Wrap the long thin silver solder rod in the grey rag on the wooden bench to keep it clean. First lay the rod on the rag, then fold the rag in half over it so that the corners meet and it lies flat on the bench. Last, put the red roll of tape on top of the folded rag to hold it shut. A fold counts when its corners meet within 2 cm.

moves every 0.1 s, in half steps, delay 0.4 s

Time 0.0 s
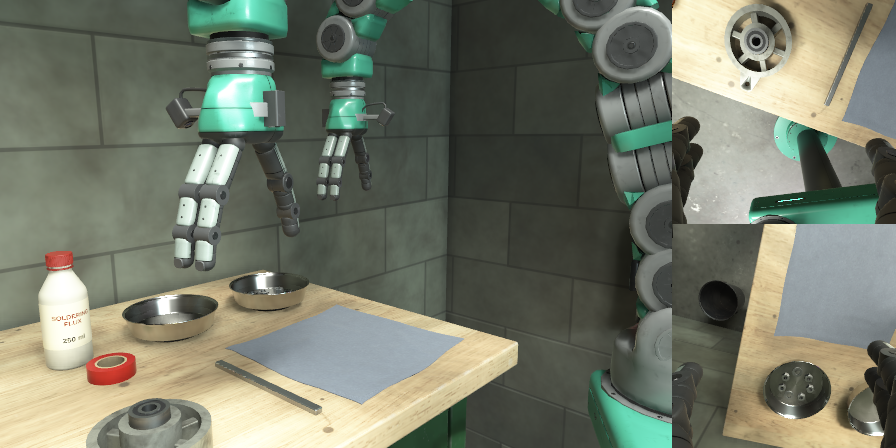C510 R503523482500600500455500411126t500425646i512574647m488574647e556440451 L478524376500600500545500589126t500575645i512426647m488426647e533439348

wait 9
R501500503 Lt500499500i500501500m500501500
R505500521 L500506504t500494500i500506500m500506500
R509500539 L499512511500502500500t500488500i500512500m500512500
R512500547 L498518517500504500500t500488500i500512500m500512500
R510500541 L496524521500506500500t500490500i500511500m500511500
R507500526 L496530525500506500500t500493500i500511500m500511500
L494534529500506500500t500495500i500511500m500511500
L494538533502508501500t500495500i500511500m500511500
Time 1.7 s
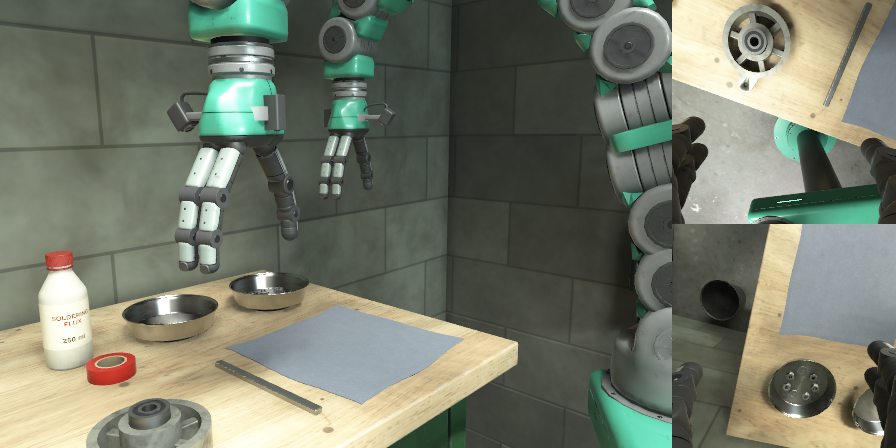C510 R505523488500600500455500411126t500425646i512574647m488574647e557441455 L478525378500600500546500589114t500566646i512435647m488435647e532440349

L496540534502508501500t500494500i500511498m500511498
L498540535500508500500t500493499i500511493m500511493
L496540534500508500500t500492500i500512488m500512488
L495540536502508501500t500491498i500512486m500512486
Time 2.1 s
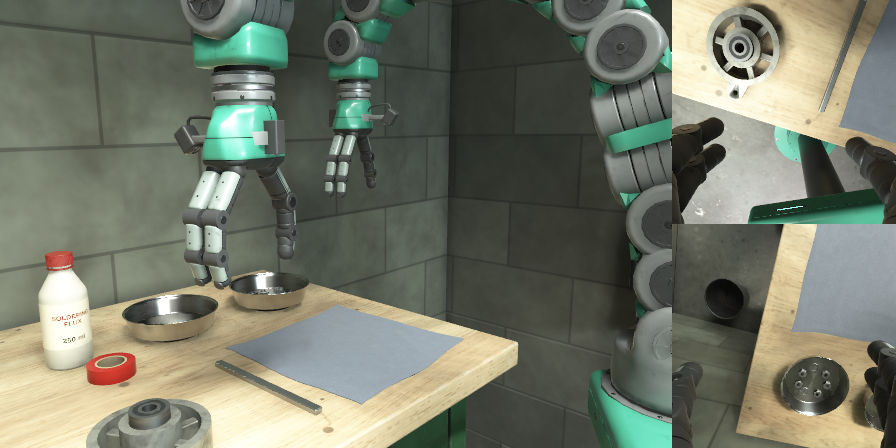C510 R506523492500600500455500411126t500425646i512574647m488574647e557441458 L478531382500600500549500587094t500558646i512447647m488447647e530442353

L496542534502508501500t500491495i500511490m500511490
L496542534500508500500t500491491i500511495m500511495
L496542534500508500500t500490488i500509498m500509498
L495542536501508503500t500489488i500506499m500506499
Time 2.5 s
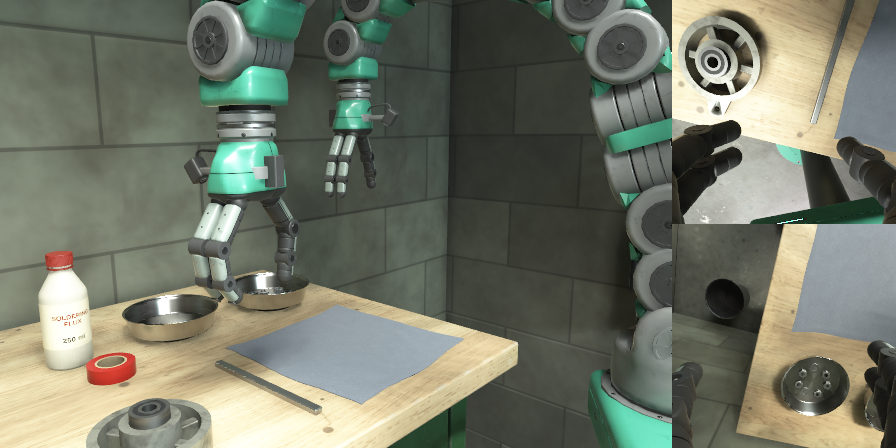C510 R506523492500600500455500411126t500425646i512574647m488574647e557441458 L477539390501600500555500584072t500550646i512462641m488462641e527447359

L496540534501508503500t500490492i500504500m500504500
L496540534500508500500t500492496
L497542532500508500500t500494499
L497540532500508500500t500495500
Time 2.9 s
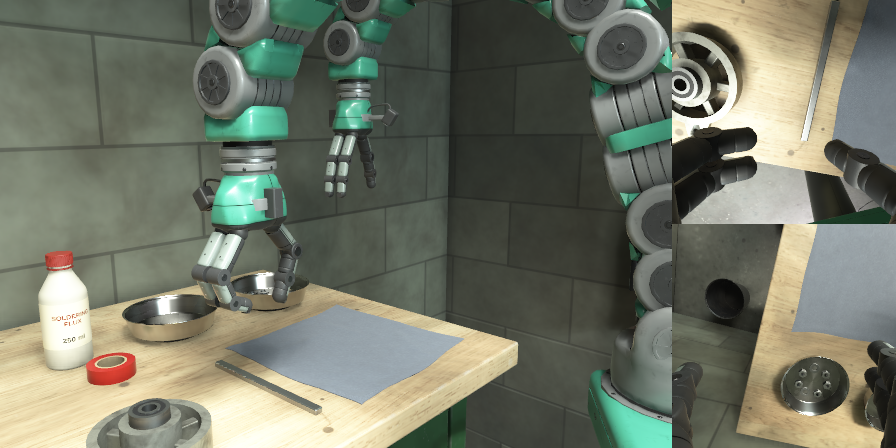C510 R506523492500600500455500411126t500425646i512574647m488574647e557441458 L476549398501600500560500580043t500536635i512476631m488476631e523453367

L496534529502506501500t500496500
L496528525502506501500t500495499i500502499m500502499
L497522519t500500501i500501500m500501500
L500516513500504500500t500500501i500499500m500499500
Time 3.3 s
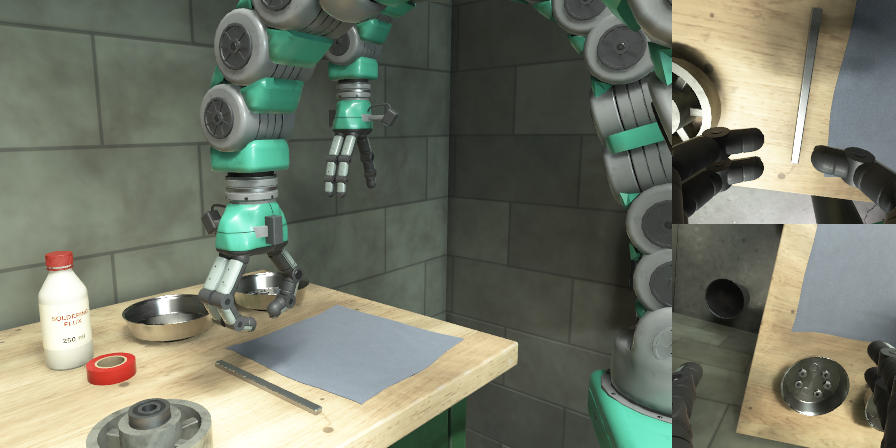C510 R506523492500600500455500411126t500425646i512574647m488574647e557441458 L475557404500600499564500577032t500527629i512478631m488478631e520457372

L500512509i500499500m500499500
L499508506
hold
hold
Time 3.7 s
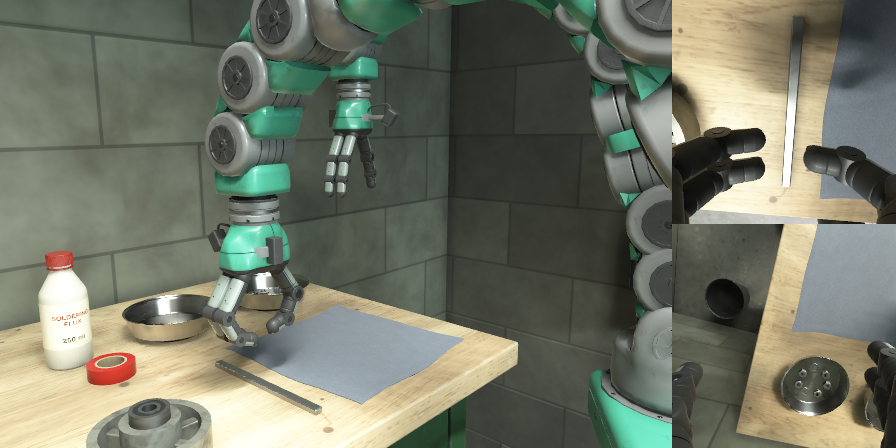C510 R506523492500600500455500411126t500425646i512574647m488574647e557441458 L474563410500600500567500574026t500523629i512479630m488479630e518462377

hold
L502518501
L501536503
L500550504
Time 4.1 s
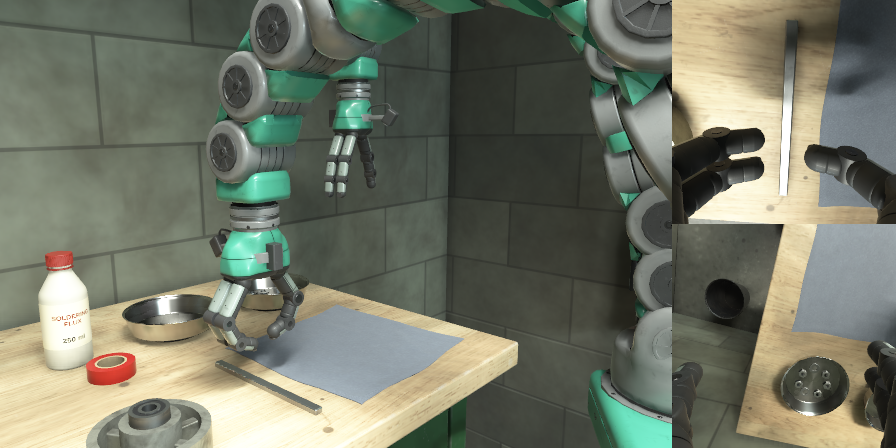C510 R506523492500600500455500411126t500425646i512574647m488574647e557441458 L474565411500600500568500573027t500523630i512479630m488479630e517463378

L500556504
L500550504502498501500
L501538503
L499524502
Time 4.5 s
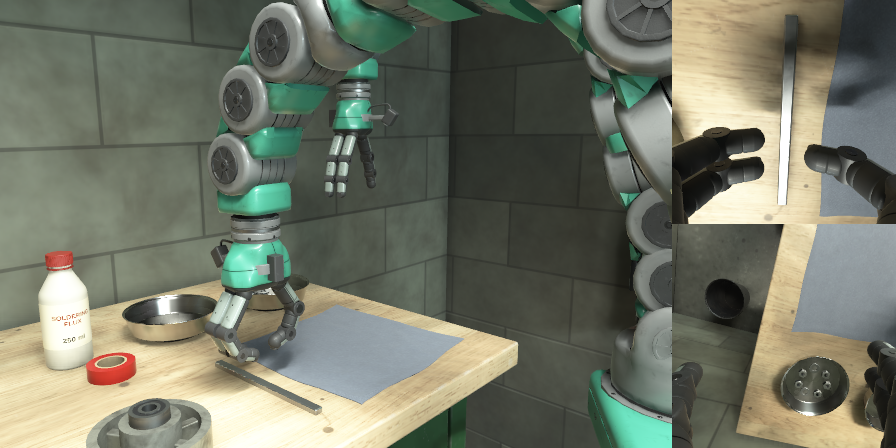C510 R506523492500600500455500411126t500425646i512574647m488574647e557441458 L474569411500600500568500573027t500523630i512479630m488479630e517464379

L500514500
L500508500
hold
hold
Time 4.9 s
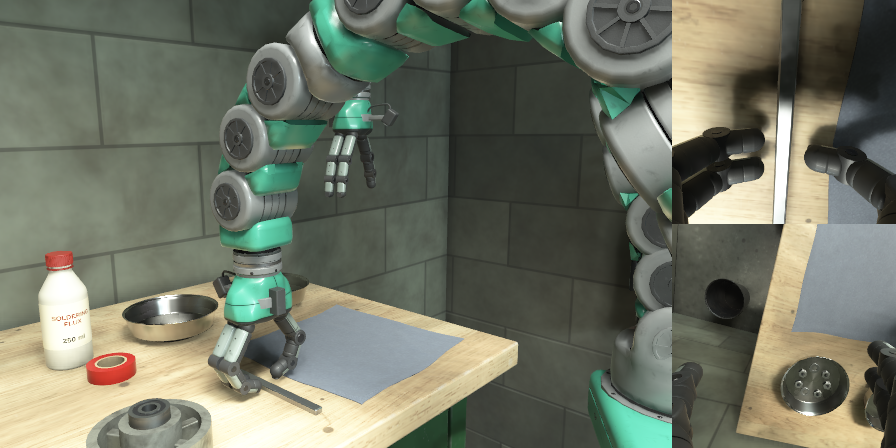C510 R506523492500600500455500411126t500425646i512574647m488574647e557441458 L474580412500600500567500574027t500523630i512479630m488479630e514471382

L500506500m500500501
L500508500t500497501i500502501m500502501
Lt500495501i500504501m500504501
Lm500504501
L501508498i500505500m500504500
Lt500498500i500505500m500504500
Lt500498500m500504500
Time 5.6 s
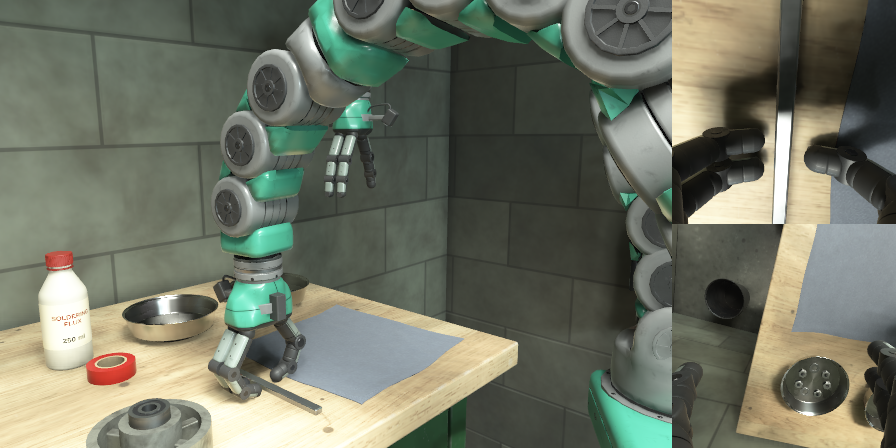C510 R506523492500600500455500411126t500425646i512574647m488574647e557441458 L474580412500600500567500574027t500523629i512479630m488479630e514471382

Lt500497501i500504501m500504501
Lt500497501i500504501m500504501
Lt500497501i500504501m500504501
Lt500497501i500504501m500504501
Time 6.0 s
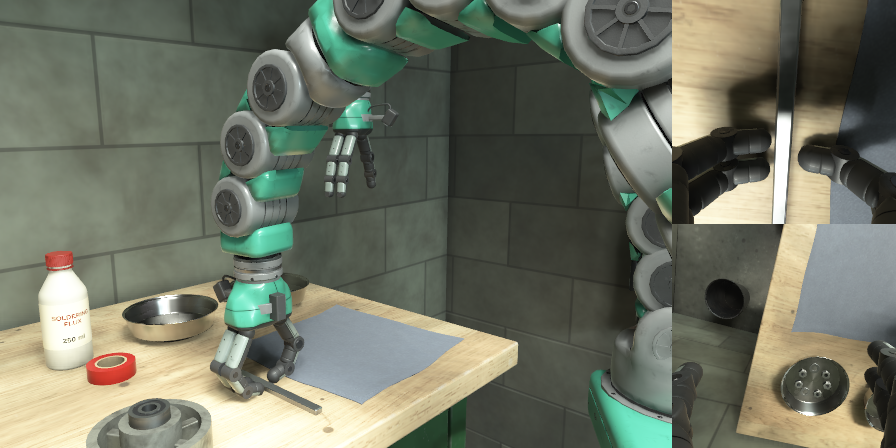C510 R506523492500600500455500411126t500425646i512574647m488574647e557441458 L474580412500600501567500574017t500518629i512484630m488483630e514471382

Lt500501500i500499500m500504500
Lt500498499i500502499m500502499
Lt500492495i500507496m500506496
Lt500486491i500511494m500510494
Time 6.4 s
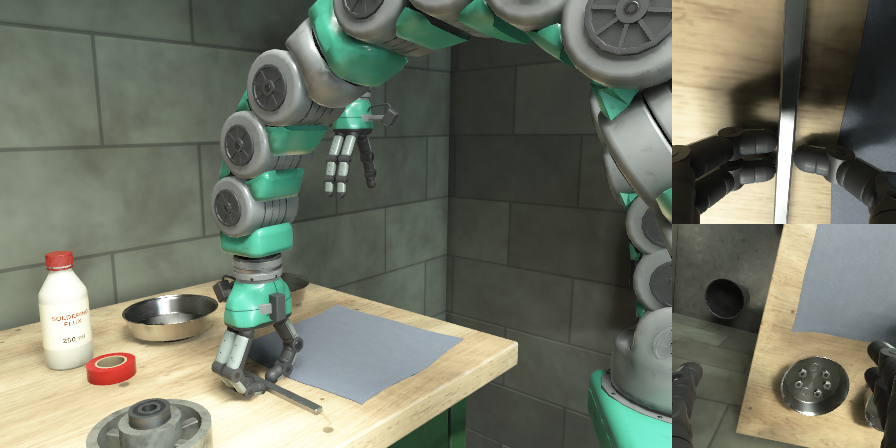C510 R506523492500600500455500411126t500425646i512574647m488574647e557441458 L474580412500600501567500574010t500515629i512488630m488488630e514471382

L501504498t500485491i500512494m500511494
L501488498m500512495
L503470499498502499500i500512494
L503456504500512500500t500486491i500513493m500512493
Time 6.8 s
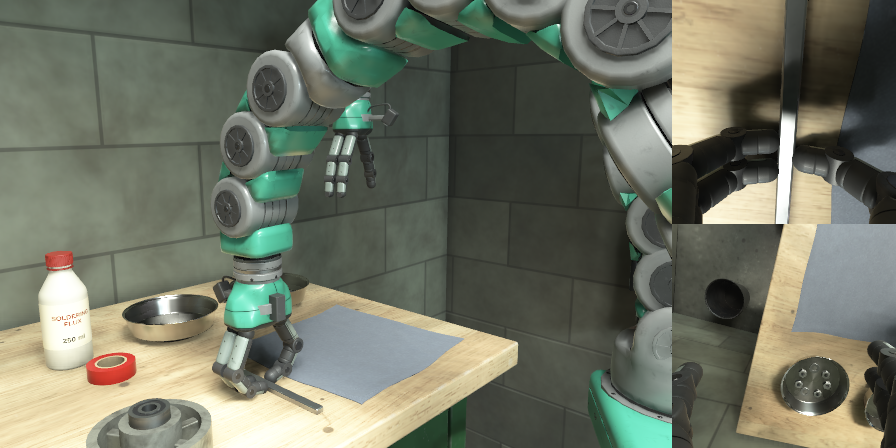C510 R506523492500600500455500411126t500425646i512574647m488574647e557441458 L474581412500600500567500574007t500514628i512490629m488489629e514471382

L502450505500522500500m500512493
L502450505500530500500
L504452506500534500500
L506454510500536500500
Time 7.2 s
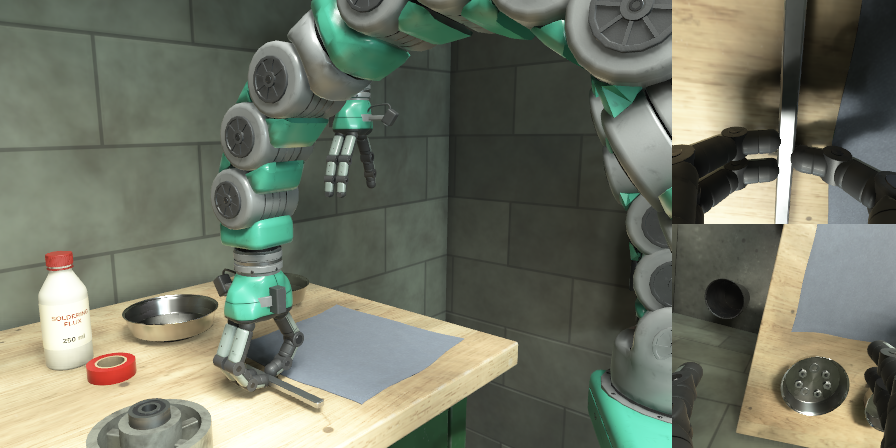C510 R506523492500600500455500411126t500425646i512574647m488574647e557441458 L475577412500600500568500573007t500513628i512490630m488490630e515470381

L509458514498536499500
L511460517498538499500
L516464522500538500500
L518470530500536500500
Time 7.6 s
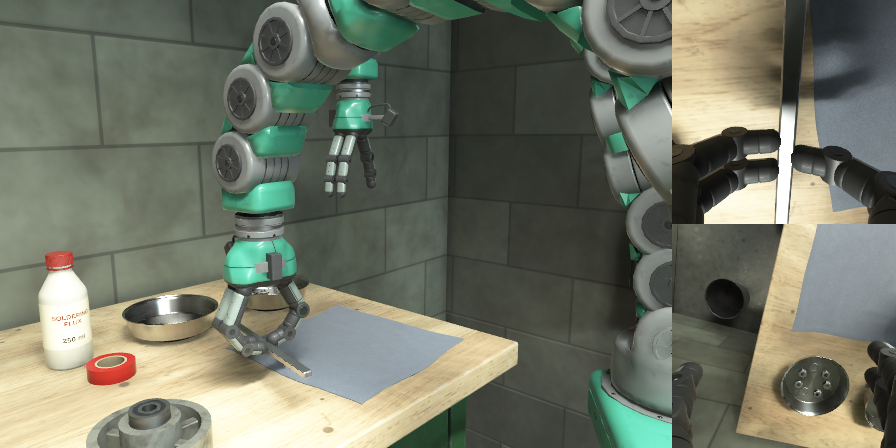C510 R506523492500600500455500411126t500425646i512574647m488574647e557441458 L475567413499600501583500556007t500513628i512490630m488490630e517464379

L521478533500536500500
L524488537501536498500
L526496538499536497500
L526500538498536499500
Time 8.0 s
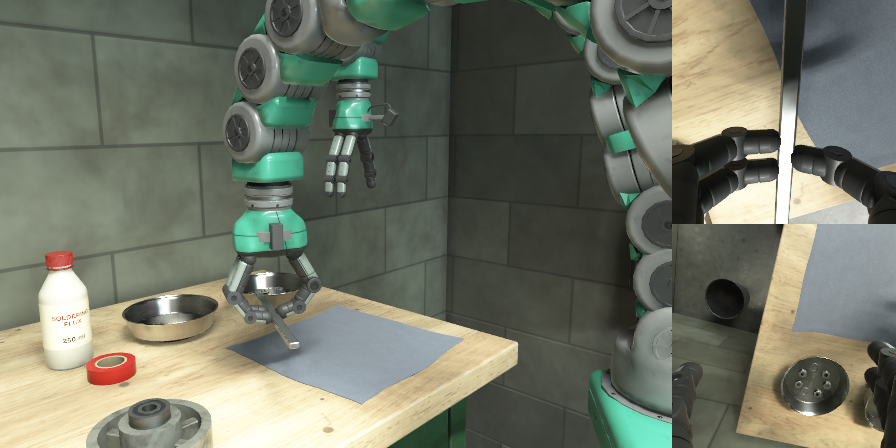C510 R506523492500600500455500411126t500425646i512574647m488574647e557441458 L478559417499600500595501532007t500513628i512490630m488490630e520460379

L525502540500536500500
L525502540502536501500
L525502540502536501500
L525502540500536500500
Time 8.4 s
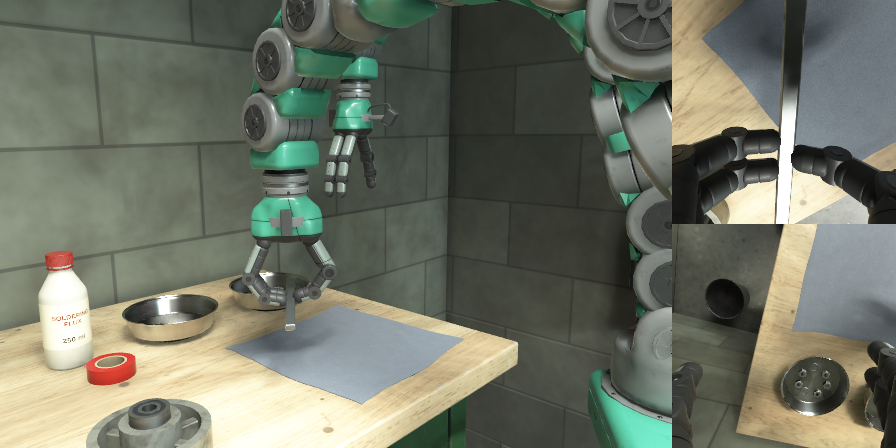C510 R506523492500600500455500411126t500425646i512574647m488574647e557441458 L483556425500600500600500506007t500513628i512490630m488490630e523460383

L525502540500536500500
L525502540500536500500
L525502540503536499500
L525504540501536498500
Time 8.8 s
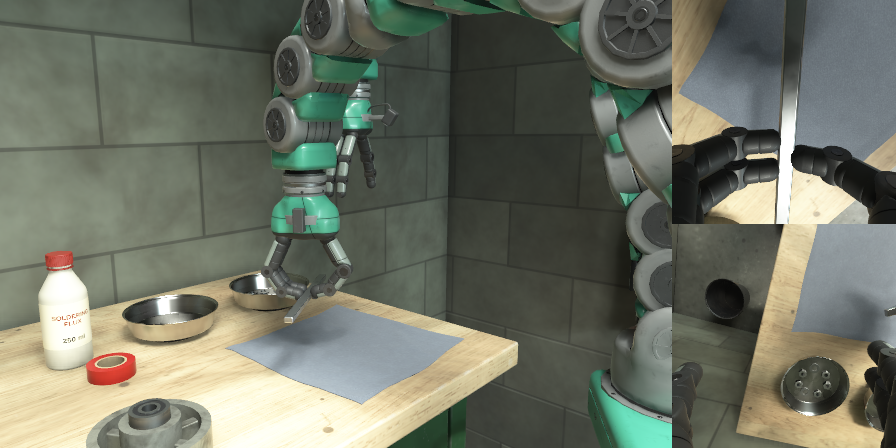C510 R506523492500600500455500411126t500425646i512574647m488574647e557441458 L489557434500600500597500476007t500513628i512490630m488490630e526461390

L526506538500536500500
L525506535500534500500
L520504531500528500500
L511502519500516500500
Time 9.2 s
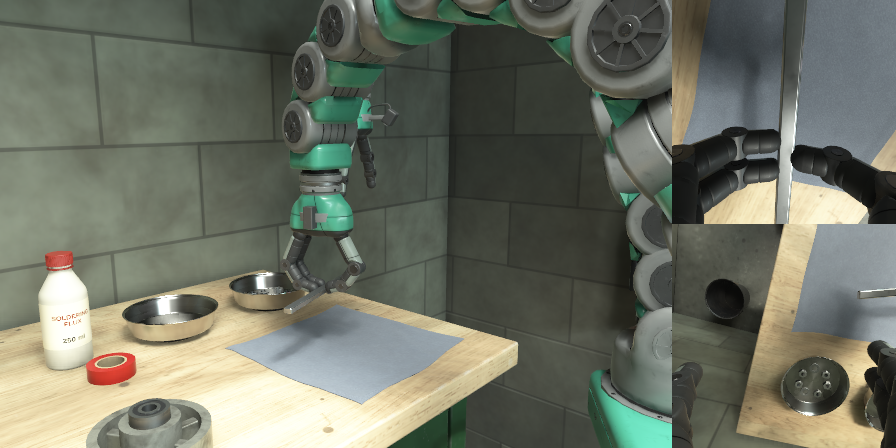C510 R506523492500600500455500411126t500425646i512574647m488574647e557441458 L494558441500600500589500455007t500513628i512490630m488490630e528463394

hold
hold
hold
L500518500
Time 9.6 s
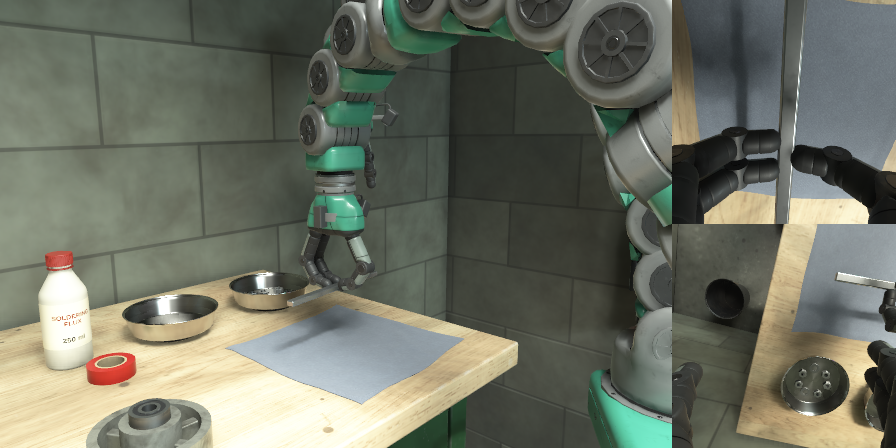C510 R506523492500600500455500411126t500425646i512574647m488574647e557441458 L498559448500600500577500436007t500513628i512490630m488490630e531465400

L499538502
L498560504
L498568504
L500566500
L500552500
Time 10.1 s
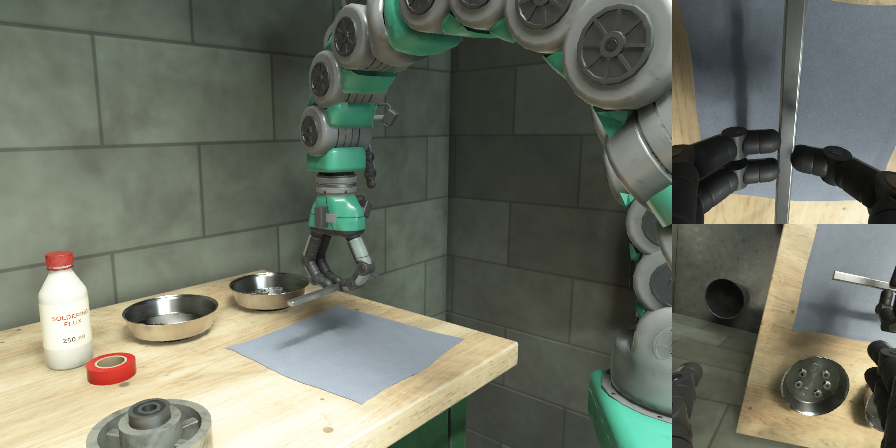C510 R506523492500600500455500411126t500425646i512574647m488574647e557441458 L499560449500600500576500435007t500513628i512490630m488490630e531465400

L500536500
L500524500t500489494i500510495m500510495e491512500
Lt500496498i500504498m500504498e493506496
Lt500501500i500499500m500499500
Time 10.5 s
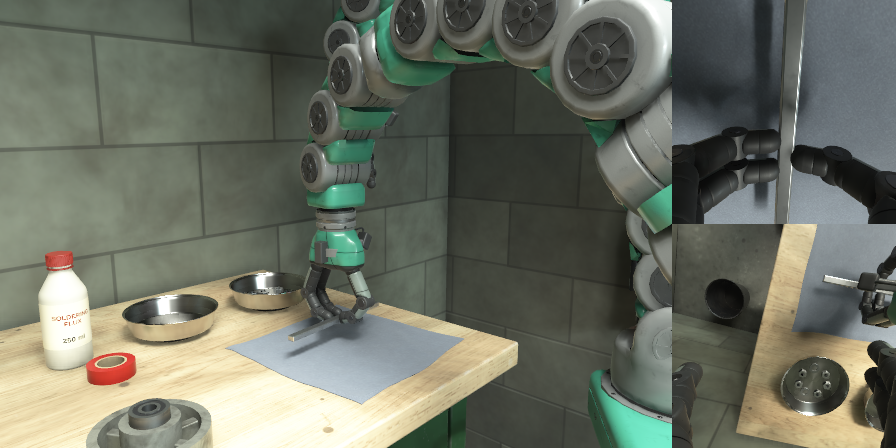C510 R506523492500600500455500411126t500425646i512574647m488574647e557441458 L498574449500600500576500435007t500513628i512490630m488490630e529472404

L500500500t500501500
Lt500502499i500498500m500498500
Lt500502500i500497500m500497500
Lt500506500i500493500m500493500
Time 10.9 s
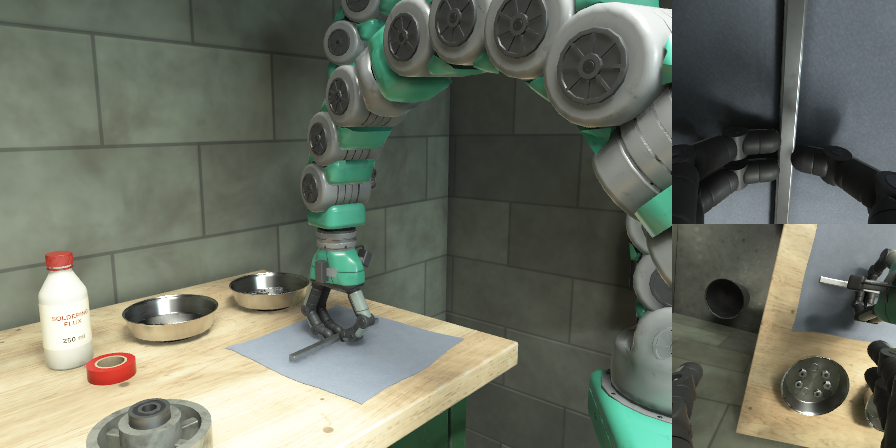C510 R506523492500600500455500411126t500425646i512574647m488574647e557441458 L498579449500600500576500435007t500514629i512490630m488490630e527475405

Lt500504500
hold
Lt500501500
L500498500t500500501
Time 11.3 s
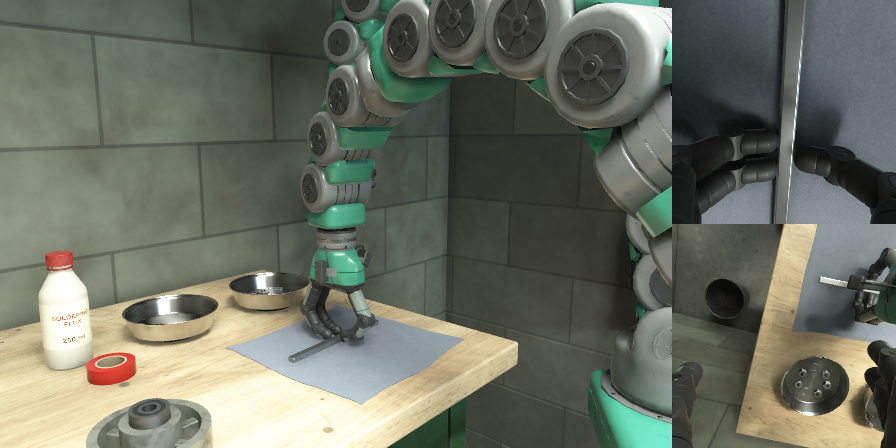C510 R506523492500600500455500411126t500425646i512574647m488574647e557441458 L498579449500600500576500435012t500516629i512487630m488487630e527475405

L500486500t500500501
L501472498
L501460494
L502454487
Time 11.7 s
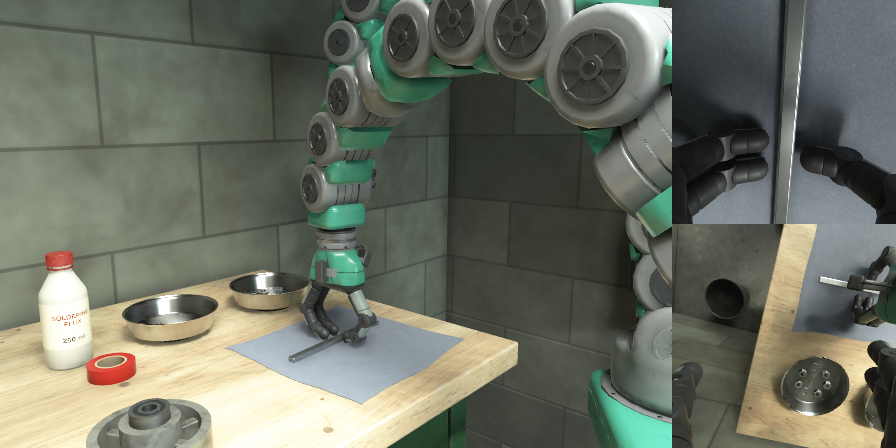C510 R506523492500600500455500411126t500425646i512574647m488574647e557441458 L498579449500600500576500435021t500520629i512482630m488481630e527475405

L503460486
L502472487
L501486494
hold
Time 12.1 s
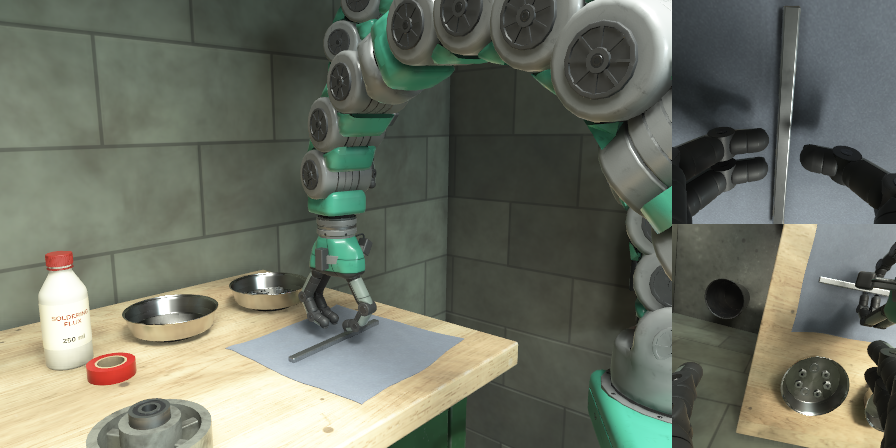C510 R506523492500600500455500411126t500425646i512574647m488574647e557441458 L498573448500600500576500435022t500520630i512481630m488481630e528472403

hold
L500500500t500501500
Lt500506506i500493506m500493506
Lt500521515i500477516m500477516
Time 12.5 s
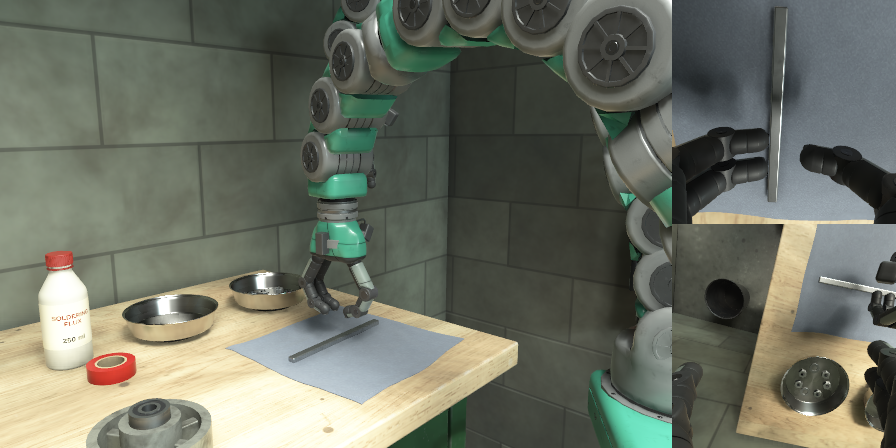C510 R506523492500600500455500411126t500425646i512574647m488574647e557441458 L499568446500600500576500435022t500520630i512481630m488481630e529468400

Lt500542517i500457517m500457517
Lt500546510i500453509m500453509
Lt500531502
Lt500518498i500483498m500484498
Li500494499
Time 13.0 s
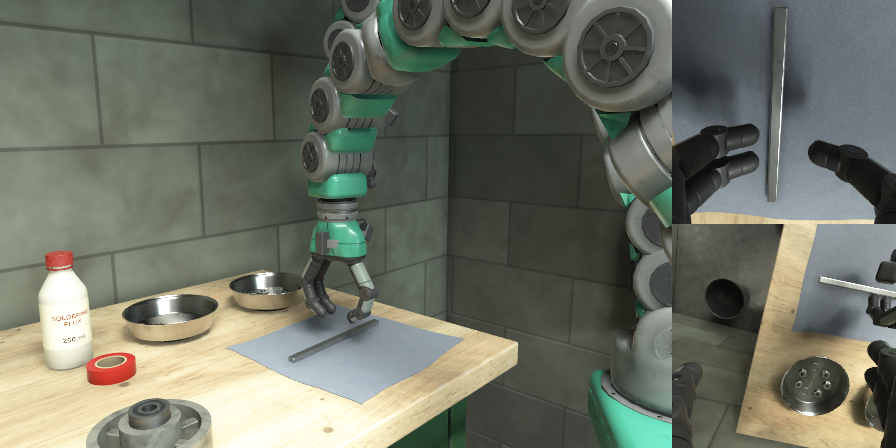C510 R506523492500600500455500411126t500425646i512574647m488574647e557441458 L499568446500600500576500435063t500540644i512460646m488460646e529468400

Lt500504499
Rt500503500i500498500m500498500 Lt500498499i500503500m500502500
R505508494500506500500t500508500i500492500m500492500 L501500494500504500500t500491500i500509500m500508500
R511516483500512500500t500512500i500488500m500488500 L504500484500510500500t500489500i500511500m500511500
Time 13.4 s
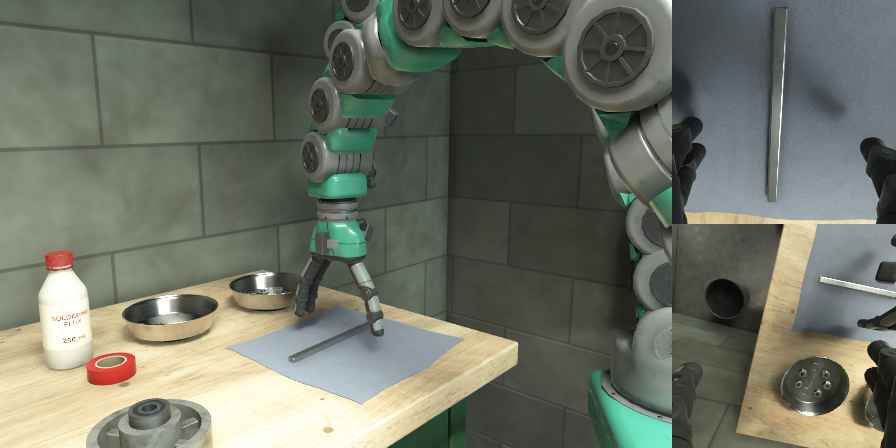C510 R506523492500600500455500411126t500425646i512574647m488574647e557441458 L499568446500600500576500435126t500575646i512426647m488426647e529468400

R518526473500518500500t500511500i500489500m500489500 L506498476500516500500t500489499i500511499m500511499
R524532467500522500500t500508499i500490499m500490499 L506500471500518500500t500492499i500510499m500510499
R527538465500524500500t500506500i500489500m500489500 L505500469500518500500t500494500i500511500m500511500
R525538464500524500500t500505500i500489500m500489500 L505498469500520500500t500495500i500512500m500512500
R527540460498526499500t500506500i500488500m500488500 L506496471500520500500t500494500i500512500m500512500
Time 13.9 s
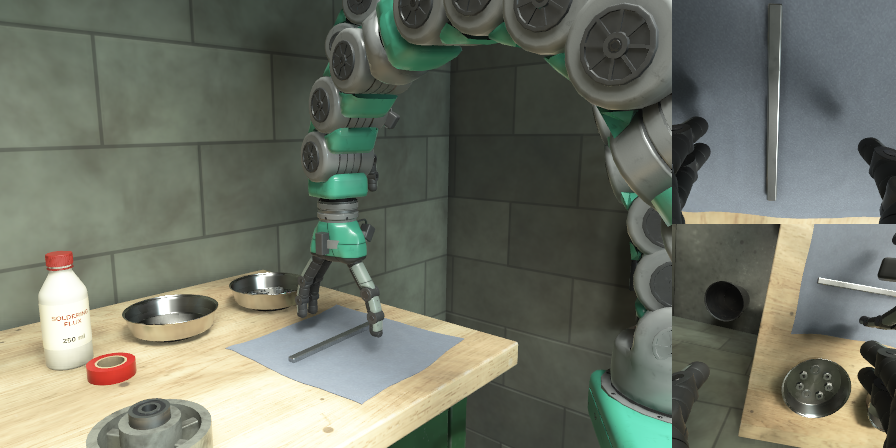C510 R507525491500600500451500413116t500433646i512566647m488566647e558441456 L499568445500600500574500433116t500567646i512434647m488434647e530467398

R526536462500526500500t500507500i500489500m500489500 L506498471498520499500t500493500i500512500m500512500
R529538461500526500500t500508500i500489500m500489500 L507500470498518499500t500492500i500512500m500512500
R526538462500526500500t500508500i500488500m500488500 L507502470500518500500t500492500i500512500m500512500
R526540462498526499500t500509500i500488500m500488500 L504500471500520500500t500491500i500512500m500512500
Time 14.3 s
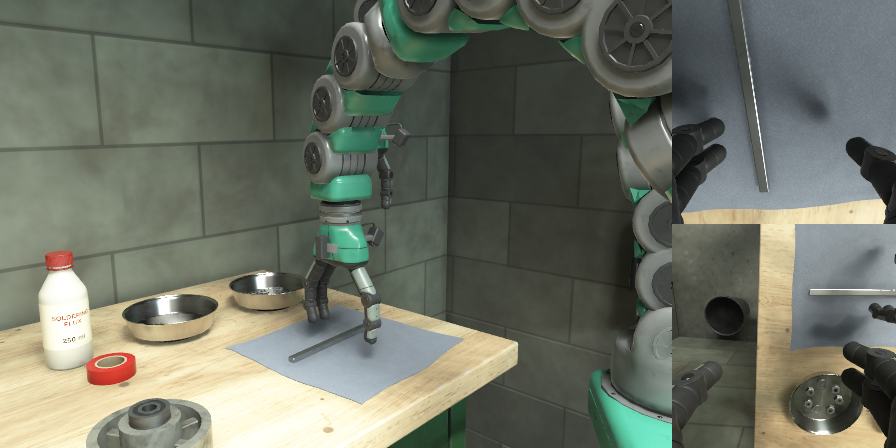C510 R512533483500600500437500422094t500442646i512553647m488553647e561442450 L500568439500600501564501423094t500558646i512447647m488447647e530465393

R526538462498526499500t500509500i500490500m500490500 L503498472500520500500t500491500i500505500m500505500
R528538463500526500500t500509500i500495500m500495500 L506498471500520500500t500491500i500505500m500505500
R525538464500526500500t500510500i500496500m500496500e504514457 L507498470500518500500t500490500i500504500m500504500
R526538462500526500500t500508500i500499500m500499500 L507498470498518499500t500492500i500501500m500501500
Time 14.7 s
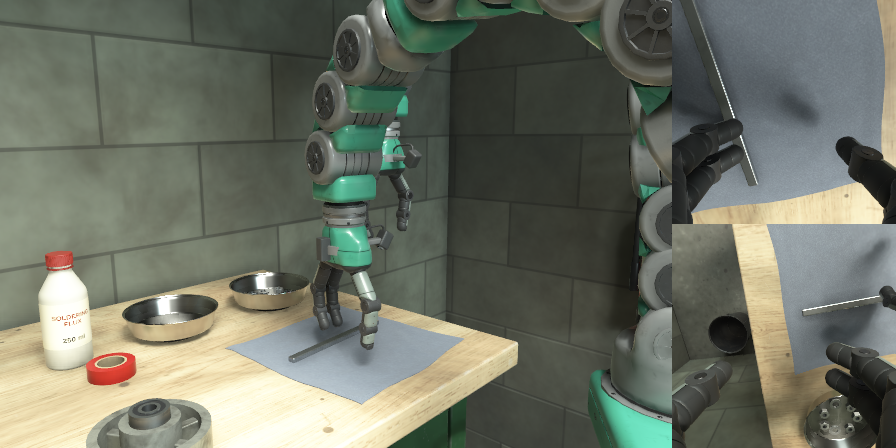C510 R518541475500600500424500436072t500451646i512539647m488539647e564443442 L501568432500600500553500415071t500549646i512462647m488462647e530463388

R527540460500526500500t500506499i500493499m500493499 L505500469498520499500t500493499i500507499m500507499
R525536461500526500500t500502500i500499500m500499500 L504500471500520500500t500498500i500501500m500501500
R529538461498526499500t500503500i500498500m500498500 L506498471500520500500t500498500i500502500m500502500
R526538462498526499500t500503500i500502500m500502500 L506498471500518500500t500488497i500508498m500508498
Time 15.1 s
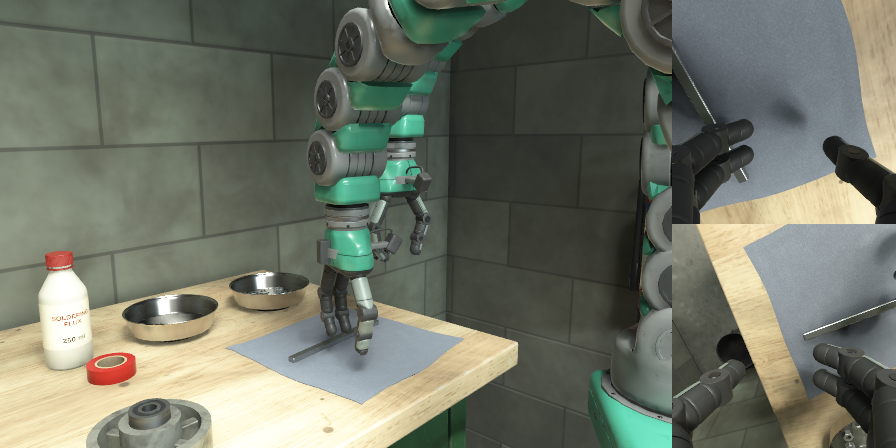C510 R524550466500600500411500453050t500463646i512530647m488530647e566446432 L502567425500600501539501408051t500537646i512469647m488469647e530461381

R525538464500524500500 L506498471500518500500t500498500i500499500m500499500
R527536465500524500500 L504500471500520500500t500500501
R524532467500522500500 L503500472498518499500t500504501
R518526473500518500500 L505500478498514499500
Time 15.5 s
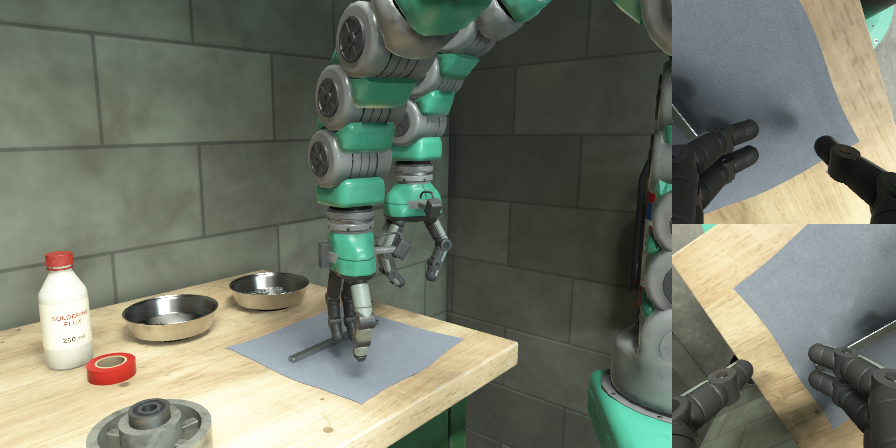C510 R529557459500600500405500469044t500467646i512527647m488527647e567449426 L503567420500600500527500404044t500533645i512472646m488472647e530460376

R512518481500512500500 L504498484500510500500
L502500492500506500500
R502502496498502499500
L500500500
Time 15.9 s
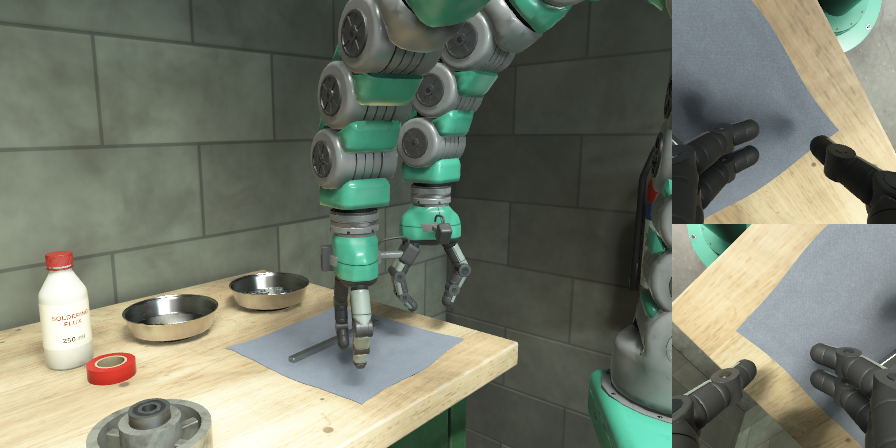C510 R534565451500600500401500486043t500469645i512529647m488529647e569452420 L504567414500600500514500401041t500530646i512472646m488472646e530459371

hold
R500502500 L500502500
R499514497 L501514498502500501500
R499526497501500503500 L499528497
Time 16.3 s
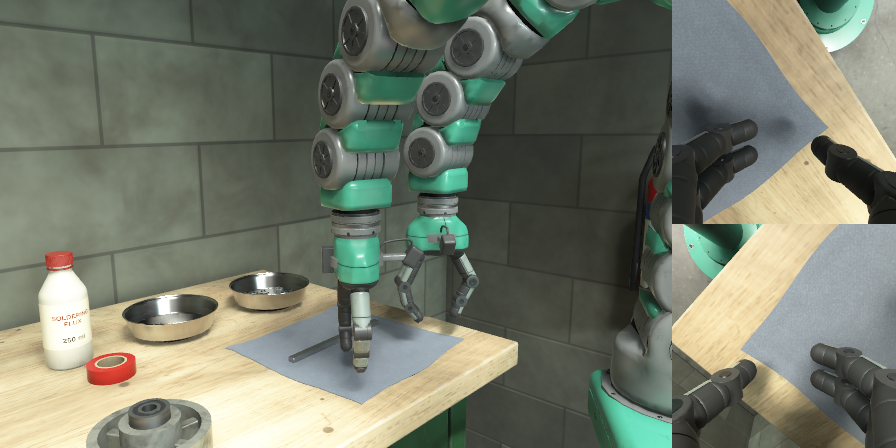C510 R536567449500600500400500491043t500469645i512529647m488529647e569453418 L505567412500600500509500400042t500530645i512471646m488471646e530458369

R502534496 L499536497
R501536498 L499536497
R500530500 L500528500
R500520500 L500520500
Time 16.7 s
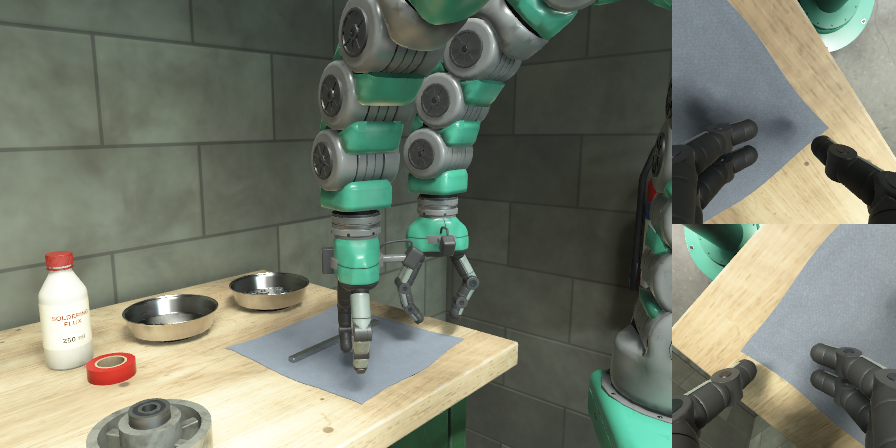C510 R536568449500600500400500492043t500469645i512529647m488529647e569454419 L505568412500600501509501400042t500530645i512471646m488471646e530459369

R500508500
L500504500
Lt500500501
hold
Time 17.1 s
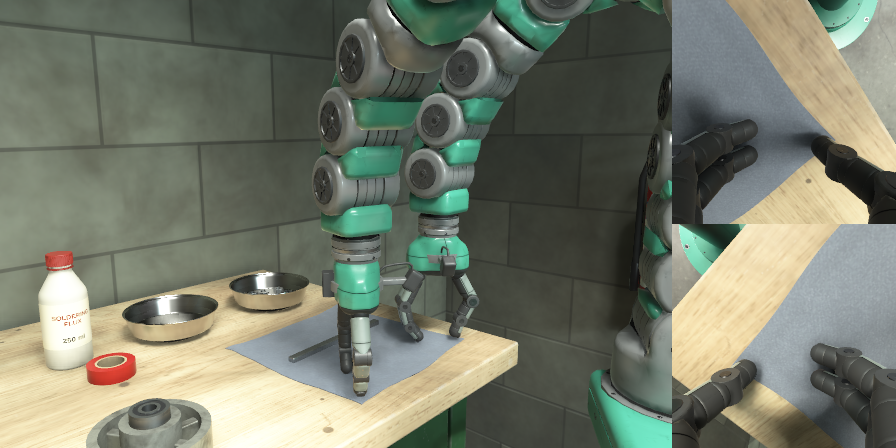C510 R536575448499600500400499492043t500469645i512529647m488529647e566457421 L505575411500600501509501400042t500530645i512471646m488471646e528462371

Rt500502500i500498500m500497500 Lt500498500i500502500m500502500
R496506500t500505499i500496499m500496499 L499506502t500495499i500504499m500504499
R493506501t500516496i500488497m500488497 L500506504t500484495i500512497m500512497
R493506501t500525491i500480494m500481494 L499506506t500474491i500520494m500520494
R494506499t500526490i500479494m500479494 L499504506t500474490i500521494m500521494
R494502499t500519493i500482495m500482495 L499502506t500482493i500517495m500518495
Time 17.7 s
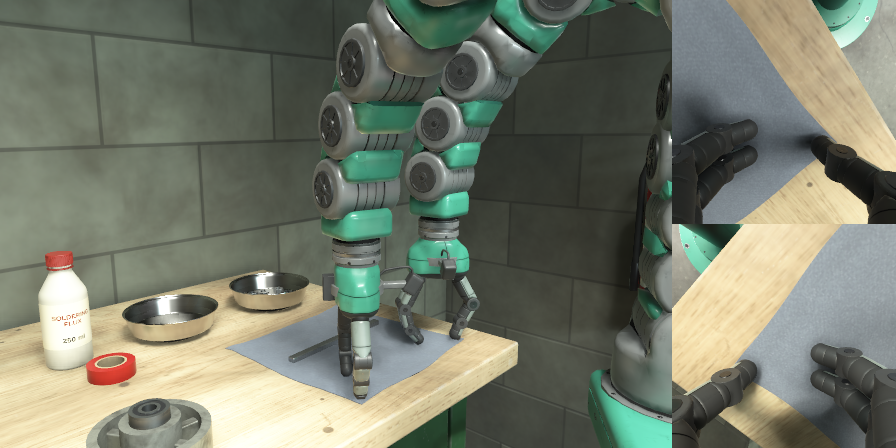C510 R536576448499600500400499492042t500470645i512529646m488529646e566457421 L505576411500600501509501400041t500530645i512472646m488471646e528463371

R493500501t500511497i500488497m500488497 L501500507t500490498i500511498m500511498
R493500501t500504501i500493499m500493499 L499500506t500517510i500489506m500489506
R494500499t500500503i500498502m500496501 L499500506t500517510i500489506m500489506
R494500499t500497503i500501502m500499501 L499500506t500511506i500493504m500493504
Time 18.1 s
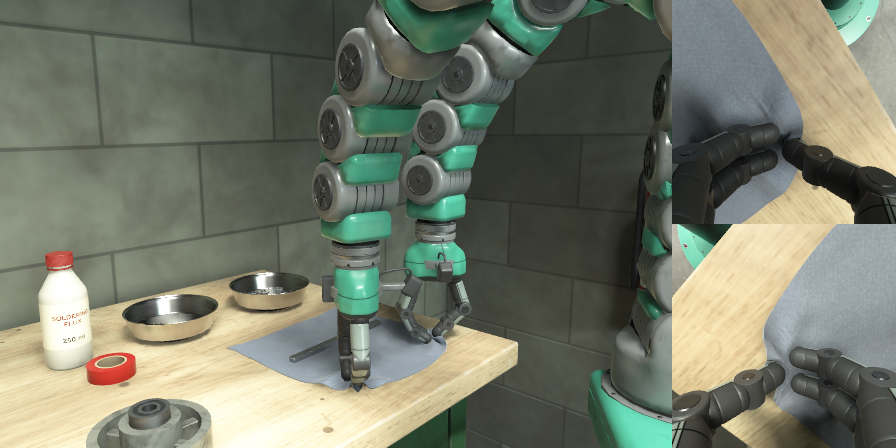C510 R534577448499600500400499492000t500498636i512508641m488508641e564457422 L504577413500600501509501400000t500502636i512493640m488493640e527463372

R494500499t500497503i500501502m500500502 L500504504t500499501i500501501m500501501
R494500499t500497503 L500506504t500490496i500509497m500509497
R494502499t500499502 L501506507t500482491i500514494m500514494
R496502500t500506498i500494498m500494498 L501506507t500480489i500516493m500517493
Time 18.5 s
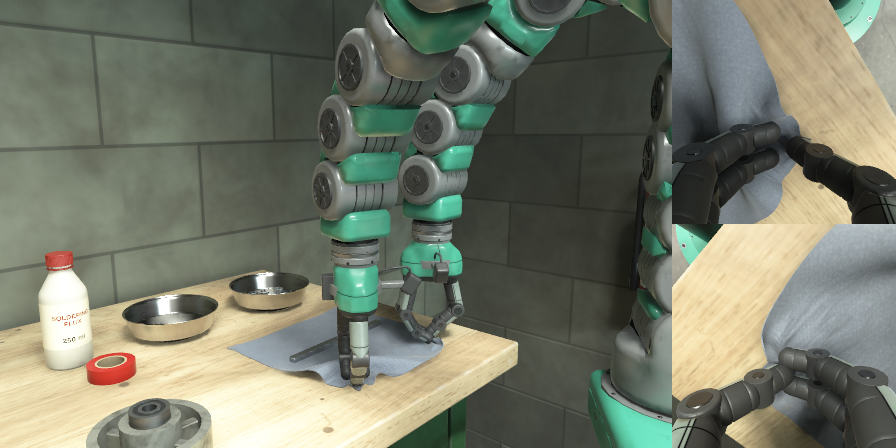C510 R533577448499600500400499492000t500498639i512505642m488505642e563458422 L504576414500600501509501400008t500512643i512487645m488487645e527463373

R496502500t500509496i500492497m500492497 L499502506t500485492i500513495
R493504501t500514492i500487494m500487494 L500500504i500512495
Rt500515492i500487494m500487494 L502500505t500487493i500511495m500511495
R497502501t500515491i500487494m500487494
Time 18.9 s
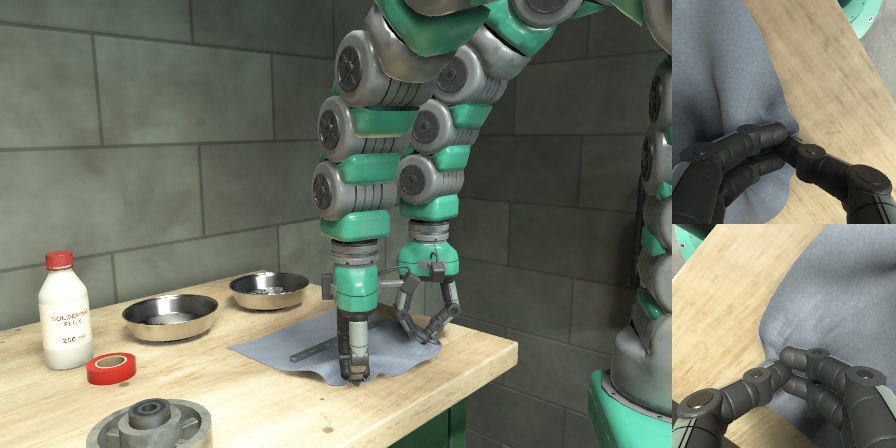C510 R532577448499600500400499492000t500497640i512505643m488505643e562458422 L504577416500600501509501400000t500501639i512496642m488497642e527464375

Li500511495m500512495
Rt500514491i500487494m500487494 Lt500486492i500512495
Li500512494m500512494
Rt500515491 L500502500t500485491i500512494m500513494
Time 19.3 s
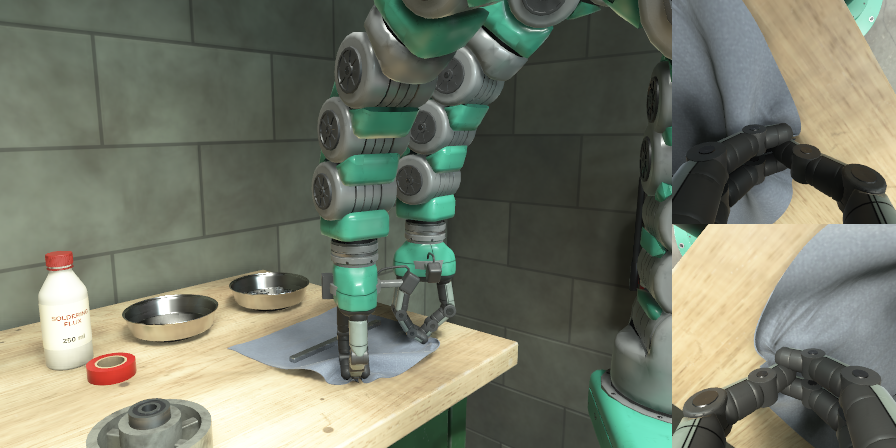C510 R531577448499600500400499492000t500501640i512501642m488501643e562458422 L504577416500600501509501400000t500500639i512498642m488498642e527464375

R500502500i500487493m500487493 L499500502
R497494501 L496492503t500485491i500513494
R495484504t500516490 L495484504t500484490i500513493m500513493
R490472511i500486493e502492492 L489472508m500513493
R484464514 L484464514
R482464513m500486493 L481464515i500514493
R484470510 L485470512
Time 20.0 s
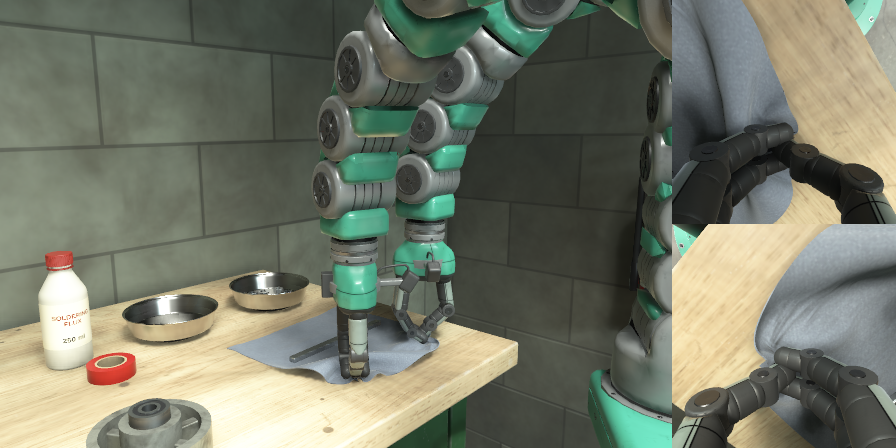C510 R530576448499600500400499492000t500501640i512501643m488500643e562458422 L504576417500600501509501400000t500499640i512499643m488499643e527464375

R493484505 L492484507
Rt500516490
Ri500486493
hold
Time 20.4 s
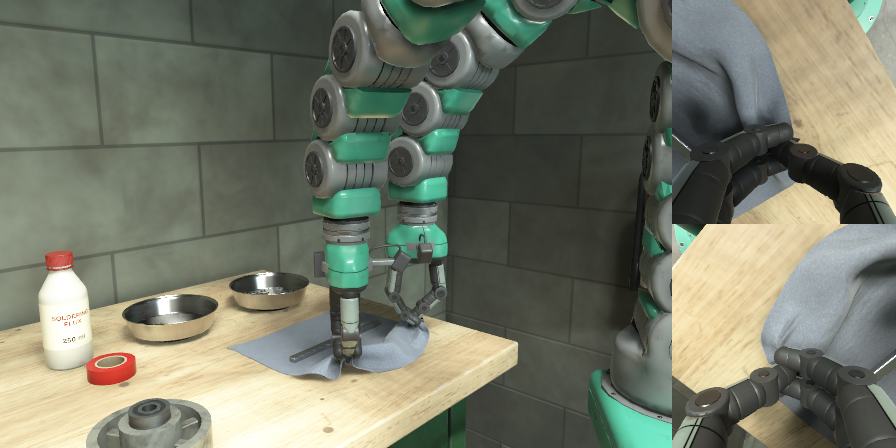C510 R527570451499600500400499491000t500501641i512501643m488500643e562455420 L501570419500600501509501400000t500499640i512499643m488500643e527461375

Rm500486492 L500498500
Rt500516489
L500500500
hold
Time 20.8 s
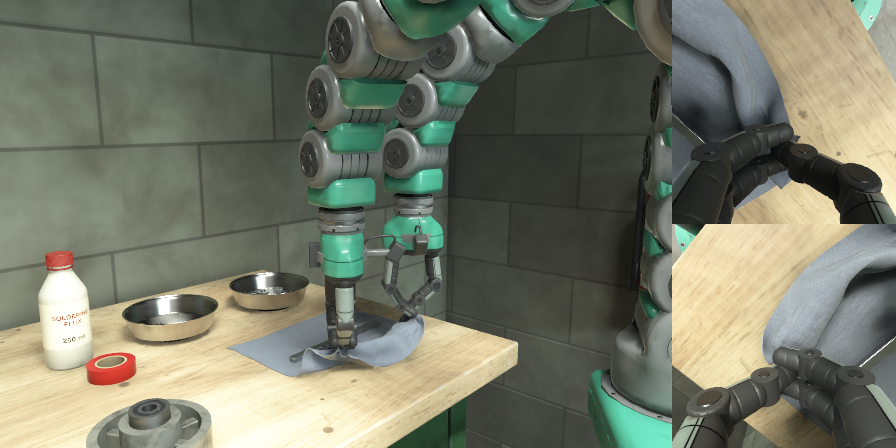C510 R526568451499600500400499492000t500502640i512499643m488500643e562455420 L500568420500600501509501400000t500499640i512499644m488500643e527461375

hold
hold
hold
L501502498
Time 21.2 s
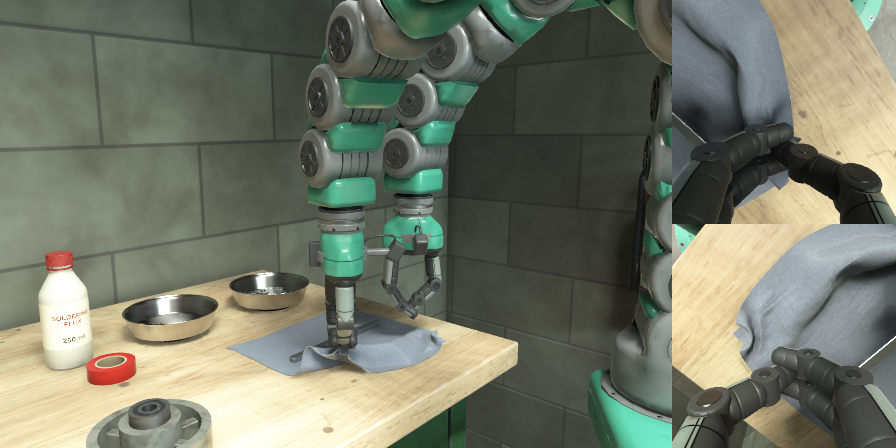C510 R526568451499600500400499492000t500502641i512499643m488499643e562455420 L500567420500600501509501400000t500499640i512499644m488500643e527461375

R503500499t500511493i500492495m500491495 L505508494
R505502498t500492500i500509501m500508501 L512518490
R508502497t500478504i500526504m500526504 L516524486
R509502496t500471504m500524503 L516526486
R512502495t500473505i500521503m500521503 L513522489
R513504496t500484502i500514501m500513501 L508518493
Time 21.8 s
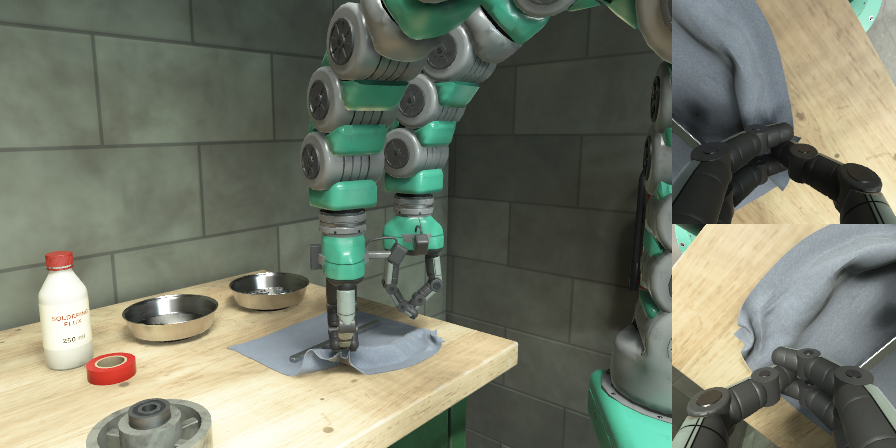C510 R527568451499600500400499492000t500501641i512499643m488500643e562455420 L501569419500600501509501400000t500499640i512499644m488500643e527461375

R514504494i500508500 L505518496
R514504494 L501516498t500485491m500512494
R514504494t500499500 L500510500t500495497i500504497m500503498
R514504494 Lt500515504i500486502m500485503
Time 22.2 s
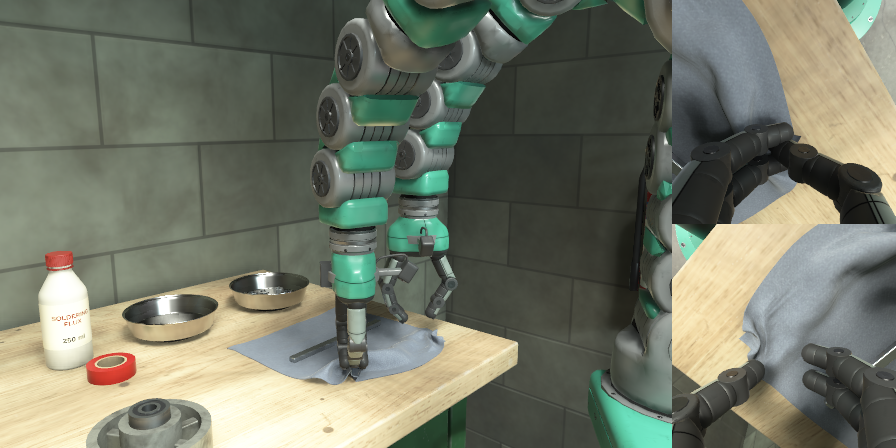C510 R529568450498600500400499492036t500472645i512525647m488525647e564454420 L504574416500600501509501400000t500499640i512499644m488500643e528463374

R512504495t500501500i500499499m500500499 L502502496t500528505i500479503m500479503
R509502496 L503502495i500479503m500474503
R509502496 L501502494t500521503i500474502m500477502
R508502497 L501504494t500511501i500476502m500481502
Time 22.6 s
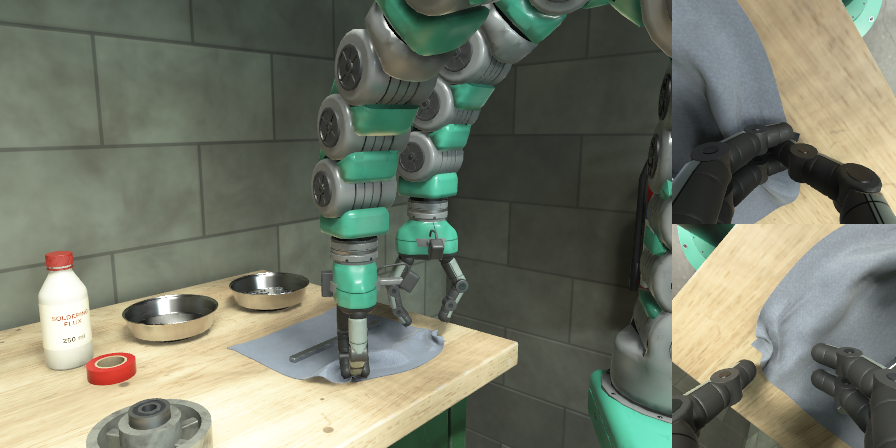C510 R532569449499600500400499492044t500469645i512530647m488530647e567454419 L504576416500600501509501400000t500500640i512497644m488498643e527464375

R505502498 L501504494t500508500i500479501m500486501
R504502497 L501504494t500506500i500485500m500490500
R503508499 L501506494t500502500i500490500m500494500
R502512501 L499504493t500499500i500495501
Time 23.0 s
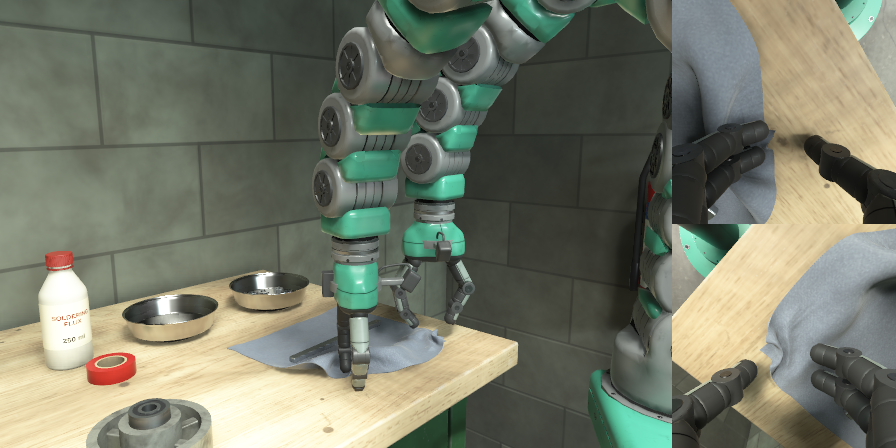C510 R534570448499600500400499492042t500470645i512529646m488529646e568454418 L504576415500600501509501400038t500528645i512473646m488473646e528463374

R500516500 L499504493t500498500i500500501m500500501
R501516498 L501504494i500503501m500502501
R503518499 L501506494i500506501m500504501
R502516501 L500506491i500508501m500506500
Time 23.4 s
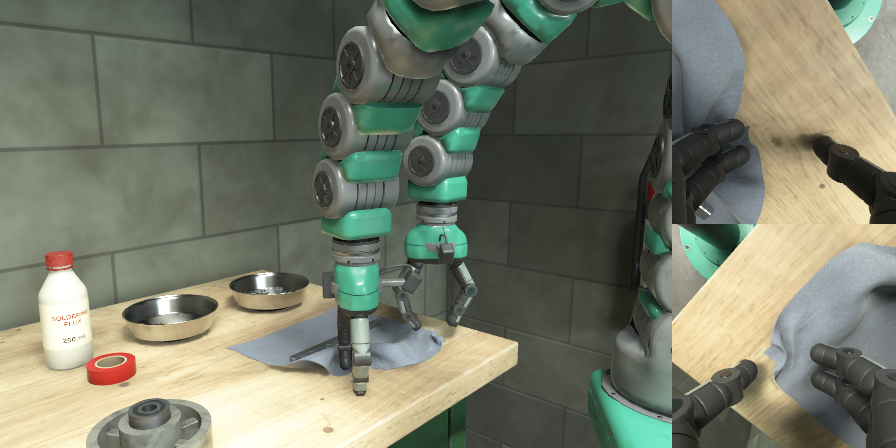C510 R535571448499600500400499492042t500470645i512529646m488529646e568455419 L505576414500600501508502400052t500531645i512461645m488465646e528463373

R500514500 L500506491i500509501m500506500
R498510499 L500506491i500509501m500506500
R498508499 L500506491i500509500m500505500
R499508502 Li500509500m500504500
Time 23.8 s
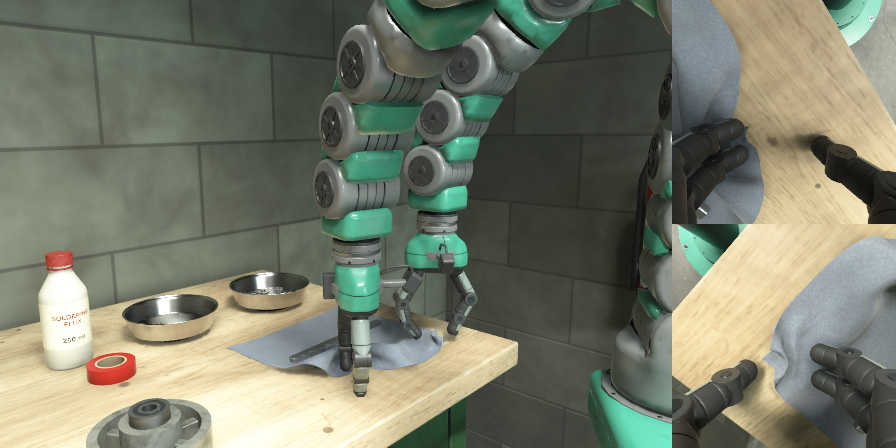C510 R535574448499600500400499492042t500470645i512529646m488529646e567456420 L505576413500600502508502400050t500530645i512461646m488465647e528463372

Ri500501501 L500506496i500508500m500503500
Rm500500501 Li500507500
hold
Rt500500501
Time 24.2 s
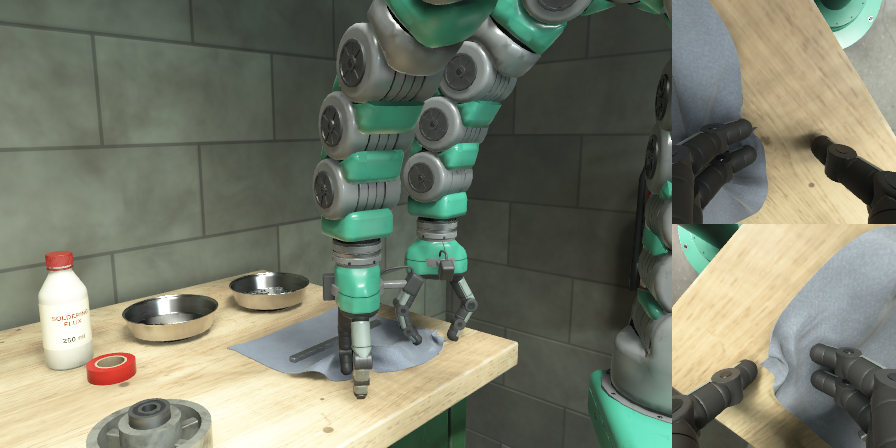C510 R535576448499600500400499492042t500470645i512528646m488529646e565457421 L505576412500600502509502400044t500530645i512468647m488471647e528462370

Lm500499500
Rt500502501i500499501m500498501 Li500502500
R497508501t500504499i500496499m500496499 L499502497i500501500
R496508500t500511497i500491498m500491498 L500496500m500498499
R493508501t500520494i500485496m500485496 L499492502i500500501m500498500
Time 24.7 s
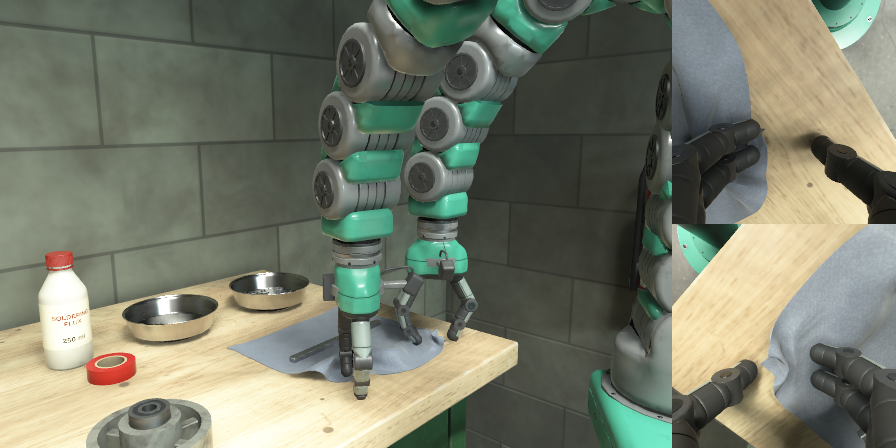C510 R535576448499600500400499492041t500470645i512528646m488529646e565457421 L505576411500600502509502400040t500530645i512474647m488473647e528462370

R493508501t500521493i500485496m500485496 L498490504i500499500
R496506500t500523490i500481494m500481494 L499486506i500497500
R496502500t500514494i500486496m500485496 L498484508
R496500500t500506500i500492499m500492499 L499484511
R494500499t500501502i500496501m500496501 L499486511
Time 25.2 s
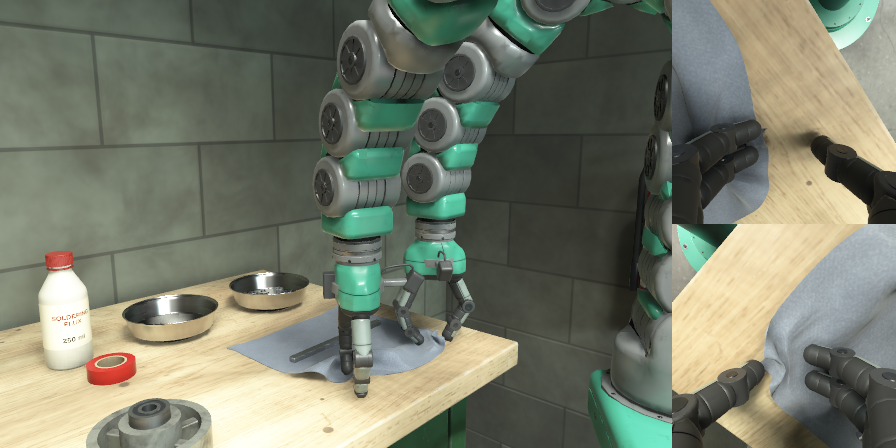C510 R534576448499600500400499492025t500480643i512521645m488522645e564457421 L505575411500600501509501400040t500530645i512474647m488472646e528462370

R494502499t500499502i500498501m500499501 L499486511
R496502500t500499502i500499501m500499501 L499484511
R496504500t500499502i500501501m500500501 L501486512
R494504499t500500501i500500501 L500488509
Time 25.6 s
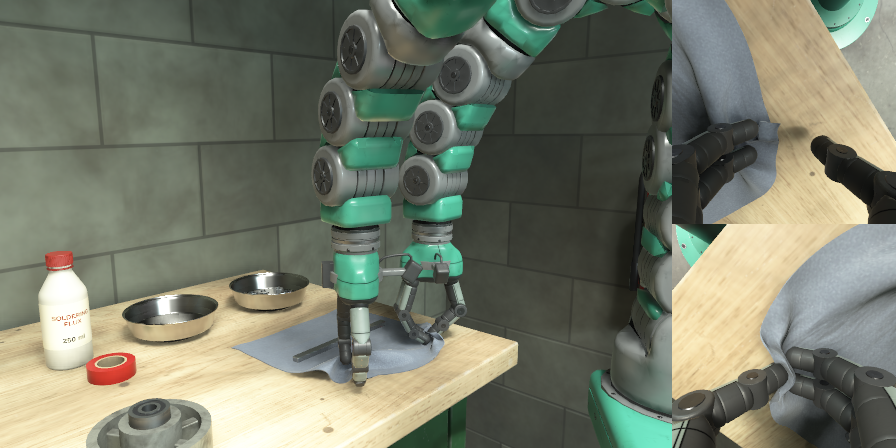C510 R533577448499600500400499492000t500494638i512509642m488509642e563458421 L504572413500600501509501400042t500530645i512471647m488471647e529461371

R493504501t500506498i500496499m500496499 L499492506
Rt500509496i500493498m500493498
R496506500t500515492i500488495m500488495
R496506500t500517491i500487494m500487494
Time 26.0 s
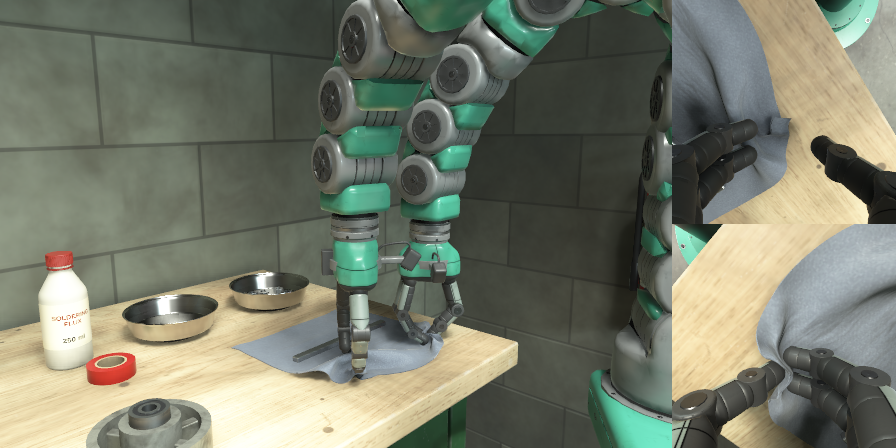C510 R532577447499600500400499492000t500492641i512507643m488508643e563458421 L504568415500600501509501400042t500530645i512471647m488471647e529459372

R494506499t500518490i500486494m500487494
R496506500t500518490m500487494
Rt500518490
Ri500485494
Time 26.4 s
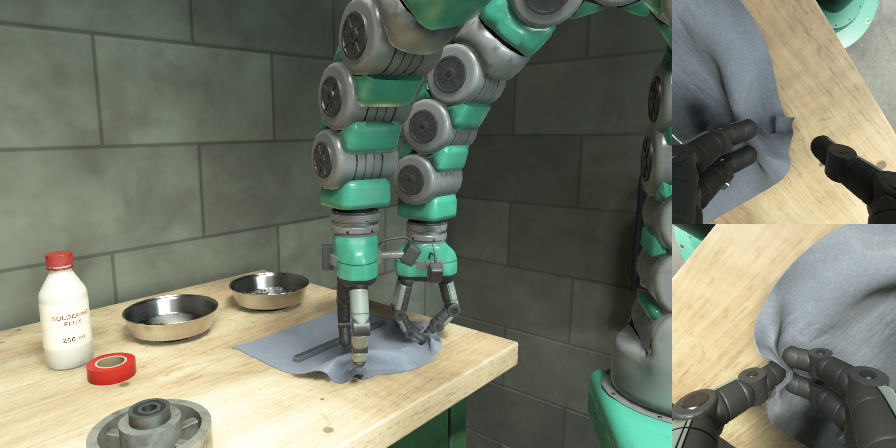C510 R531577447499600500400499492000t500493641i512507643m488506643e562458421 L504567416500600501509501400042t500530645i512471647m488471647e530459372

hold
Rt500519490
Ri500485493
Rm500486493
hold
Rt500519489
L499502502504500500500
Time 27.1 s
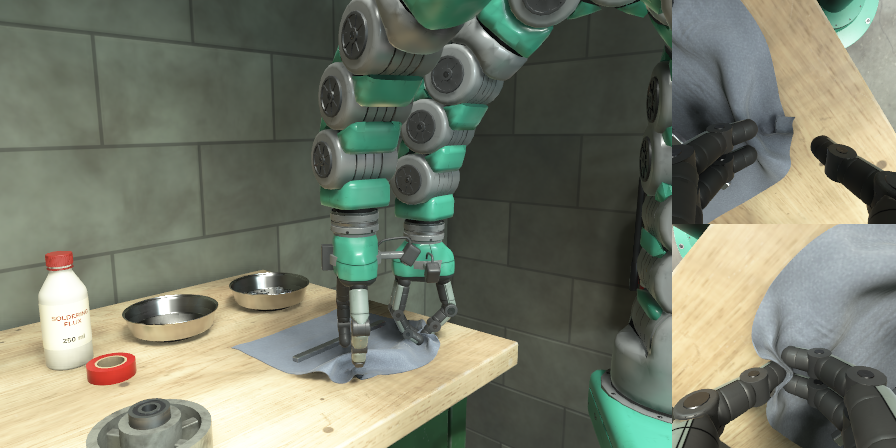C510 R530577447499600500400499491000t500494642i512506644m488506643e561458421 L504567416500600501509501400042t500530645i512471647m488471647e530459372

L493504505515500501500
L487506511528500503500
L486508515534500504500
L486508515537500503500
L486510515532500503500
L489518512523502503500
L495524506513500502500
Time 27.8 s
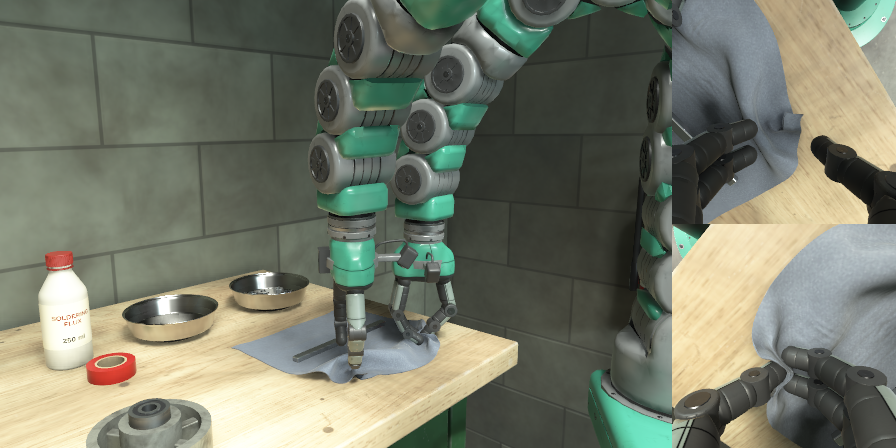C510 R530577447499600500400499491000t500494642i512506644m488506643e561458421 L503568418499599511509511401042t500530645i512471647m488471647e528459367

L500522500
L503514490
L506506479
L509504473t500502501
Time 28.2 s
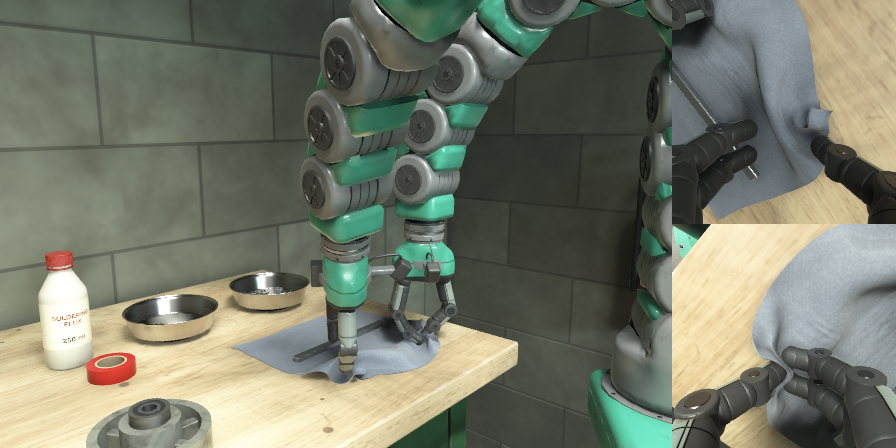C510 R530577447499600500400499492000t500494642i512506644m488506643e561458421 L500571421497595532508532406042t500530645i512471647m488471647e522463356

L512502472t500503501
L512502472t500504501
L509504473
L509502473t500505502
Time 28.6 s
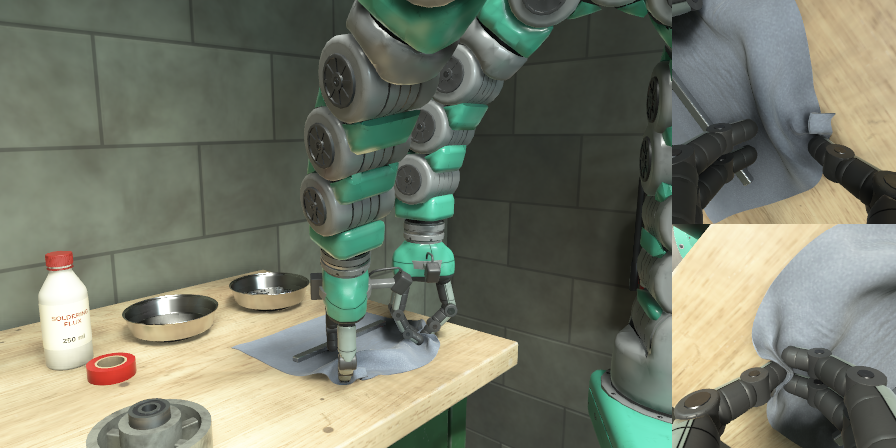C510 R530577447499600500400499492000t500494642i512506644m488506643e561458421 L500574420497594534508534406039t500528645i512471647m488471647e522465354

L509500473t500506502
L508494480
L507486486t500506501
L508482493492502498500
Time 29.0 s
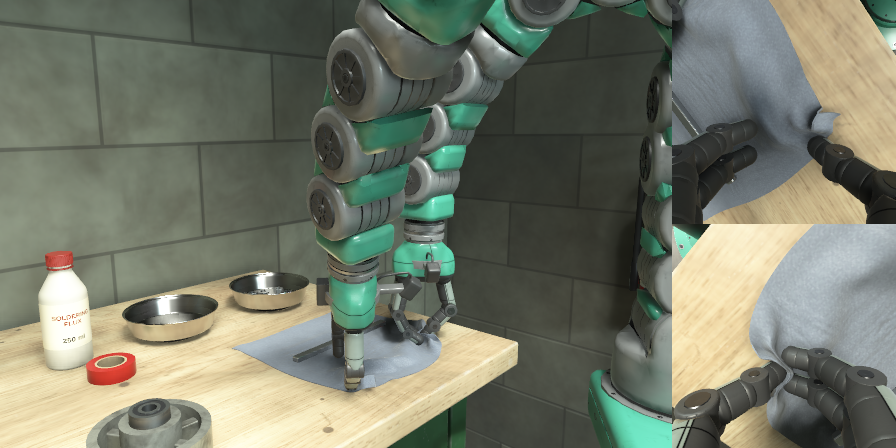C510 R530577447499600500400499492000t500494642i512506644m488506643e561458421 L502574414497594534508534406039t500527645i512471647m488471647e524464348

L508484497481502497500t500499500
L508488502472500497500t500497499
L507490504466498496500
L506490505463500497500e514490586
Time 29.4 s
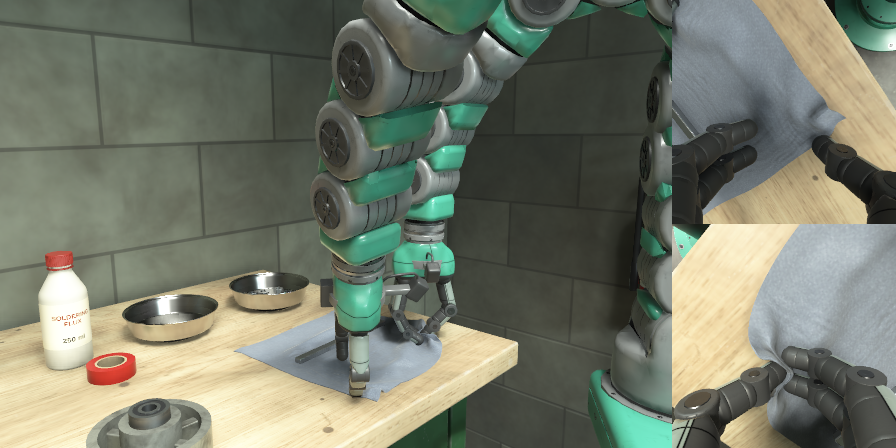C510 R530577447499600500400499491000t500494642i512506644m488506643e561458421 L504571410497594534508534406045t500533646i512471647m488471647e526461345

L508492506463500497500e513496583
L505496503476500499500
hold
hold
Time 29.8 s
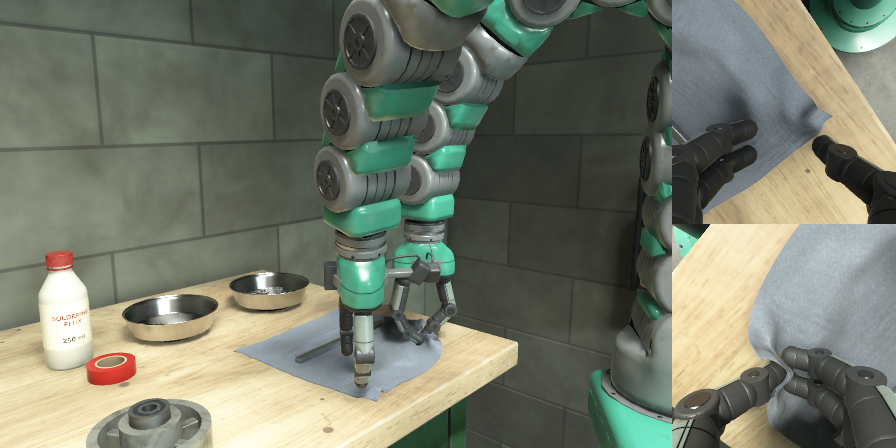C510 R530577447499600500400499491000t500494642i512506644m488506643e561458421 L505569409499598517508517402043t500531646i512471647m488471647e529459356

hold
L509510505
L516522508503500499500
L513532509
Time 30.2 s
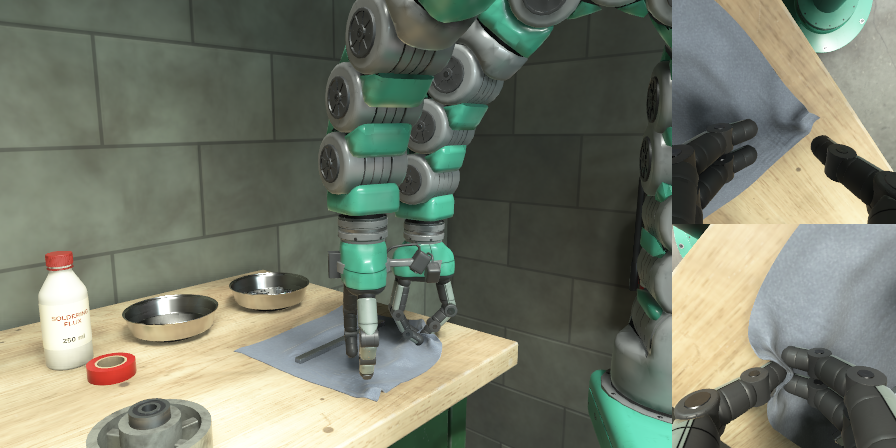C510 R530577447499600500400499491000t500494642i512506644m488506643e561458421 L507568410500600500508500400042t500530645i512471647m488471647e531458367

L506534505
L503528504
L503520499
L501510498
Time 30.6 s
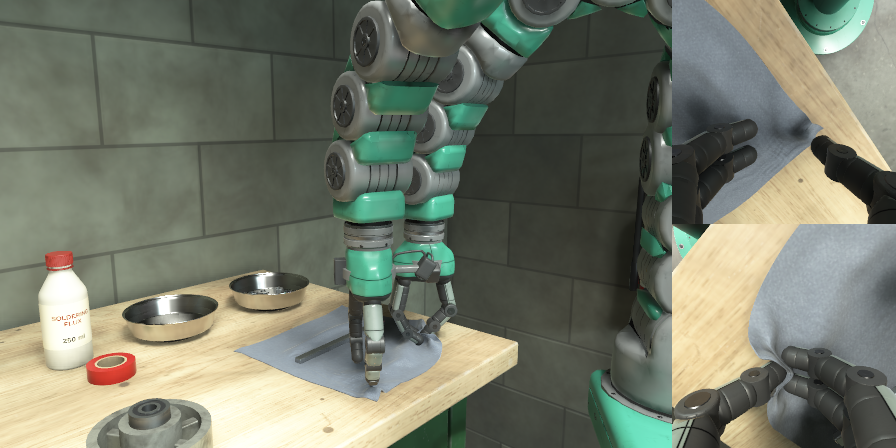C510 R530577447499600500400499491000t500494642i512506644m488506643e561458421 L509571410500600501508501400042t500530645i512471647m488471647e531459368

Lt500498500i500502500m500502500
L502506501t500493499i500506499m500506499
L501508503t500485496i500512497m500512497
L500508504t500475491i500519494m500519494
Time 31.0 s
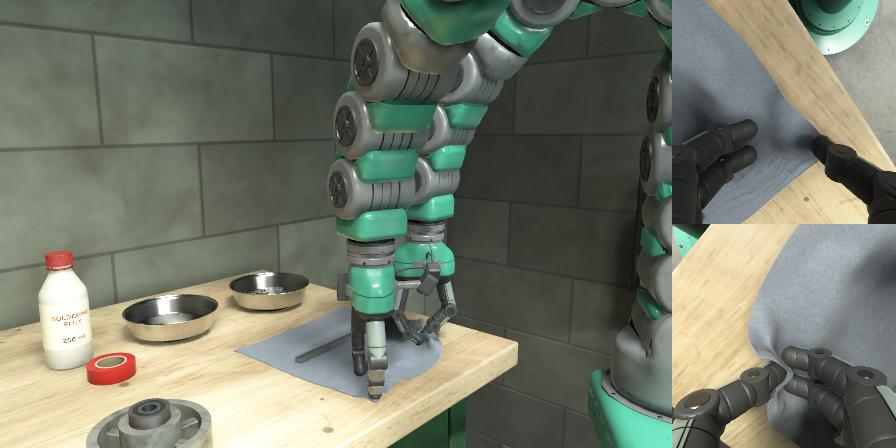C510 R530577447499600500400499491000t500494642i512506644m488506643e561458421 L509576411500600501508501400042t500530645i512471647m488471647e530462370

L500506504t500475489i500521493m500521493
L500504504t500483493i500517495m500516495
L500500504t500495500i500508499m500508499
L500500504t500503505i500500502m500501502
L499500506t500516509i500488506m500488506
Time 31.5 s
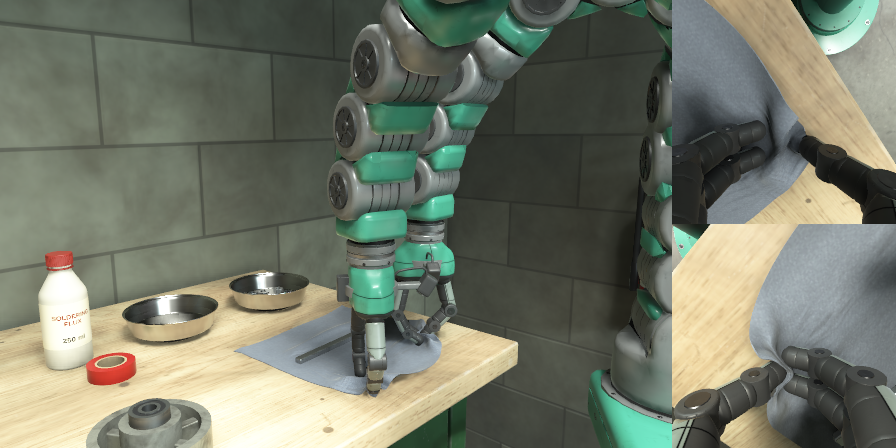C510 R530577447499600500400499491000t500494642i512506644m488506643e561458421 L509576412500600501508501400018t500516642i512481644m488481644e530462371

L499502506t500516508
L499500506t500510505i500492504m500492504
L500504504t500507504i500494503m500494503
L500506504t500503503i500498502m500498502
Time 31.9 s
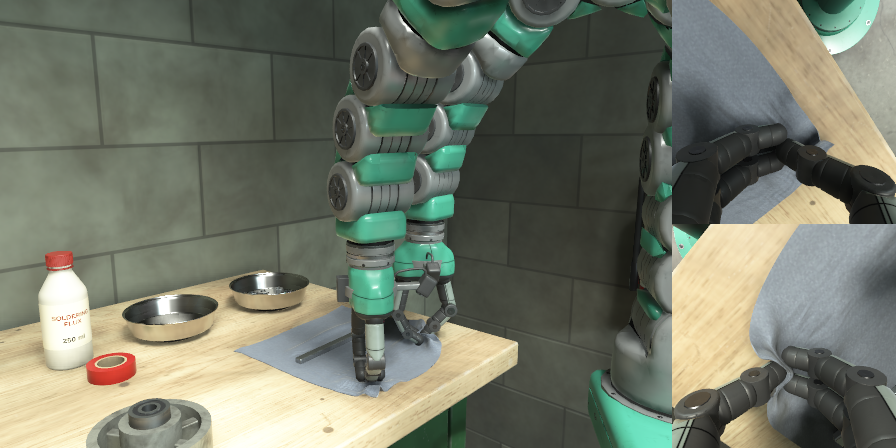C510 R530577447499600500400499491000t500494642i512506644m488506643e561458421 L509577413500600501508501400000t500503638i512494642m488494641e530462372

L500506504t500500501i500500501m500500501
L501506507t500490496i500508497m500508497
L501508507t500480490i500516493m500516493
L499506506t500478488i500518492m500518492
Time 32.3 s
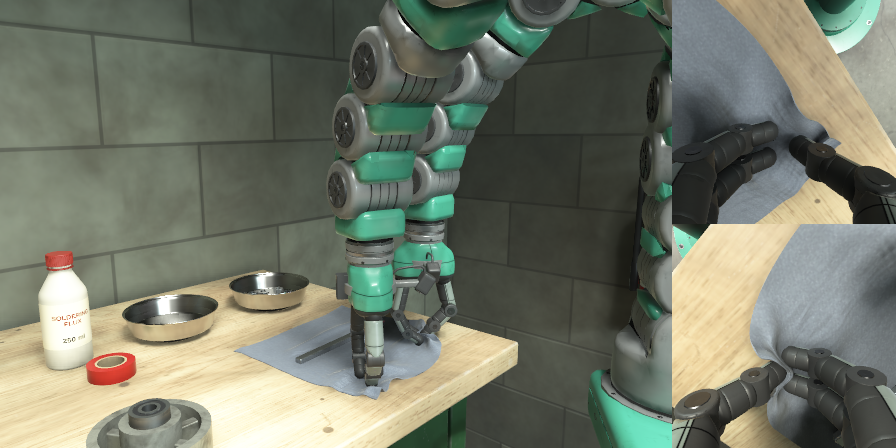C510 R530577447499600500400499491000t500494642i512506644m488506643e561458421 L509576414500600501508501400008t500513644i512487645m488487645e530462373

L497502505t500484491i500514494
L499500506m500511495
Lt500488493i500510495m500512495
Li500510495
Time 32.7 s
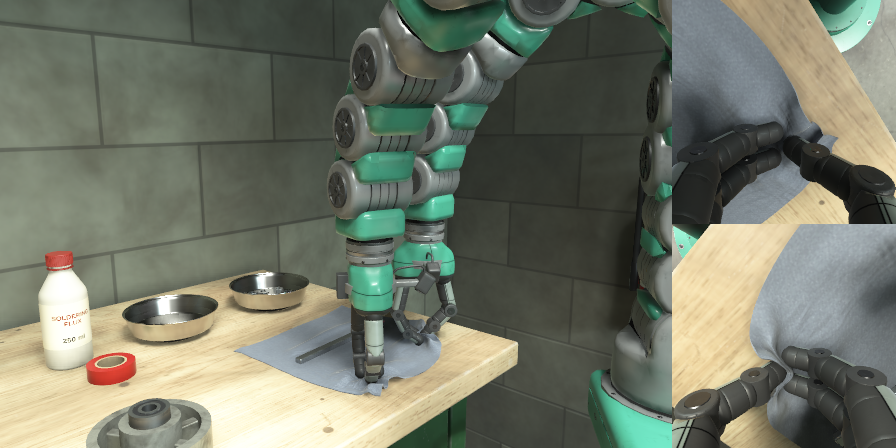C510 R530577447499600500400499492000t500494642i512506644m488506643e561458421 L509577415500600501508501400000t500504641i512494643m488494643e530463374

hold
Lt500487492i500511495
Lm500512494
hold
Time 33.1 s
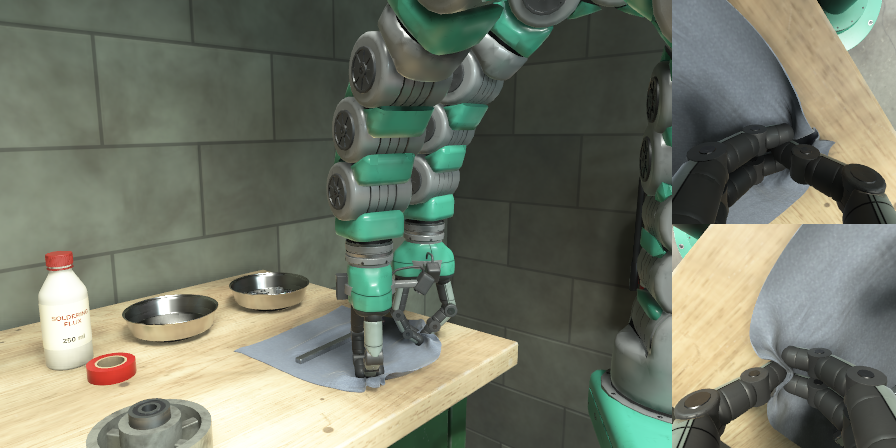C510 R530577447499600500400499491000t500494642i512506644m488506643e561458421 L509577416500600501508501400000t500499639i512499642m488497642e530463375

Lt500486492m500513494
hold
Lt500488493i500509495m500511495
L500498500t500502500i500497500m500499500
L501496498t500521505i500481504m500482503
L500498496t500529506i500479504m500474504
L498498495i500480504
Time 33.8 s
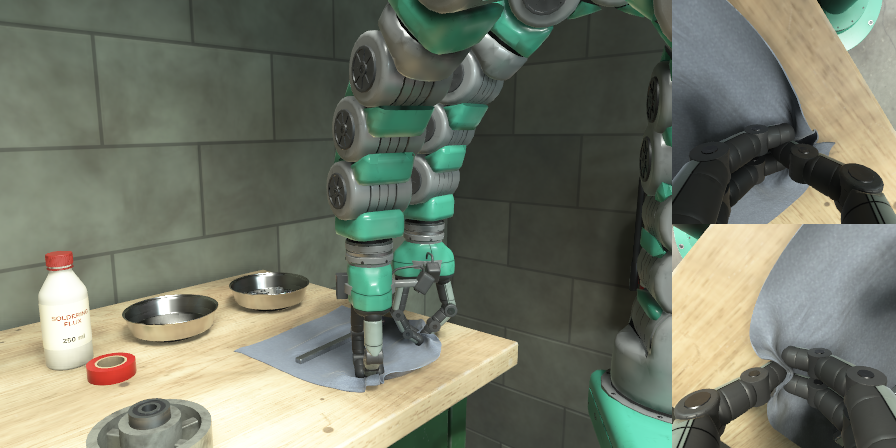C510 R530577447499600500400499491000t500494642i512506644m488506643e561458421 L509577416500600501508501400000t500499640i512500642m488498643e530463375

L500500496t500517502i500483501m500484501
L501502494t500512501i500488500m500489500
L501502494t500510501i500491500m500492500
L501502494t500509501m500496501
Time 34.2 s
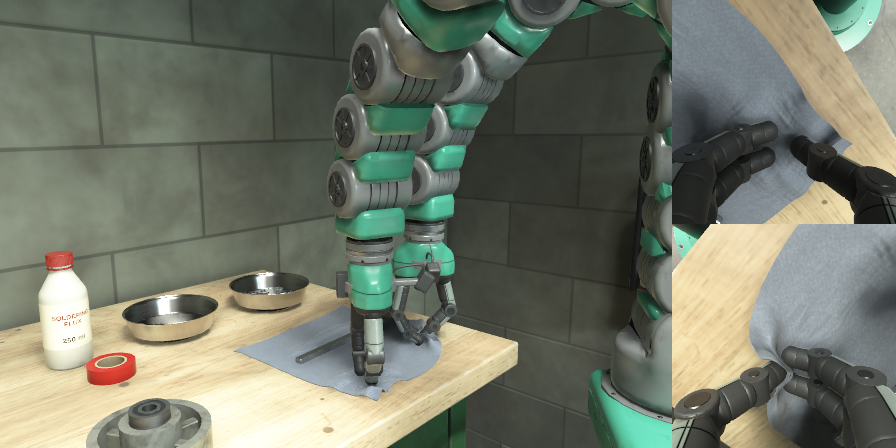C510 R530577447499600500400499492000t500494642i512506644m488506643e561458421 L509576415500600501508501400024t500521645i512482646m488478646e530463374

L501502494i500499501m500501501
L500502491t500501500i500502500m500501500
L502504492t500491499i500506499m500506499
L502504492t500484496i500511497m500511497
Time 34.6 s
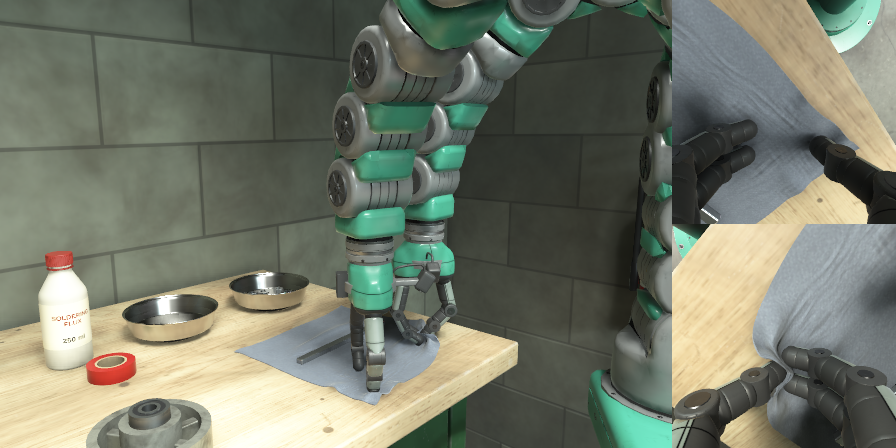C510 R530577447499600500400499492000t500494642i512506644m488506643e561458421 L509576414500600501508501400043t500529645i512470646m488469646e530462373

L501504494t500483496i500512497m500513497
L501502494t500490498i500508499
L501502494t500498501i500503501m500503501
L501502494t500510504i500494503m500496503
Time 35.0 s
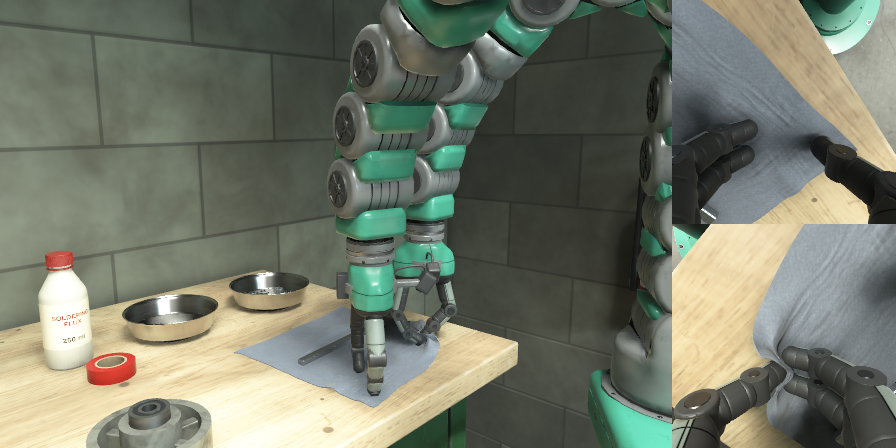C510 R530577447499600500400499491000t500494642i512506644m488506643e561458421 L509576413500600501508501400039t500527645i512473646m488470646e530462372

L501502494t500515503i500489502m500490502
L501502494t500514503i500488502m500489502
Lt500514502i500488501m500489501
Lt500512502i500490501m500492501
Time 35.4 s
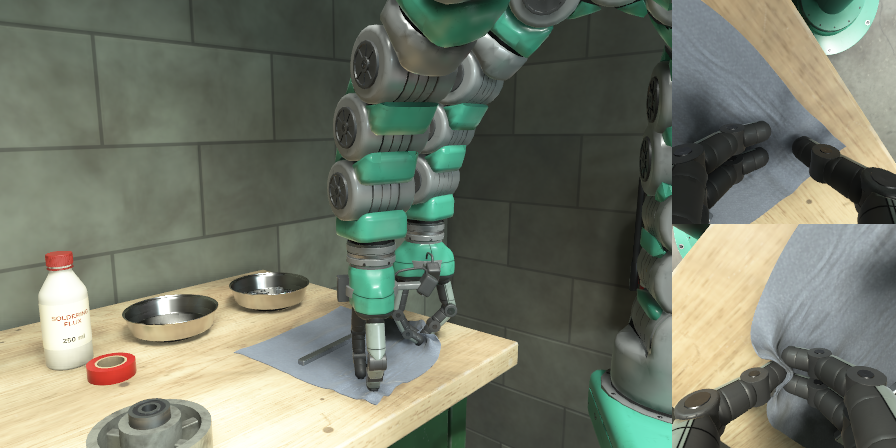C510 R530577447499600500400499492000t500494642i512506644m488506643e561458421 L509576412500600501508501400018t500516643i512482645m488480645e530462371

Lt500512502i500492501m500493501
Lm500495501
Lt500509502
Lt500509501i500498500
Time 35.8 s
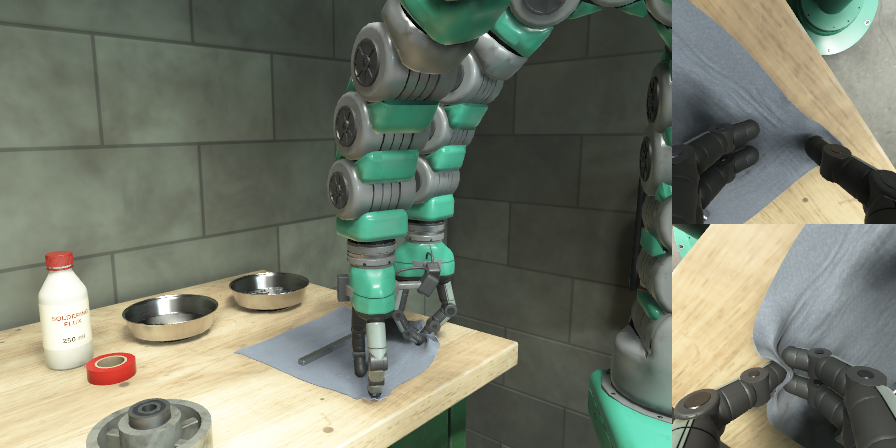C510 R530577447499600500400499492000t500494642i512506644m488506643e561458421 L509576411500600501508501400038t500526645i512472646m488472646e530462370

Lm500498500
Li500500501
Lm500499500
Li500502501m500500501
Lt500505501i500502500m500502500
Li500503500m500503500
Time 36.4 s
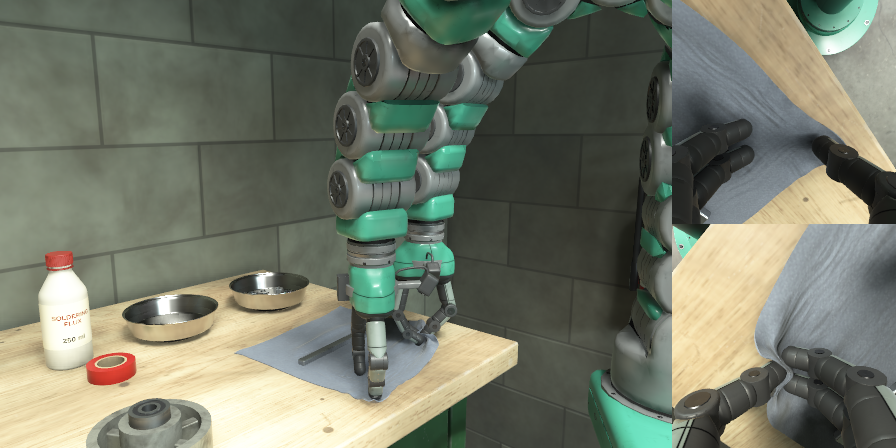C510 R530577447499600500400499492000t500494642i512506644m488506643e561458421 L509576411500600501508501400046t500531645i512467647m488469647e530462370

Lt500503502
L499506502i500503500m500503500
Lt500502501i500503499
L500508504t500501501m500501500
L500508504
L499508506t500498500
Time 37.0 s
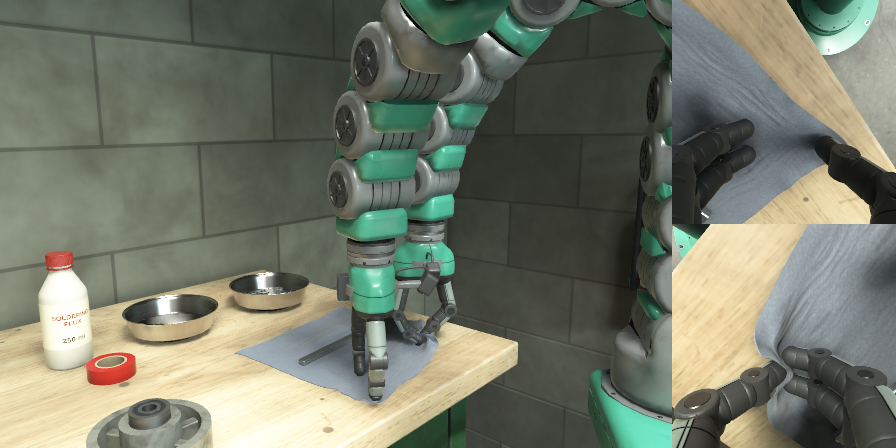C510 R530577447499600500400499492000t500494642i512506644m488506643e561458421 L509576411500600501508501400047t500533646i512469647m488470647e530462370

L499508506t500497500
L499508506t500496500m500499500
L499508506t500495500
L501508507t500494499
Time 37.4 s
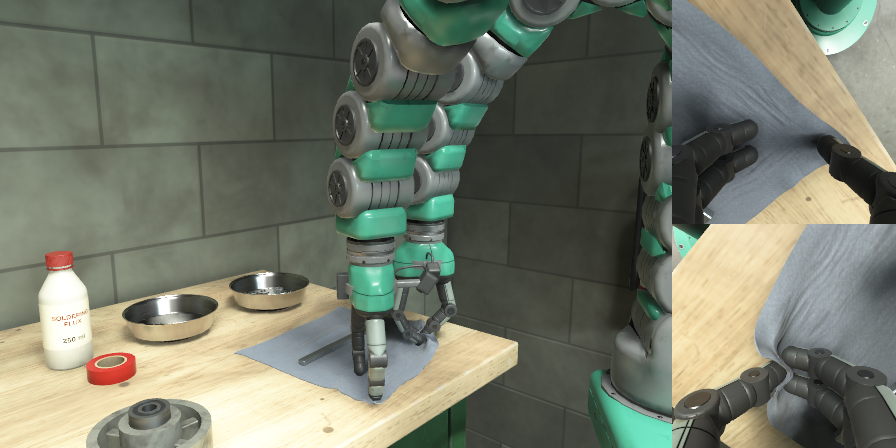C510 R530577447499600500400499491000t500494642i512506644m488506643e561458421 L509576412500600500508500400047t500535647i512472646m488472647e530462372

L500508509t500494499
L500508509t500494499m500498500
hold
Li500499501
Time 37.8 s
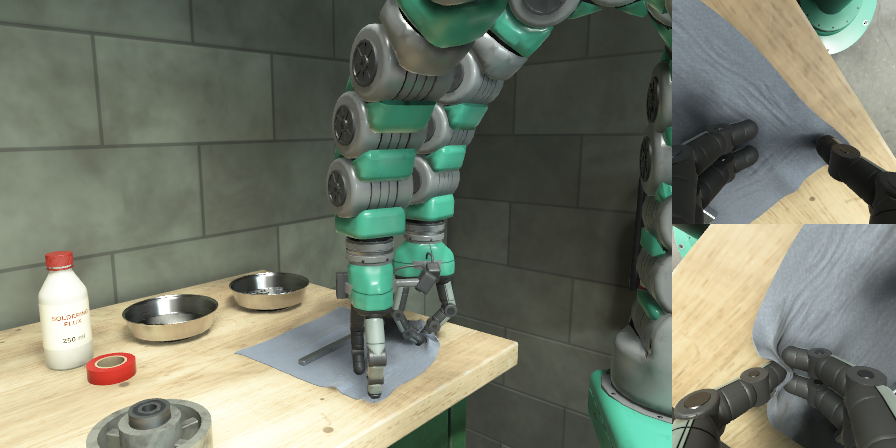C510 R530577447499600500400499492000t500494642i512506644m488506643e561458421 L509576413500600500508500400044t500533646i512472646m488472647e530462373

Lm500497501
hold
Li500498501
hold
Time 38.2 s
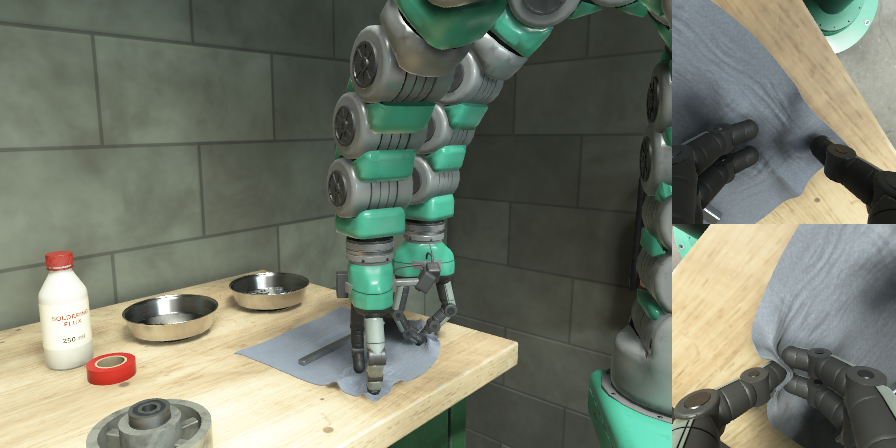C510 R530577447499600500400499492000t500494642i512506644m488506643e561458421 L509576414500600500508500400040t500529645i512472646m488472646e530462373

hold
Lt500499501i500497501
Lt500500501m500497501
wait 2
Li500497500m500498500
Lt500501500
hold
Lm500499500
hold
Lt500502501
hold
Lm500500501
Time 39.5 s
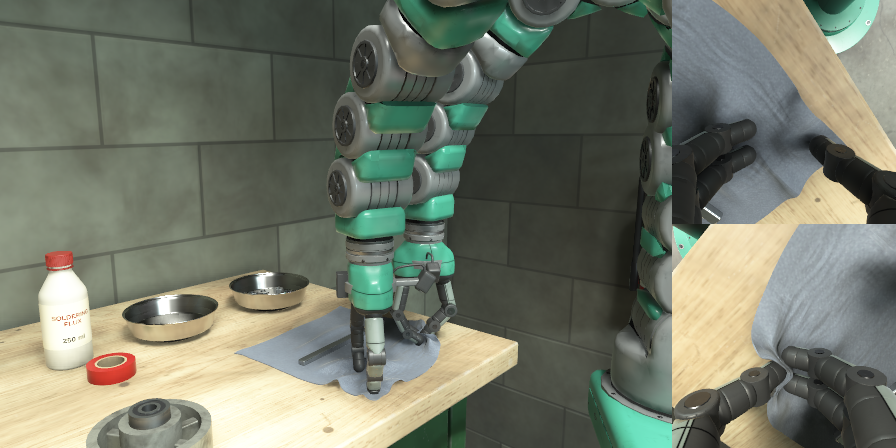C510 R530577447499600500400499492000t500494642i512506644m488506643e561458421 L509576414500600501508501400042t500529645i512470647m488471647e530462373

Li500499501
hold
Lt500502501
hold
hold
Li500500501
Lt500503501i500501500
hold
hold
Lt500503500
Lm500499499
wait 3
Lm500501501
hold
hold
Lt500503501
hold
hold
Lm500501500
hold
hold
Lt500502502
hold
hold
Lt500503501i500500499
hold
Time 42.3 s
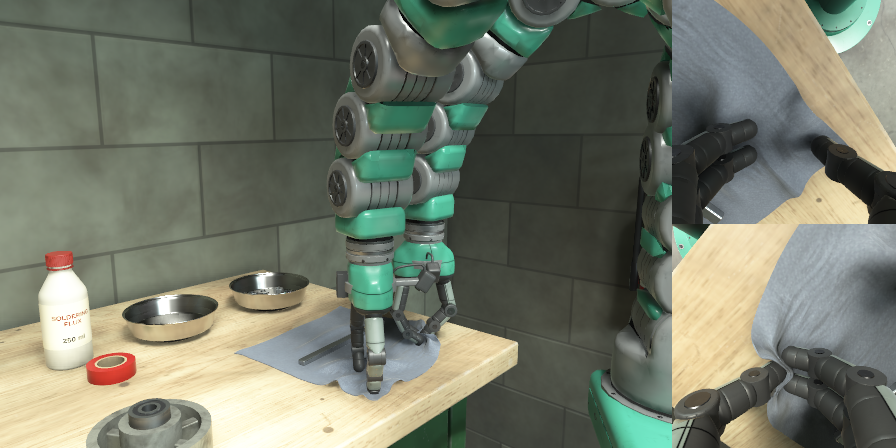C510 R530577447499600500400499492000t500494642i512506644m488506643e561458421 L509576414500600501508501400042t500530646i512471647m488471647e530462373

hold
Lt500504501
Li500500501
Lm500499500
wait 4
Lt500504500
hold
L500508500
Lt500504501
hold
hold
Li500499500
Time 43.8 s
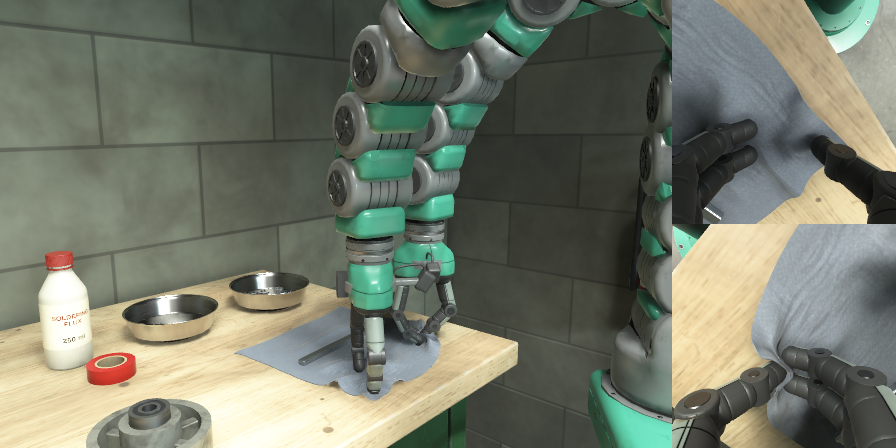C510 R530577447499600500400499492000t500494642i512506644m488506643e561458421 L509576414500600501508501400042t500530645i512471647m488471646e530462373

hold
hold
hold
hold
hold
L500506500
hold
hold
hold
Lm500498500
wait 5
Lt500503502m500500501
hold
hold
hold
hold
Lm500501500
Lt500503500
hold
hold
hold
hold
Lt500502501
hold
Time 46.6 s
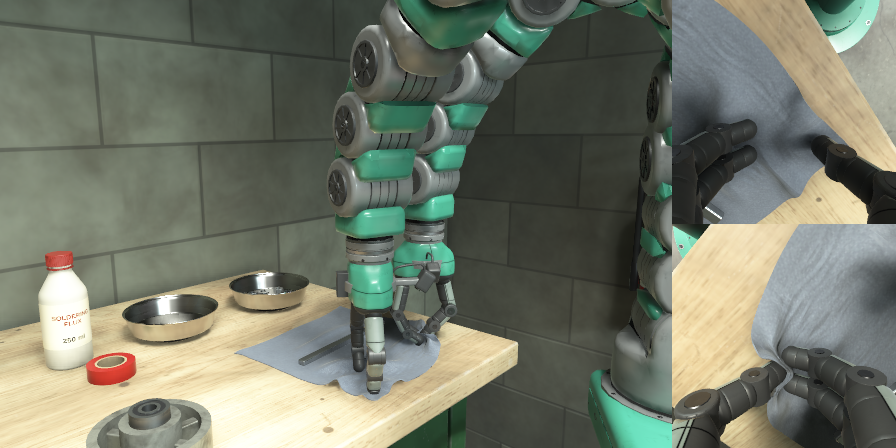C510 R530577447499600500400499492000t500494642i512506644m488506643e561458421 L509576414500600501508501400043t500531646i512471647m488471647e530462373

Lm500501499
hold
hold
hold
Lt500502500
Li500501500
hold
Lm500499501
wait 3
Lt500501501
hold
hold
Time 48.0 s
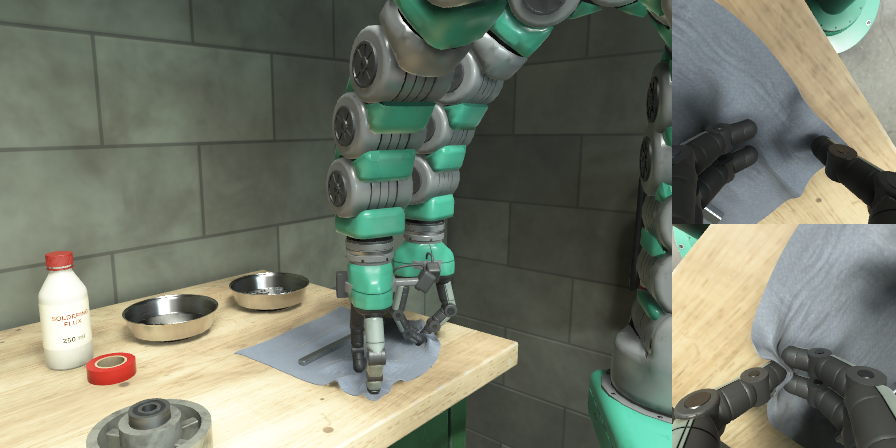C510 R530577447499600500400499492000t500494642i512506644m488506643e561458421 L509576414500600501508501400041t500530645i512471646m488472647e530462373

Lm500499500
hold
hold
hold
Lm500498500
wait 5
Li500499501m500500501
hold
hold
L500506500
L500504500i500499500
hold
hold
hold
Lm500501500
hold
L500506500
hold
hold
Lt500502501
hold
Lm500501499
hold
hold
Li500500499m500499500
L500504500502500501500
L500498500
L501494498
L501492494
L501494489t500499499
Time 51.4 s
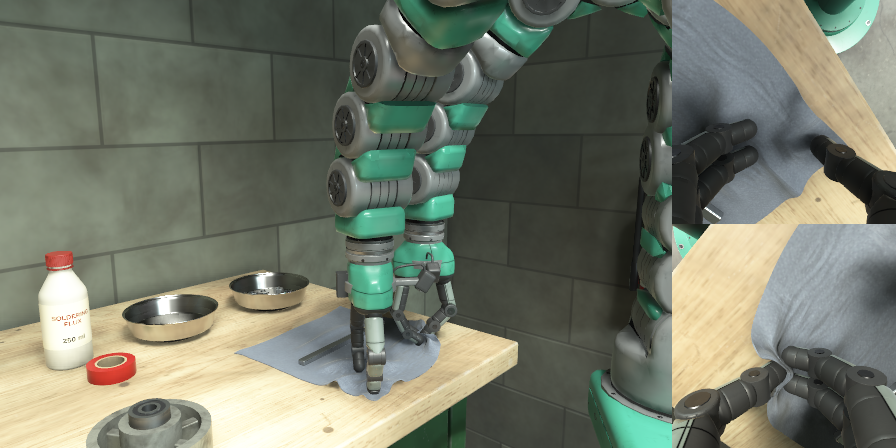C510 R530577447499600500400499492000t500494642i512506644m488506643e561458421 L509576414500600501508501400041t500530646i512471647m488472646e530462373

L501500485
L502504487
L501508494i500500501
L499510497
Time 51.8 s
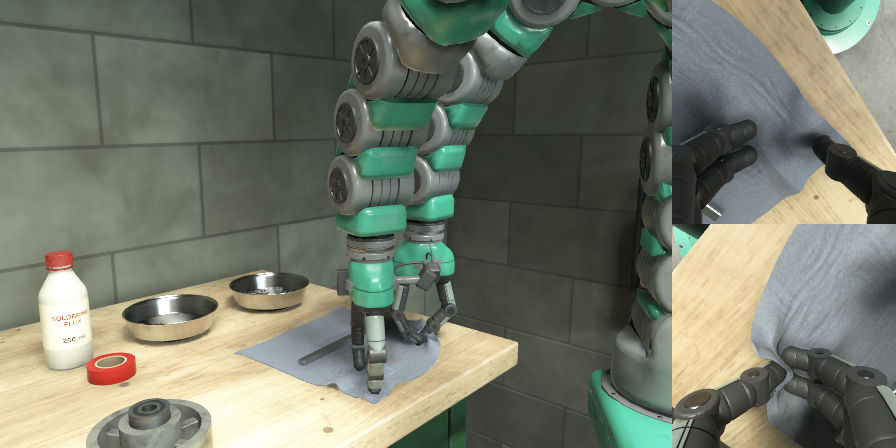C510 R530577447499600500400499491000t500494642i512506644m488506643e561458421 L509575414500600501508501400043t500531646i512471646m488471646e531461372

L498508499
L500506500
hold
L499506502t500496501i500505500m500504501
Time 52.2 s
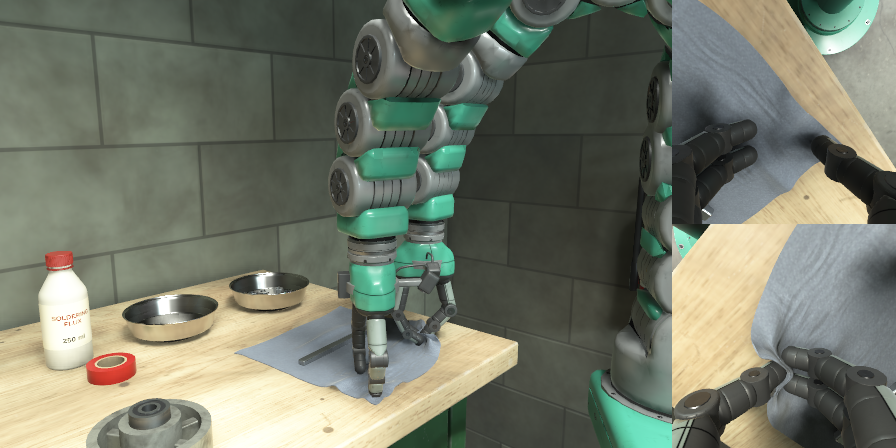C510 R530577447499600500400499492000t500494642i512506644m488506643e561458421 L509575411500600502508502400042t500530645i512471646m488471646e531461370

L500506504
L499506506i500505500m500505500
L499508506t500495500i500505500m500506500
L501508507t500494500i500505500m500506500
L501508507t500499500i500505500m500505500
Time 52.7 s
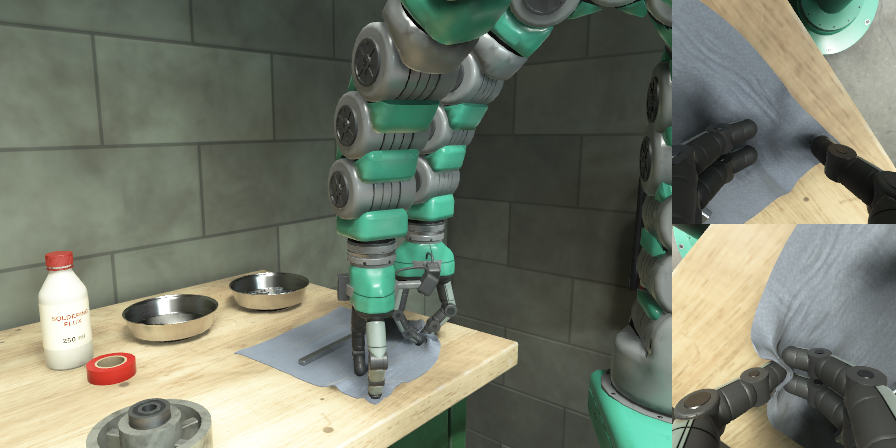C510 R530577447499600500400499491000t500494642i512506644m488506643e561458421 L509576411500600501508501400041t500530645i512471647m488472646e531462371

L501508507i500505500m500506500
L500508509i500505500m500506500
L500508509i500505500m500506500
L499508506i500505500m500506500
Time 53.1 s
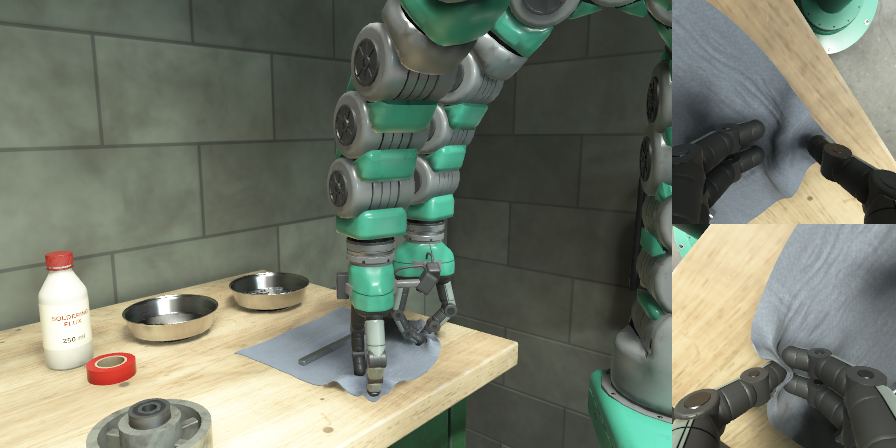C510 R530577447499600500400499492000t500494642i512506644m488506643e561458421 L509576413500600501508501400030t500525646i512478647m488479647e531462372

L499510506t500499500i500505500m500506500
L500510509i500505500m500506500
L500510509t500499500i500505500m500506500
L501510507t500499500i500505500m500505500
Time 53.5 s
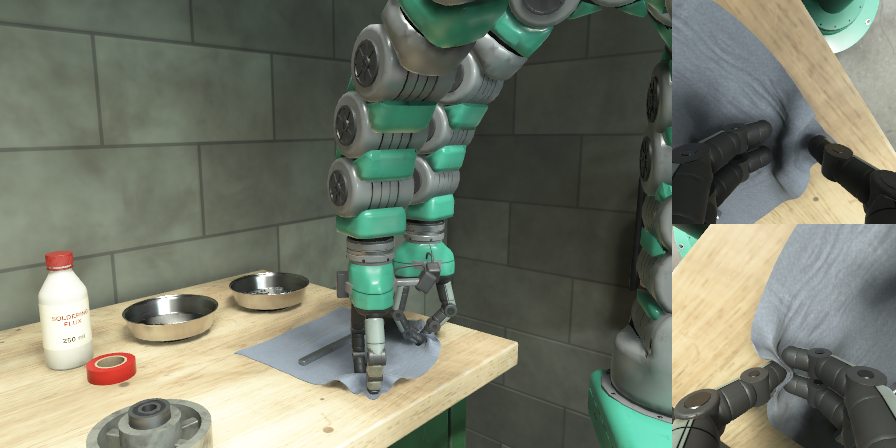C510 R530577447499600500400499492000t500494642i512506644m488506643e561458421 L509576414500600501508501400027t500528646i512483647m488484647e531462373

L499510506t500499500i500505500m500505500
L499510506t500499500i500505500m500505500
L499510506i500505500m500505500
Lt500499500i500505500m500505500
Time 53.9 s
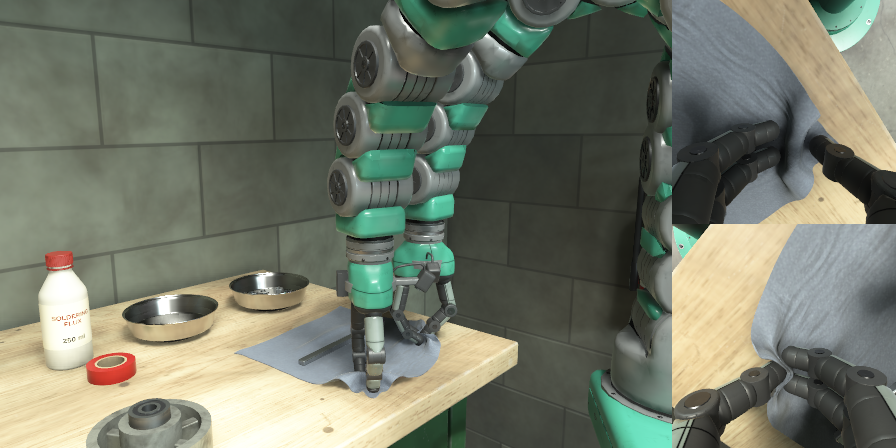C510 R530577447499600500400499491000t500494642i512506644m488506643e561458421 L509576415500600501508501400022t500529646i512489647m488491647e531462374

Li500505500m500504500
Lt500495499i500503498m500504498
Lt500483495i500511494m500511494
L500510500t500473490i500517490m500518489
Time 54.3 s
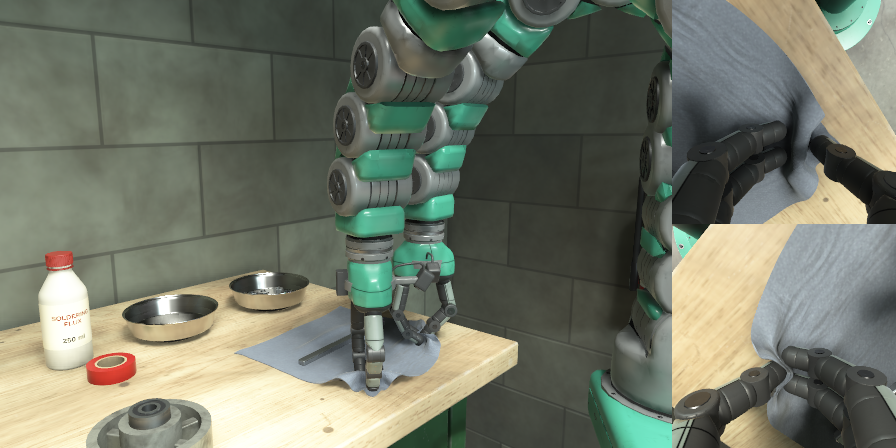C510 R530577447499600500400499492000t500494642i512506644m488506643e561458421 L509576416500600501508501400018t500530646i512494647m488496647e531463375

Lt500474489i500517490m500518489
Lt500481492i500514493m500515492
hold
hold
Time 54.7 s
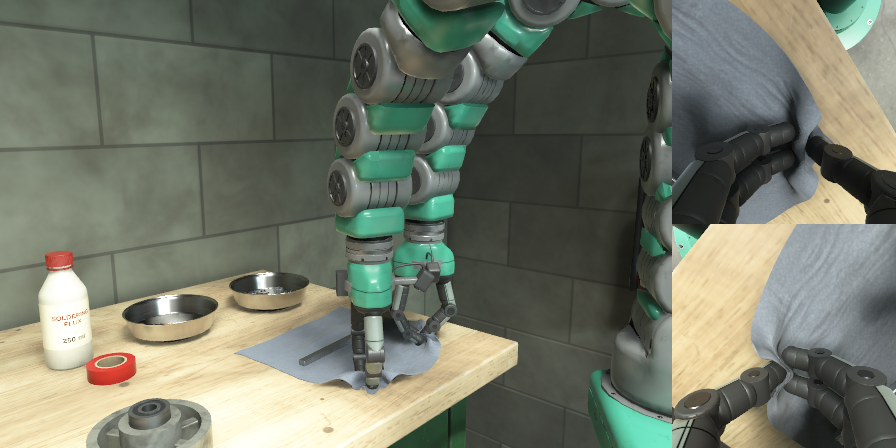C510 R530577447499600500400499491000t500494642i512506644m488506643e561458421 L509576416500600501508501400001t500521643i512502643m488504644e530463375

L500502500t500481492i500514492
L500500500i500515492
Lt500480491
L498498499
L498496499i500515491
hold
L500498500
hold
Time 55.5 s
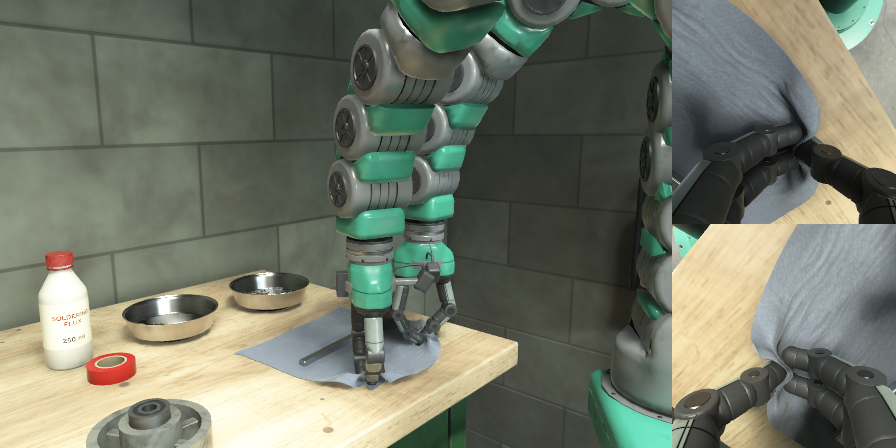C510 R530577447499600500400499491000t500494642i512506644m488506643e561458421 L509576417500600501508501400000t500517642i512505643m488506643e530463375

L500498500
hold
hold
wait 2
R497498501 L497494501
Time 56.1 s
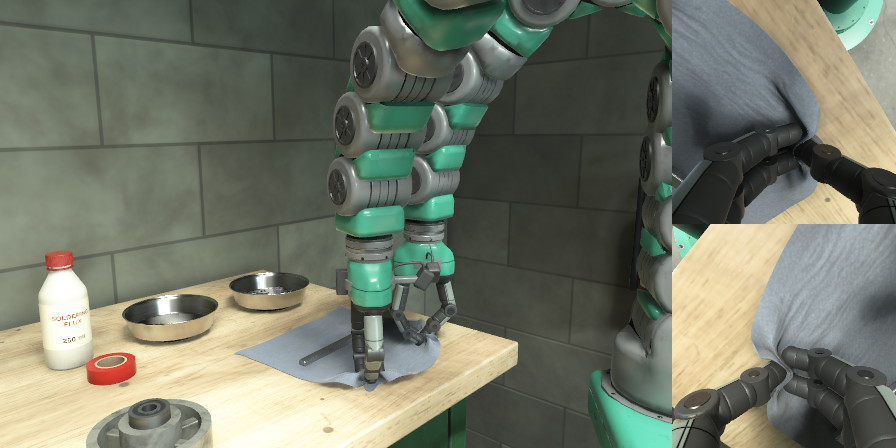C510 R530577447499600500400499491000t500494642i512506644m488506643e561458421 L509576417500600501508502400000t500517643i512505644m488506644e530462375

R496490503 L494486504
R495482504 L490480506
R492476507e503494490 L488478510
R486472511 L487476511
R480470512 L485476512
R482472513 L486478511
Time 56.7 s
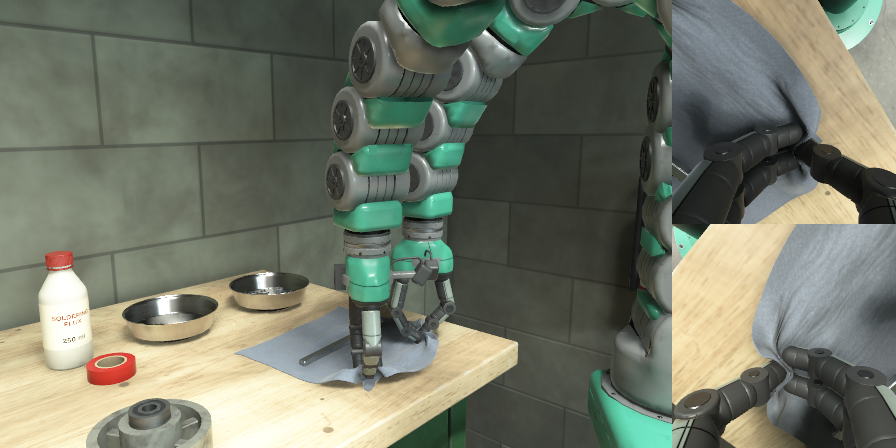C510 R529575448499600500400499492000t500494642i512507644m488506643e561457421 L508574417500600501508501400000t500517643i512505644m488506644e530462374

R488478510 L489482508
R495488506
R496496503 L499498502
hold
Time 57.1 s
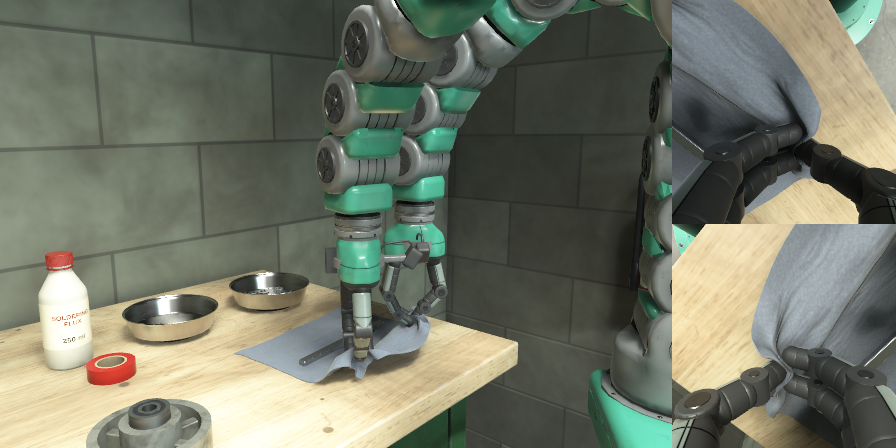C510 R526569450499600500400499492000t500494642i512507644m488506643e562456420 L505569419500600501508501400000t500517643i512505644m488506644e530460374

L500500500
hold
R498496504500504500500 L497498501500496500500
R493490510500516500500 L487490507500482500500
R487484516500528500500 L480482512500470500500
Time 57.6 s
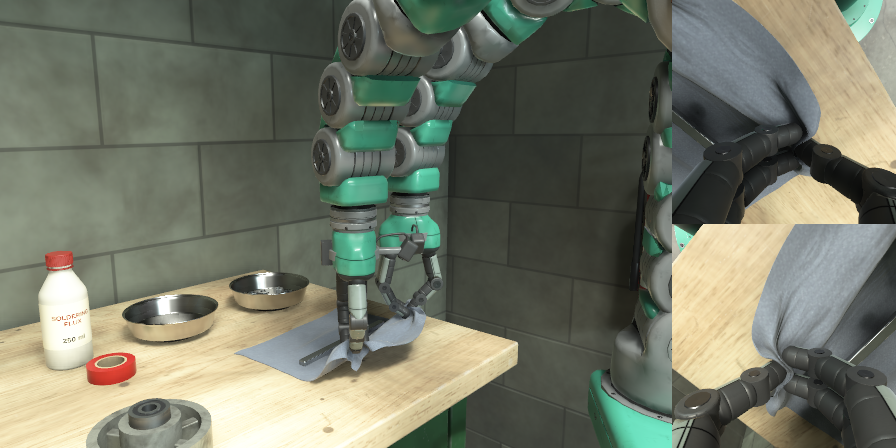C510 R525567451499600500400499492000t500494642i512507644m488506643e561455420 L504567420500600501508501400000t500517643i512505644m488506644e529460375

R486482518500534500500 L477480515500464500500
R486482518498536499500 L477478515500464500500
R487484520498536499500 L475478514500462500500
R485486521500536500500 L475480514500462500500
R483488520500534500500 L474484516500462500500
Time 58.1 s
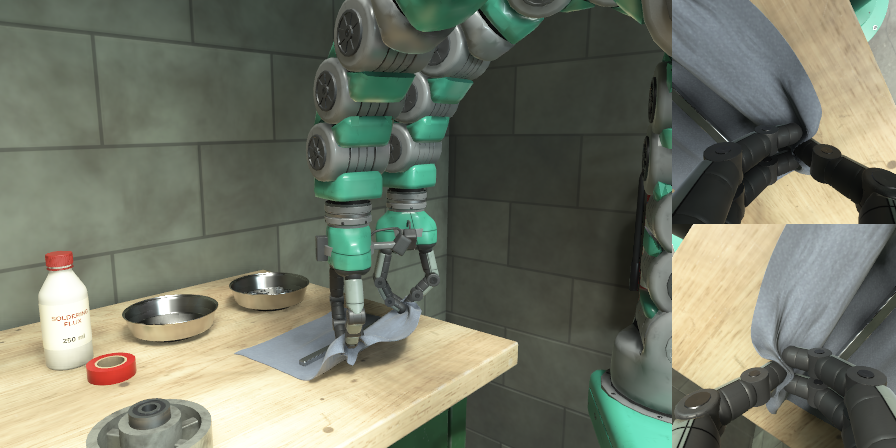C510 R524565453499600500400499502000t500494642i512507644m488506643e560455420 L502565421500600501520501402000t500517643i512505644m488506643e529459376

R482492522500534500500 L471488517500462500500
R482498522500536500500 L469494516500462500500
R479504523500536500500 L469498516500464500500
R479508523500534500500e470520507 L469504516500464500500t500480491
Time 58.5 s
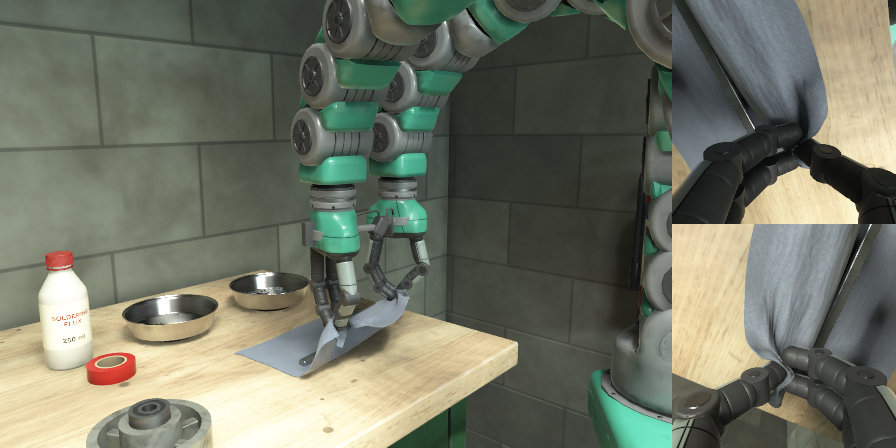C510 R521562457499600500404499528000t500494642i512507644m488506643e557455419 L497560425500600501545501411000t500516642i512505644m488506643e528458379

R480512521500534500500 L469508518500462500500
R482514518500536500500 L472516515500462500500
R483516516500536500500m500486493 L475522514498462499500
R483518516500536500500 L476522512498462499500
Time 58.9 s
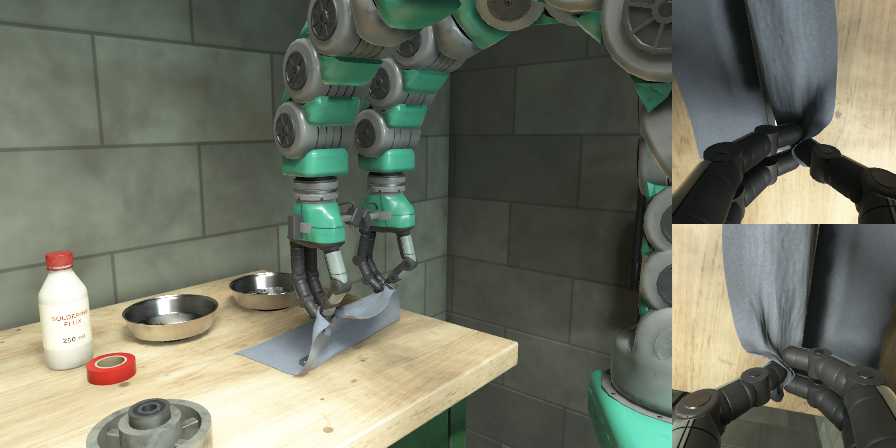C510 R517561461499600500414499551000t500494642i512507644m488506644e553457421 L491559428500600501568501426000t500516642i512505644m488506644e526460383

R483520516500536500500 L474522511499462502500
R484522514501534498500 L476524512499464502500
R484522514500534500500 L476524512500464500500
R483522516500536500500 L476526512500462500500
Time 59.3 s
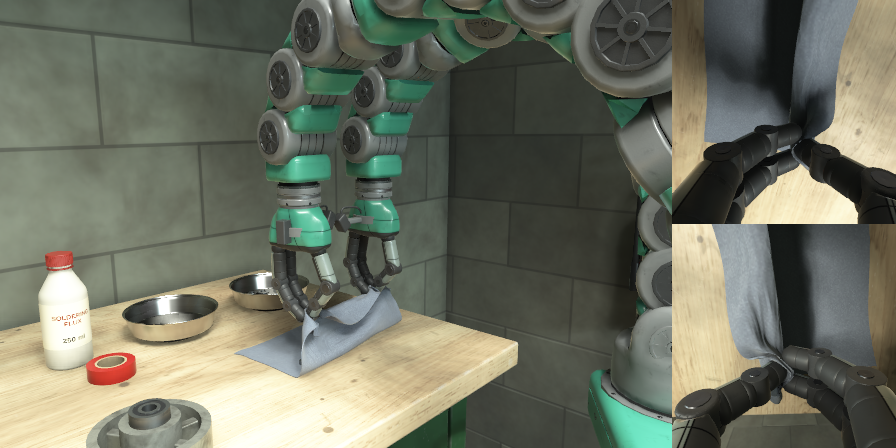C510 R512564465499600500432499573000t500494642i512507644m488506644e546462423 L485562433501600500587500451000t500516643i512505644m488506644e521465390

R483520516500536500500 L478524511500462500500
R483520516500534500500 L478524511499462502500
R483518516500534500500 L476524512499464502500
R484518514500534500500 L476524512500464500500
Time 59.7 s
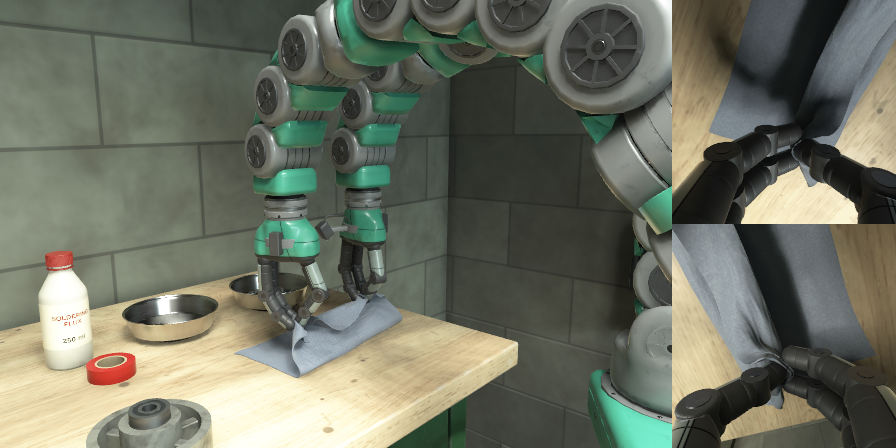C510 R508567468500600500450500587000t500494642i512507644m488505644e542466424 L480566435500600500596500472000t500516643i512505644m488506644e518468393

R487516511500530500500t500518490i500485493m500487494 L479520510500470500500i500514491m500513491
R494510508t500508496i500494497m500495498 L489510503500482500500t500488496i500502497m500501497
Rt500493501i500507501m500509501 Lt500500501i500484502m500483502
Rt500484503i500515502m500516502 Lt500507502i500480502m500477502
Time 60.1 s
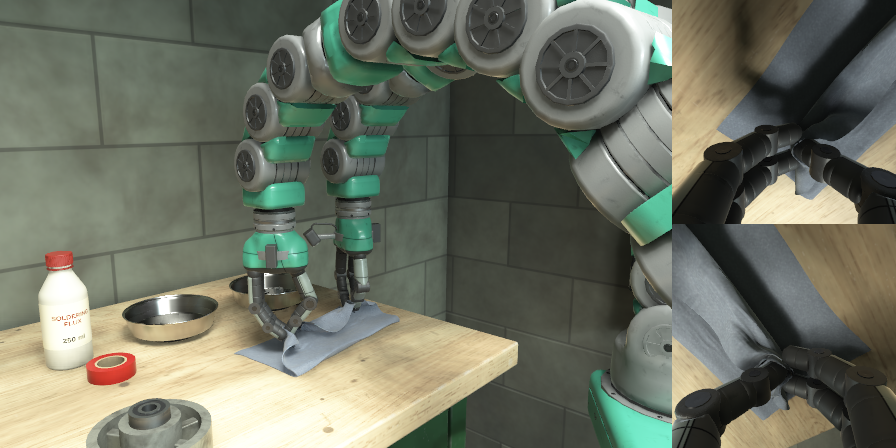C510 R504571471500600500473500596000t500494642i512507644m488505644e537470427 L476571438500600500600500499000t500516643i512505644m488506644e515473396

Rt500482504i500516503m500517503 Lt500510503i500475502m500475502
Rt500487503i500511502m500511502 Lt500508502i500482502m500482502
Rt500495501m500504501 Lt500503501i500490501m500491501
R500502500500502500500i500501500 L500500500
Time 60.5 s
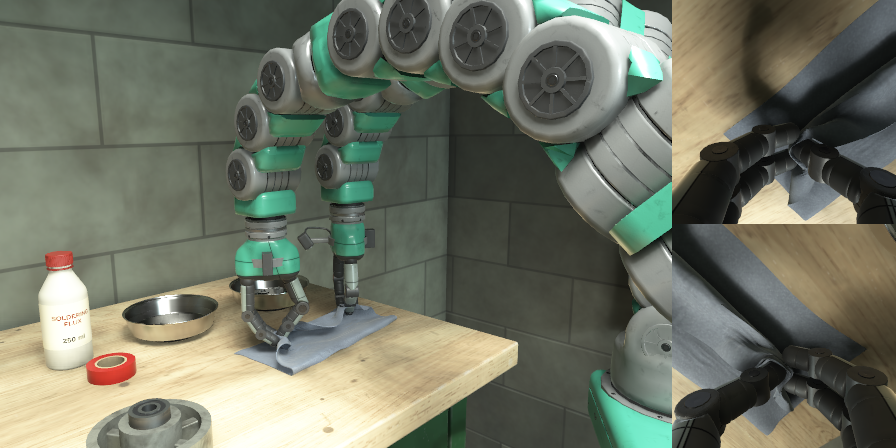C510 R503573472500600500486500599000t500493642i512508644m488507644e535472429 L473573440500600500599500514000t500514643i512502644m488502644e512476398

R499498497t500501500 L502498501
R501488489 L511490501
R505478482 L518478500
R508466480e516490470 L521466499
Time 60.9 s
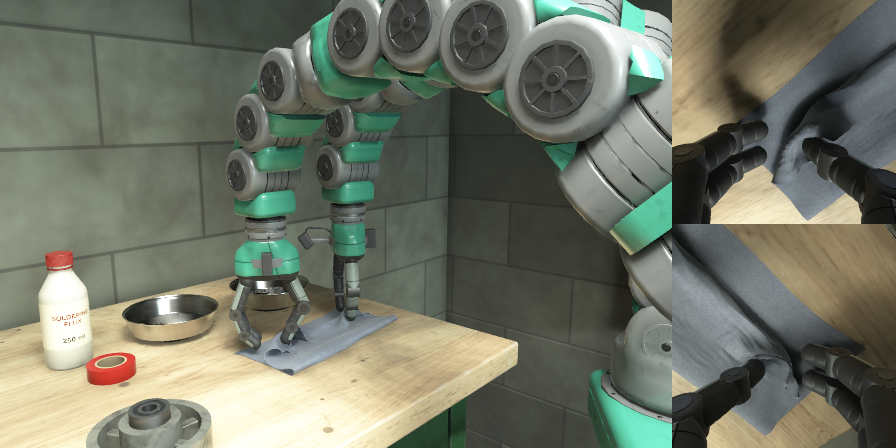C510 R503574472500600500486500599029t500476646i512522647m488522647e535472429 L473573440500600500599500514028t500523645i512478646m488478646e512476398

R509460482e517486471 L520460497
R509464487 L518464496
R507474490 L511474497
R503486495 L505488498
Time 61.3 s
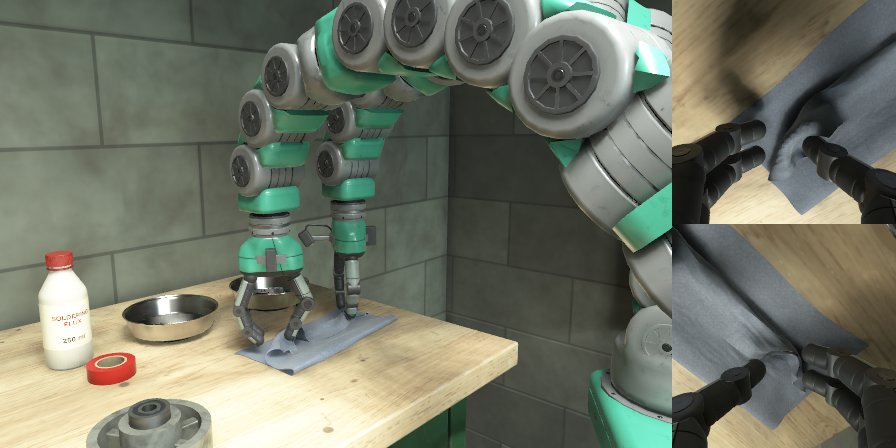C510 R503571470500600500487500599028t500477646i512522647m488522647e538470425 L476570440500600500599500513029t500523645i512478646m488478646e515473397

hold
L500500500
hold
hold
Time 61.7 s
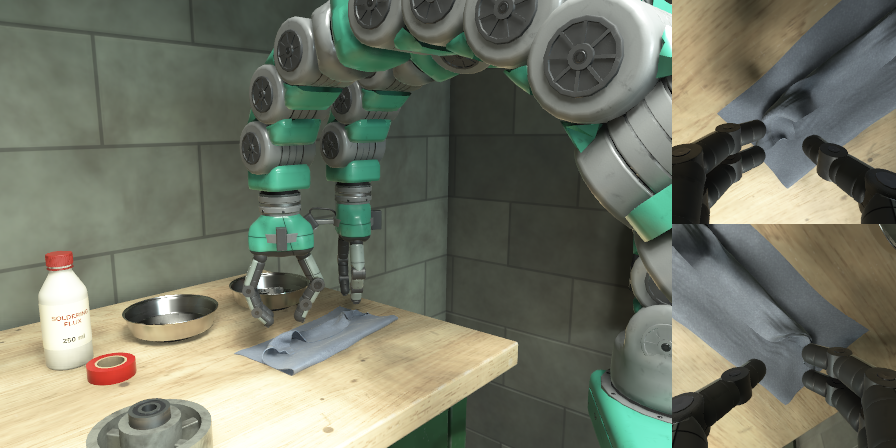C510 R505564467500600500487500599028t500477646i512522647m488522647e540467422 L479564439500600500599500513029t500523645i512478646m488478646e518469395

hold
Le495500493
Le491502491
Le489504487
Le488506485
Le487508482
Le483510480
Le482514477
Le481518475
Le482522473
Le482526470
Le482530469
Re502492505 Le482532469
Re506482514 Le482534469
Re507474522 Le482534469
Re510474525 Le482534469
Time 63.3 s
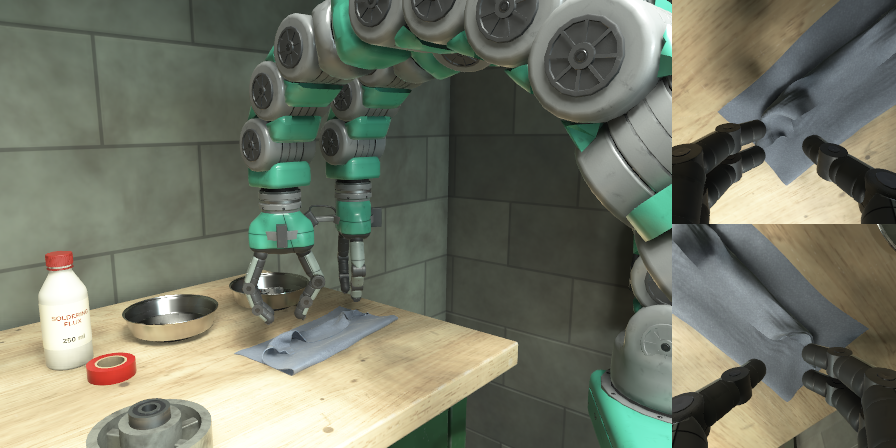C510 R505564467500600500487500599028t500477646i512522647m488522647e540468422 L479564439500600500599500513029t500523645i512478646m488478646e518469395

Re510476525 Le482534469
Re510478525 Le482534469
Re511478526 Le482534469
Re510480528 Le482534469
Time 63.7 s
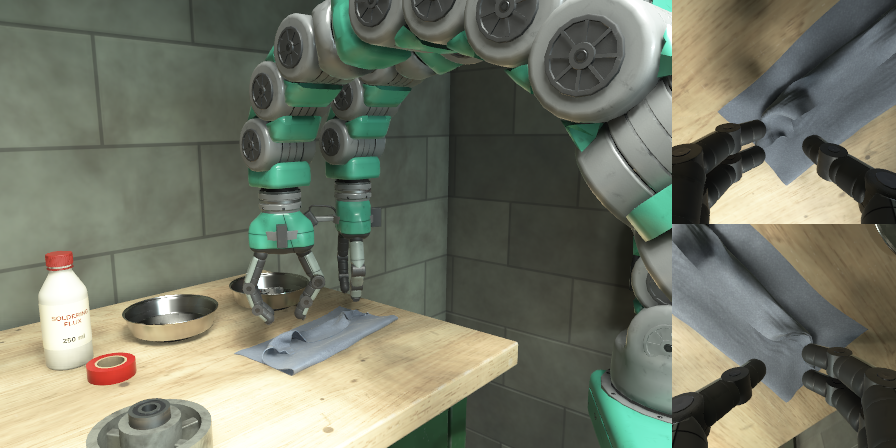C510 R505564467500600500487500599028t500477646i512522647m488522647e541464424 L479564439500600500599500513029t500523645i512478646m488478646e518469395

Re510482528 Le482534469
Re510486528 Le482534469
Re510488528 Le482534469
Re510488528 Le482534469
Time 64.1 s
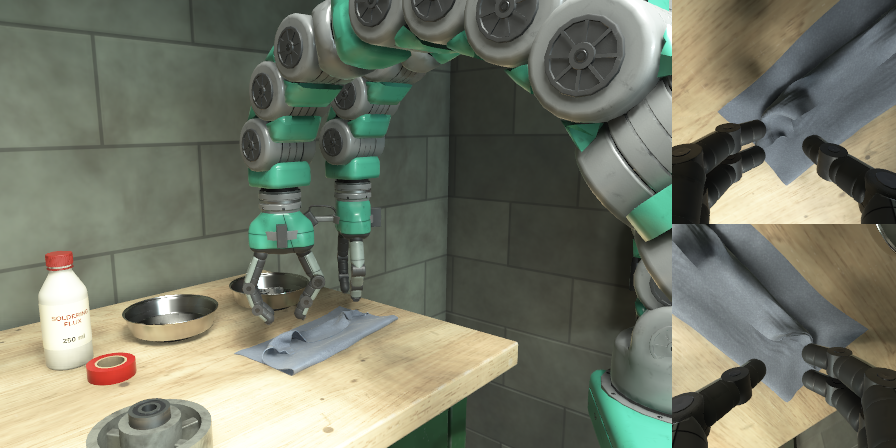C510 R505564467500600500487500599028t500477646i512522647m488522647e544459432 L479564439500600500599500513029t500523645i512478646m488478646e518469395

Re511490526 Le482532469
R500512496511500501500 L507510495498500508500e492526462
R498528490523500503500 L515524488496500521500e514504469
R498536490525500504500 L534566477493504523500e544502498
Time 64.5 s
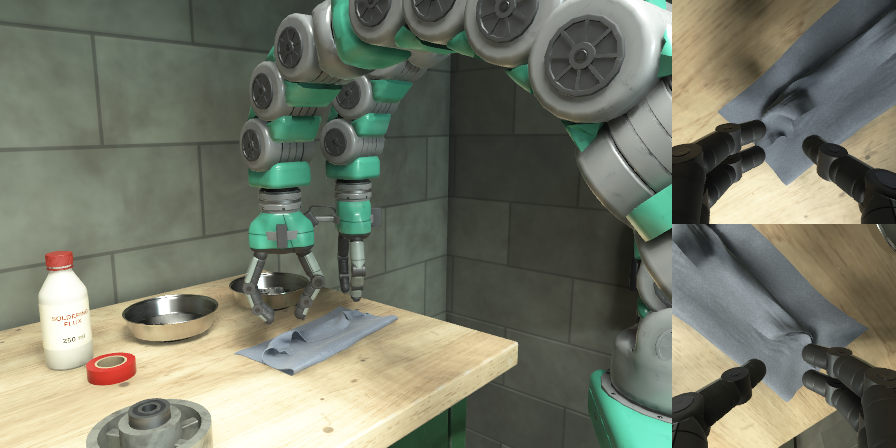C510 R505564467500600500487500599028t500477646i512522647m488522647e546456436 L479564439500600500599500513029t500523645i512478646m488478646e518469395

R500538496517500502500 L558622471486508522500e522524489
R498532504 L542630466486504518500e475538460
R495524513 L518574482e441526440
R493514526 L497558496
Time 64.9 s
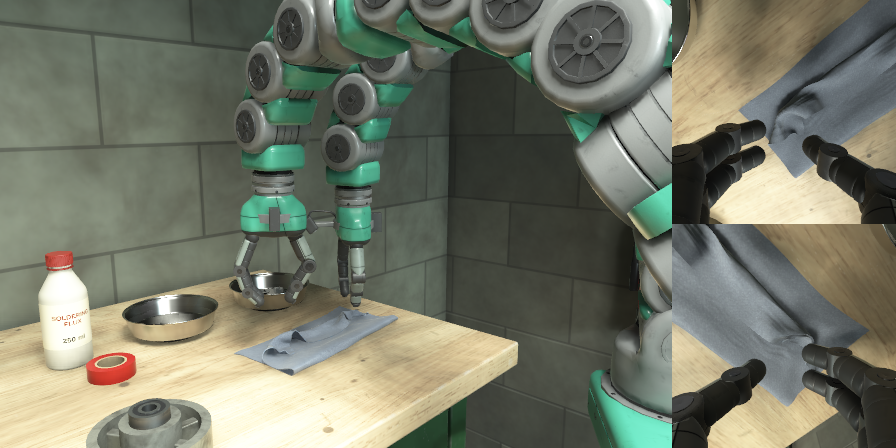C510 R505566466499600507487493599028t500477646i512522647m488522647e546457433 L474555440495600504599504517029t500523645i512478646m488478646e520466394

R493504535 L490588497
R492498538 L479594501
R491498540 L468582501
R492500541 L458554499
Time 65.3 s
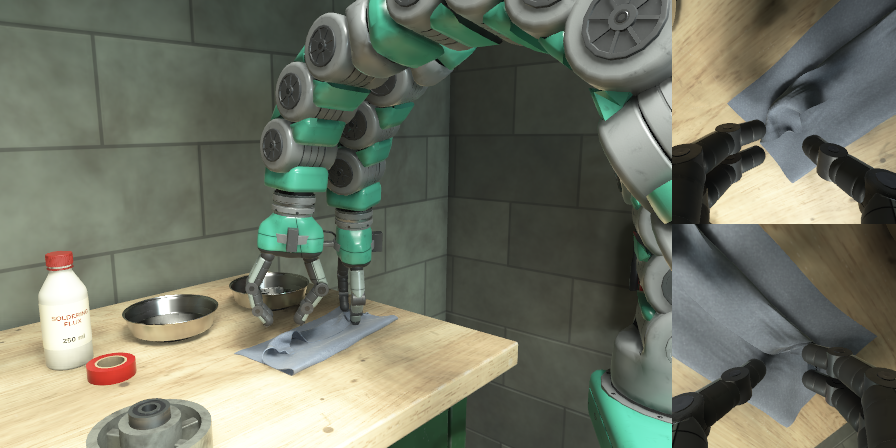C510 R504574468499599515487485598028t500477646i512522647m488522647e542462430 L478562436487599501598513515029t500523645i512478646m488478646e525465393

R492502541 L458516499
R492502541 L461494502
R492502541t500501499 L460498504
R492502541 L460502504
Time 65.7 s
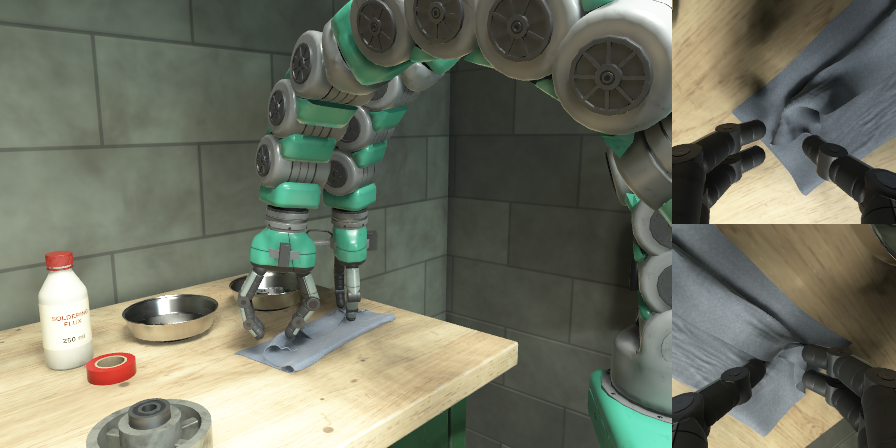C510 R502574476498599514487486598029t500476646i512522647m488522647e540462437 L473574437487599499598514513029t500523645i512478646m488478646e515477392

R491502540 L462502503
R492496537 L465492502
R493486530 L473482500
R503470511494500499500 L496468495501500494500
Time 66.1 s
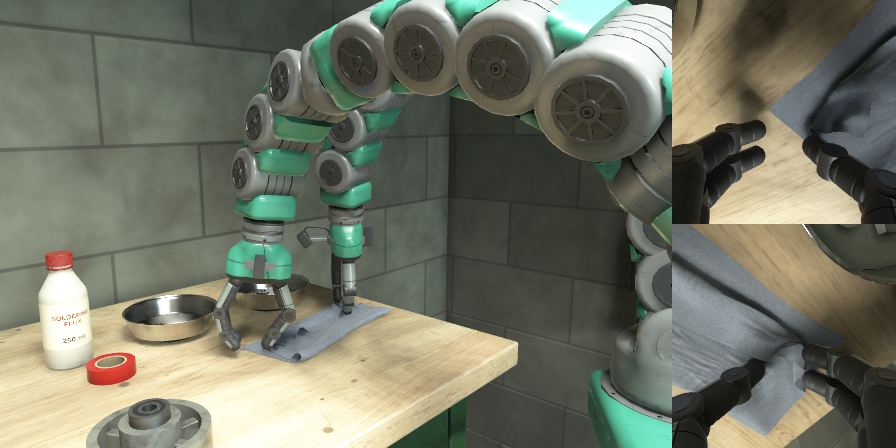C510 R501574485499599514487486598029t500476646i512522647m488522647e538463445 L465574437486599498598514513029t500523645i512478646m488478646e511480394

R515456488485500499500 L520456492502500483500
R520454474480500499500 L530456490503500481500
R518460473481500497500 L531466491503500481500
R512476481486500497500 L521478495500500487500
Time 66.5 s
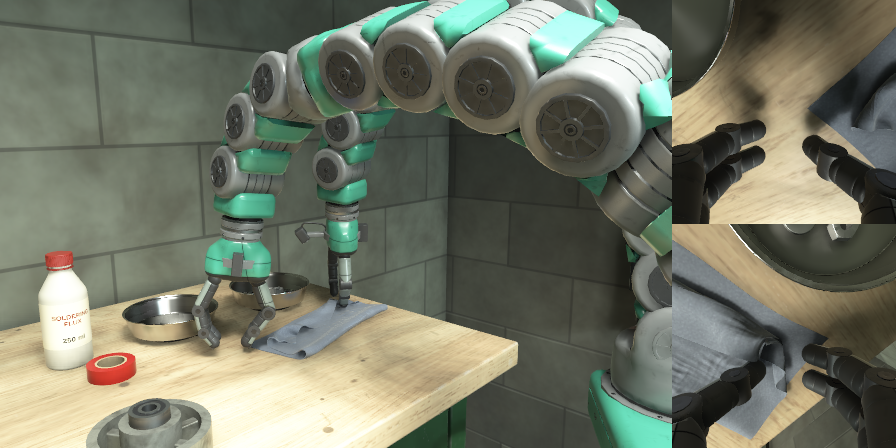C510 R500573491498599514487485598028t500477645i512522647m488522647e538464449 L459572438486599498598514513029t500523645i512478646m488478646e509481396

hold
L502498501
hold
Ri500499500m500499500 Lt500499500i500501500m500501500
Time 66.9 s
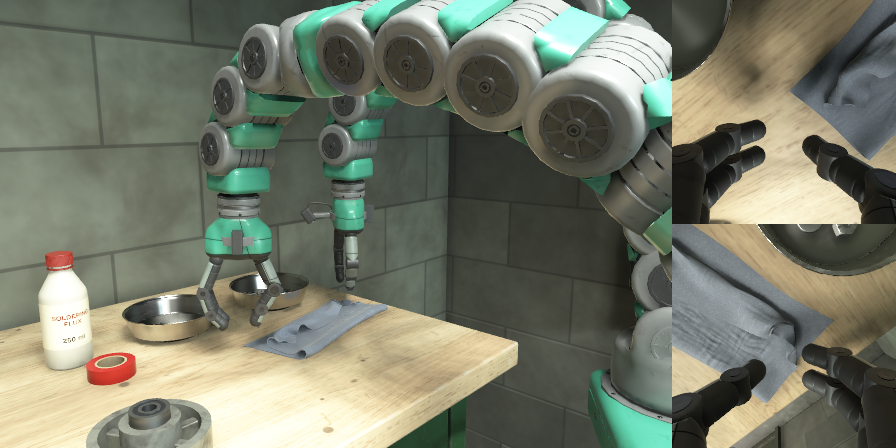C510 R503564487499600503487497599028t500477645i512522647m488522647e544457453 L464564436498600500599502513029t500523645i512478646m488478646e509477393

R497506492502494501500t500504501i500495500m500495500 L511504505499502502500t500495500i500504500m500505500
R495514479504484500500 L528510516500504504500
R491520469508476502500t500504500i500495500m500495500 L549516527501506507500t500495500i500504500m500505500
R489522465510474503500i500499500m500498500 L564520537501510507500t500496500i500505500m500504500
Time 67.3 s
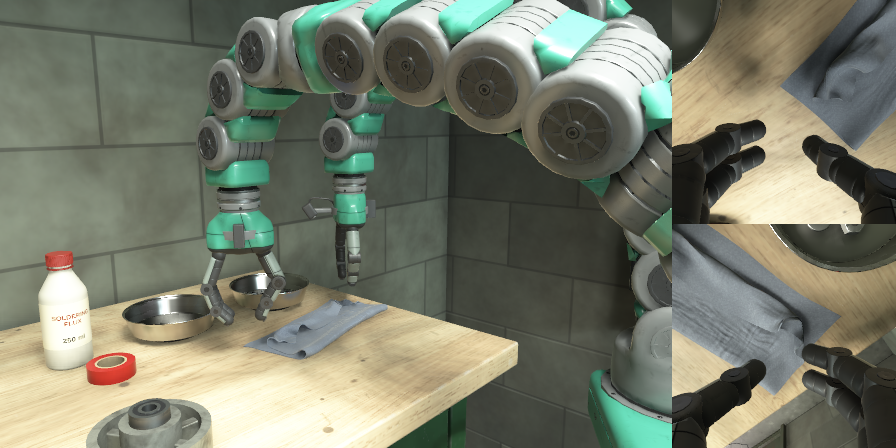C510 R504563486500600500487500599028t500477645i512522647m488522647e545457454 L465563435500600500599500513029t500523645i512478646m488478646e509477393

R490524468510476503500t500509497i500493498m500493498 L570524538498510508500t500496499i500503499m500503499
R495528470506478501500t500503500i500498500m500498500 L564526537500510509500t500499500i500500501m500501500
R494530481504484502500t500507498i500494498m500494498 L548530525t500497499i500502499m500502499
R496532491t500497502i500501501m500501501 L527532514502504501500t500490496i500508498m500508498
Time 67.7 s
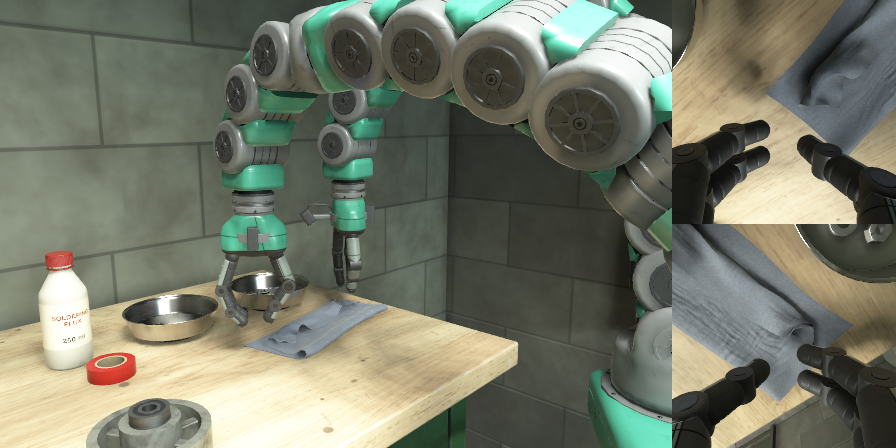C510 R503566482499600503477497597020t500481646i512518647m488518647e544458450 L470564439497600500599503511020t500519645i512481646m488482646e512476394

R497528496t500498501 L512530506500502500500t500501500i500501500m500499500
R497518496i500502501 L504524506i500499501m500499501
R497510496 L500516504t500505502
Lt500502501i500499501
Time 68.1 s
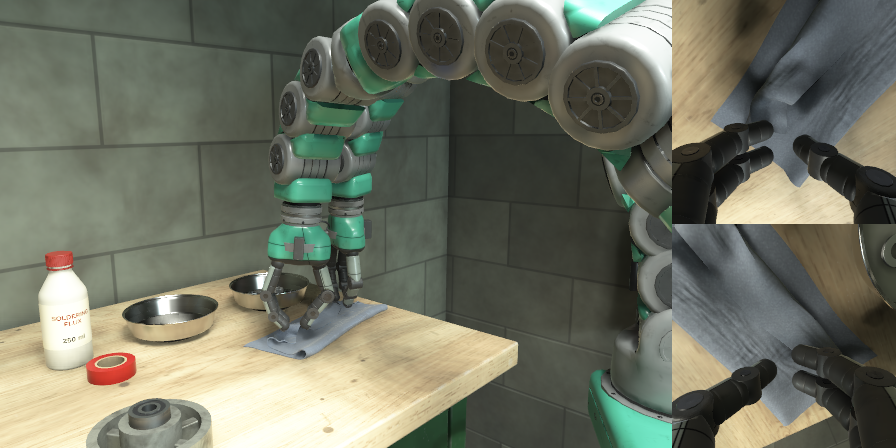C510 R501572477497600507462492592009t500487644i512513646m488513646e542461446 L484571446492600500600508505013t500515645i512484646m488485646e520475397

R498502499
Rt500498501
Rt500496501i500501500m500502500 Lt500502501i500499500m500499500
Rt500495501i500503500m500503500 L499502502494500499500t500504501i500498500m500498500
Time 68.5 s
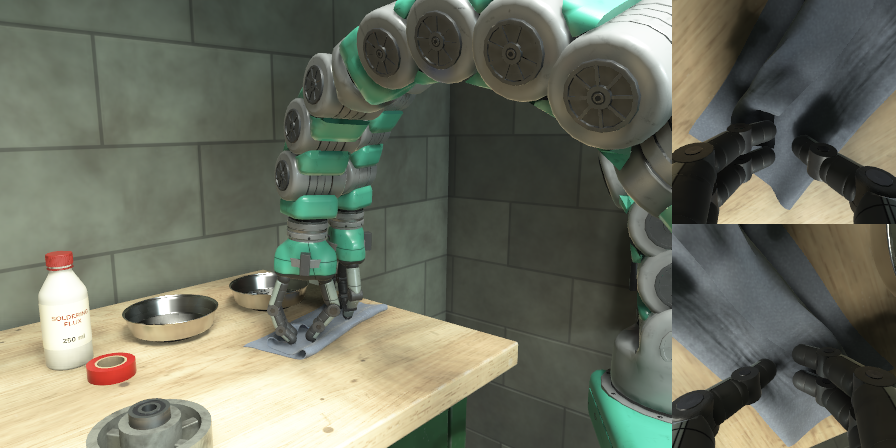C510 R501576476497600506463493593012t500485645i512515647m488514647e541462447 L484575446492600502600508504013t500515645i512485646m488485646e520476397

R496504503503498499500t500495502i500502500m500502500 L496502500495500497500t500503501i500499500m500499500
R497504505t500492502i500506500m500504500 L494502499t500507501i500496500m500496500
R497504505502500501500i500504501m500501500 L493502501495500497500t500504501i500499500m500499500
R497504505500500500500t500489502i500507501m500505500 L493502501t500509500i500494500m500494500
R497504505t500491502i500501500m500501500 L491502500498500499500t500506500i500499500m500499500
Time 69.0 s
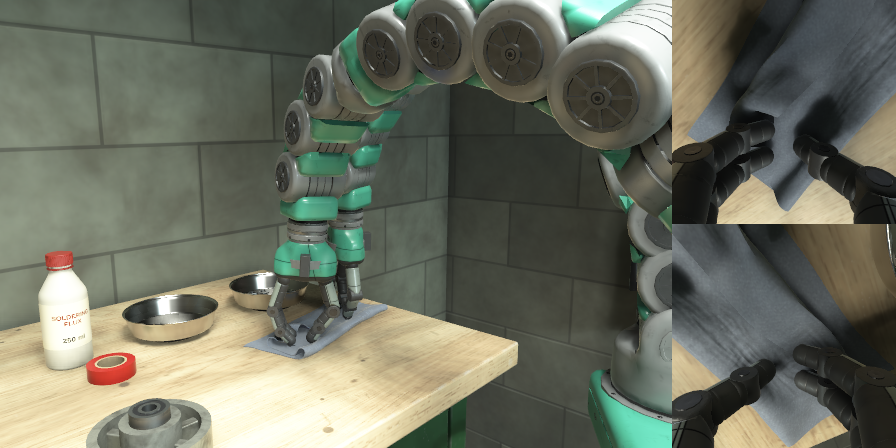C510 R501576477498600506463494593015t500484645i512516646m488516647e540462447 L484575446492600502600508504016t500517645i512484647m488484646e519477397

R497504505t500487501i500505500m500506500 L491502500t500511500i500494500m500494500
R497504505t500490502i500502500m500501500 L491502500499500497500t500507501i500498500m500498500
R497504505499500502500t500485501i500506500m500506500 L494502499t500511500i500493500m500493500
R497504505t500489502i500502500m500502500 L495502497t500506500i500496500m500497500
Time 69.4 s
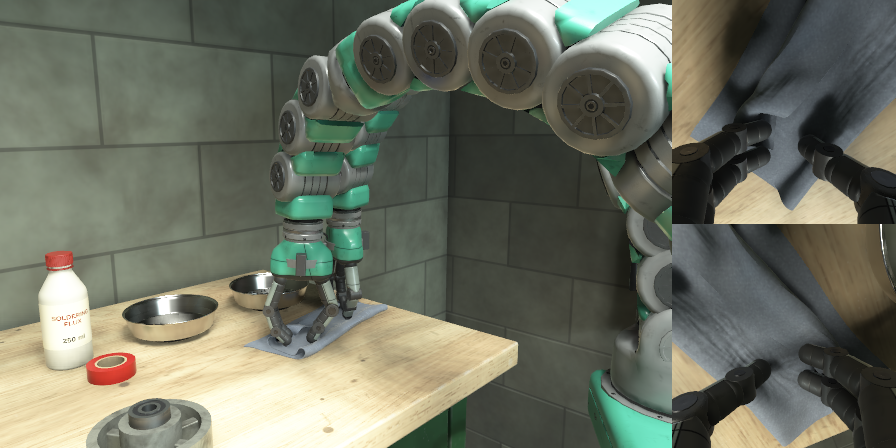C510 R500575478498600506462494592023t500480645i512520647m488519647e540462448 L483575446494600500600506504023t500521645i512481647m488481647e519477399

R497504505500502500500t500485501i500506500m500506500 L495502497t500509500i500492500m500493500
R497504505t500489501i500503500m500503500 L494502499t500506500i500496500m500496500
R498506504500500500500t500486500i500506500m500506500 L494502499t500508500i500493500m500493500
R500506504t500490501i500503500m500504500 L496500500501500498500i500496500m500496500
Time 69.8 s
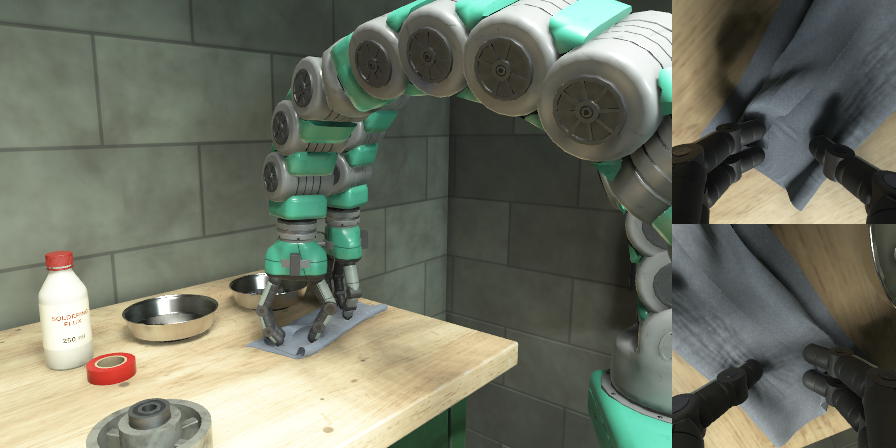C510 R500575479498600505462495592035t500472645i512524647m488524647e540462450 L482575446495600500600505503039t500531645i512476647m488475647e517478399

R500504504t500488500i500506500m500506500 L496500500t500508500i500494500m500494500
R500504504500502500500t500490501i500506500 L494500499
R500504504t500489500i500509500m500505500 L494500499t500507500i500493500m500494500
R500504504i500509500m500504500 L493500501m500496500
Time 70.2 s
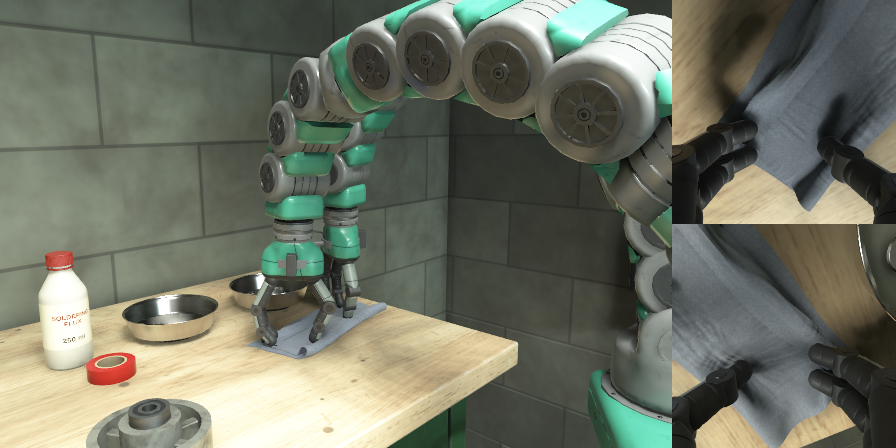C510 R499575480498600504462495592046t500465645i512528647m488528647e539463451 L480575446495600500600505504049t500536645i512470647m488470647e517479399

R500504504t500492500i500511500m500506500 L493500501t500506500i500491499m500495500
R500504504i500511500m500507500 L493500501t500504501
R501504507t500492501i500512500m500509500 L494500499500500500500t500505501i500495500m500495500
R501504507i500512500m500508499 L494500499m500496500
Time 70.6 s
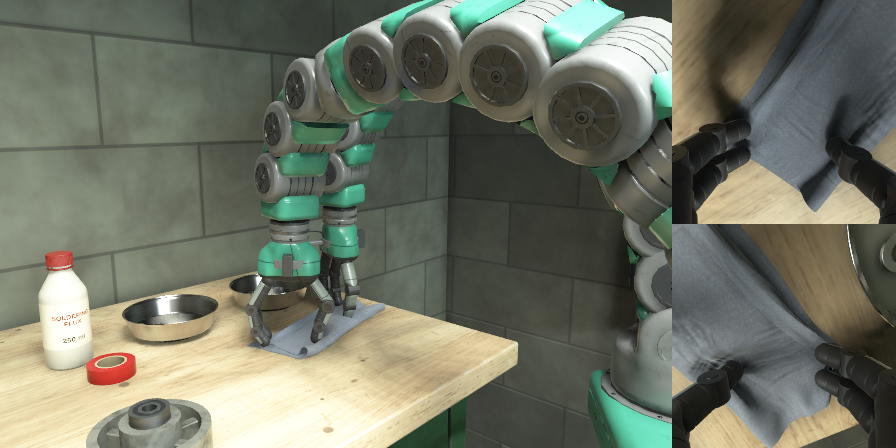C510 R498575481498600504462496592058t500458645i512533646m488533647e539463452 L479576446496600500600504504061t500543645i512465647m488464647e516479399

R500504504499500497500t500493500i500511500m500508499 L496500500t500505500i500497500m500494500
R500506504t500493500i500511500 L495500502500500500500
R499504506t500494500i500503500m500502500 L493502501t500505500i500496500m500495500
R499504506t500501500i500496500m500496500 L494502499t500501500
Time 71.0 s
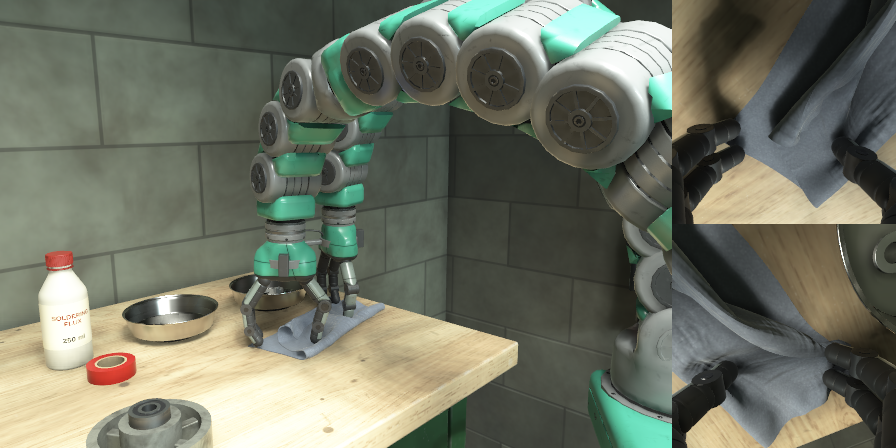C510 R498575482498600504462496592072t500453645i512543646m488541647e538463453 L478575446496600500600504504073t500548646i512457646m488459647e515480400

R499504506t500504500i500494500 L494500499t500501500i500495500m500495500
R499502506t500504500i500496500m500499500 L494500499
Ri500499500m500503500 Lt500499500
Rm500504500
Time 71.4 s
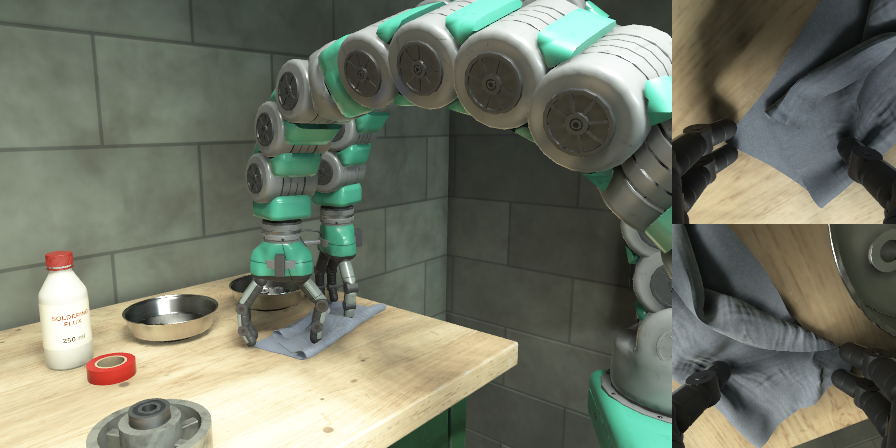C510 R498576483499600503462497592083t500448645i512551646m488546646e538464454 L477576446497600500600503504081t500553646i512454646m488454647e515481400

R499494502 L500492500t500498500
R499480502t500503500 L500478500
R504466502499500502500 L502464496499500497500t500499500
R512456504497500501500 L504458488500500496500
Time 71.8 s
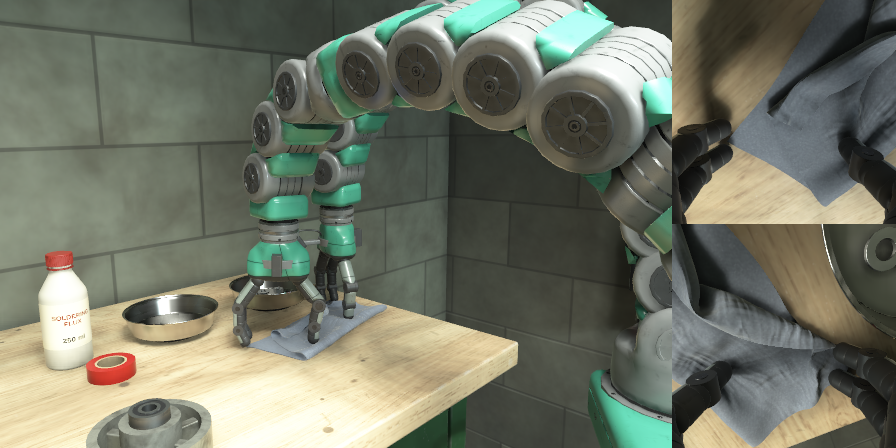C510 R498576484499600503462497592079t500450645i512546646m488544646e537464455 L476575446497600500600503504085t500552645i512451646m488451647e514481400

R518456505496500498500t500500501 L505458482500500496500
R519460503495500497500 L505460482500500496500
R514474503t500499500 L504474488
Rm500501501
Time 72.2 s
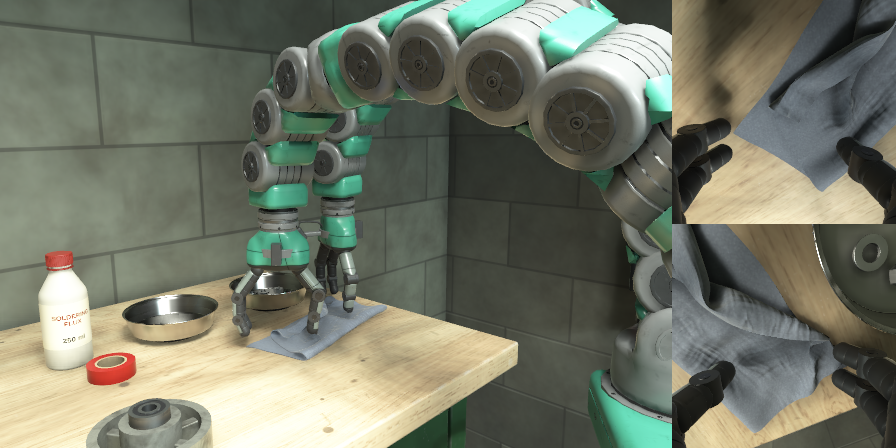C510 R499570484499600502462497592077t500452645i512546646m488546646e541460455 L476569445498600500600502503084t500551645i512450646m488450647e515478398

hold
hold
R496504503495500497500t500501500i500498500m500499500 L500504500500512500500t500499500i500502500m500501500
R492508507488500494500t500507500i500493500m500493499 L500508500500524500500t500493500i500507500m500507500
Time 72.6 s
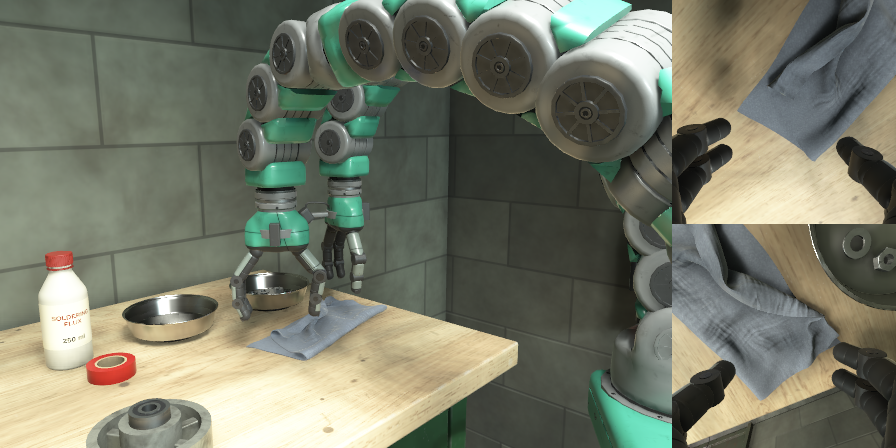C510 R502564484499600500462500592078t500452646i512546646m488546646e544457455 L477563442500600500600500504084t500551645i512450646m488450647e515474395

R491510509484500492500t500512500i500487500m500489499 L500512500499528497500t500488500i500511500m500512500
R490510511485500494500t500511500i500488500m500488500 L500512500499530497500t500493500i500505500m500505500
R493510510485500494500t500511500i500488500m500488500 L499512497500530500500t500503500
R494512508483502494500t500502500i500498500m500498500 L499510497500530500500t500501500i500504500m500503500
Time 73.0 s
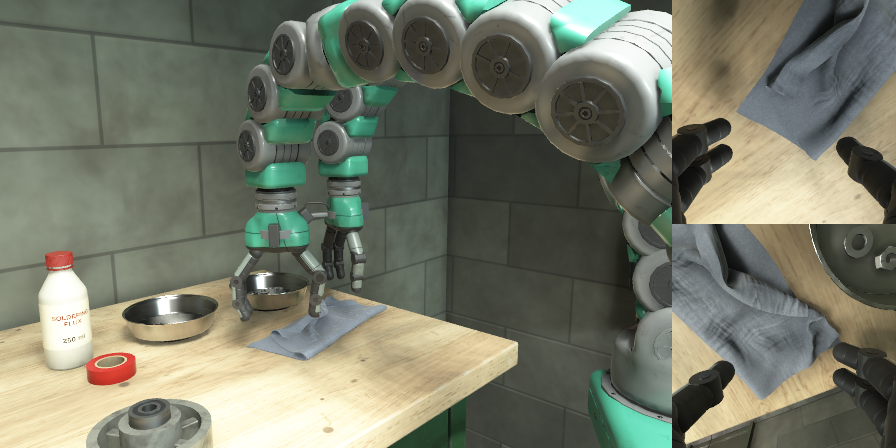C510 R501564485501600497462503592077t500452645i512546646m488547647e544457456 L477564442500600500600500498083t500551645i512451646m488451647e515474395

R494512508484502492500t500512498i500491499m500491499 L500510500500528500500t500497500i500503500m500503500e500512500
R494512508486500493500t500504500i500497500m500496500 L500512500500528500500t500483498i500511499m500512499
R495516506490500497500t500504500i500497500 L502512501500530500500t500499500i500502500m500502500
R496518503t500504500i500496500m500496500 L498512499500528500500t500497500i500503500m500503500
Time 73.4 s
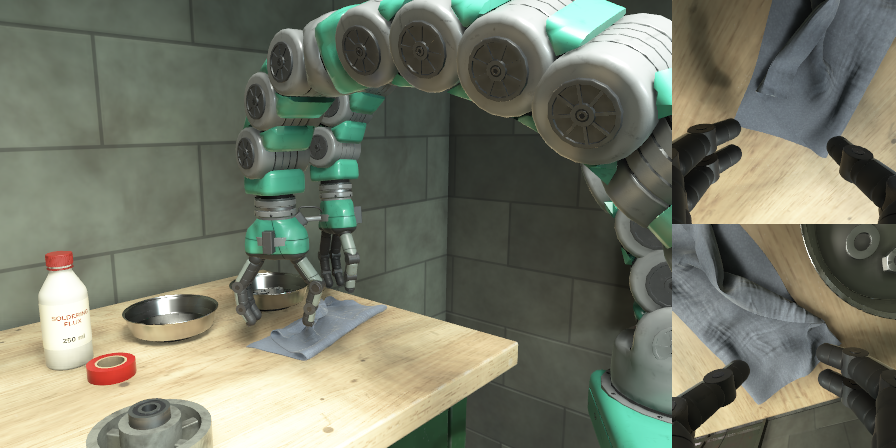C510 R500567486506599486462515591051t500465645i512532646m488534646e540461466 L477567442501600500597499477070t500545646i512458646m488458647e514476396

R497518501t500515496i500489498m500489498 L500512500500522500500t500504501i500497501m500497501
R500518500t500502500i500499500m500498500 L500514500500516500500t500501500m500498500
R500516500t500496501i500503501m500502501 L500522500
R500514500 L500528500
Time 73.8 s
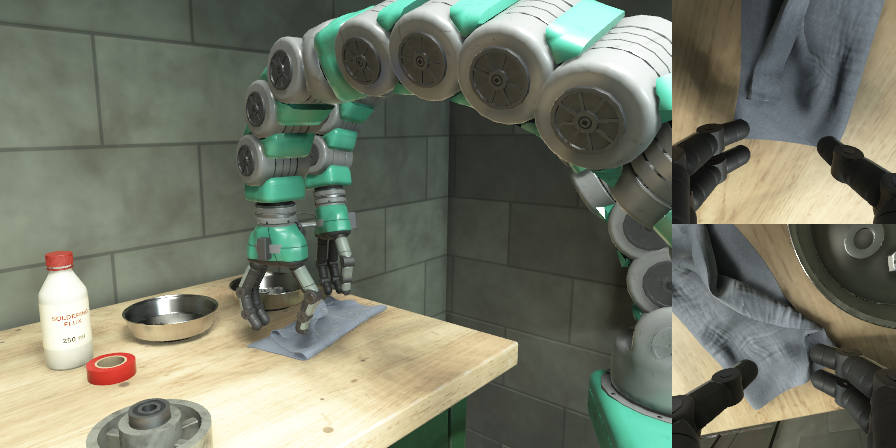C510 R498570488509597477464525590041t500470645i512528646m488529646e536466475 L477569442501600499590499456055t500537645i512465646m488465646e514477396

R500512500 L501526498
R500508500 L503518499t500502500i500497500m500497500
L503510499
R500504500 L504504497501502498500t500503500
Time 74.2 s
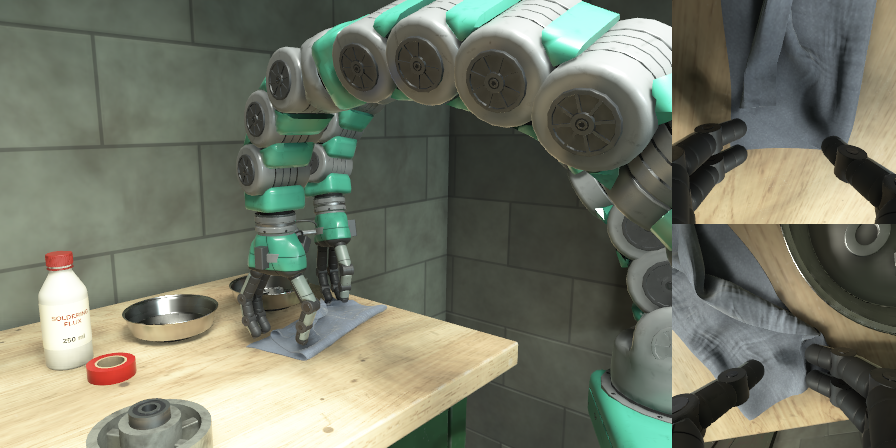C510 R498573488509597477464525590037t500473645i512526646m488527646e535468476 L477574442501600499586499448059t500539645i512462647m488463647e513480397

Ri500502500 L506504496t500504500i500495500m500495500
Rm500502500
L505504498t500505500i500494500m500494500
Ri500503501m500503501 L504504497t500503500
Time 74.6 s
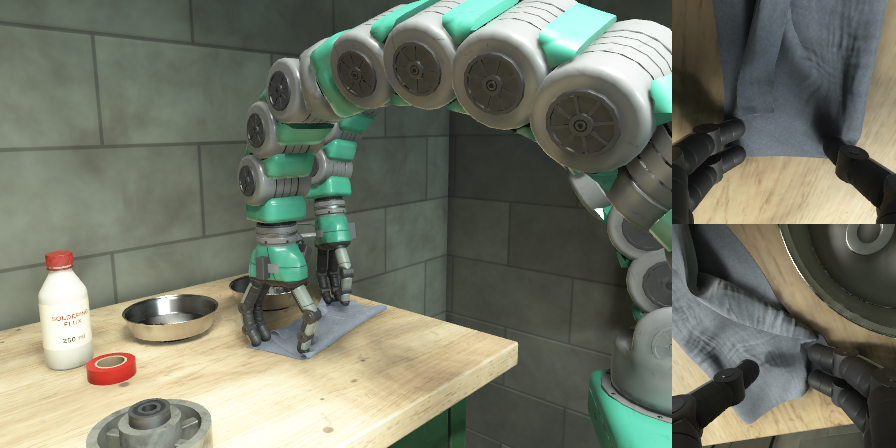C510 R498574488509597477464525590038t500472645i512527646m488527646e535469476 L477576442501600500586499448062t500540645i512461647m488461646e513481396

L504504497t500504500i500493500m500493500
Lm500494501
Ri500503501m500503501 L503504499t500504500i500492500m500492501
L504504497i500494500
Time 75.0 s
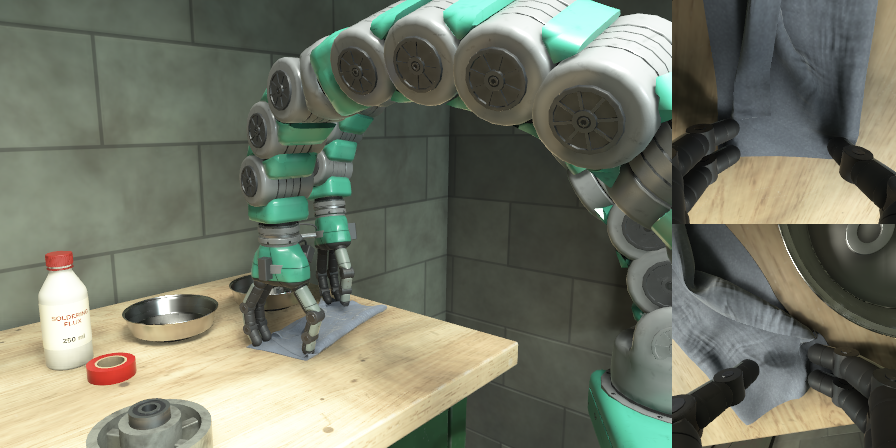C510 R498574488509597477464524590038t500472645i512527646m488527646e535469476 L478576441501600500585499448071t500545645i512456646m488456646e513480395

L504504497t500505500i500493500m500492500
Ri500504501 L502504496t500505500i500497500m500493500
Rm500504501 L502504496t500505500i500499500m500492499
L502504496
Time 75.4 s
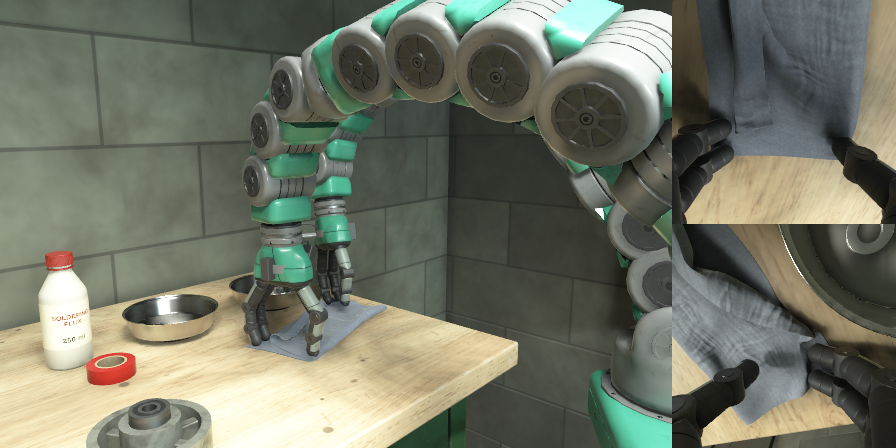C510 R498574488509597477464524590039t500472645i512527646m488527646e535469476 L479576441501600500585499447080t500548645i512450647m488451647e513479395

Li500501500
Ri500504501 L501500498m500498500
L501488498i500502500m500500501
L502476501500498500500i500502500m500503500
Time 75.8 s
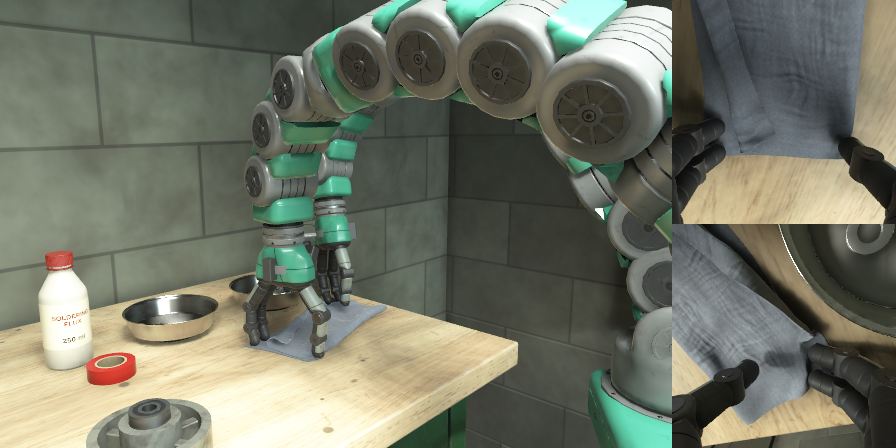C510 R498574488509597477464524590039t500472645i512527646m488527646e535469476 L480576440501600500585499447091t500553645i512446646m488444646e513479394

Ri500505501m500505501 L503472504499492502500t500496501i500503501m500504501
L504476506499484502500t500490501i500507501m500509501
L507482508500474500500t500497500i500505500m500504500
L509484509500468500500t500494500i500504500m500508500
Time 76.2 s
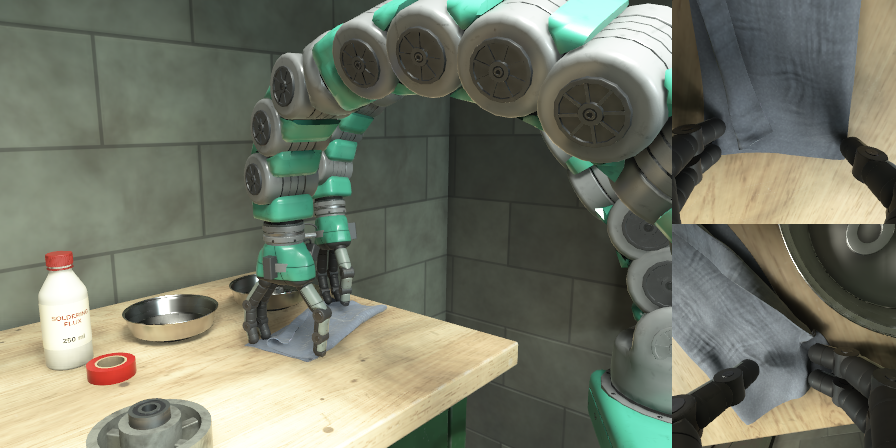C510 R498574488509597477464524590039t500472645i512527646m488527646e535469476 L480574440501600500585499448093t500554645i512446646m488442646e513478394

L509486509500464500500t500496499i500504499m500509499
Rm500505502 L508488511500462500500t500501500i500504500m500504500
L508490511500462500500t500501500i500504500m500505500
L511490510500462500500t500500499
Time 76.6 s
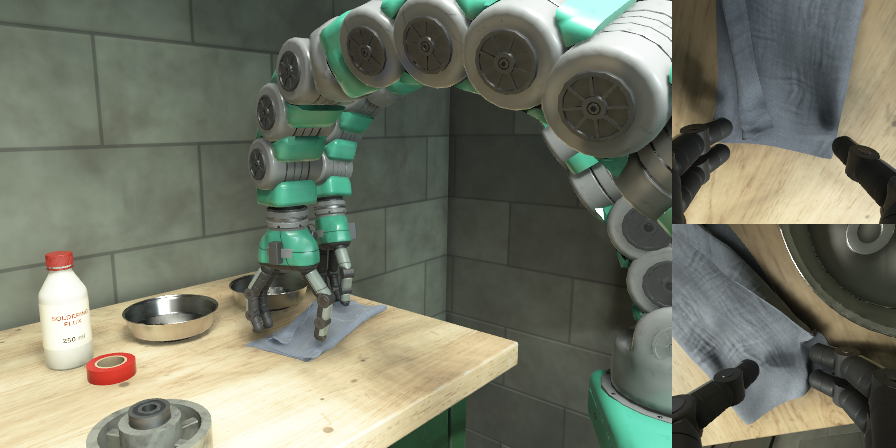C510 R498574488509597477464524590039t500472645i512528647m488528646e535469476 L481570441501600500592499460081t500548646i512452647m488449647e515476394

L511488510500462500500t500498500
Rm500505501 L510488512500462500500t500498500i500503500m500503500
L510490512500464500500t500487499i500511499m500511499
L509490509500468500500t500497500i500502500m500502500
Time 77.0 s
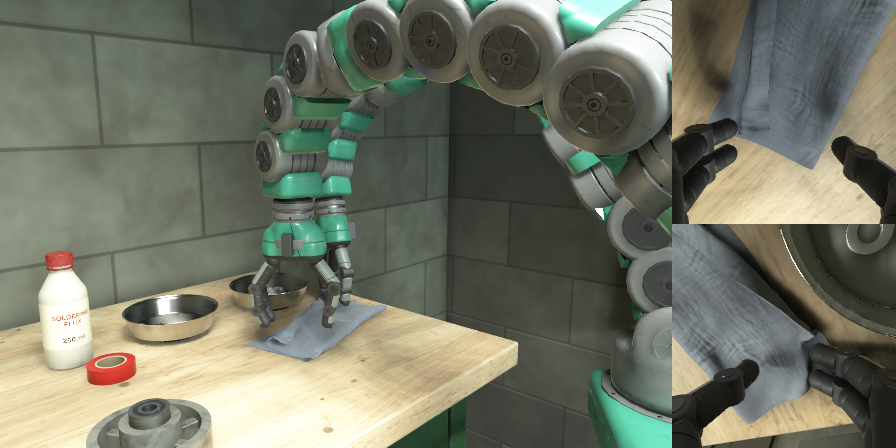C510 R498574488509597477464524590039t500472645i512528647m488528647e535469476 L484567443500600500599500490074t500547646i512456647m488456647e518474395

L506494505500480500500t500501500i500497500m500498500
L501498503500492500500
Lm500496500
Li500499500
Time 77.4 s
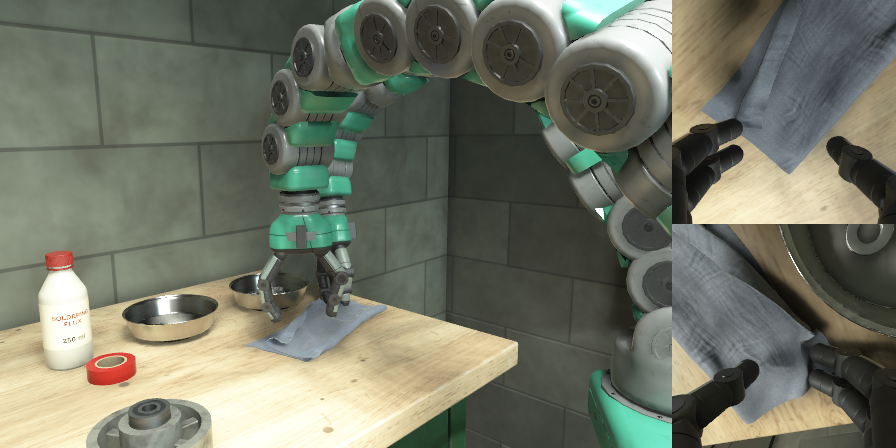C510 R498574488509597477464524590040t500472645i512528647m488528647e535469476 L486565445500600500599500516059t500539645i512463646m488463646e519472397

Rm500506501 Lt500497500i500503500m500503500
L499504502501506503500t500491500i500509500m500509500
L496508503501510503500t500488500i500512500m500512500
Ri500503500 L495510502500514504500t500488500i500512500m500512500
L495512502500514504500t500488500i500512500m500512500
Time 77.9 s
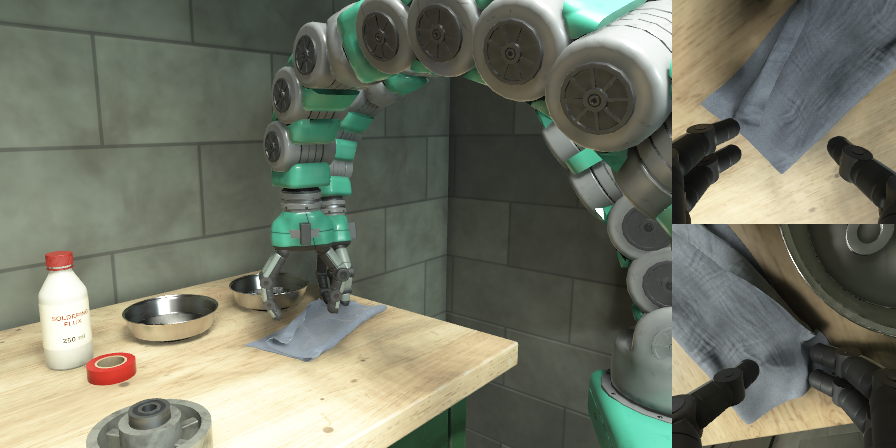C510 R498574488509597477464524590040t500472645i512528647m488528647e535468476 L486564446500600500598500519069t500544646i512457647m488457647e520472397

L495512502500516504500t500488500i500512500m500512500
L495512502500516504500t500488500i500512500m500512500
Ri500502501m500506501 L495512502500514504500t500496499i500503499m500503499
L496512500498514504500t500487495i500510497m500510497
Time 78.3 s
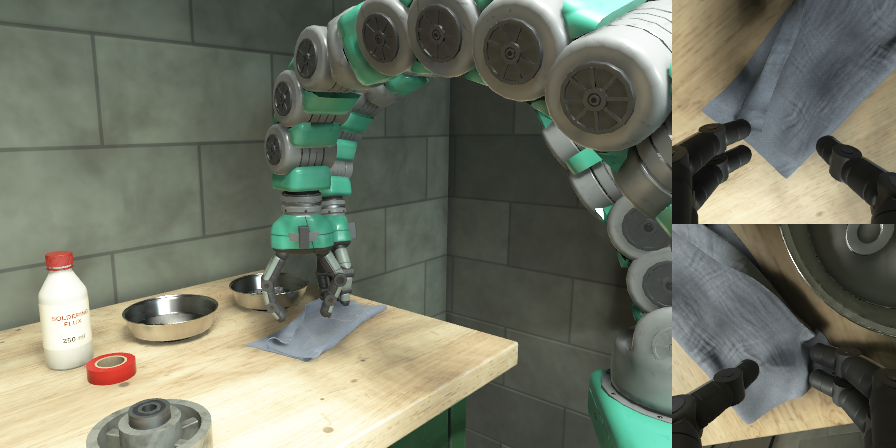C510 R498574488509597477464524590040t500472645i512529646m488528647e535469476 L485566446498600500599502512045t500531646i512469647m488469647e520473398

L497514501498510504500t500498500i500504500m500503500
L499514502499506502500t500491497i500507498m500507498
Ri500502501 L500512500t500503502i500498501m500498501
L498510499t500497499i500503499m500503499
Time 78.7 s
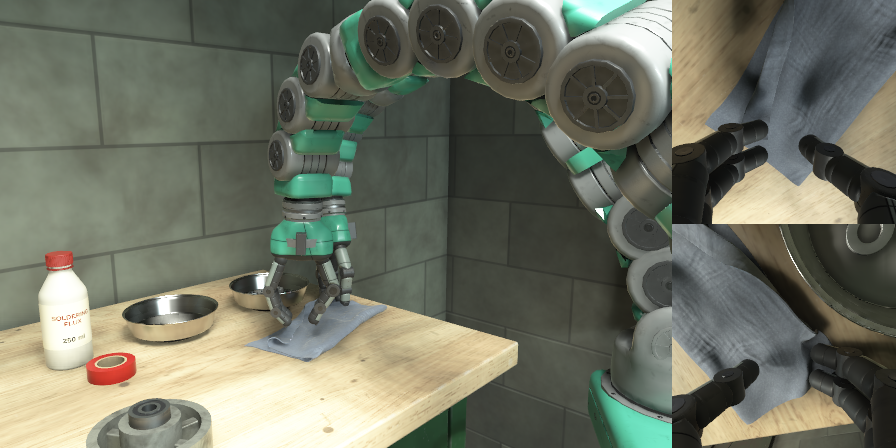C510 R498574488509597477464524590040t500472645i512529646m488528647e535469476 L484568447495600501600505502023t500520646i512480647m488480647e520474398

L498512499t500490497i500508498m500508498
L500512500t500500501i500500501m500500501
Ri500501501 L500512500t500506503i500497502m500497502
L500510500t500509503
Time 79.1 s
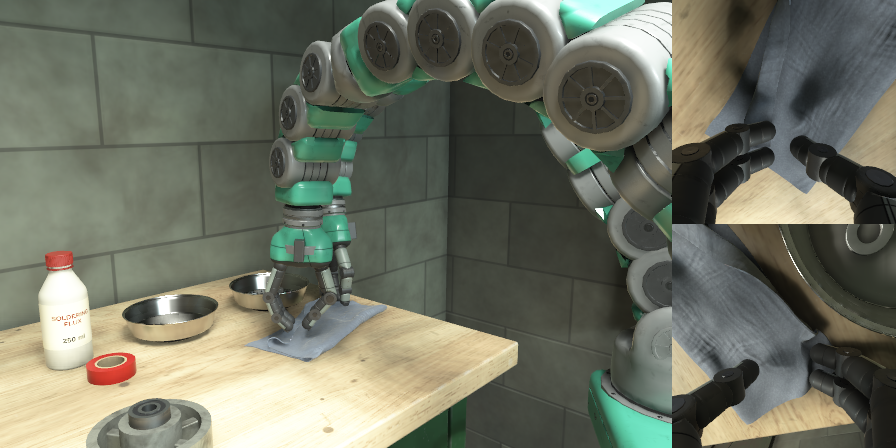C510 R498574488509597477464524590040t500472645i512529647m488528647e535469476 L483571447494600500600506497011t500513643i512485645m488485645e520475399

L500510500i500497501m500497501
L500508500
L499506502
Rm500505501 L499504502
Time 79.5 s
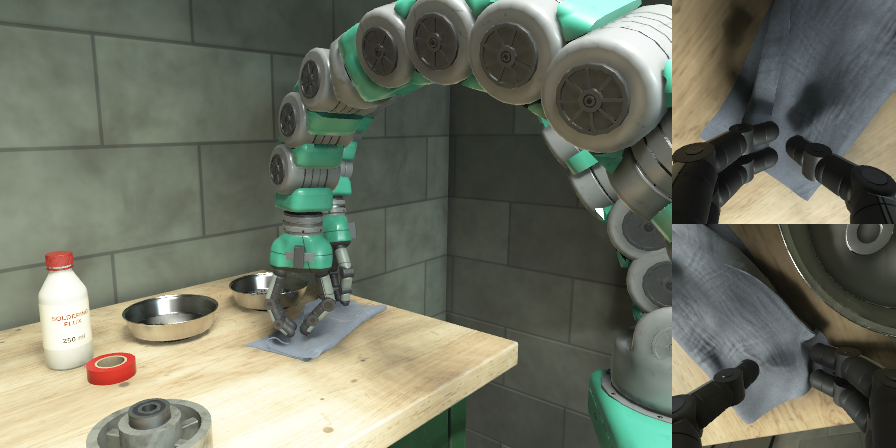C510 R498574488509597477464524590040t500472645i512528647m488528647e535468476 L483573447494600500600506497009t500512644i512487646m488487646e519476399

Ri500502500m500504501 L499506502
L500506500e496508494
Le499506493
Lt500503500i500497500m500497500
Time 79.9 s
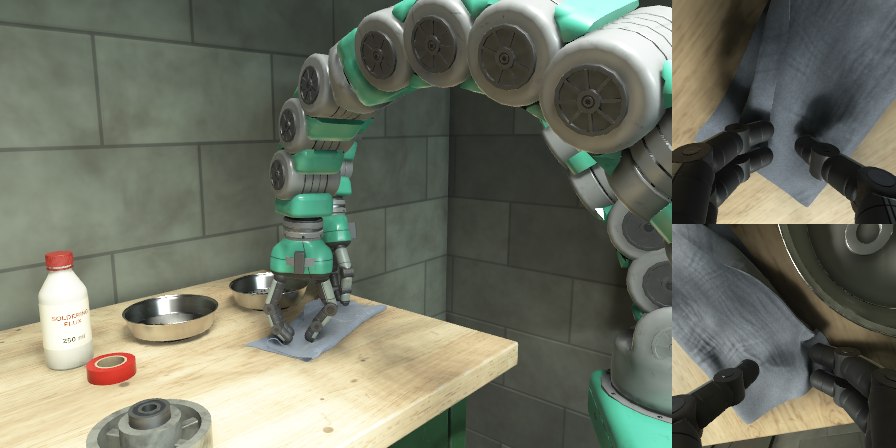C510 R498574488509597477464524590040t500472645i512528647m488529647e535468476 L483575447494600500600506497016t500517645i512484647m488484647e519477400

Ri500501500 L496502500t500504501
L494502499501500498500t500505501i500497500m500497500
L494502499t500507501i500496500m500496500
L496504500i500497500m500497500
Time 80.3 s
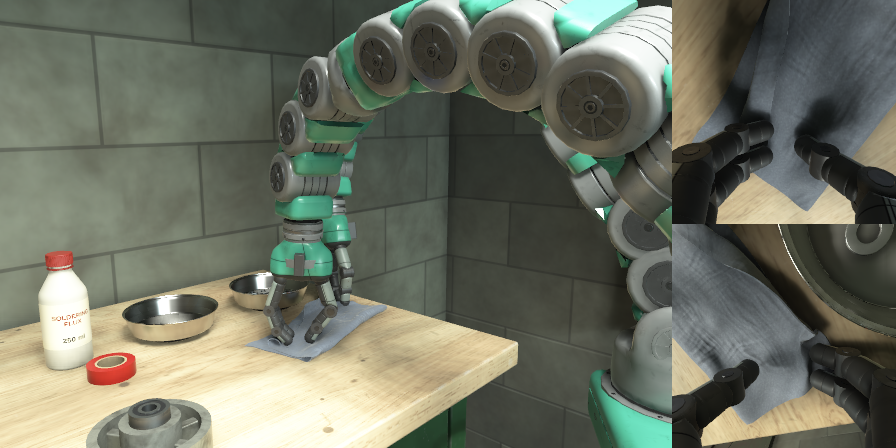C510 R498574488509597477464524590040t500472645i512528647m488529647e535468476 L483575447494600500600506497016t500517645i512484647m488484647e519478399

L496504500498500499500t500508500i500495500m500495500
L496504500i500497500m500497500
Rm500503501 L496502500t500509500i500495500m500495500
L496502500t500508501
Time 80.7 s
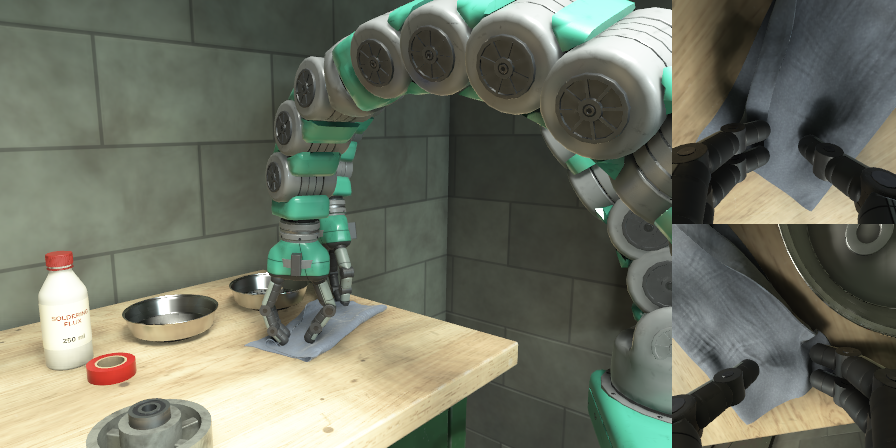C510 R498574488509597477464524590040t500472645i512528646m488528647e535469476 L482575447495600501600505497023t500521645i512481647m488481647e518478399

L494502499501500498500t500510500i500495500m500495500
L494502499t500508501i500496500m500496500
Ri500501501 L496502500t500509500i500495500m500494500
L496502500t500508500i500494500m500493500
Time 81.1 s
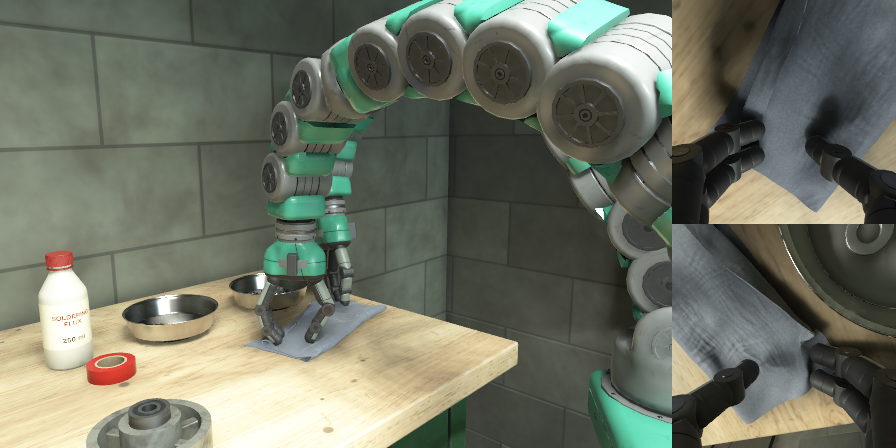C510 R498574488509597477464524590040t500472645i512528646m488528647e535469476 L481575447495600500600505497033t500527645i512477646m488477647e517479400

L496502500t500509500i500492500m500491500
L496502500t500508501i500492500m500491500
L495502502t500508501i500492500m500491500
L495502502498502499500t500509501i500494500m500490500
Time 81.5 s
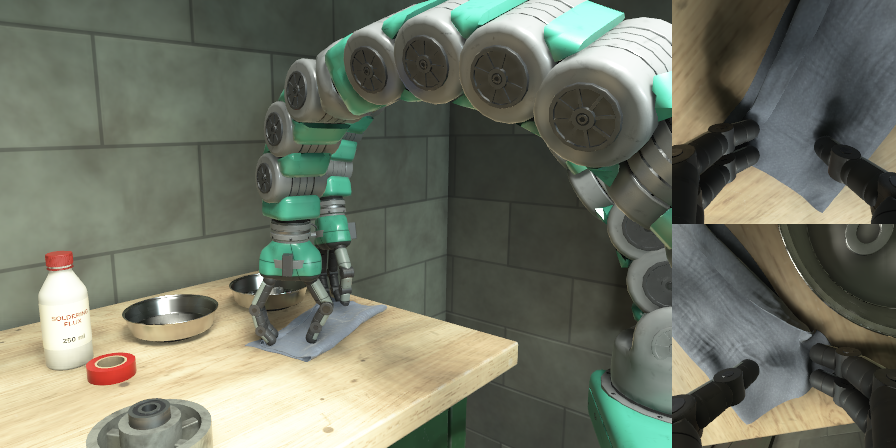C510 R498574488509597477464524590040t500472645i512528647m488528647e535469476 L480576447496600501600504497046t500534645i512472646m488471646e516480400

L496502500t500509500i500495500m500492500
Rm500503501 L496502500500500500500t500509500i500496500m500491500
Ri500501500 L496502500
L495500502t500507500i500496500m500498500
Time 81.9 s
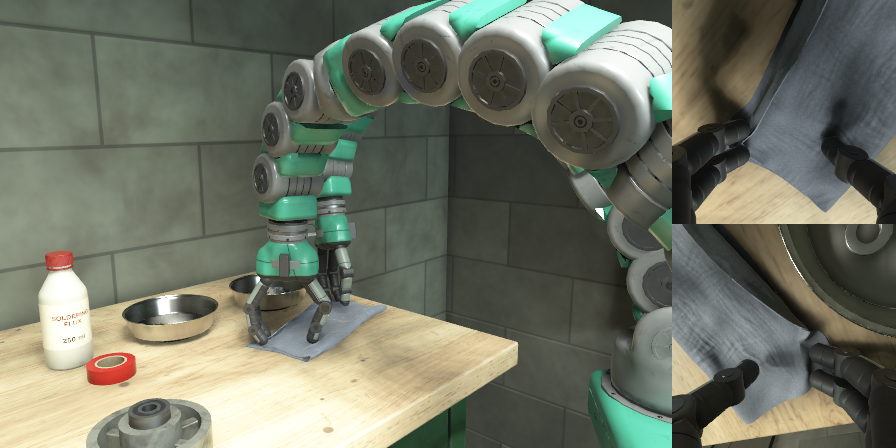C510 R498574488509597477464524590040t500472645i512528647m488528647e535468476 L478576447496600500600504497060t500540645i512463646m488462646e515481400

L495500502t500505500m500502500
L495502502i500501500m500501500
L496502500t500499500i500501500
L496500500i500497500m500498500
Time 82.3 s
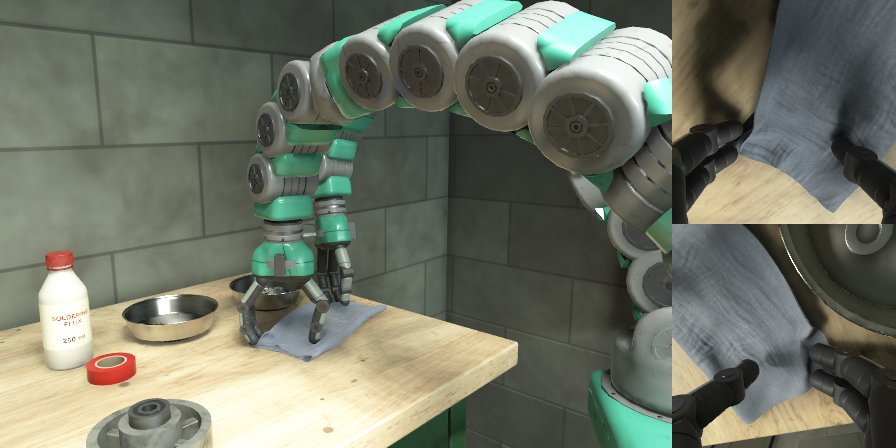C510 R498574488509597477464524590040t500472645i512528647m488528647e535469476 L477576447497600500600503497075t500548645i512459646m488453646e515481401

L493500501500500500500i500494500m500497500
Li500494500
hold
L498498499
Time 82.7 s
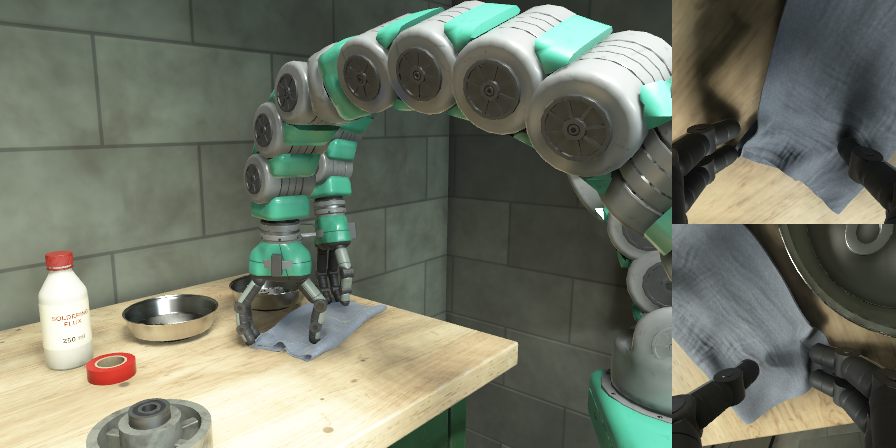C510 R498574488509597477464524590040t500472645i512528647m488528647e535469476 L476576447497600500600503497079t500552645i512458646m488455646e514482401

Rm500502501 L498488499t500498500
L498474499
L500462496501500498500t500500501
L499456488
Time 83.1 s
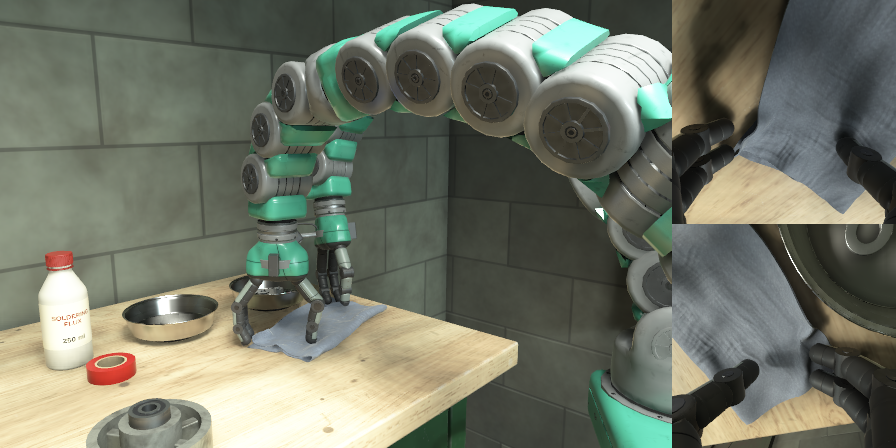C510 R498574488509597477464524590040t500472645i512528647m488528647e535469476 L475576447497600500600503496081t500550645i512453646m488452646e514482401

L498456486500500496500t500501500
L498460486
L500476491499500497500
hold
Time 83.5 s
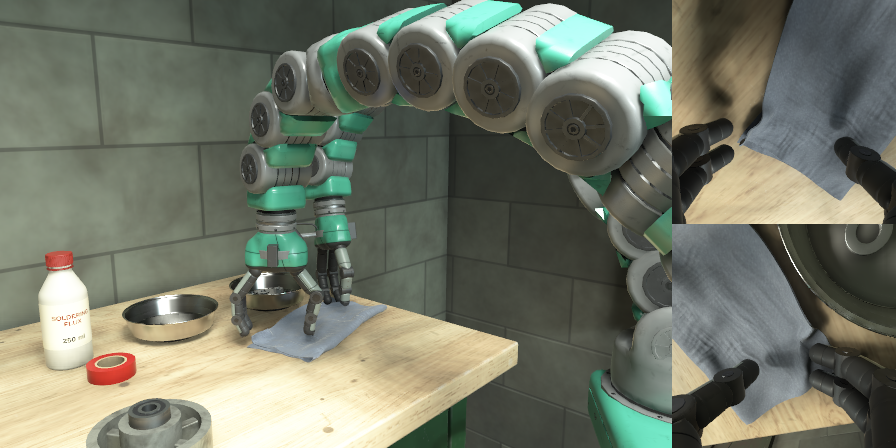C510 R498574488509597477464524590039t500472645i512528647m488528647e535469476 L475571447498600500600502497080t500549645i512452646m488452646e514480400

hold
hold
R501492498
R502478496
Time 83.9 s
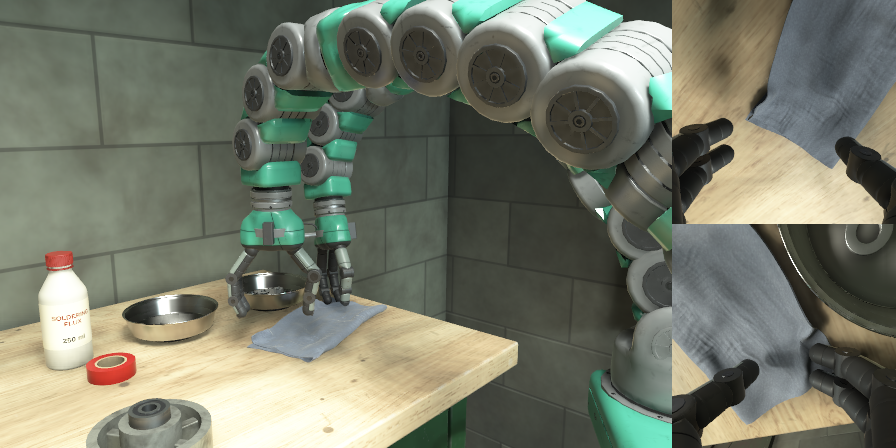C510 R498574488509597477464524590039t500472645i512528647m488528647e535469476 L475563444500600500600500497081t500550645i512452646m488452646e515476397

R504468502505500503500m500501500
R504466509513500505500i500499500m500499499
R505466516520500508500
R505468521524500510500
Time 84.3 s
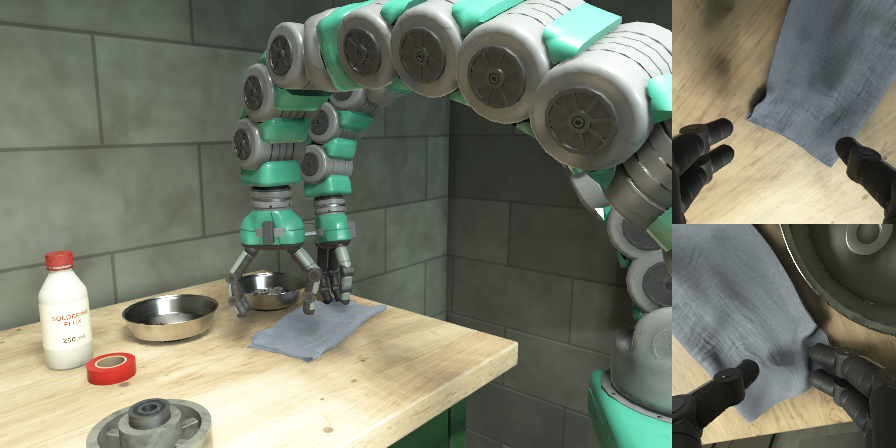C510 R498573488509597477464524590040t500472645i512528647m488529647e535468476 L475563444500600500600500496081t500550645i512452646m488452646e515476398

R507472522524500510500m500499500
R506476519520500508500
R503488511513500505500
hold
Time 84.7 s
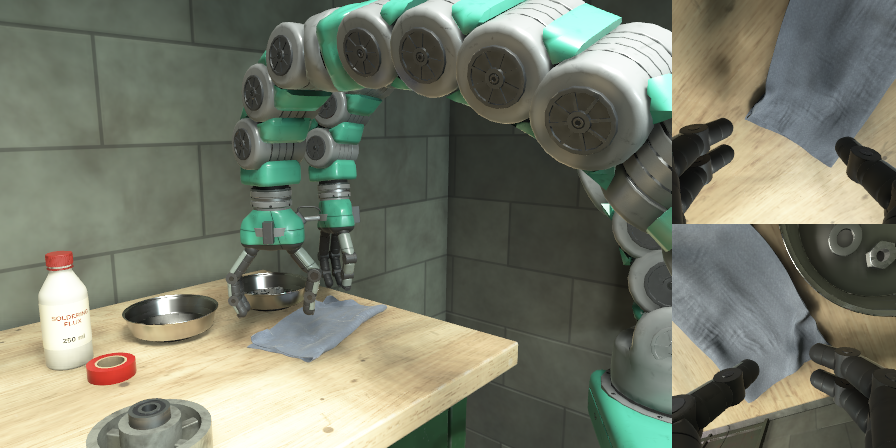C510 R499566490505599488463513592040t500472645i512528647m488529647e539462470 L475563444500600500600500496081t500550645i512452646m488452646e514476398

hold
hold
R496512495502508501500t500504500i500495500m500495500
R492524489504516502500
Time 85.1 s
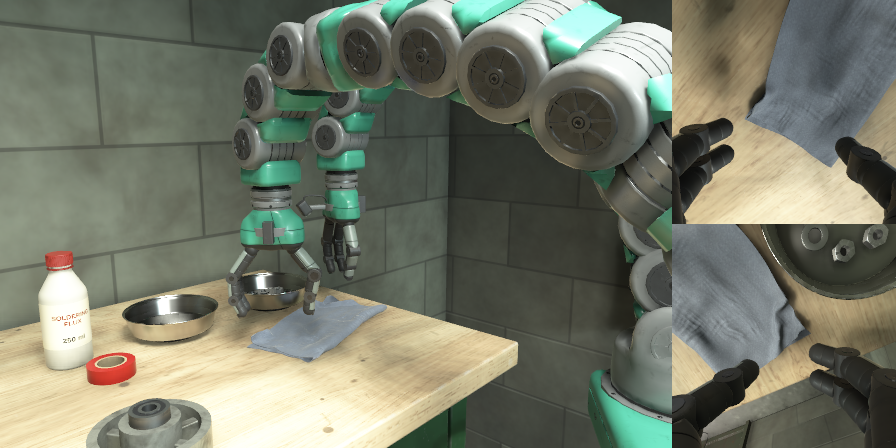C510 R500562493500600500462500593039t500472645i512528647m488528647e543458462 L475563444500600500600500496081t500550645i512452646m488452646e514476398

R488534485504522500500t500504500i500495500m500495500
R487538482506524501500t500504500i500495500m500495500
R489536483505524503500t500504500i500495500m500495500
R489530486505520503500t500504500
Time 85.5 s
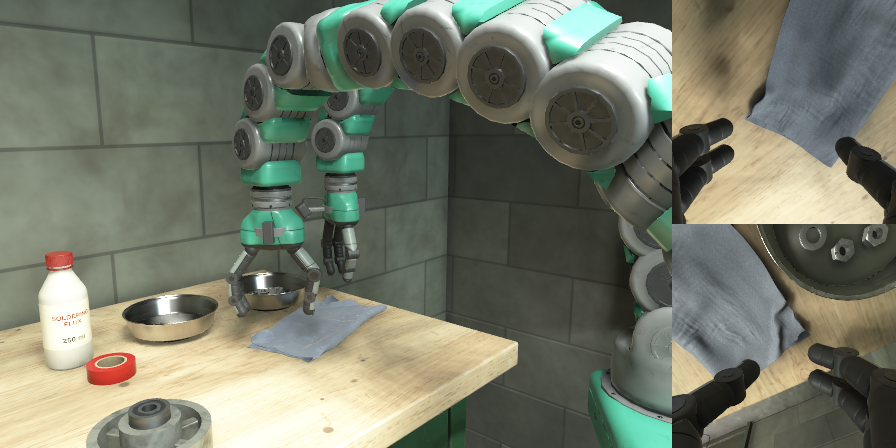C510 R500564493500600501466499594036t500473645i512526647m488526647e543458461 L475563444500600500600500496081t500550645i512452646m488452646e515476398

R493524492t500506498i500495498m500495498
R498520495500504500500t500501500i500499500m500499500
R501518498t500505499i500496499m500496499
R500516500t500506498i500494499m500495499
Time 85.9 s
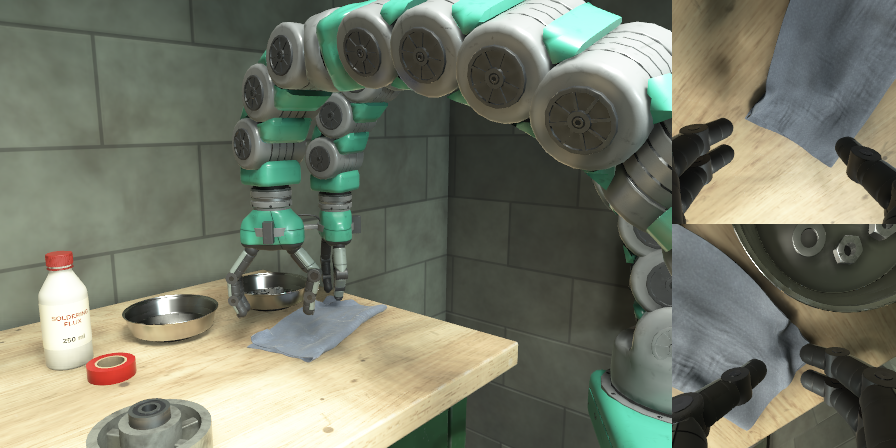C510 R497571490499600505482495598025t500478645i512520647m488520647e538462456 L475563444500600500600500496081t500550645i512452646m488452646e515476398

R498508504t500504499i500496499m500497499
R499502506t500497500i500503500m500503500
R499500506t500490502i500510501m500509501
R499500506t500493502i500508502m500507502
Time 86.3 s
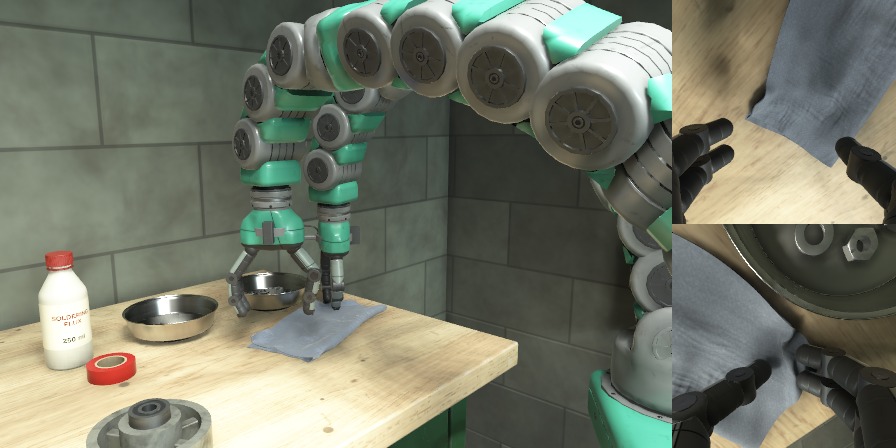C510 R496575489499600505486495599017t500483644i512516646m488517646e536465455 L475563444500600500600500496081t500550645i512452646m488452646e515476398

R499502506498500499500t500488502i500512501m500511501
R499502506t500491502i500505501m500506501
R499502506t500486501i500507500m500510500
R500500504t500487501
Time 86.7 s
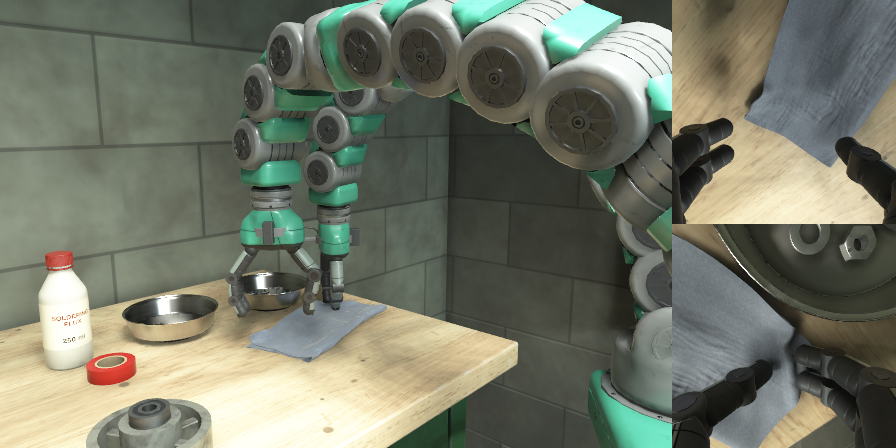C510 R496576490499600505486495599021t500481644i512519646m488519646e535465456 L475563444500600500600500496081t500550645i512452646m488452646e515476398

R501488503t500489501i500503500m500503500
R501472498t500493501
R502448492t500504500i500497500m500497500
R503434486t500516497i500490498m500491498
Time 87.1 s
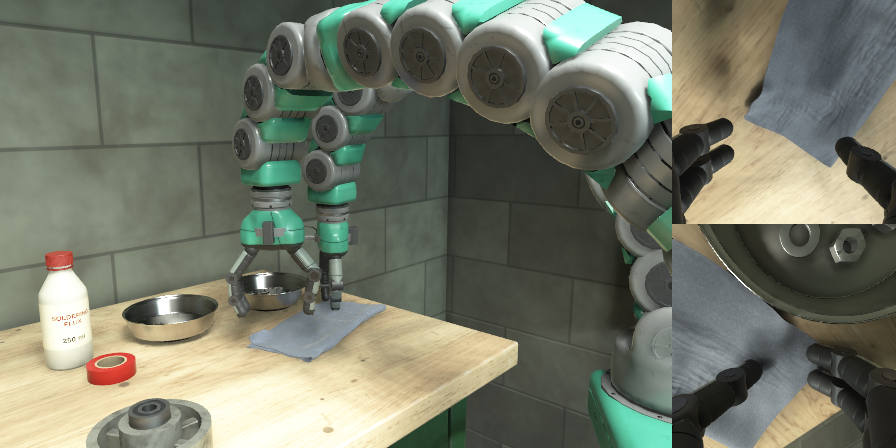C510 R496576491499600504486496599042t500470645i512527647m488529646e535466458 L475563444500600500600500496081t500550645i512452646m488452646e515476398

R502438487t500526493i500483495m500484496
R501454489t500501500i500503500m500501500
R500474496
hold
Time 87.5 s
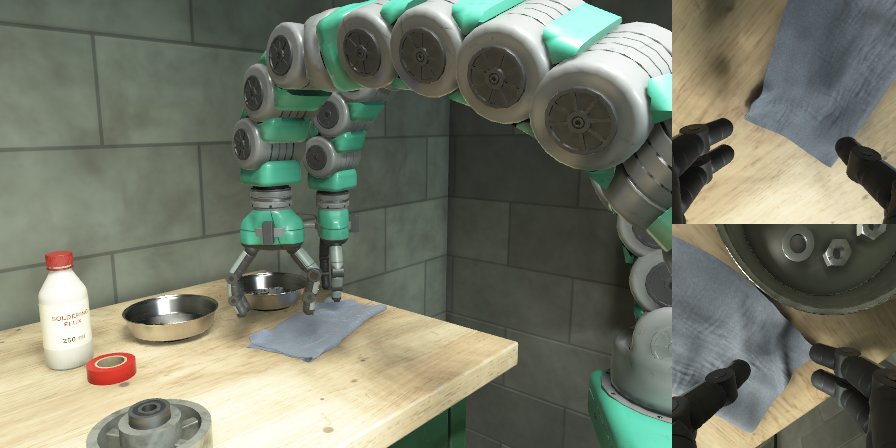C510 R496568490499600505486495599045t500466646i512527647m488529646e537463456 L475563444500600500600500496081t500550645i512452646m488452646e514476398

hold
Rm500502501
R501498503 L499498497t500502500i500497500m500498500
R504492513 L491482495502496501500
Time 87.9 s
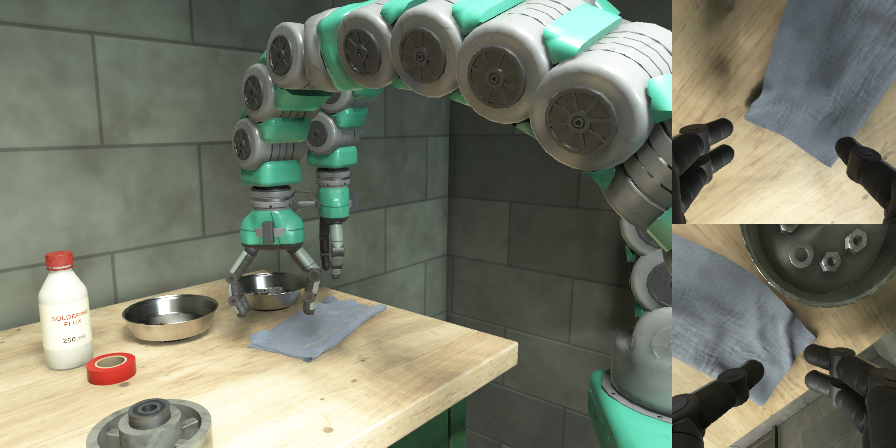C510 R496560488499600505485495599035t500473645i512525646m488526646e540457453 L475563444500600500600500496081t500550645i512452646m488452646e515476398

R509482527497500501500 L479464489504490502500i500498500
R513472545496500500500 L458452481507484504500
R515464557 L439448471509480505500
R515460564496500498500 L420458463511476505500
R514460561496500500500 L412476457512476504500e465512468
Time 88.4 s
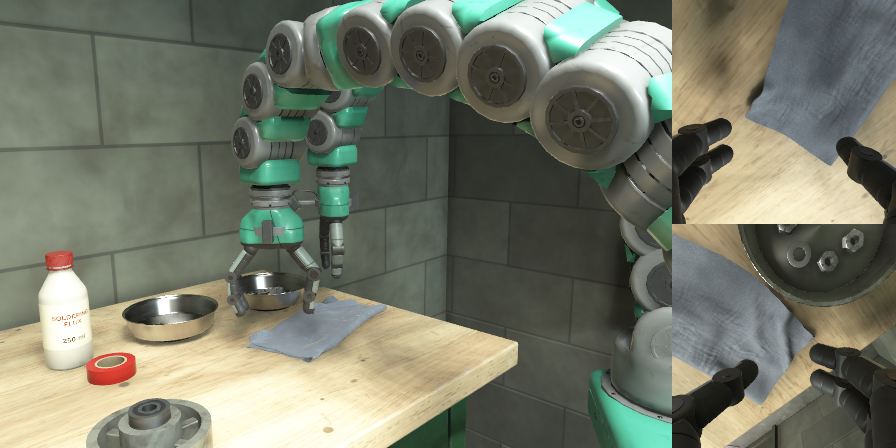C510 R497559489500600505485495599041t500471645i512528646m488529647e541457454 L474562443500600501600500497084t500551645i512450646m488451646e514475397

R513472545 L407494454512476504500
R508480533498500499500 L405504453513476505500
R503490517 L406514456513476505500
L407520457512476504500
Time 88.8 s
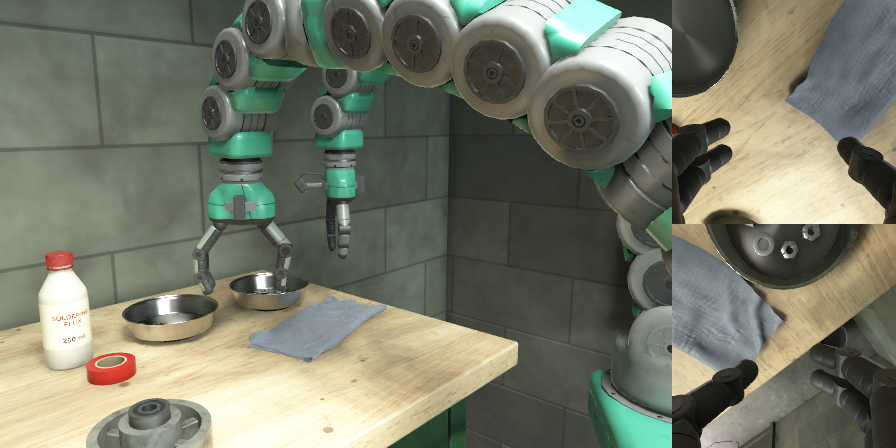C510 R499552500499600502485498599041t500471645i512528646m488529647e544455463 L462552438496600507599503511085t500552645i512450646m488450646e510472391

L412528457512478504500
L419526461512480504500
L439528471508484502500
L456518480505488503500
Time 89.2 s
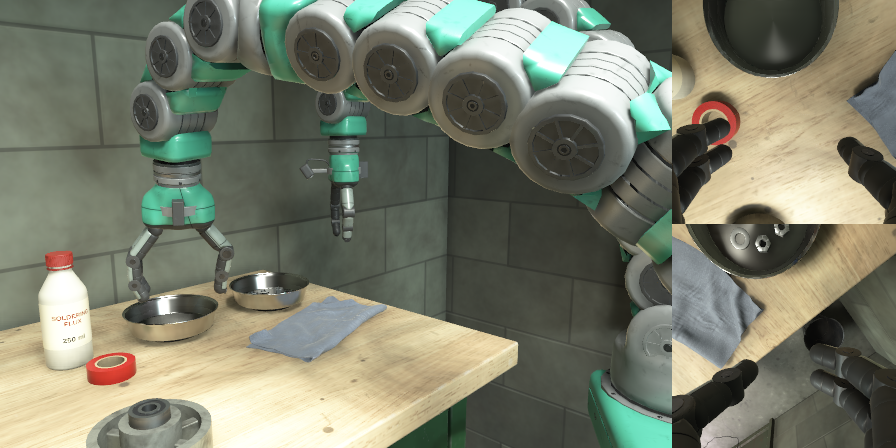C510 R501547508500600500485500599041t500471645i512528646m488529647e546454470 L440553428492598516595503531085t500552645i512450646m488450646e498481384

L480510492504494502500
hold
hold
hold
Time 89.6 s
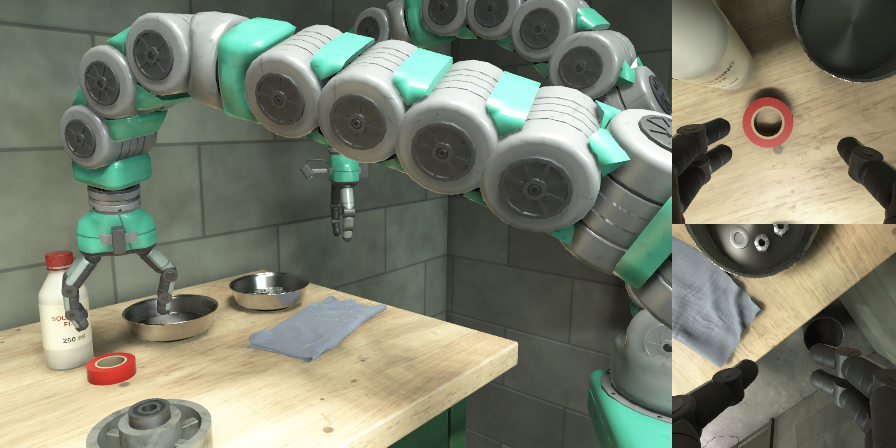C510 R502547508500600500485500599041t500471645i512528646m488529647e546454470 L426557421489597521591501542085t500552645i512450646m488450646e492488382

L497516501t500496500i500502500m500502500
L495534504t500492500i500505500m500505500
L495546504t500497500i500502500m500502500e496526507
L495546504t500501500
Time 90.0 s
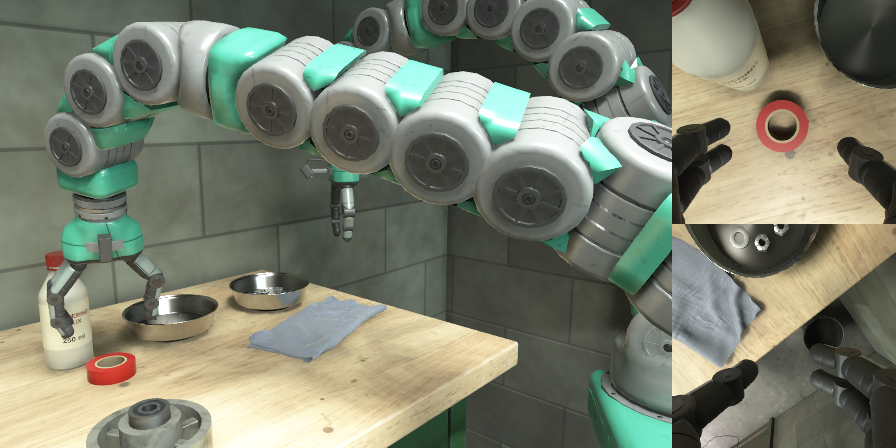C510 R502547508500600500485500599041t500471645i512528646m488529647e546454470 L423559420488597522589501545085t500552645i512450646m488450646e490490381

L495544504
L496540503
L498532504
L499522502
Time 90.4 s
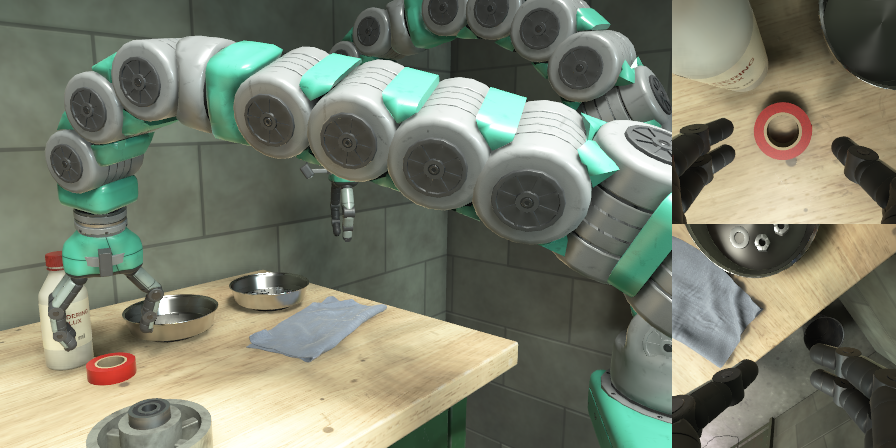C510 R502547508500600500485500599041t500471645i512528646m488529647e546454470 L422564421488597522589501545076t500547645i512453646m488453646e489493382

L500512500
hold
hold
hold
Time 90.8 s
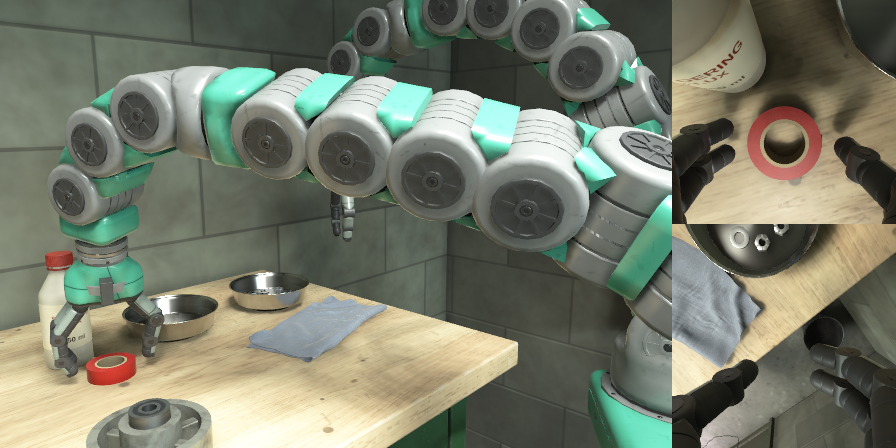C510 R502547508500600500485500599041t500471645i512528646m488529647e546454470 L422574422488597522589501545080t500549645i512452646m488453646e488498383

Lt500495500i500506500m500506500
Lt500489500i500512500m500512500
Lt500489500i500512500m500512500
Lt500491500i500512500m500512500
Lt500490500i500505500m500505500
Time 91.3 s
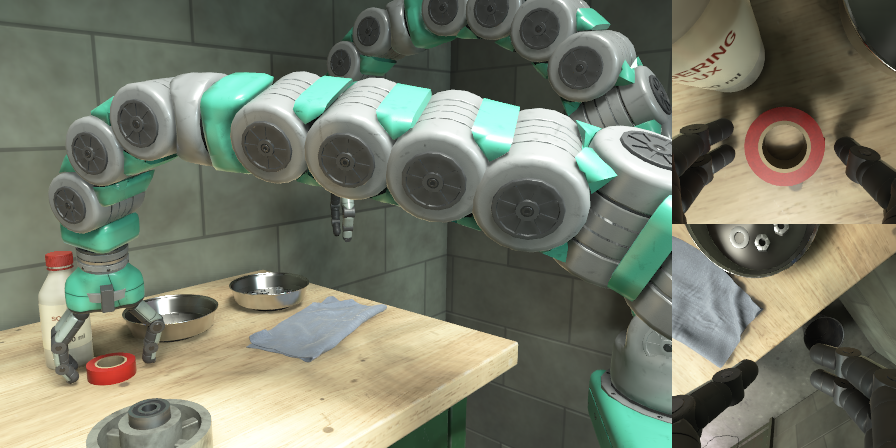C510 R502547508500600500485500599041t500471645i512528646m488529647e546454470 L422575422488597522589501545080t500549645i512452646m488453646e488498382

Lt500501500i500505500m500499500
Lt500497500i500502500m500502500
Lt500493499i500506499m500507499
Lt500486497i500509498m500511498
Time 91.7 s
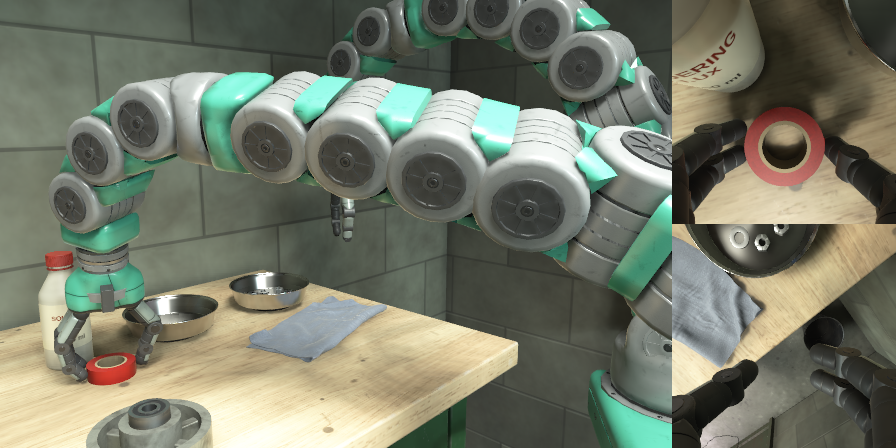C510 R502547508500600500485500599041t500471645i512528646m488529647e546454470 L422575422488597522589501545058t500539645i512464646m488464646e488498382

Lt500486497i500510498
L502488501t500485497i500511498m500511498
L502470501
L510446503
L523424507
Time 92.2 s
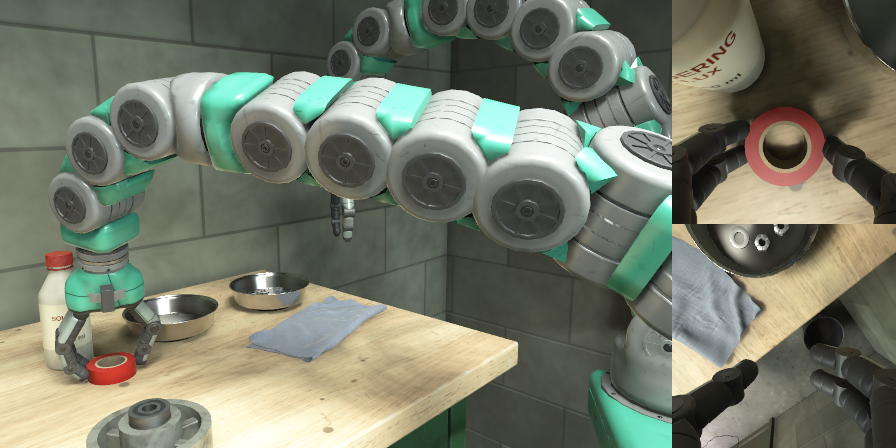C510 R502547508500600500485500599041t500471645i512528646m488529647e546454470 L422575422488597522589501545054t500537645i512466646m488465646e488498382

L540416518e537446503
L554424530e546444508
L568440542e551444506
L580464550
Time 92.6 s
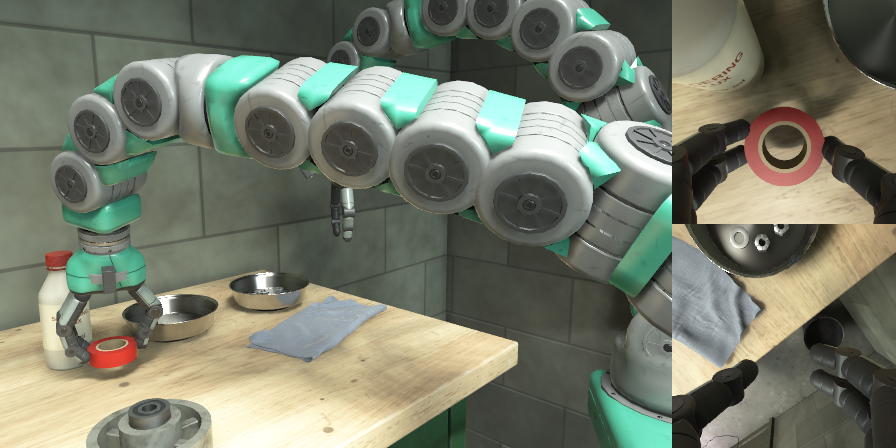C510 R502547508500600500485500599041t500471645i512528646m488529647e546454470 L423567422487597523589501545054t500537645i512466646m488465646e489495382

L585484557
L586492560
L590498562
L588500561
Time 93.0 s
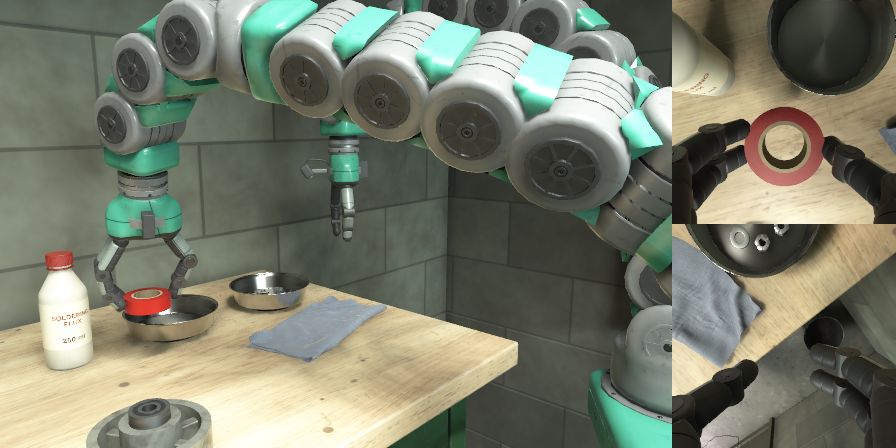C510 R502547508500600500485500599041t500471645i512528646m488529647e546454470 L436552429487597523589501545054t500537645i512466646m488465646e498483382

L590500562
L586502560
L585506562
L589516559
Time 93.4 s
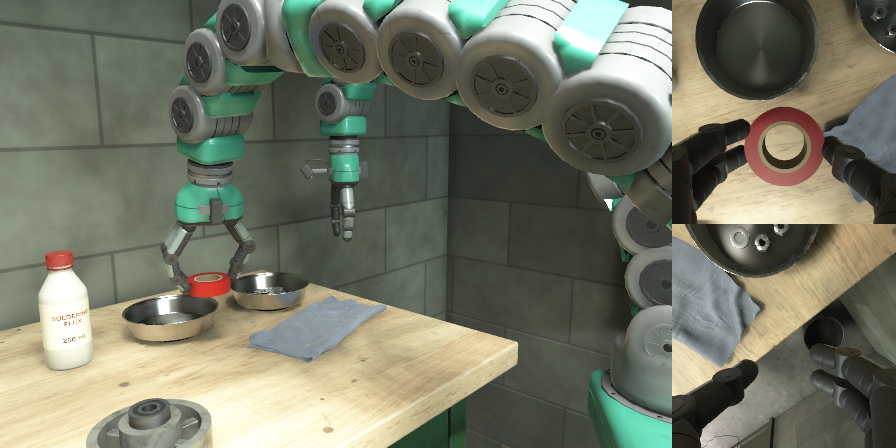C510 R502547508500600500485500599041t500471645i512528646m488529647e546454470 L456551443487597522589502545054t500537645i512466646m488465646e510473384

L585524557
L578528554
L564530542
L545526530
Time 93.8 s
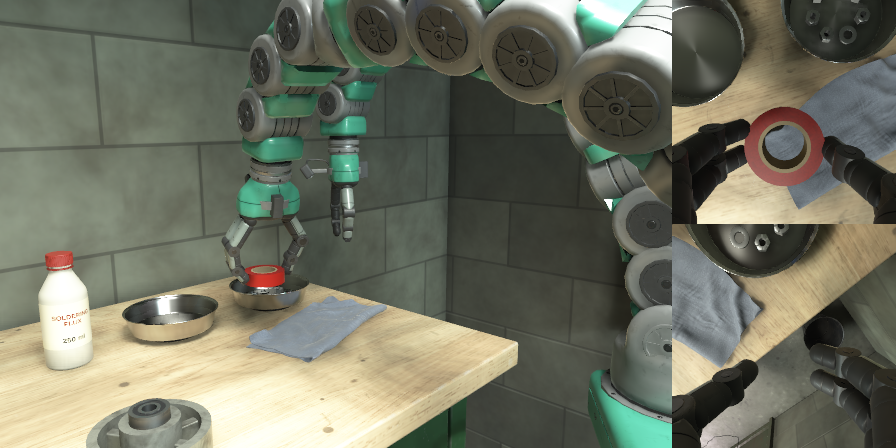C510 R502547508500600500485500599041t500471645i512528646m488529647e546454470 L475552456487597522589502545054t500537645i512466646m488465646e519470390

L527518518
L512508508
hold
hold
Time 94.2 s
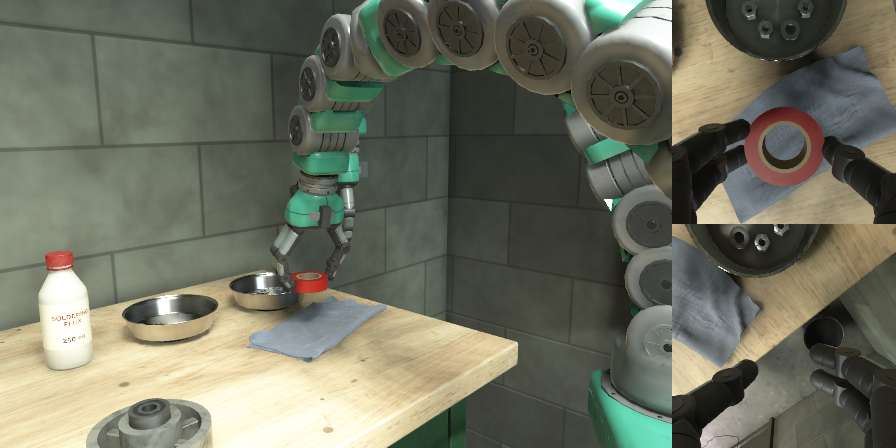C510 R502547508500600500485500599041t500471645i512528646m488529647e546454470 L489558465487597522589501545054t500537645i512466646m488465646e526471396

L500518500
L500534500
L501546498
L501548498e490528502
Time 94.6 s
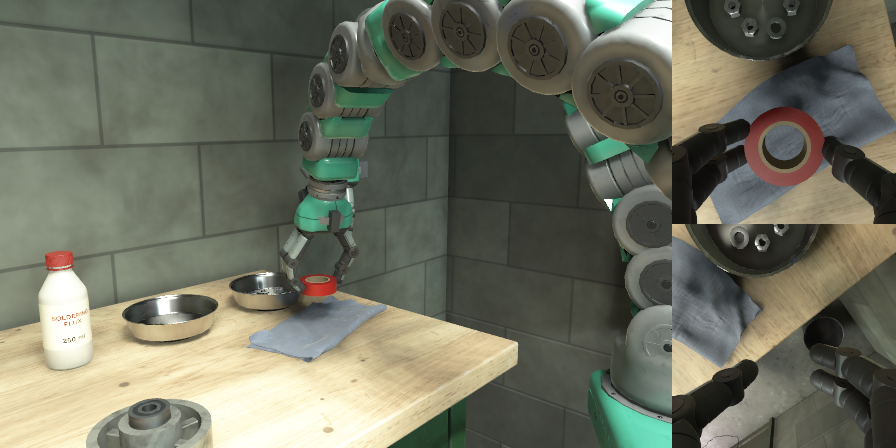C510 R502547508500600500485500599041t500471645i512528646m488529647e546454470 L490559466488597522589501545054t500537645i512466646m488465646e526471397

L498540499
L499528502
L498520499
L500516500t500490498i500508499m500508499
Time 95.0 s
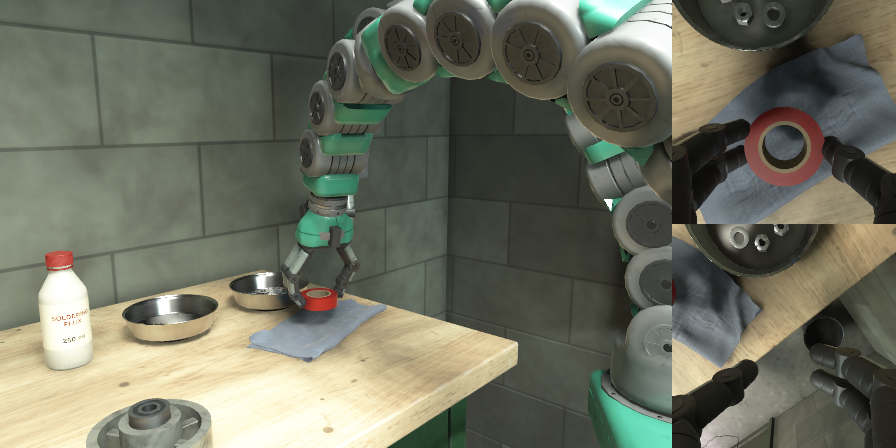C510 R502547508500600500485500599041t500471645i512528646m488529647e546454470 L490568465488597522589501545054t500537645i512466646m488465646e525475398

L500510500t500497500i500503500m500503500
Lt500501500i500499500m500499500
Lt500501500i500499500m500499500
Lt500501500i500498500m500498500
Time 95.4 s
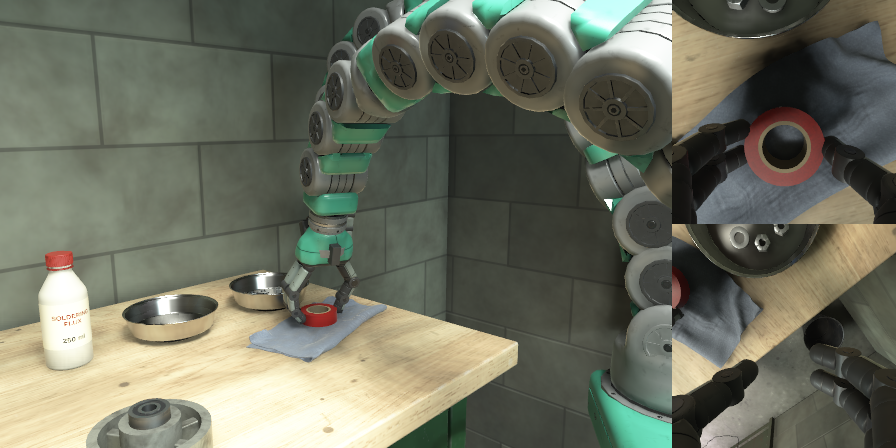C510 R502547508500600500485500599041t500471645i512528646m488529647e546454470 L490572466488597522589501545054t500537645i512466646m488465646e524478398

Lt500502500i500498500m500498500
Lt500505500i500493500m500494500
Lt500506500i500493500m500494500
Lt500504500
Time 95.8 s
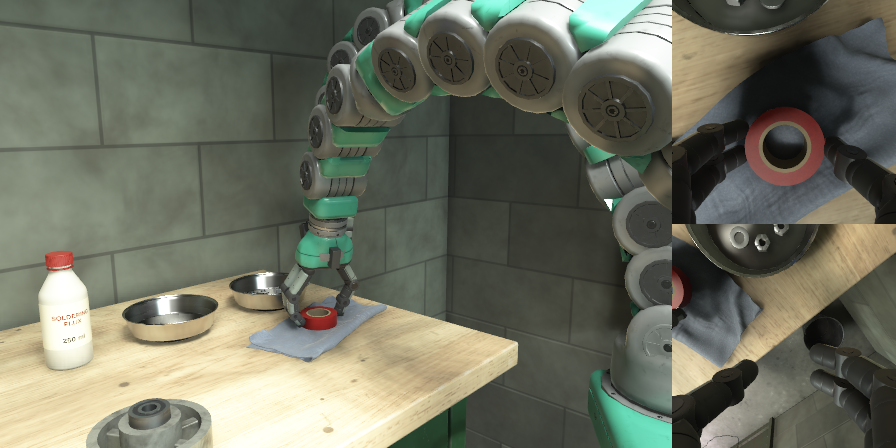C510 R502547508500600500485500599041t500471645i512528646m488529647e546454470 L490573466488597522589501545058t500539645i512465647m488464646e523479399

Lt500501500
hold
hold
L501478498
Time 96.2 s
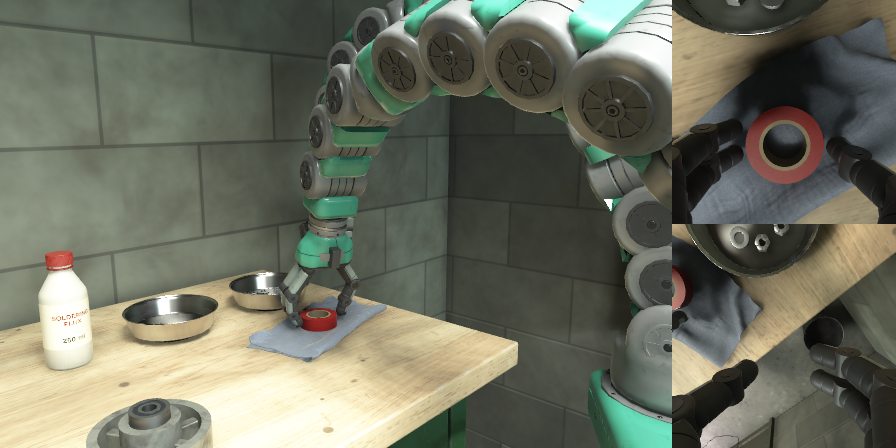C510 R502547508500600500485500599041t500471645i512528646m488529647e546454470 L490573466488597522589501545068t500544646i512459647m488459647e524478399

L502454496
L502428496
L502410496t500503500i500497500m500497500
L502400496t500508500i500492500m500491500
L503404495t500510500i500490500m500490500
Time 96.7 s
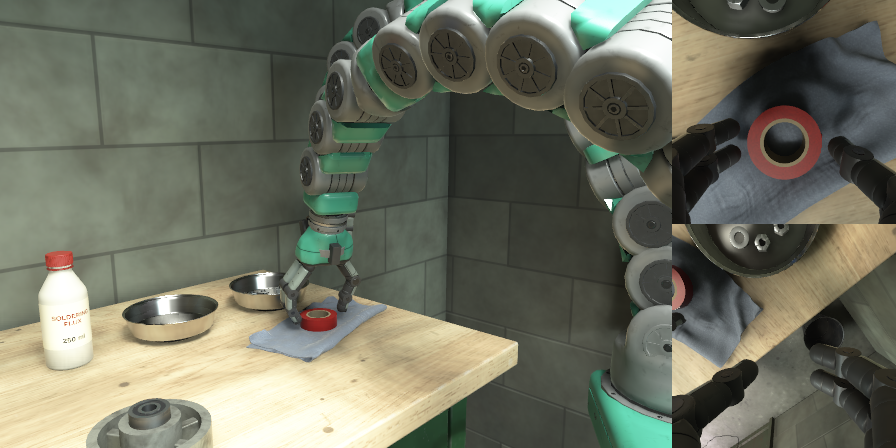C510 R502547508500600500485500599041t500471645i512528646m488529647e546454470 L490569465488597523589501545070t500544646i512457647m488458646e524476397

L502424496
L501446498
L501474498t500501500
hold
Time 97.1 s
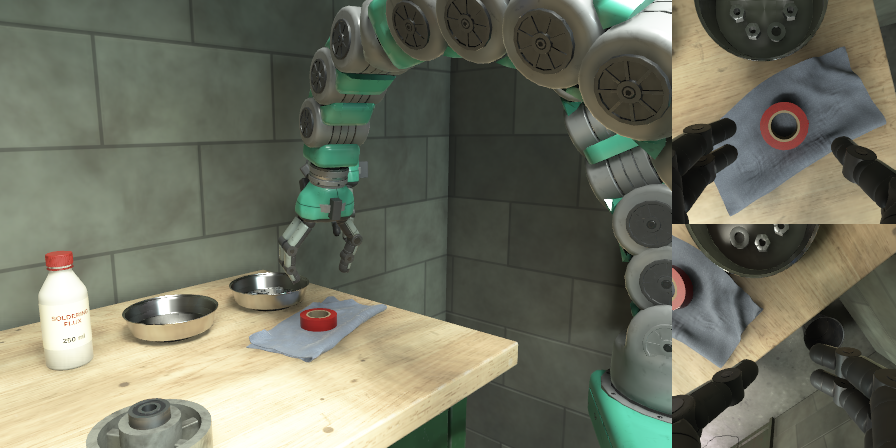C510 R502547508500600500485500599041t500471645i512528646m488529647e546454470 L491552464488597523589501545079t500549646i512453647m488453647e527469395

hold
hold
hold
hold
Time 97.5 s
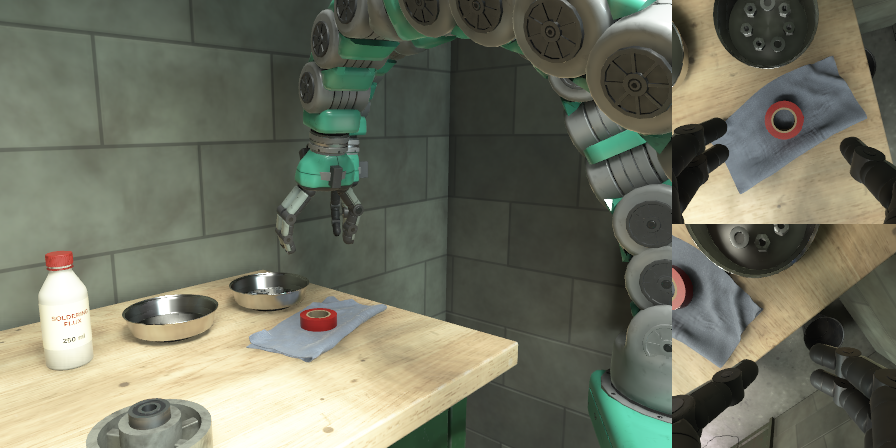C510 R502547508500600500485500599041t500471645i512528646m488529647e546454470 L491542464488597523589501545089t500554646i512447647m488448647e530463394

hold
hold
hold
hold
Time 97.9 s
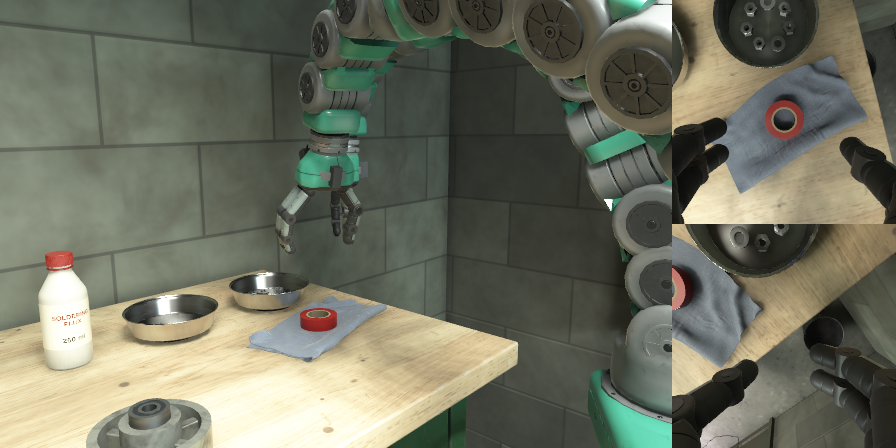C510 R502547508500600500485500599041t500471645i512528646m488529647e546454470 L491542464488597522589501545090t500554646i512447647m488447647e530463394

hold
hold
hold
hold
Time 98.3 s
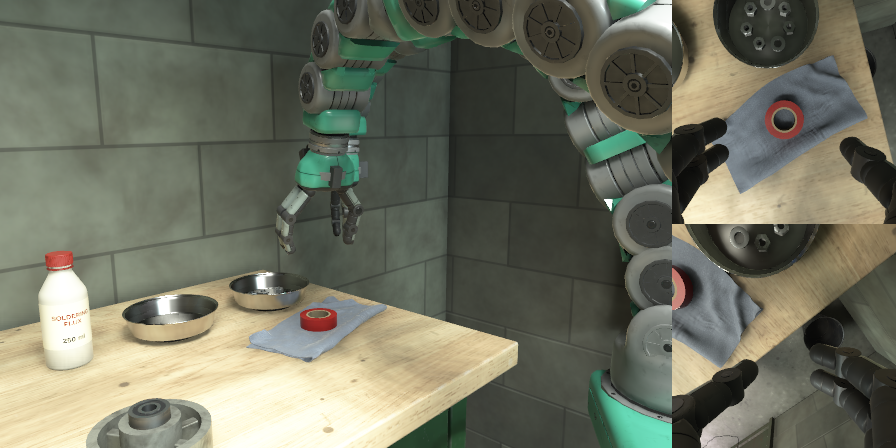C510 R502547508500600500485500599041t500471645i512528646m488529647e546454470 L491542464488597522589501545090t500554646i512447647m488447647e530463394

done
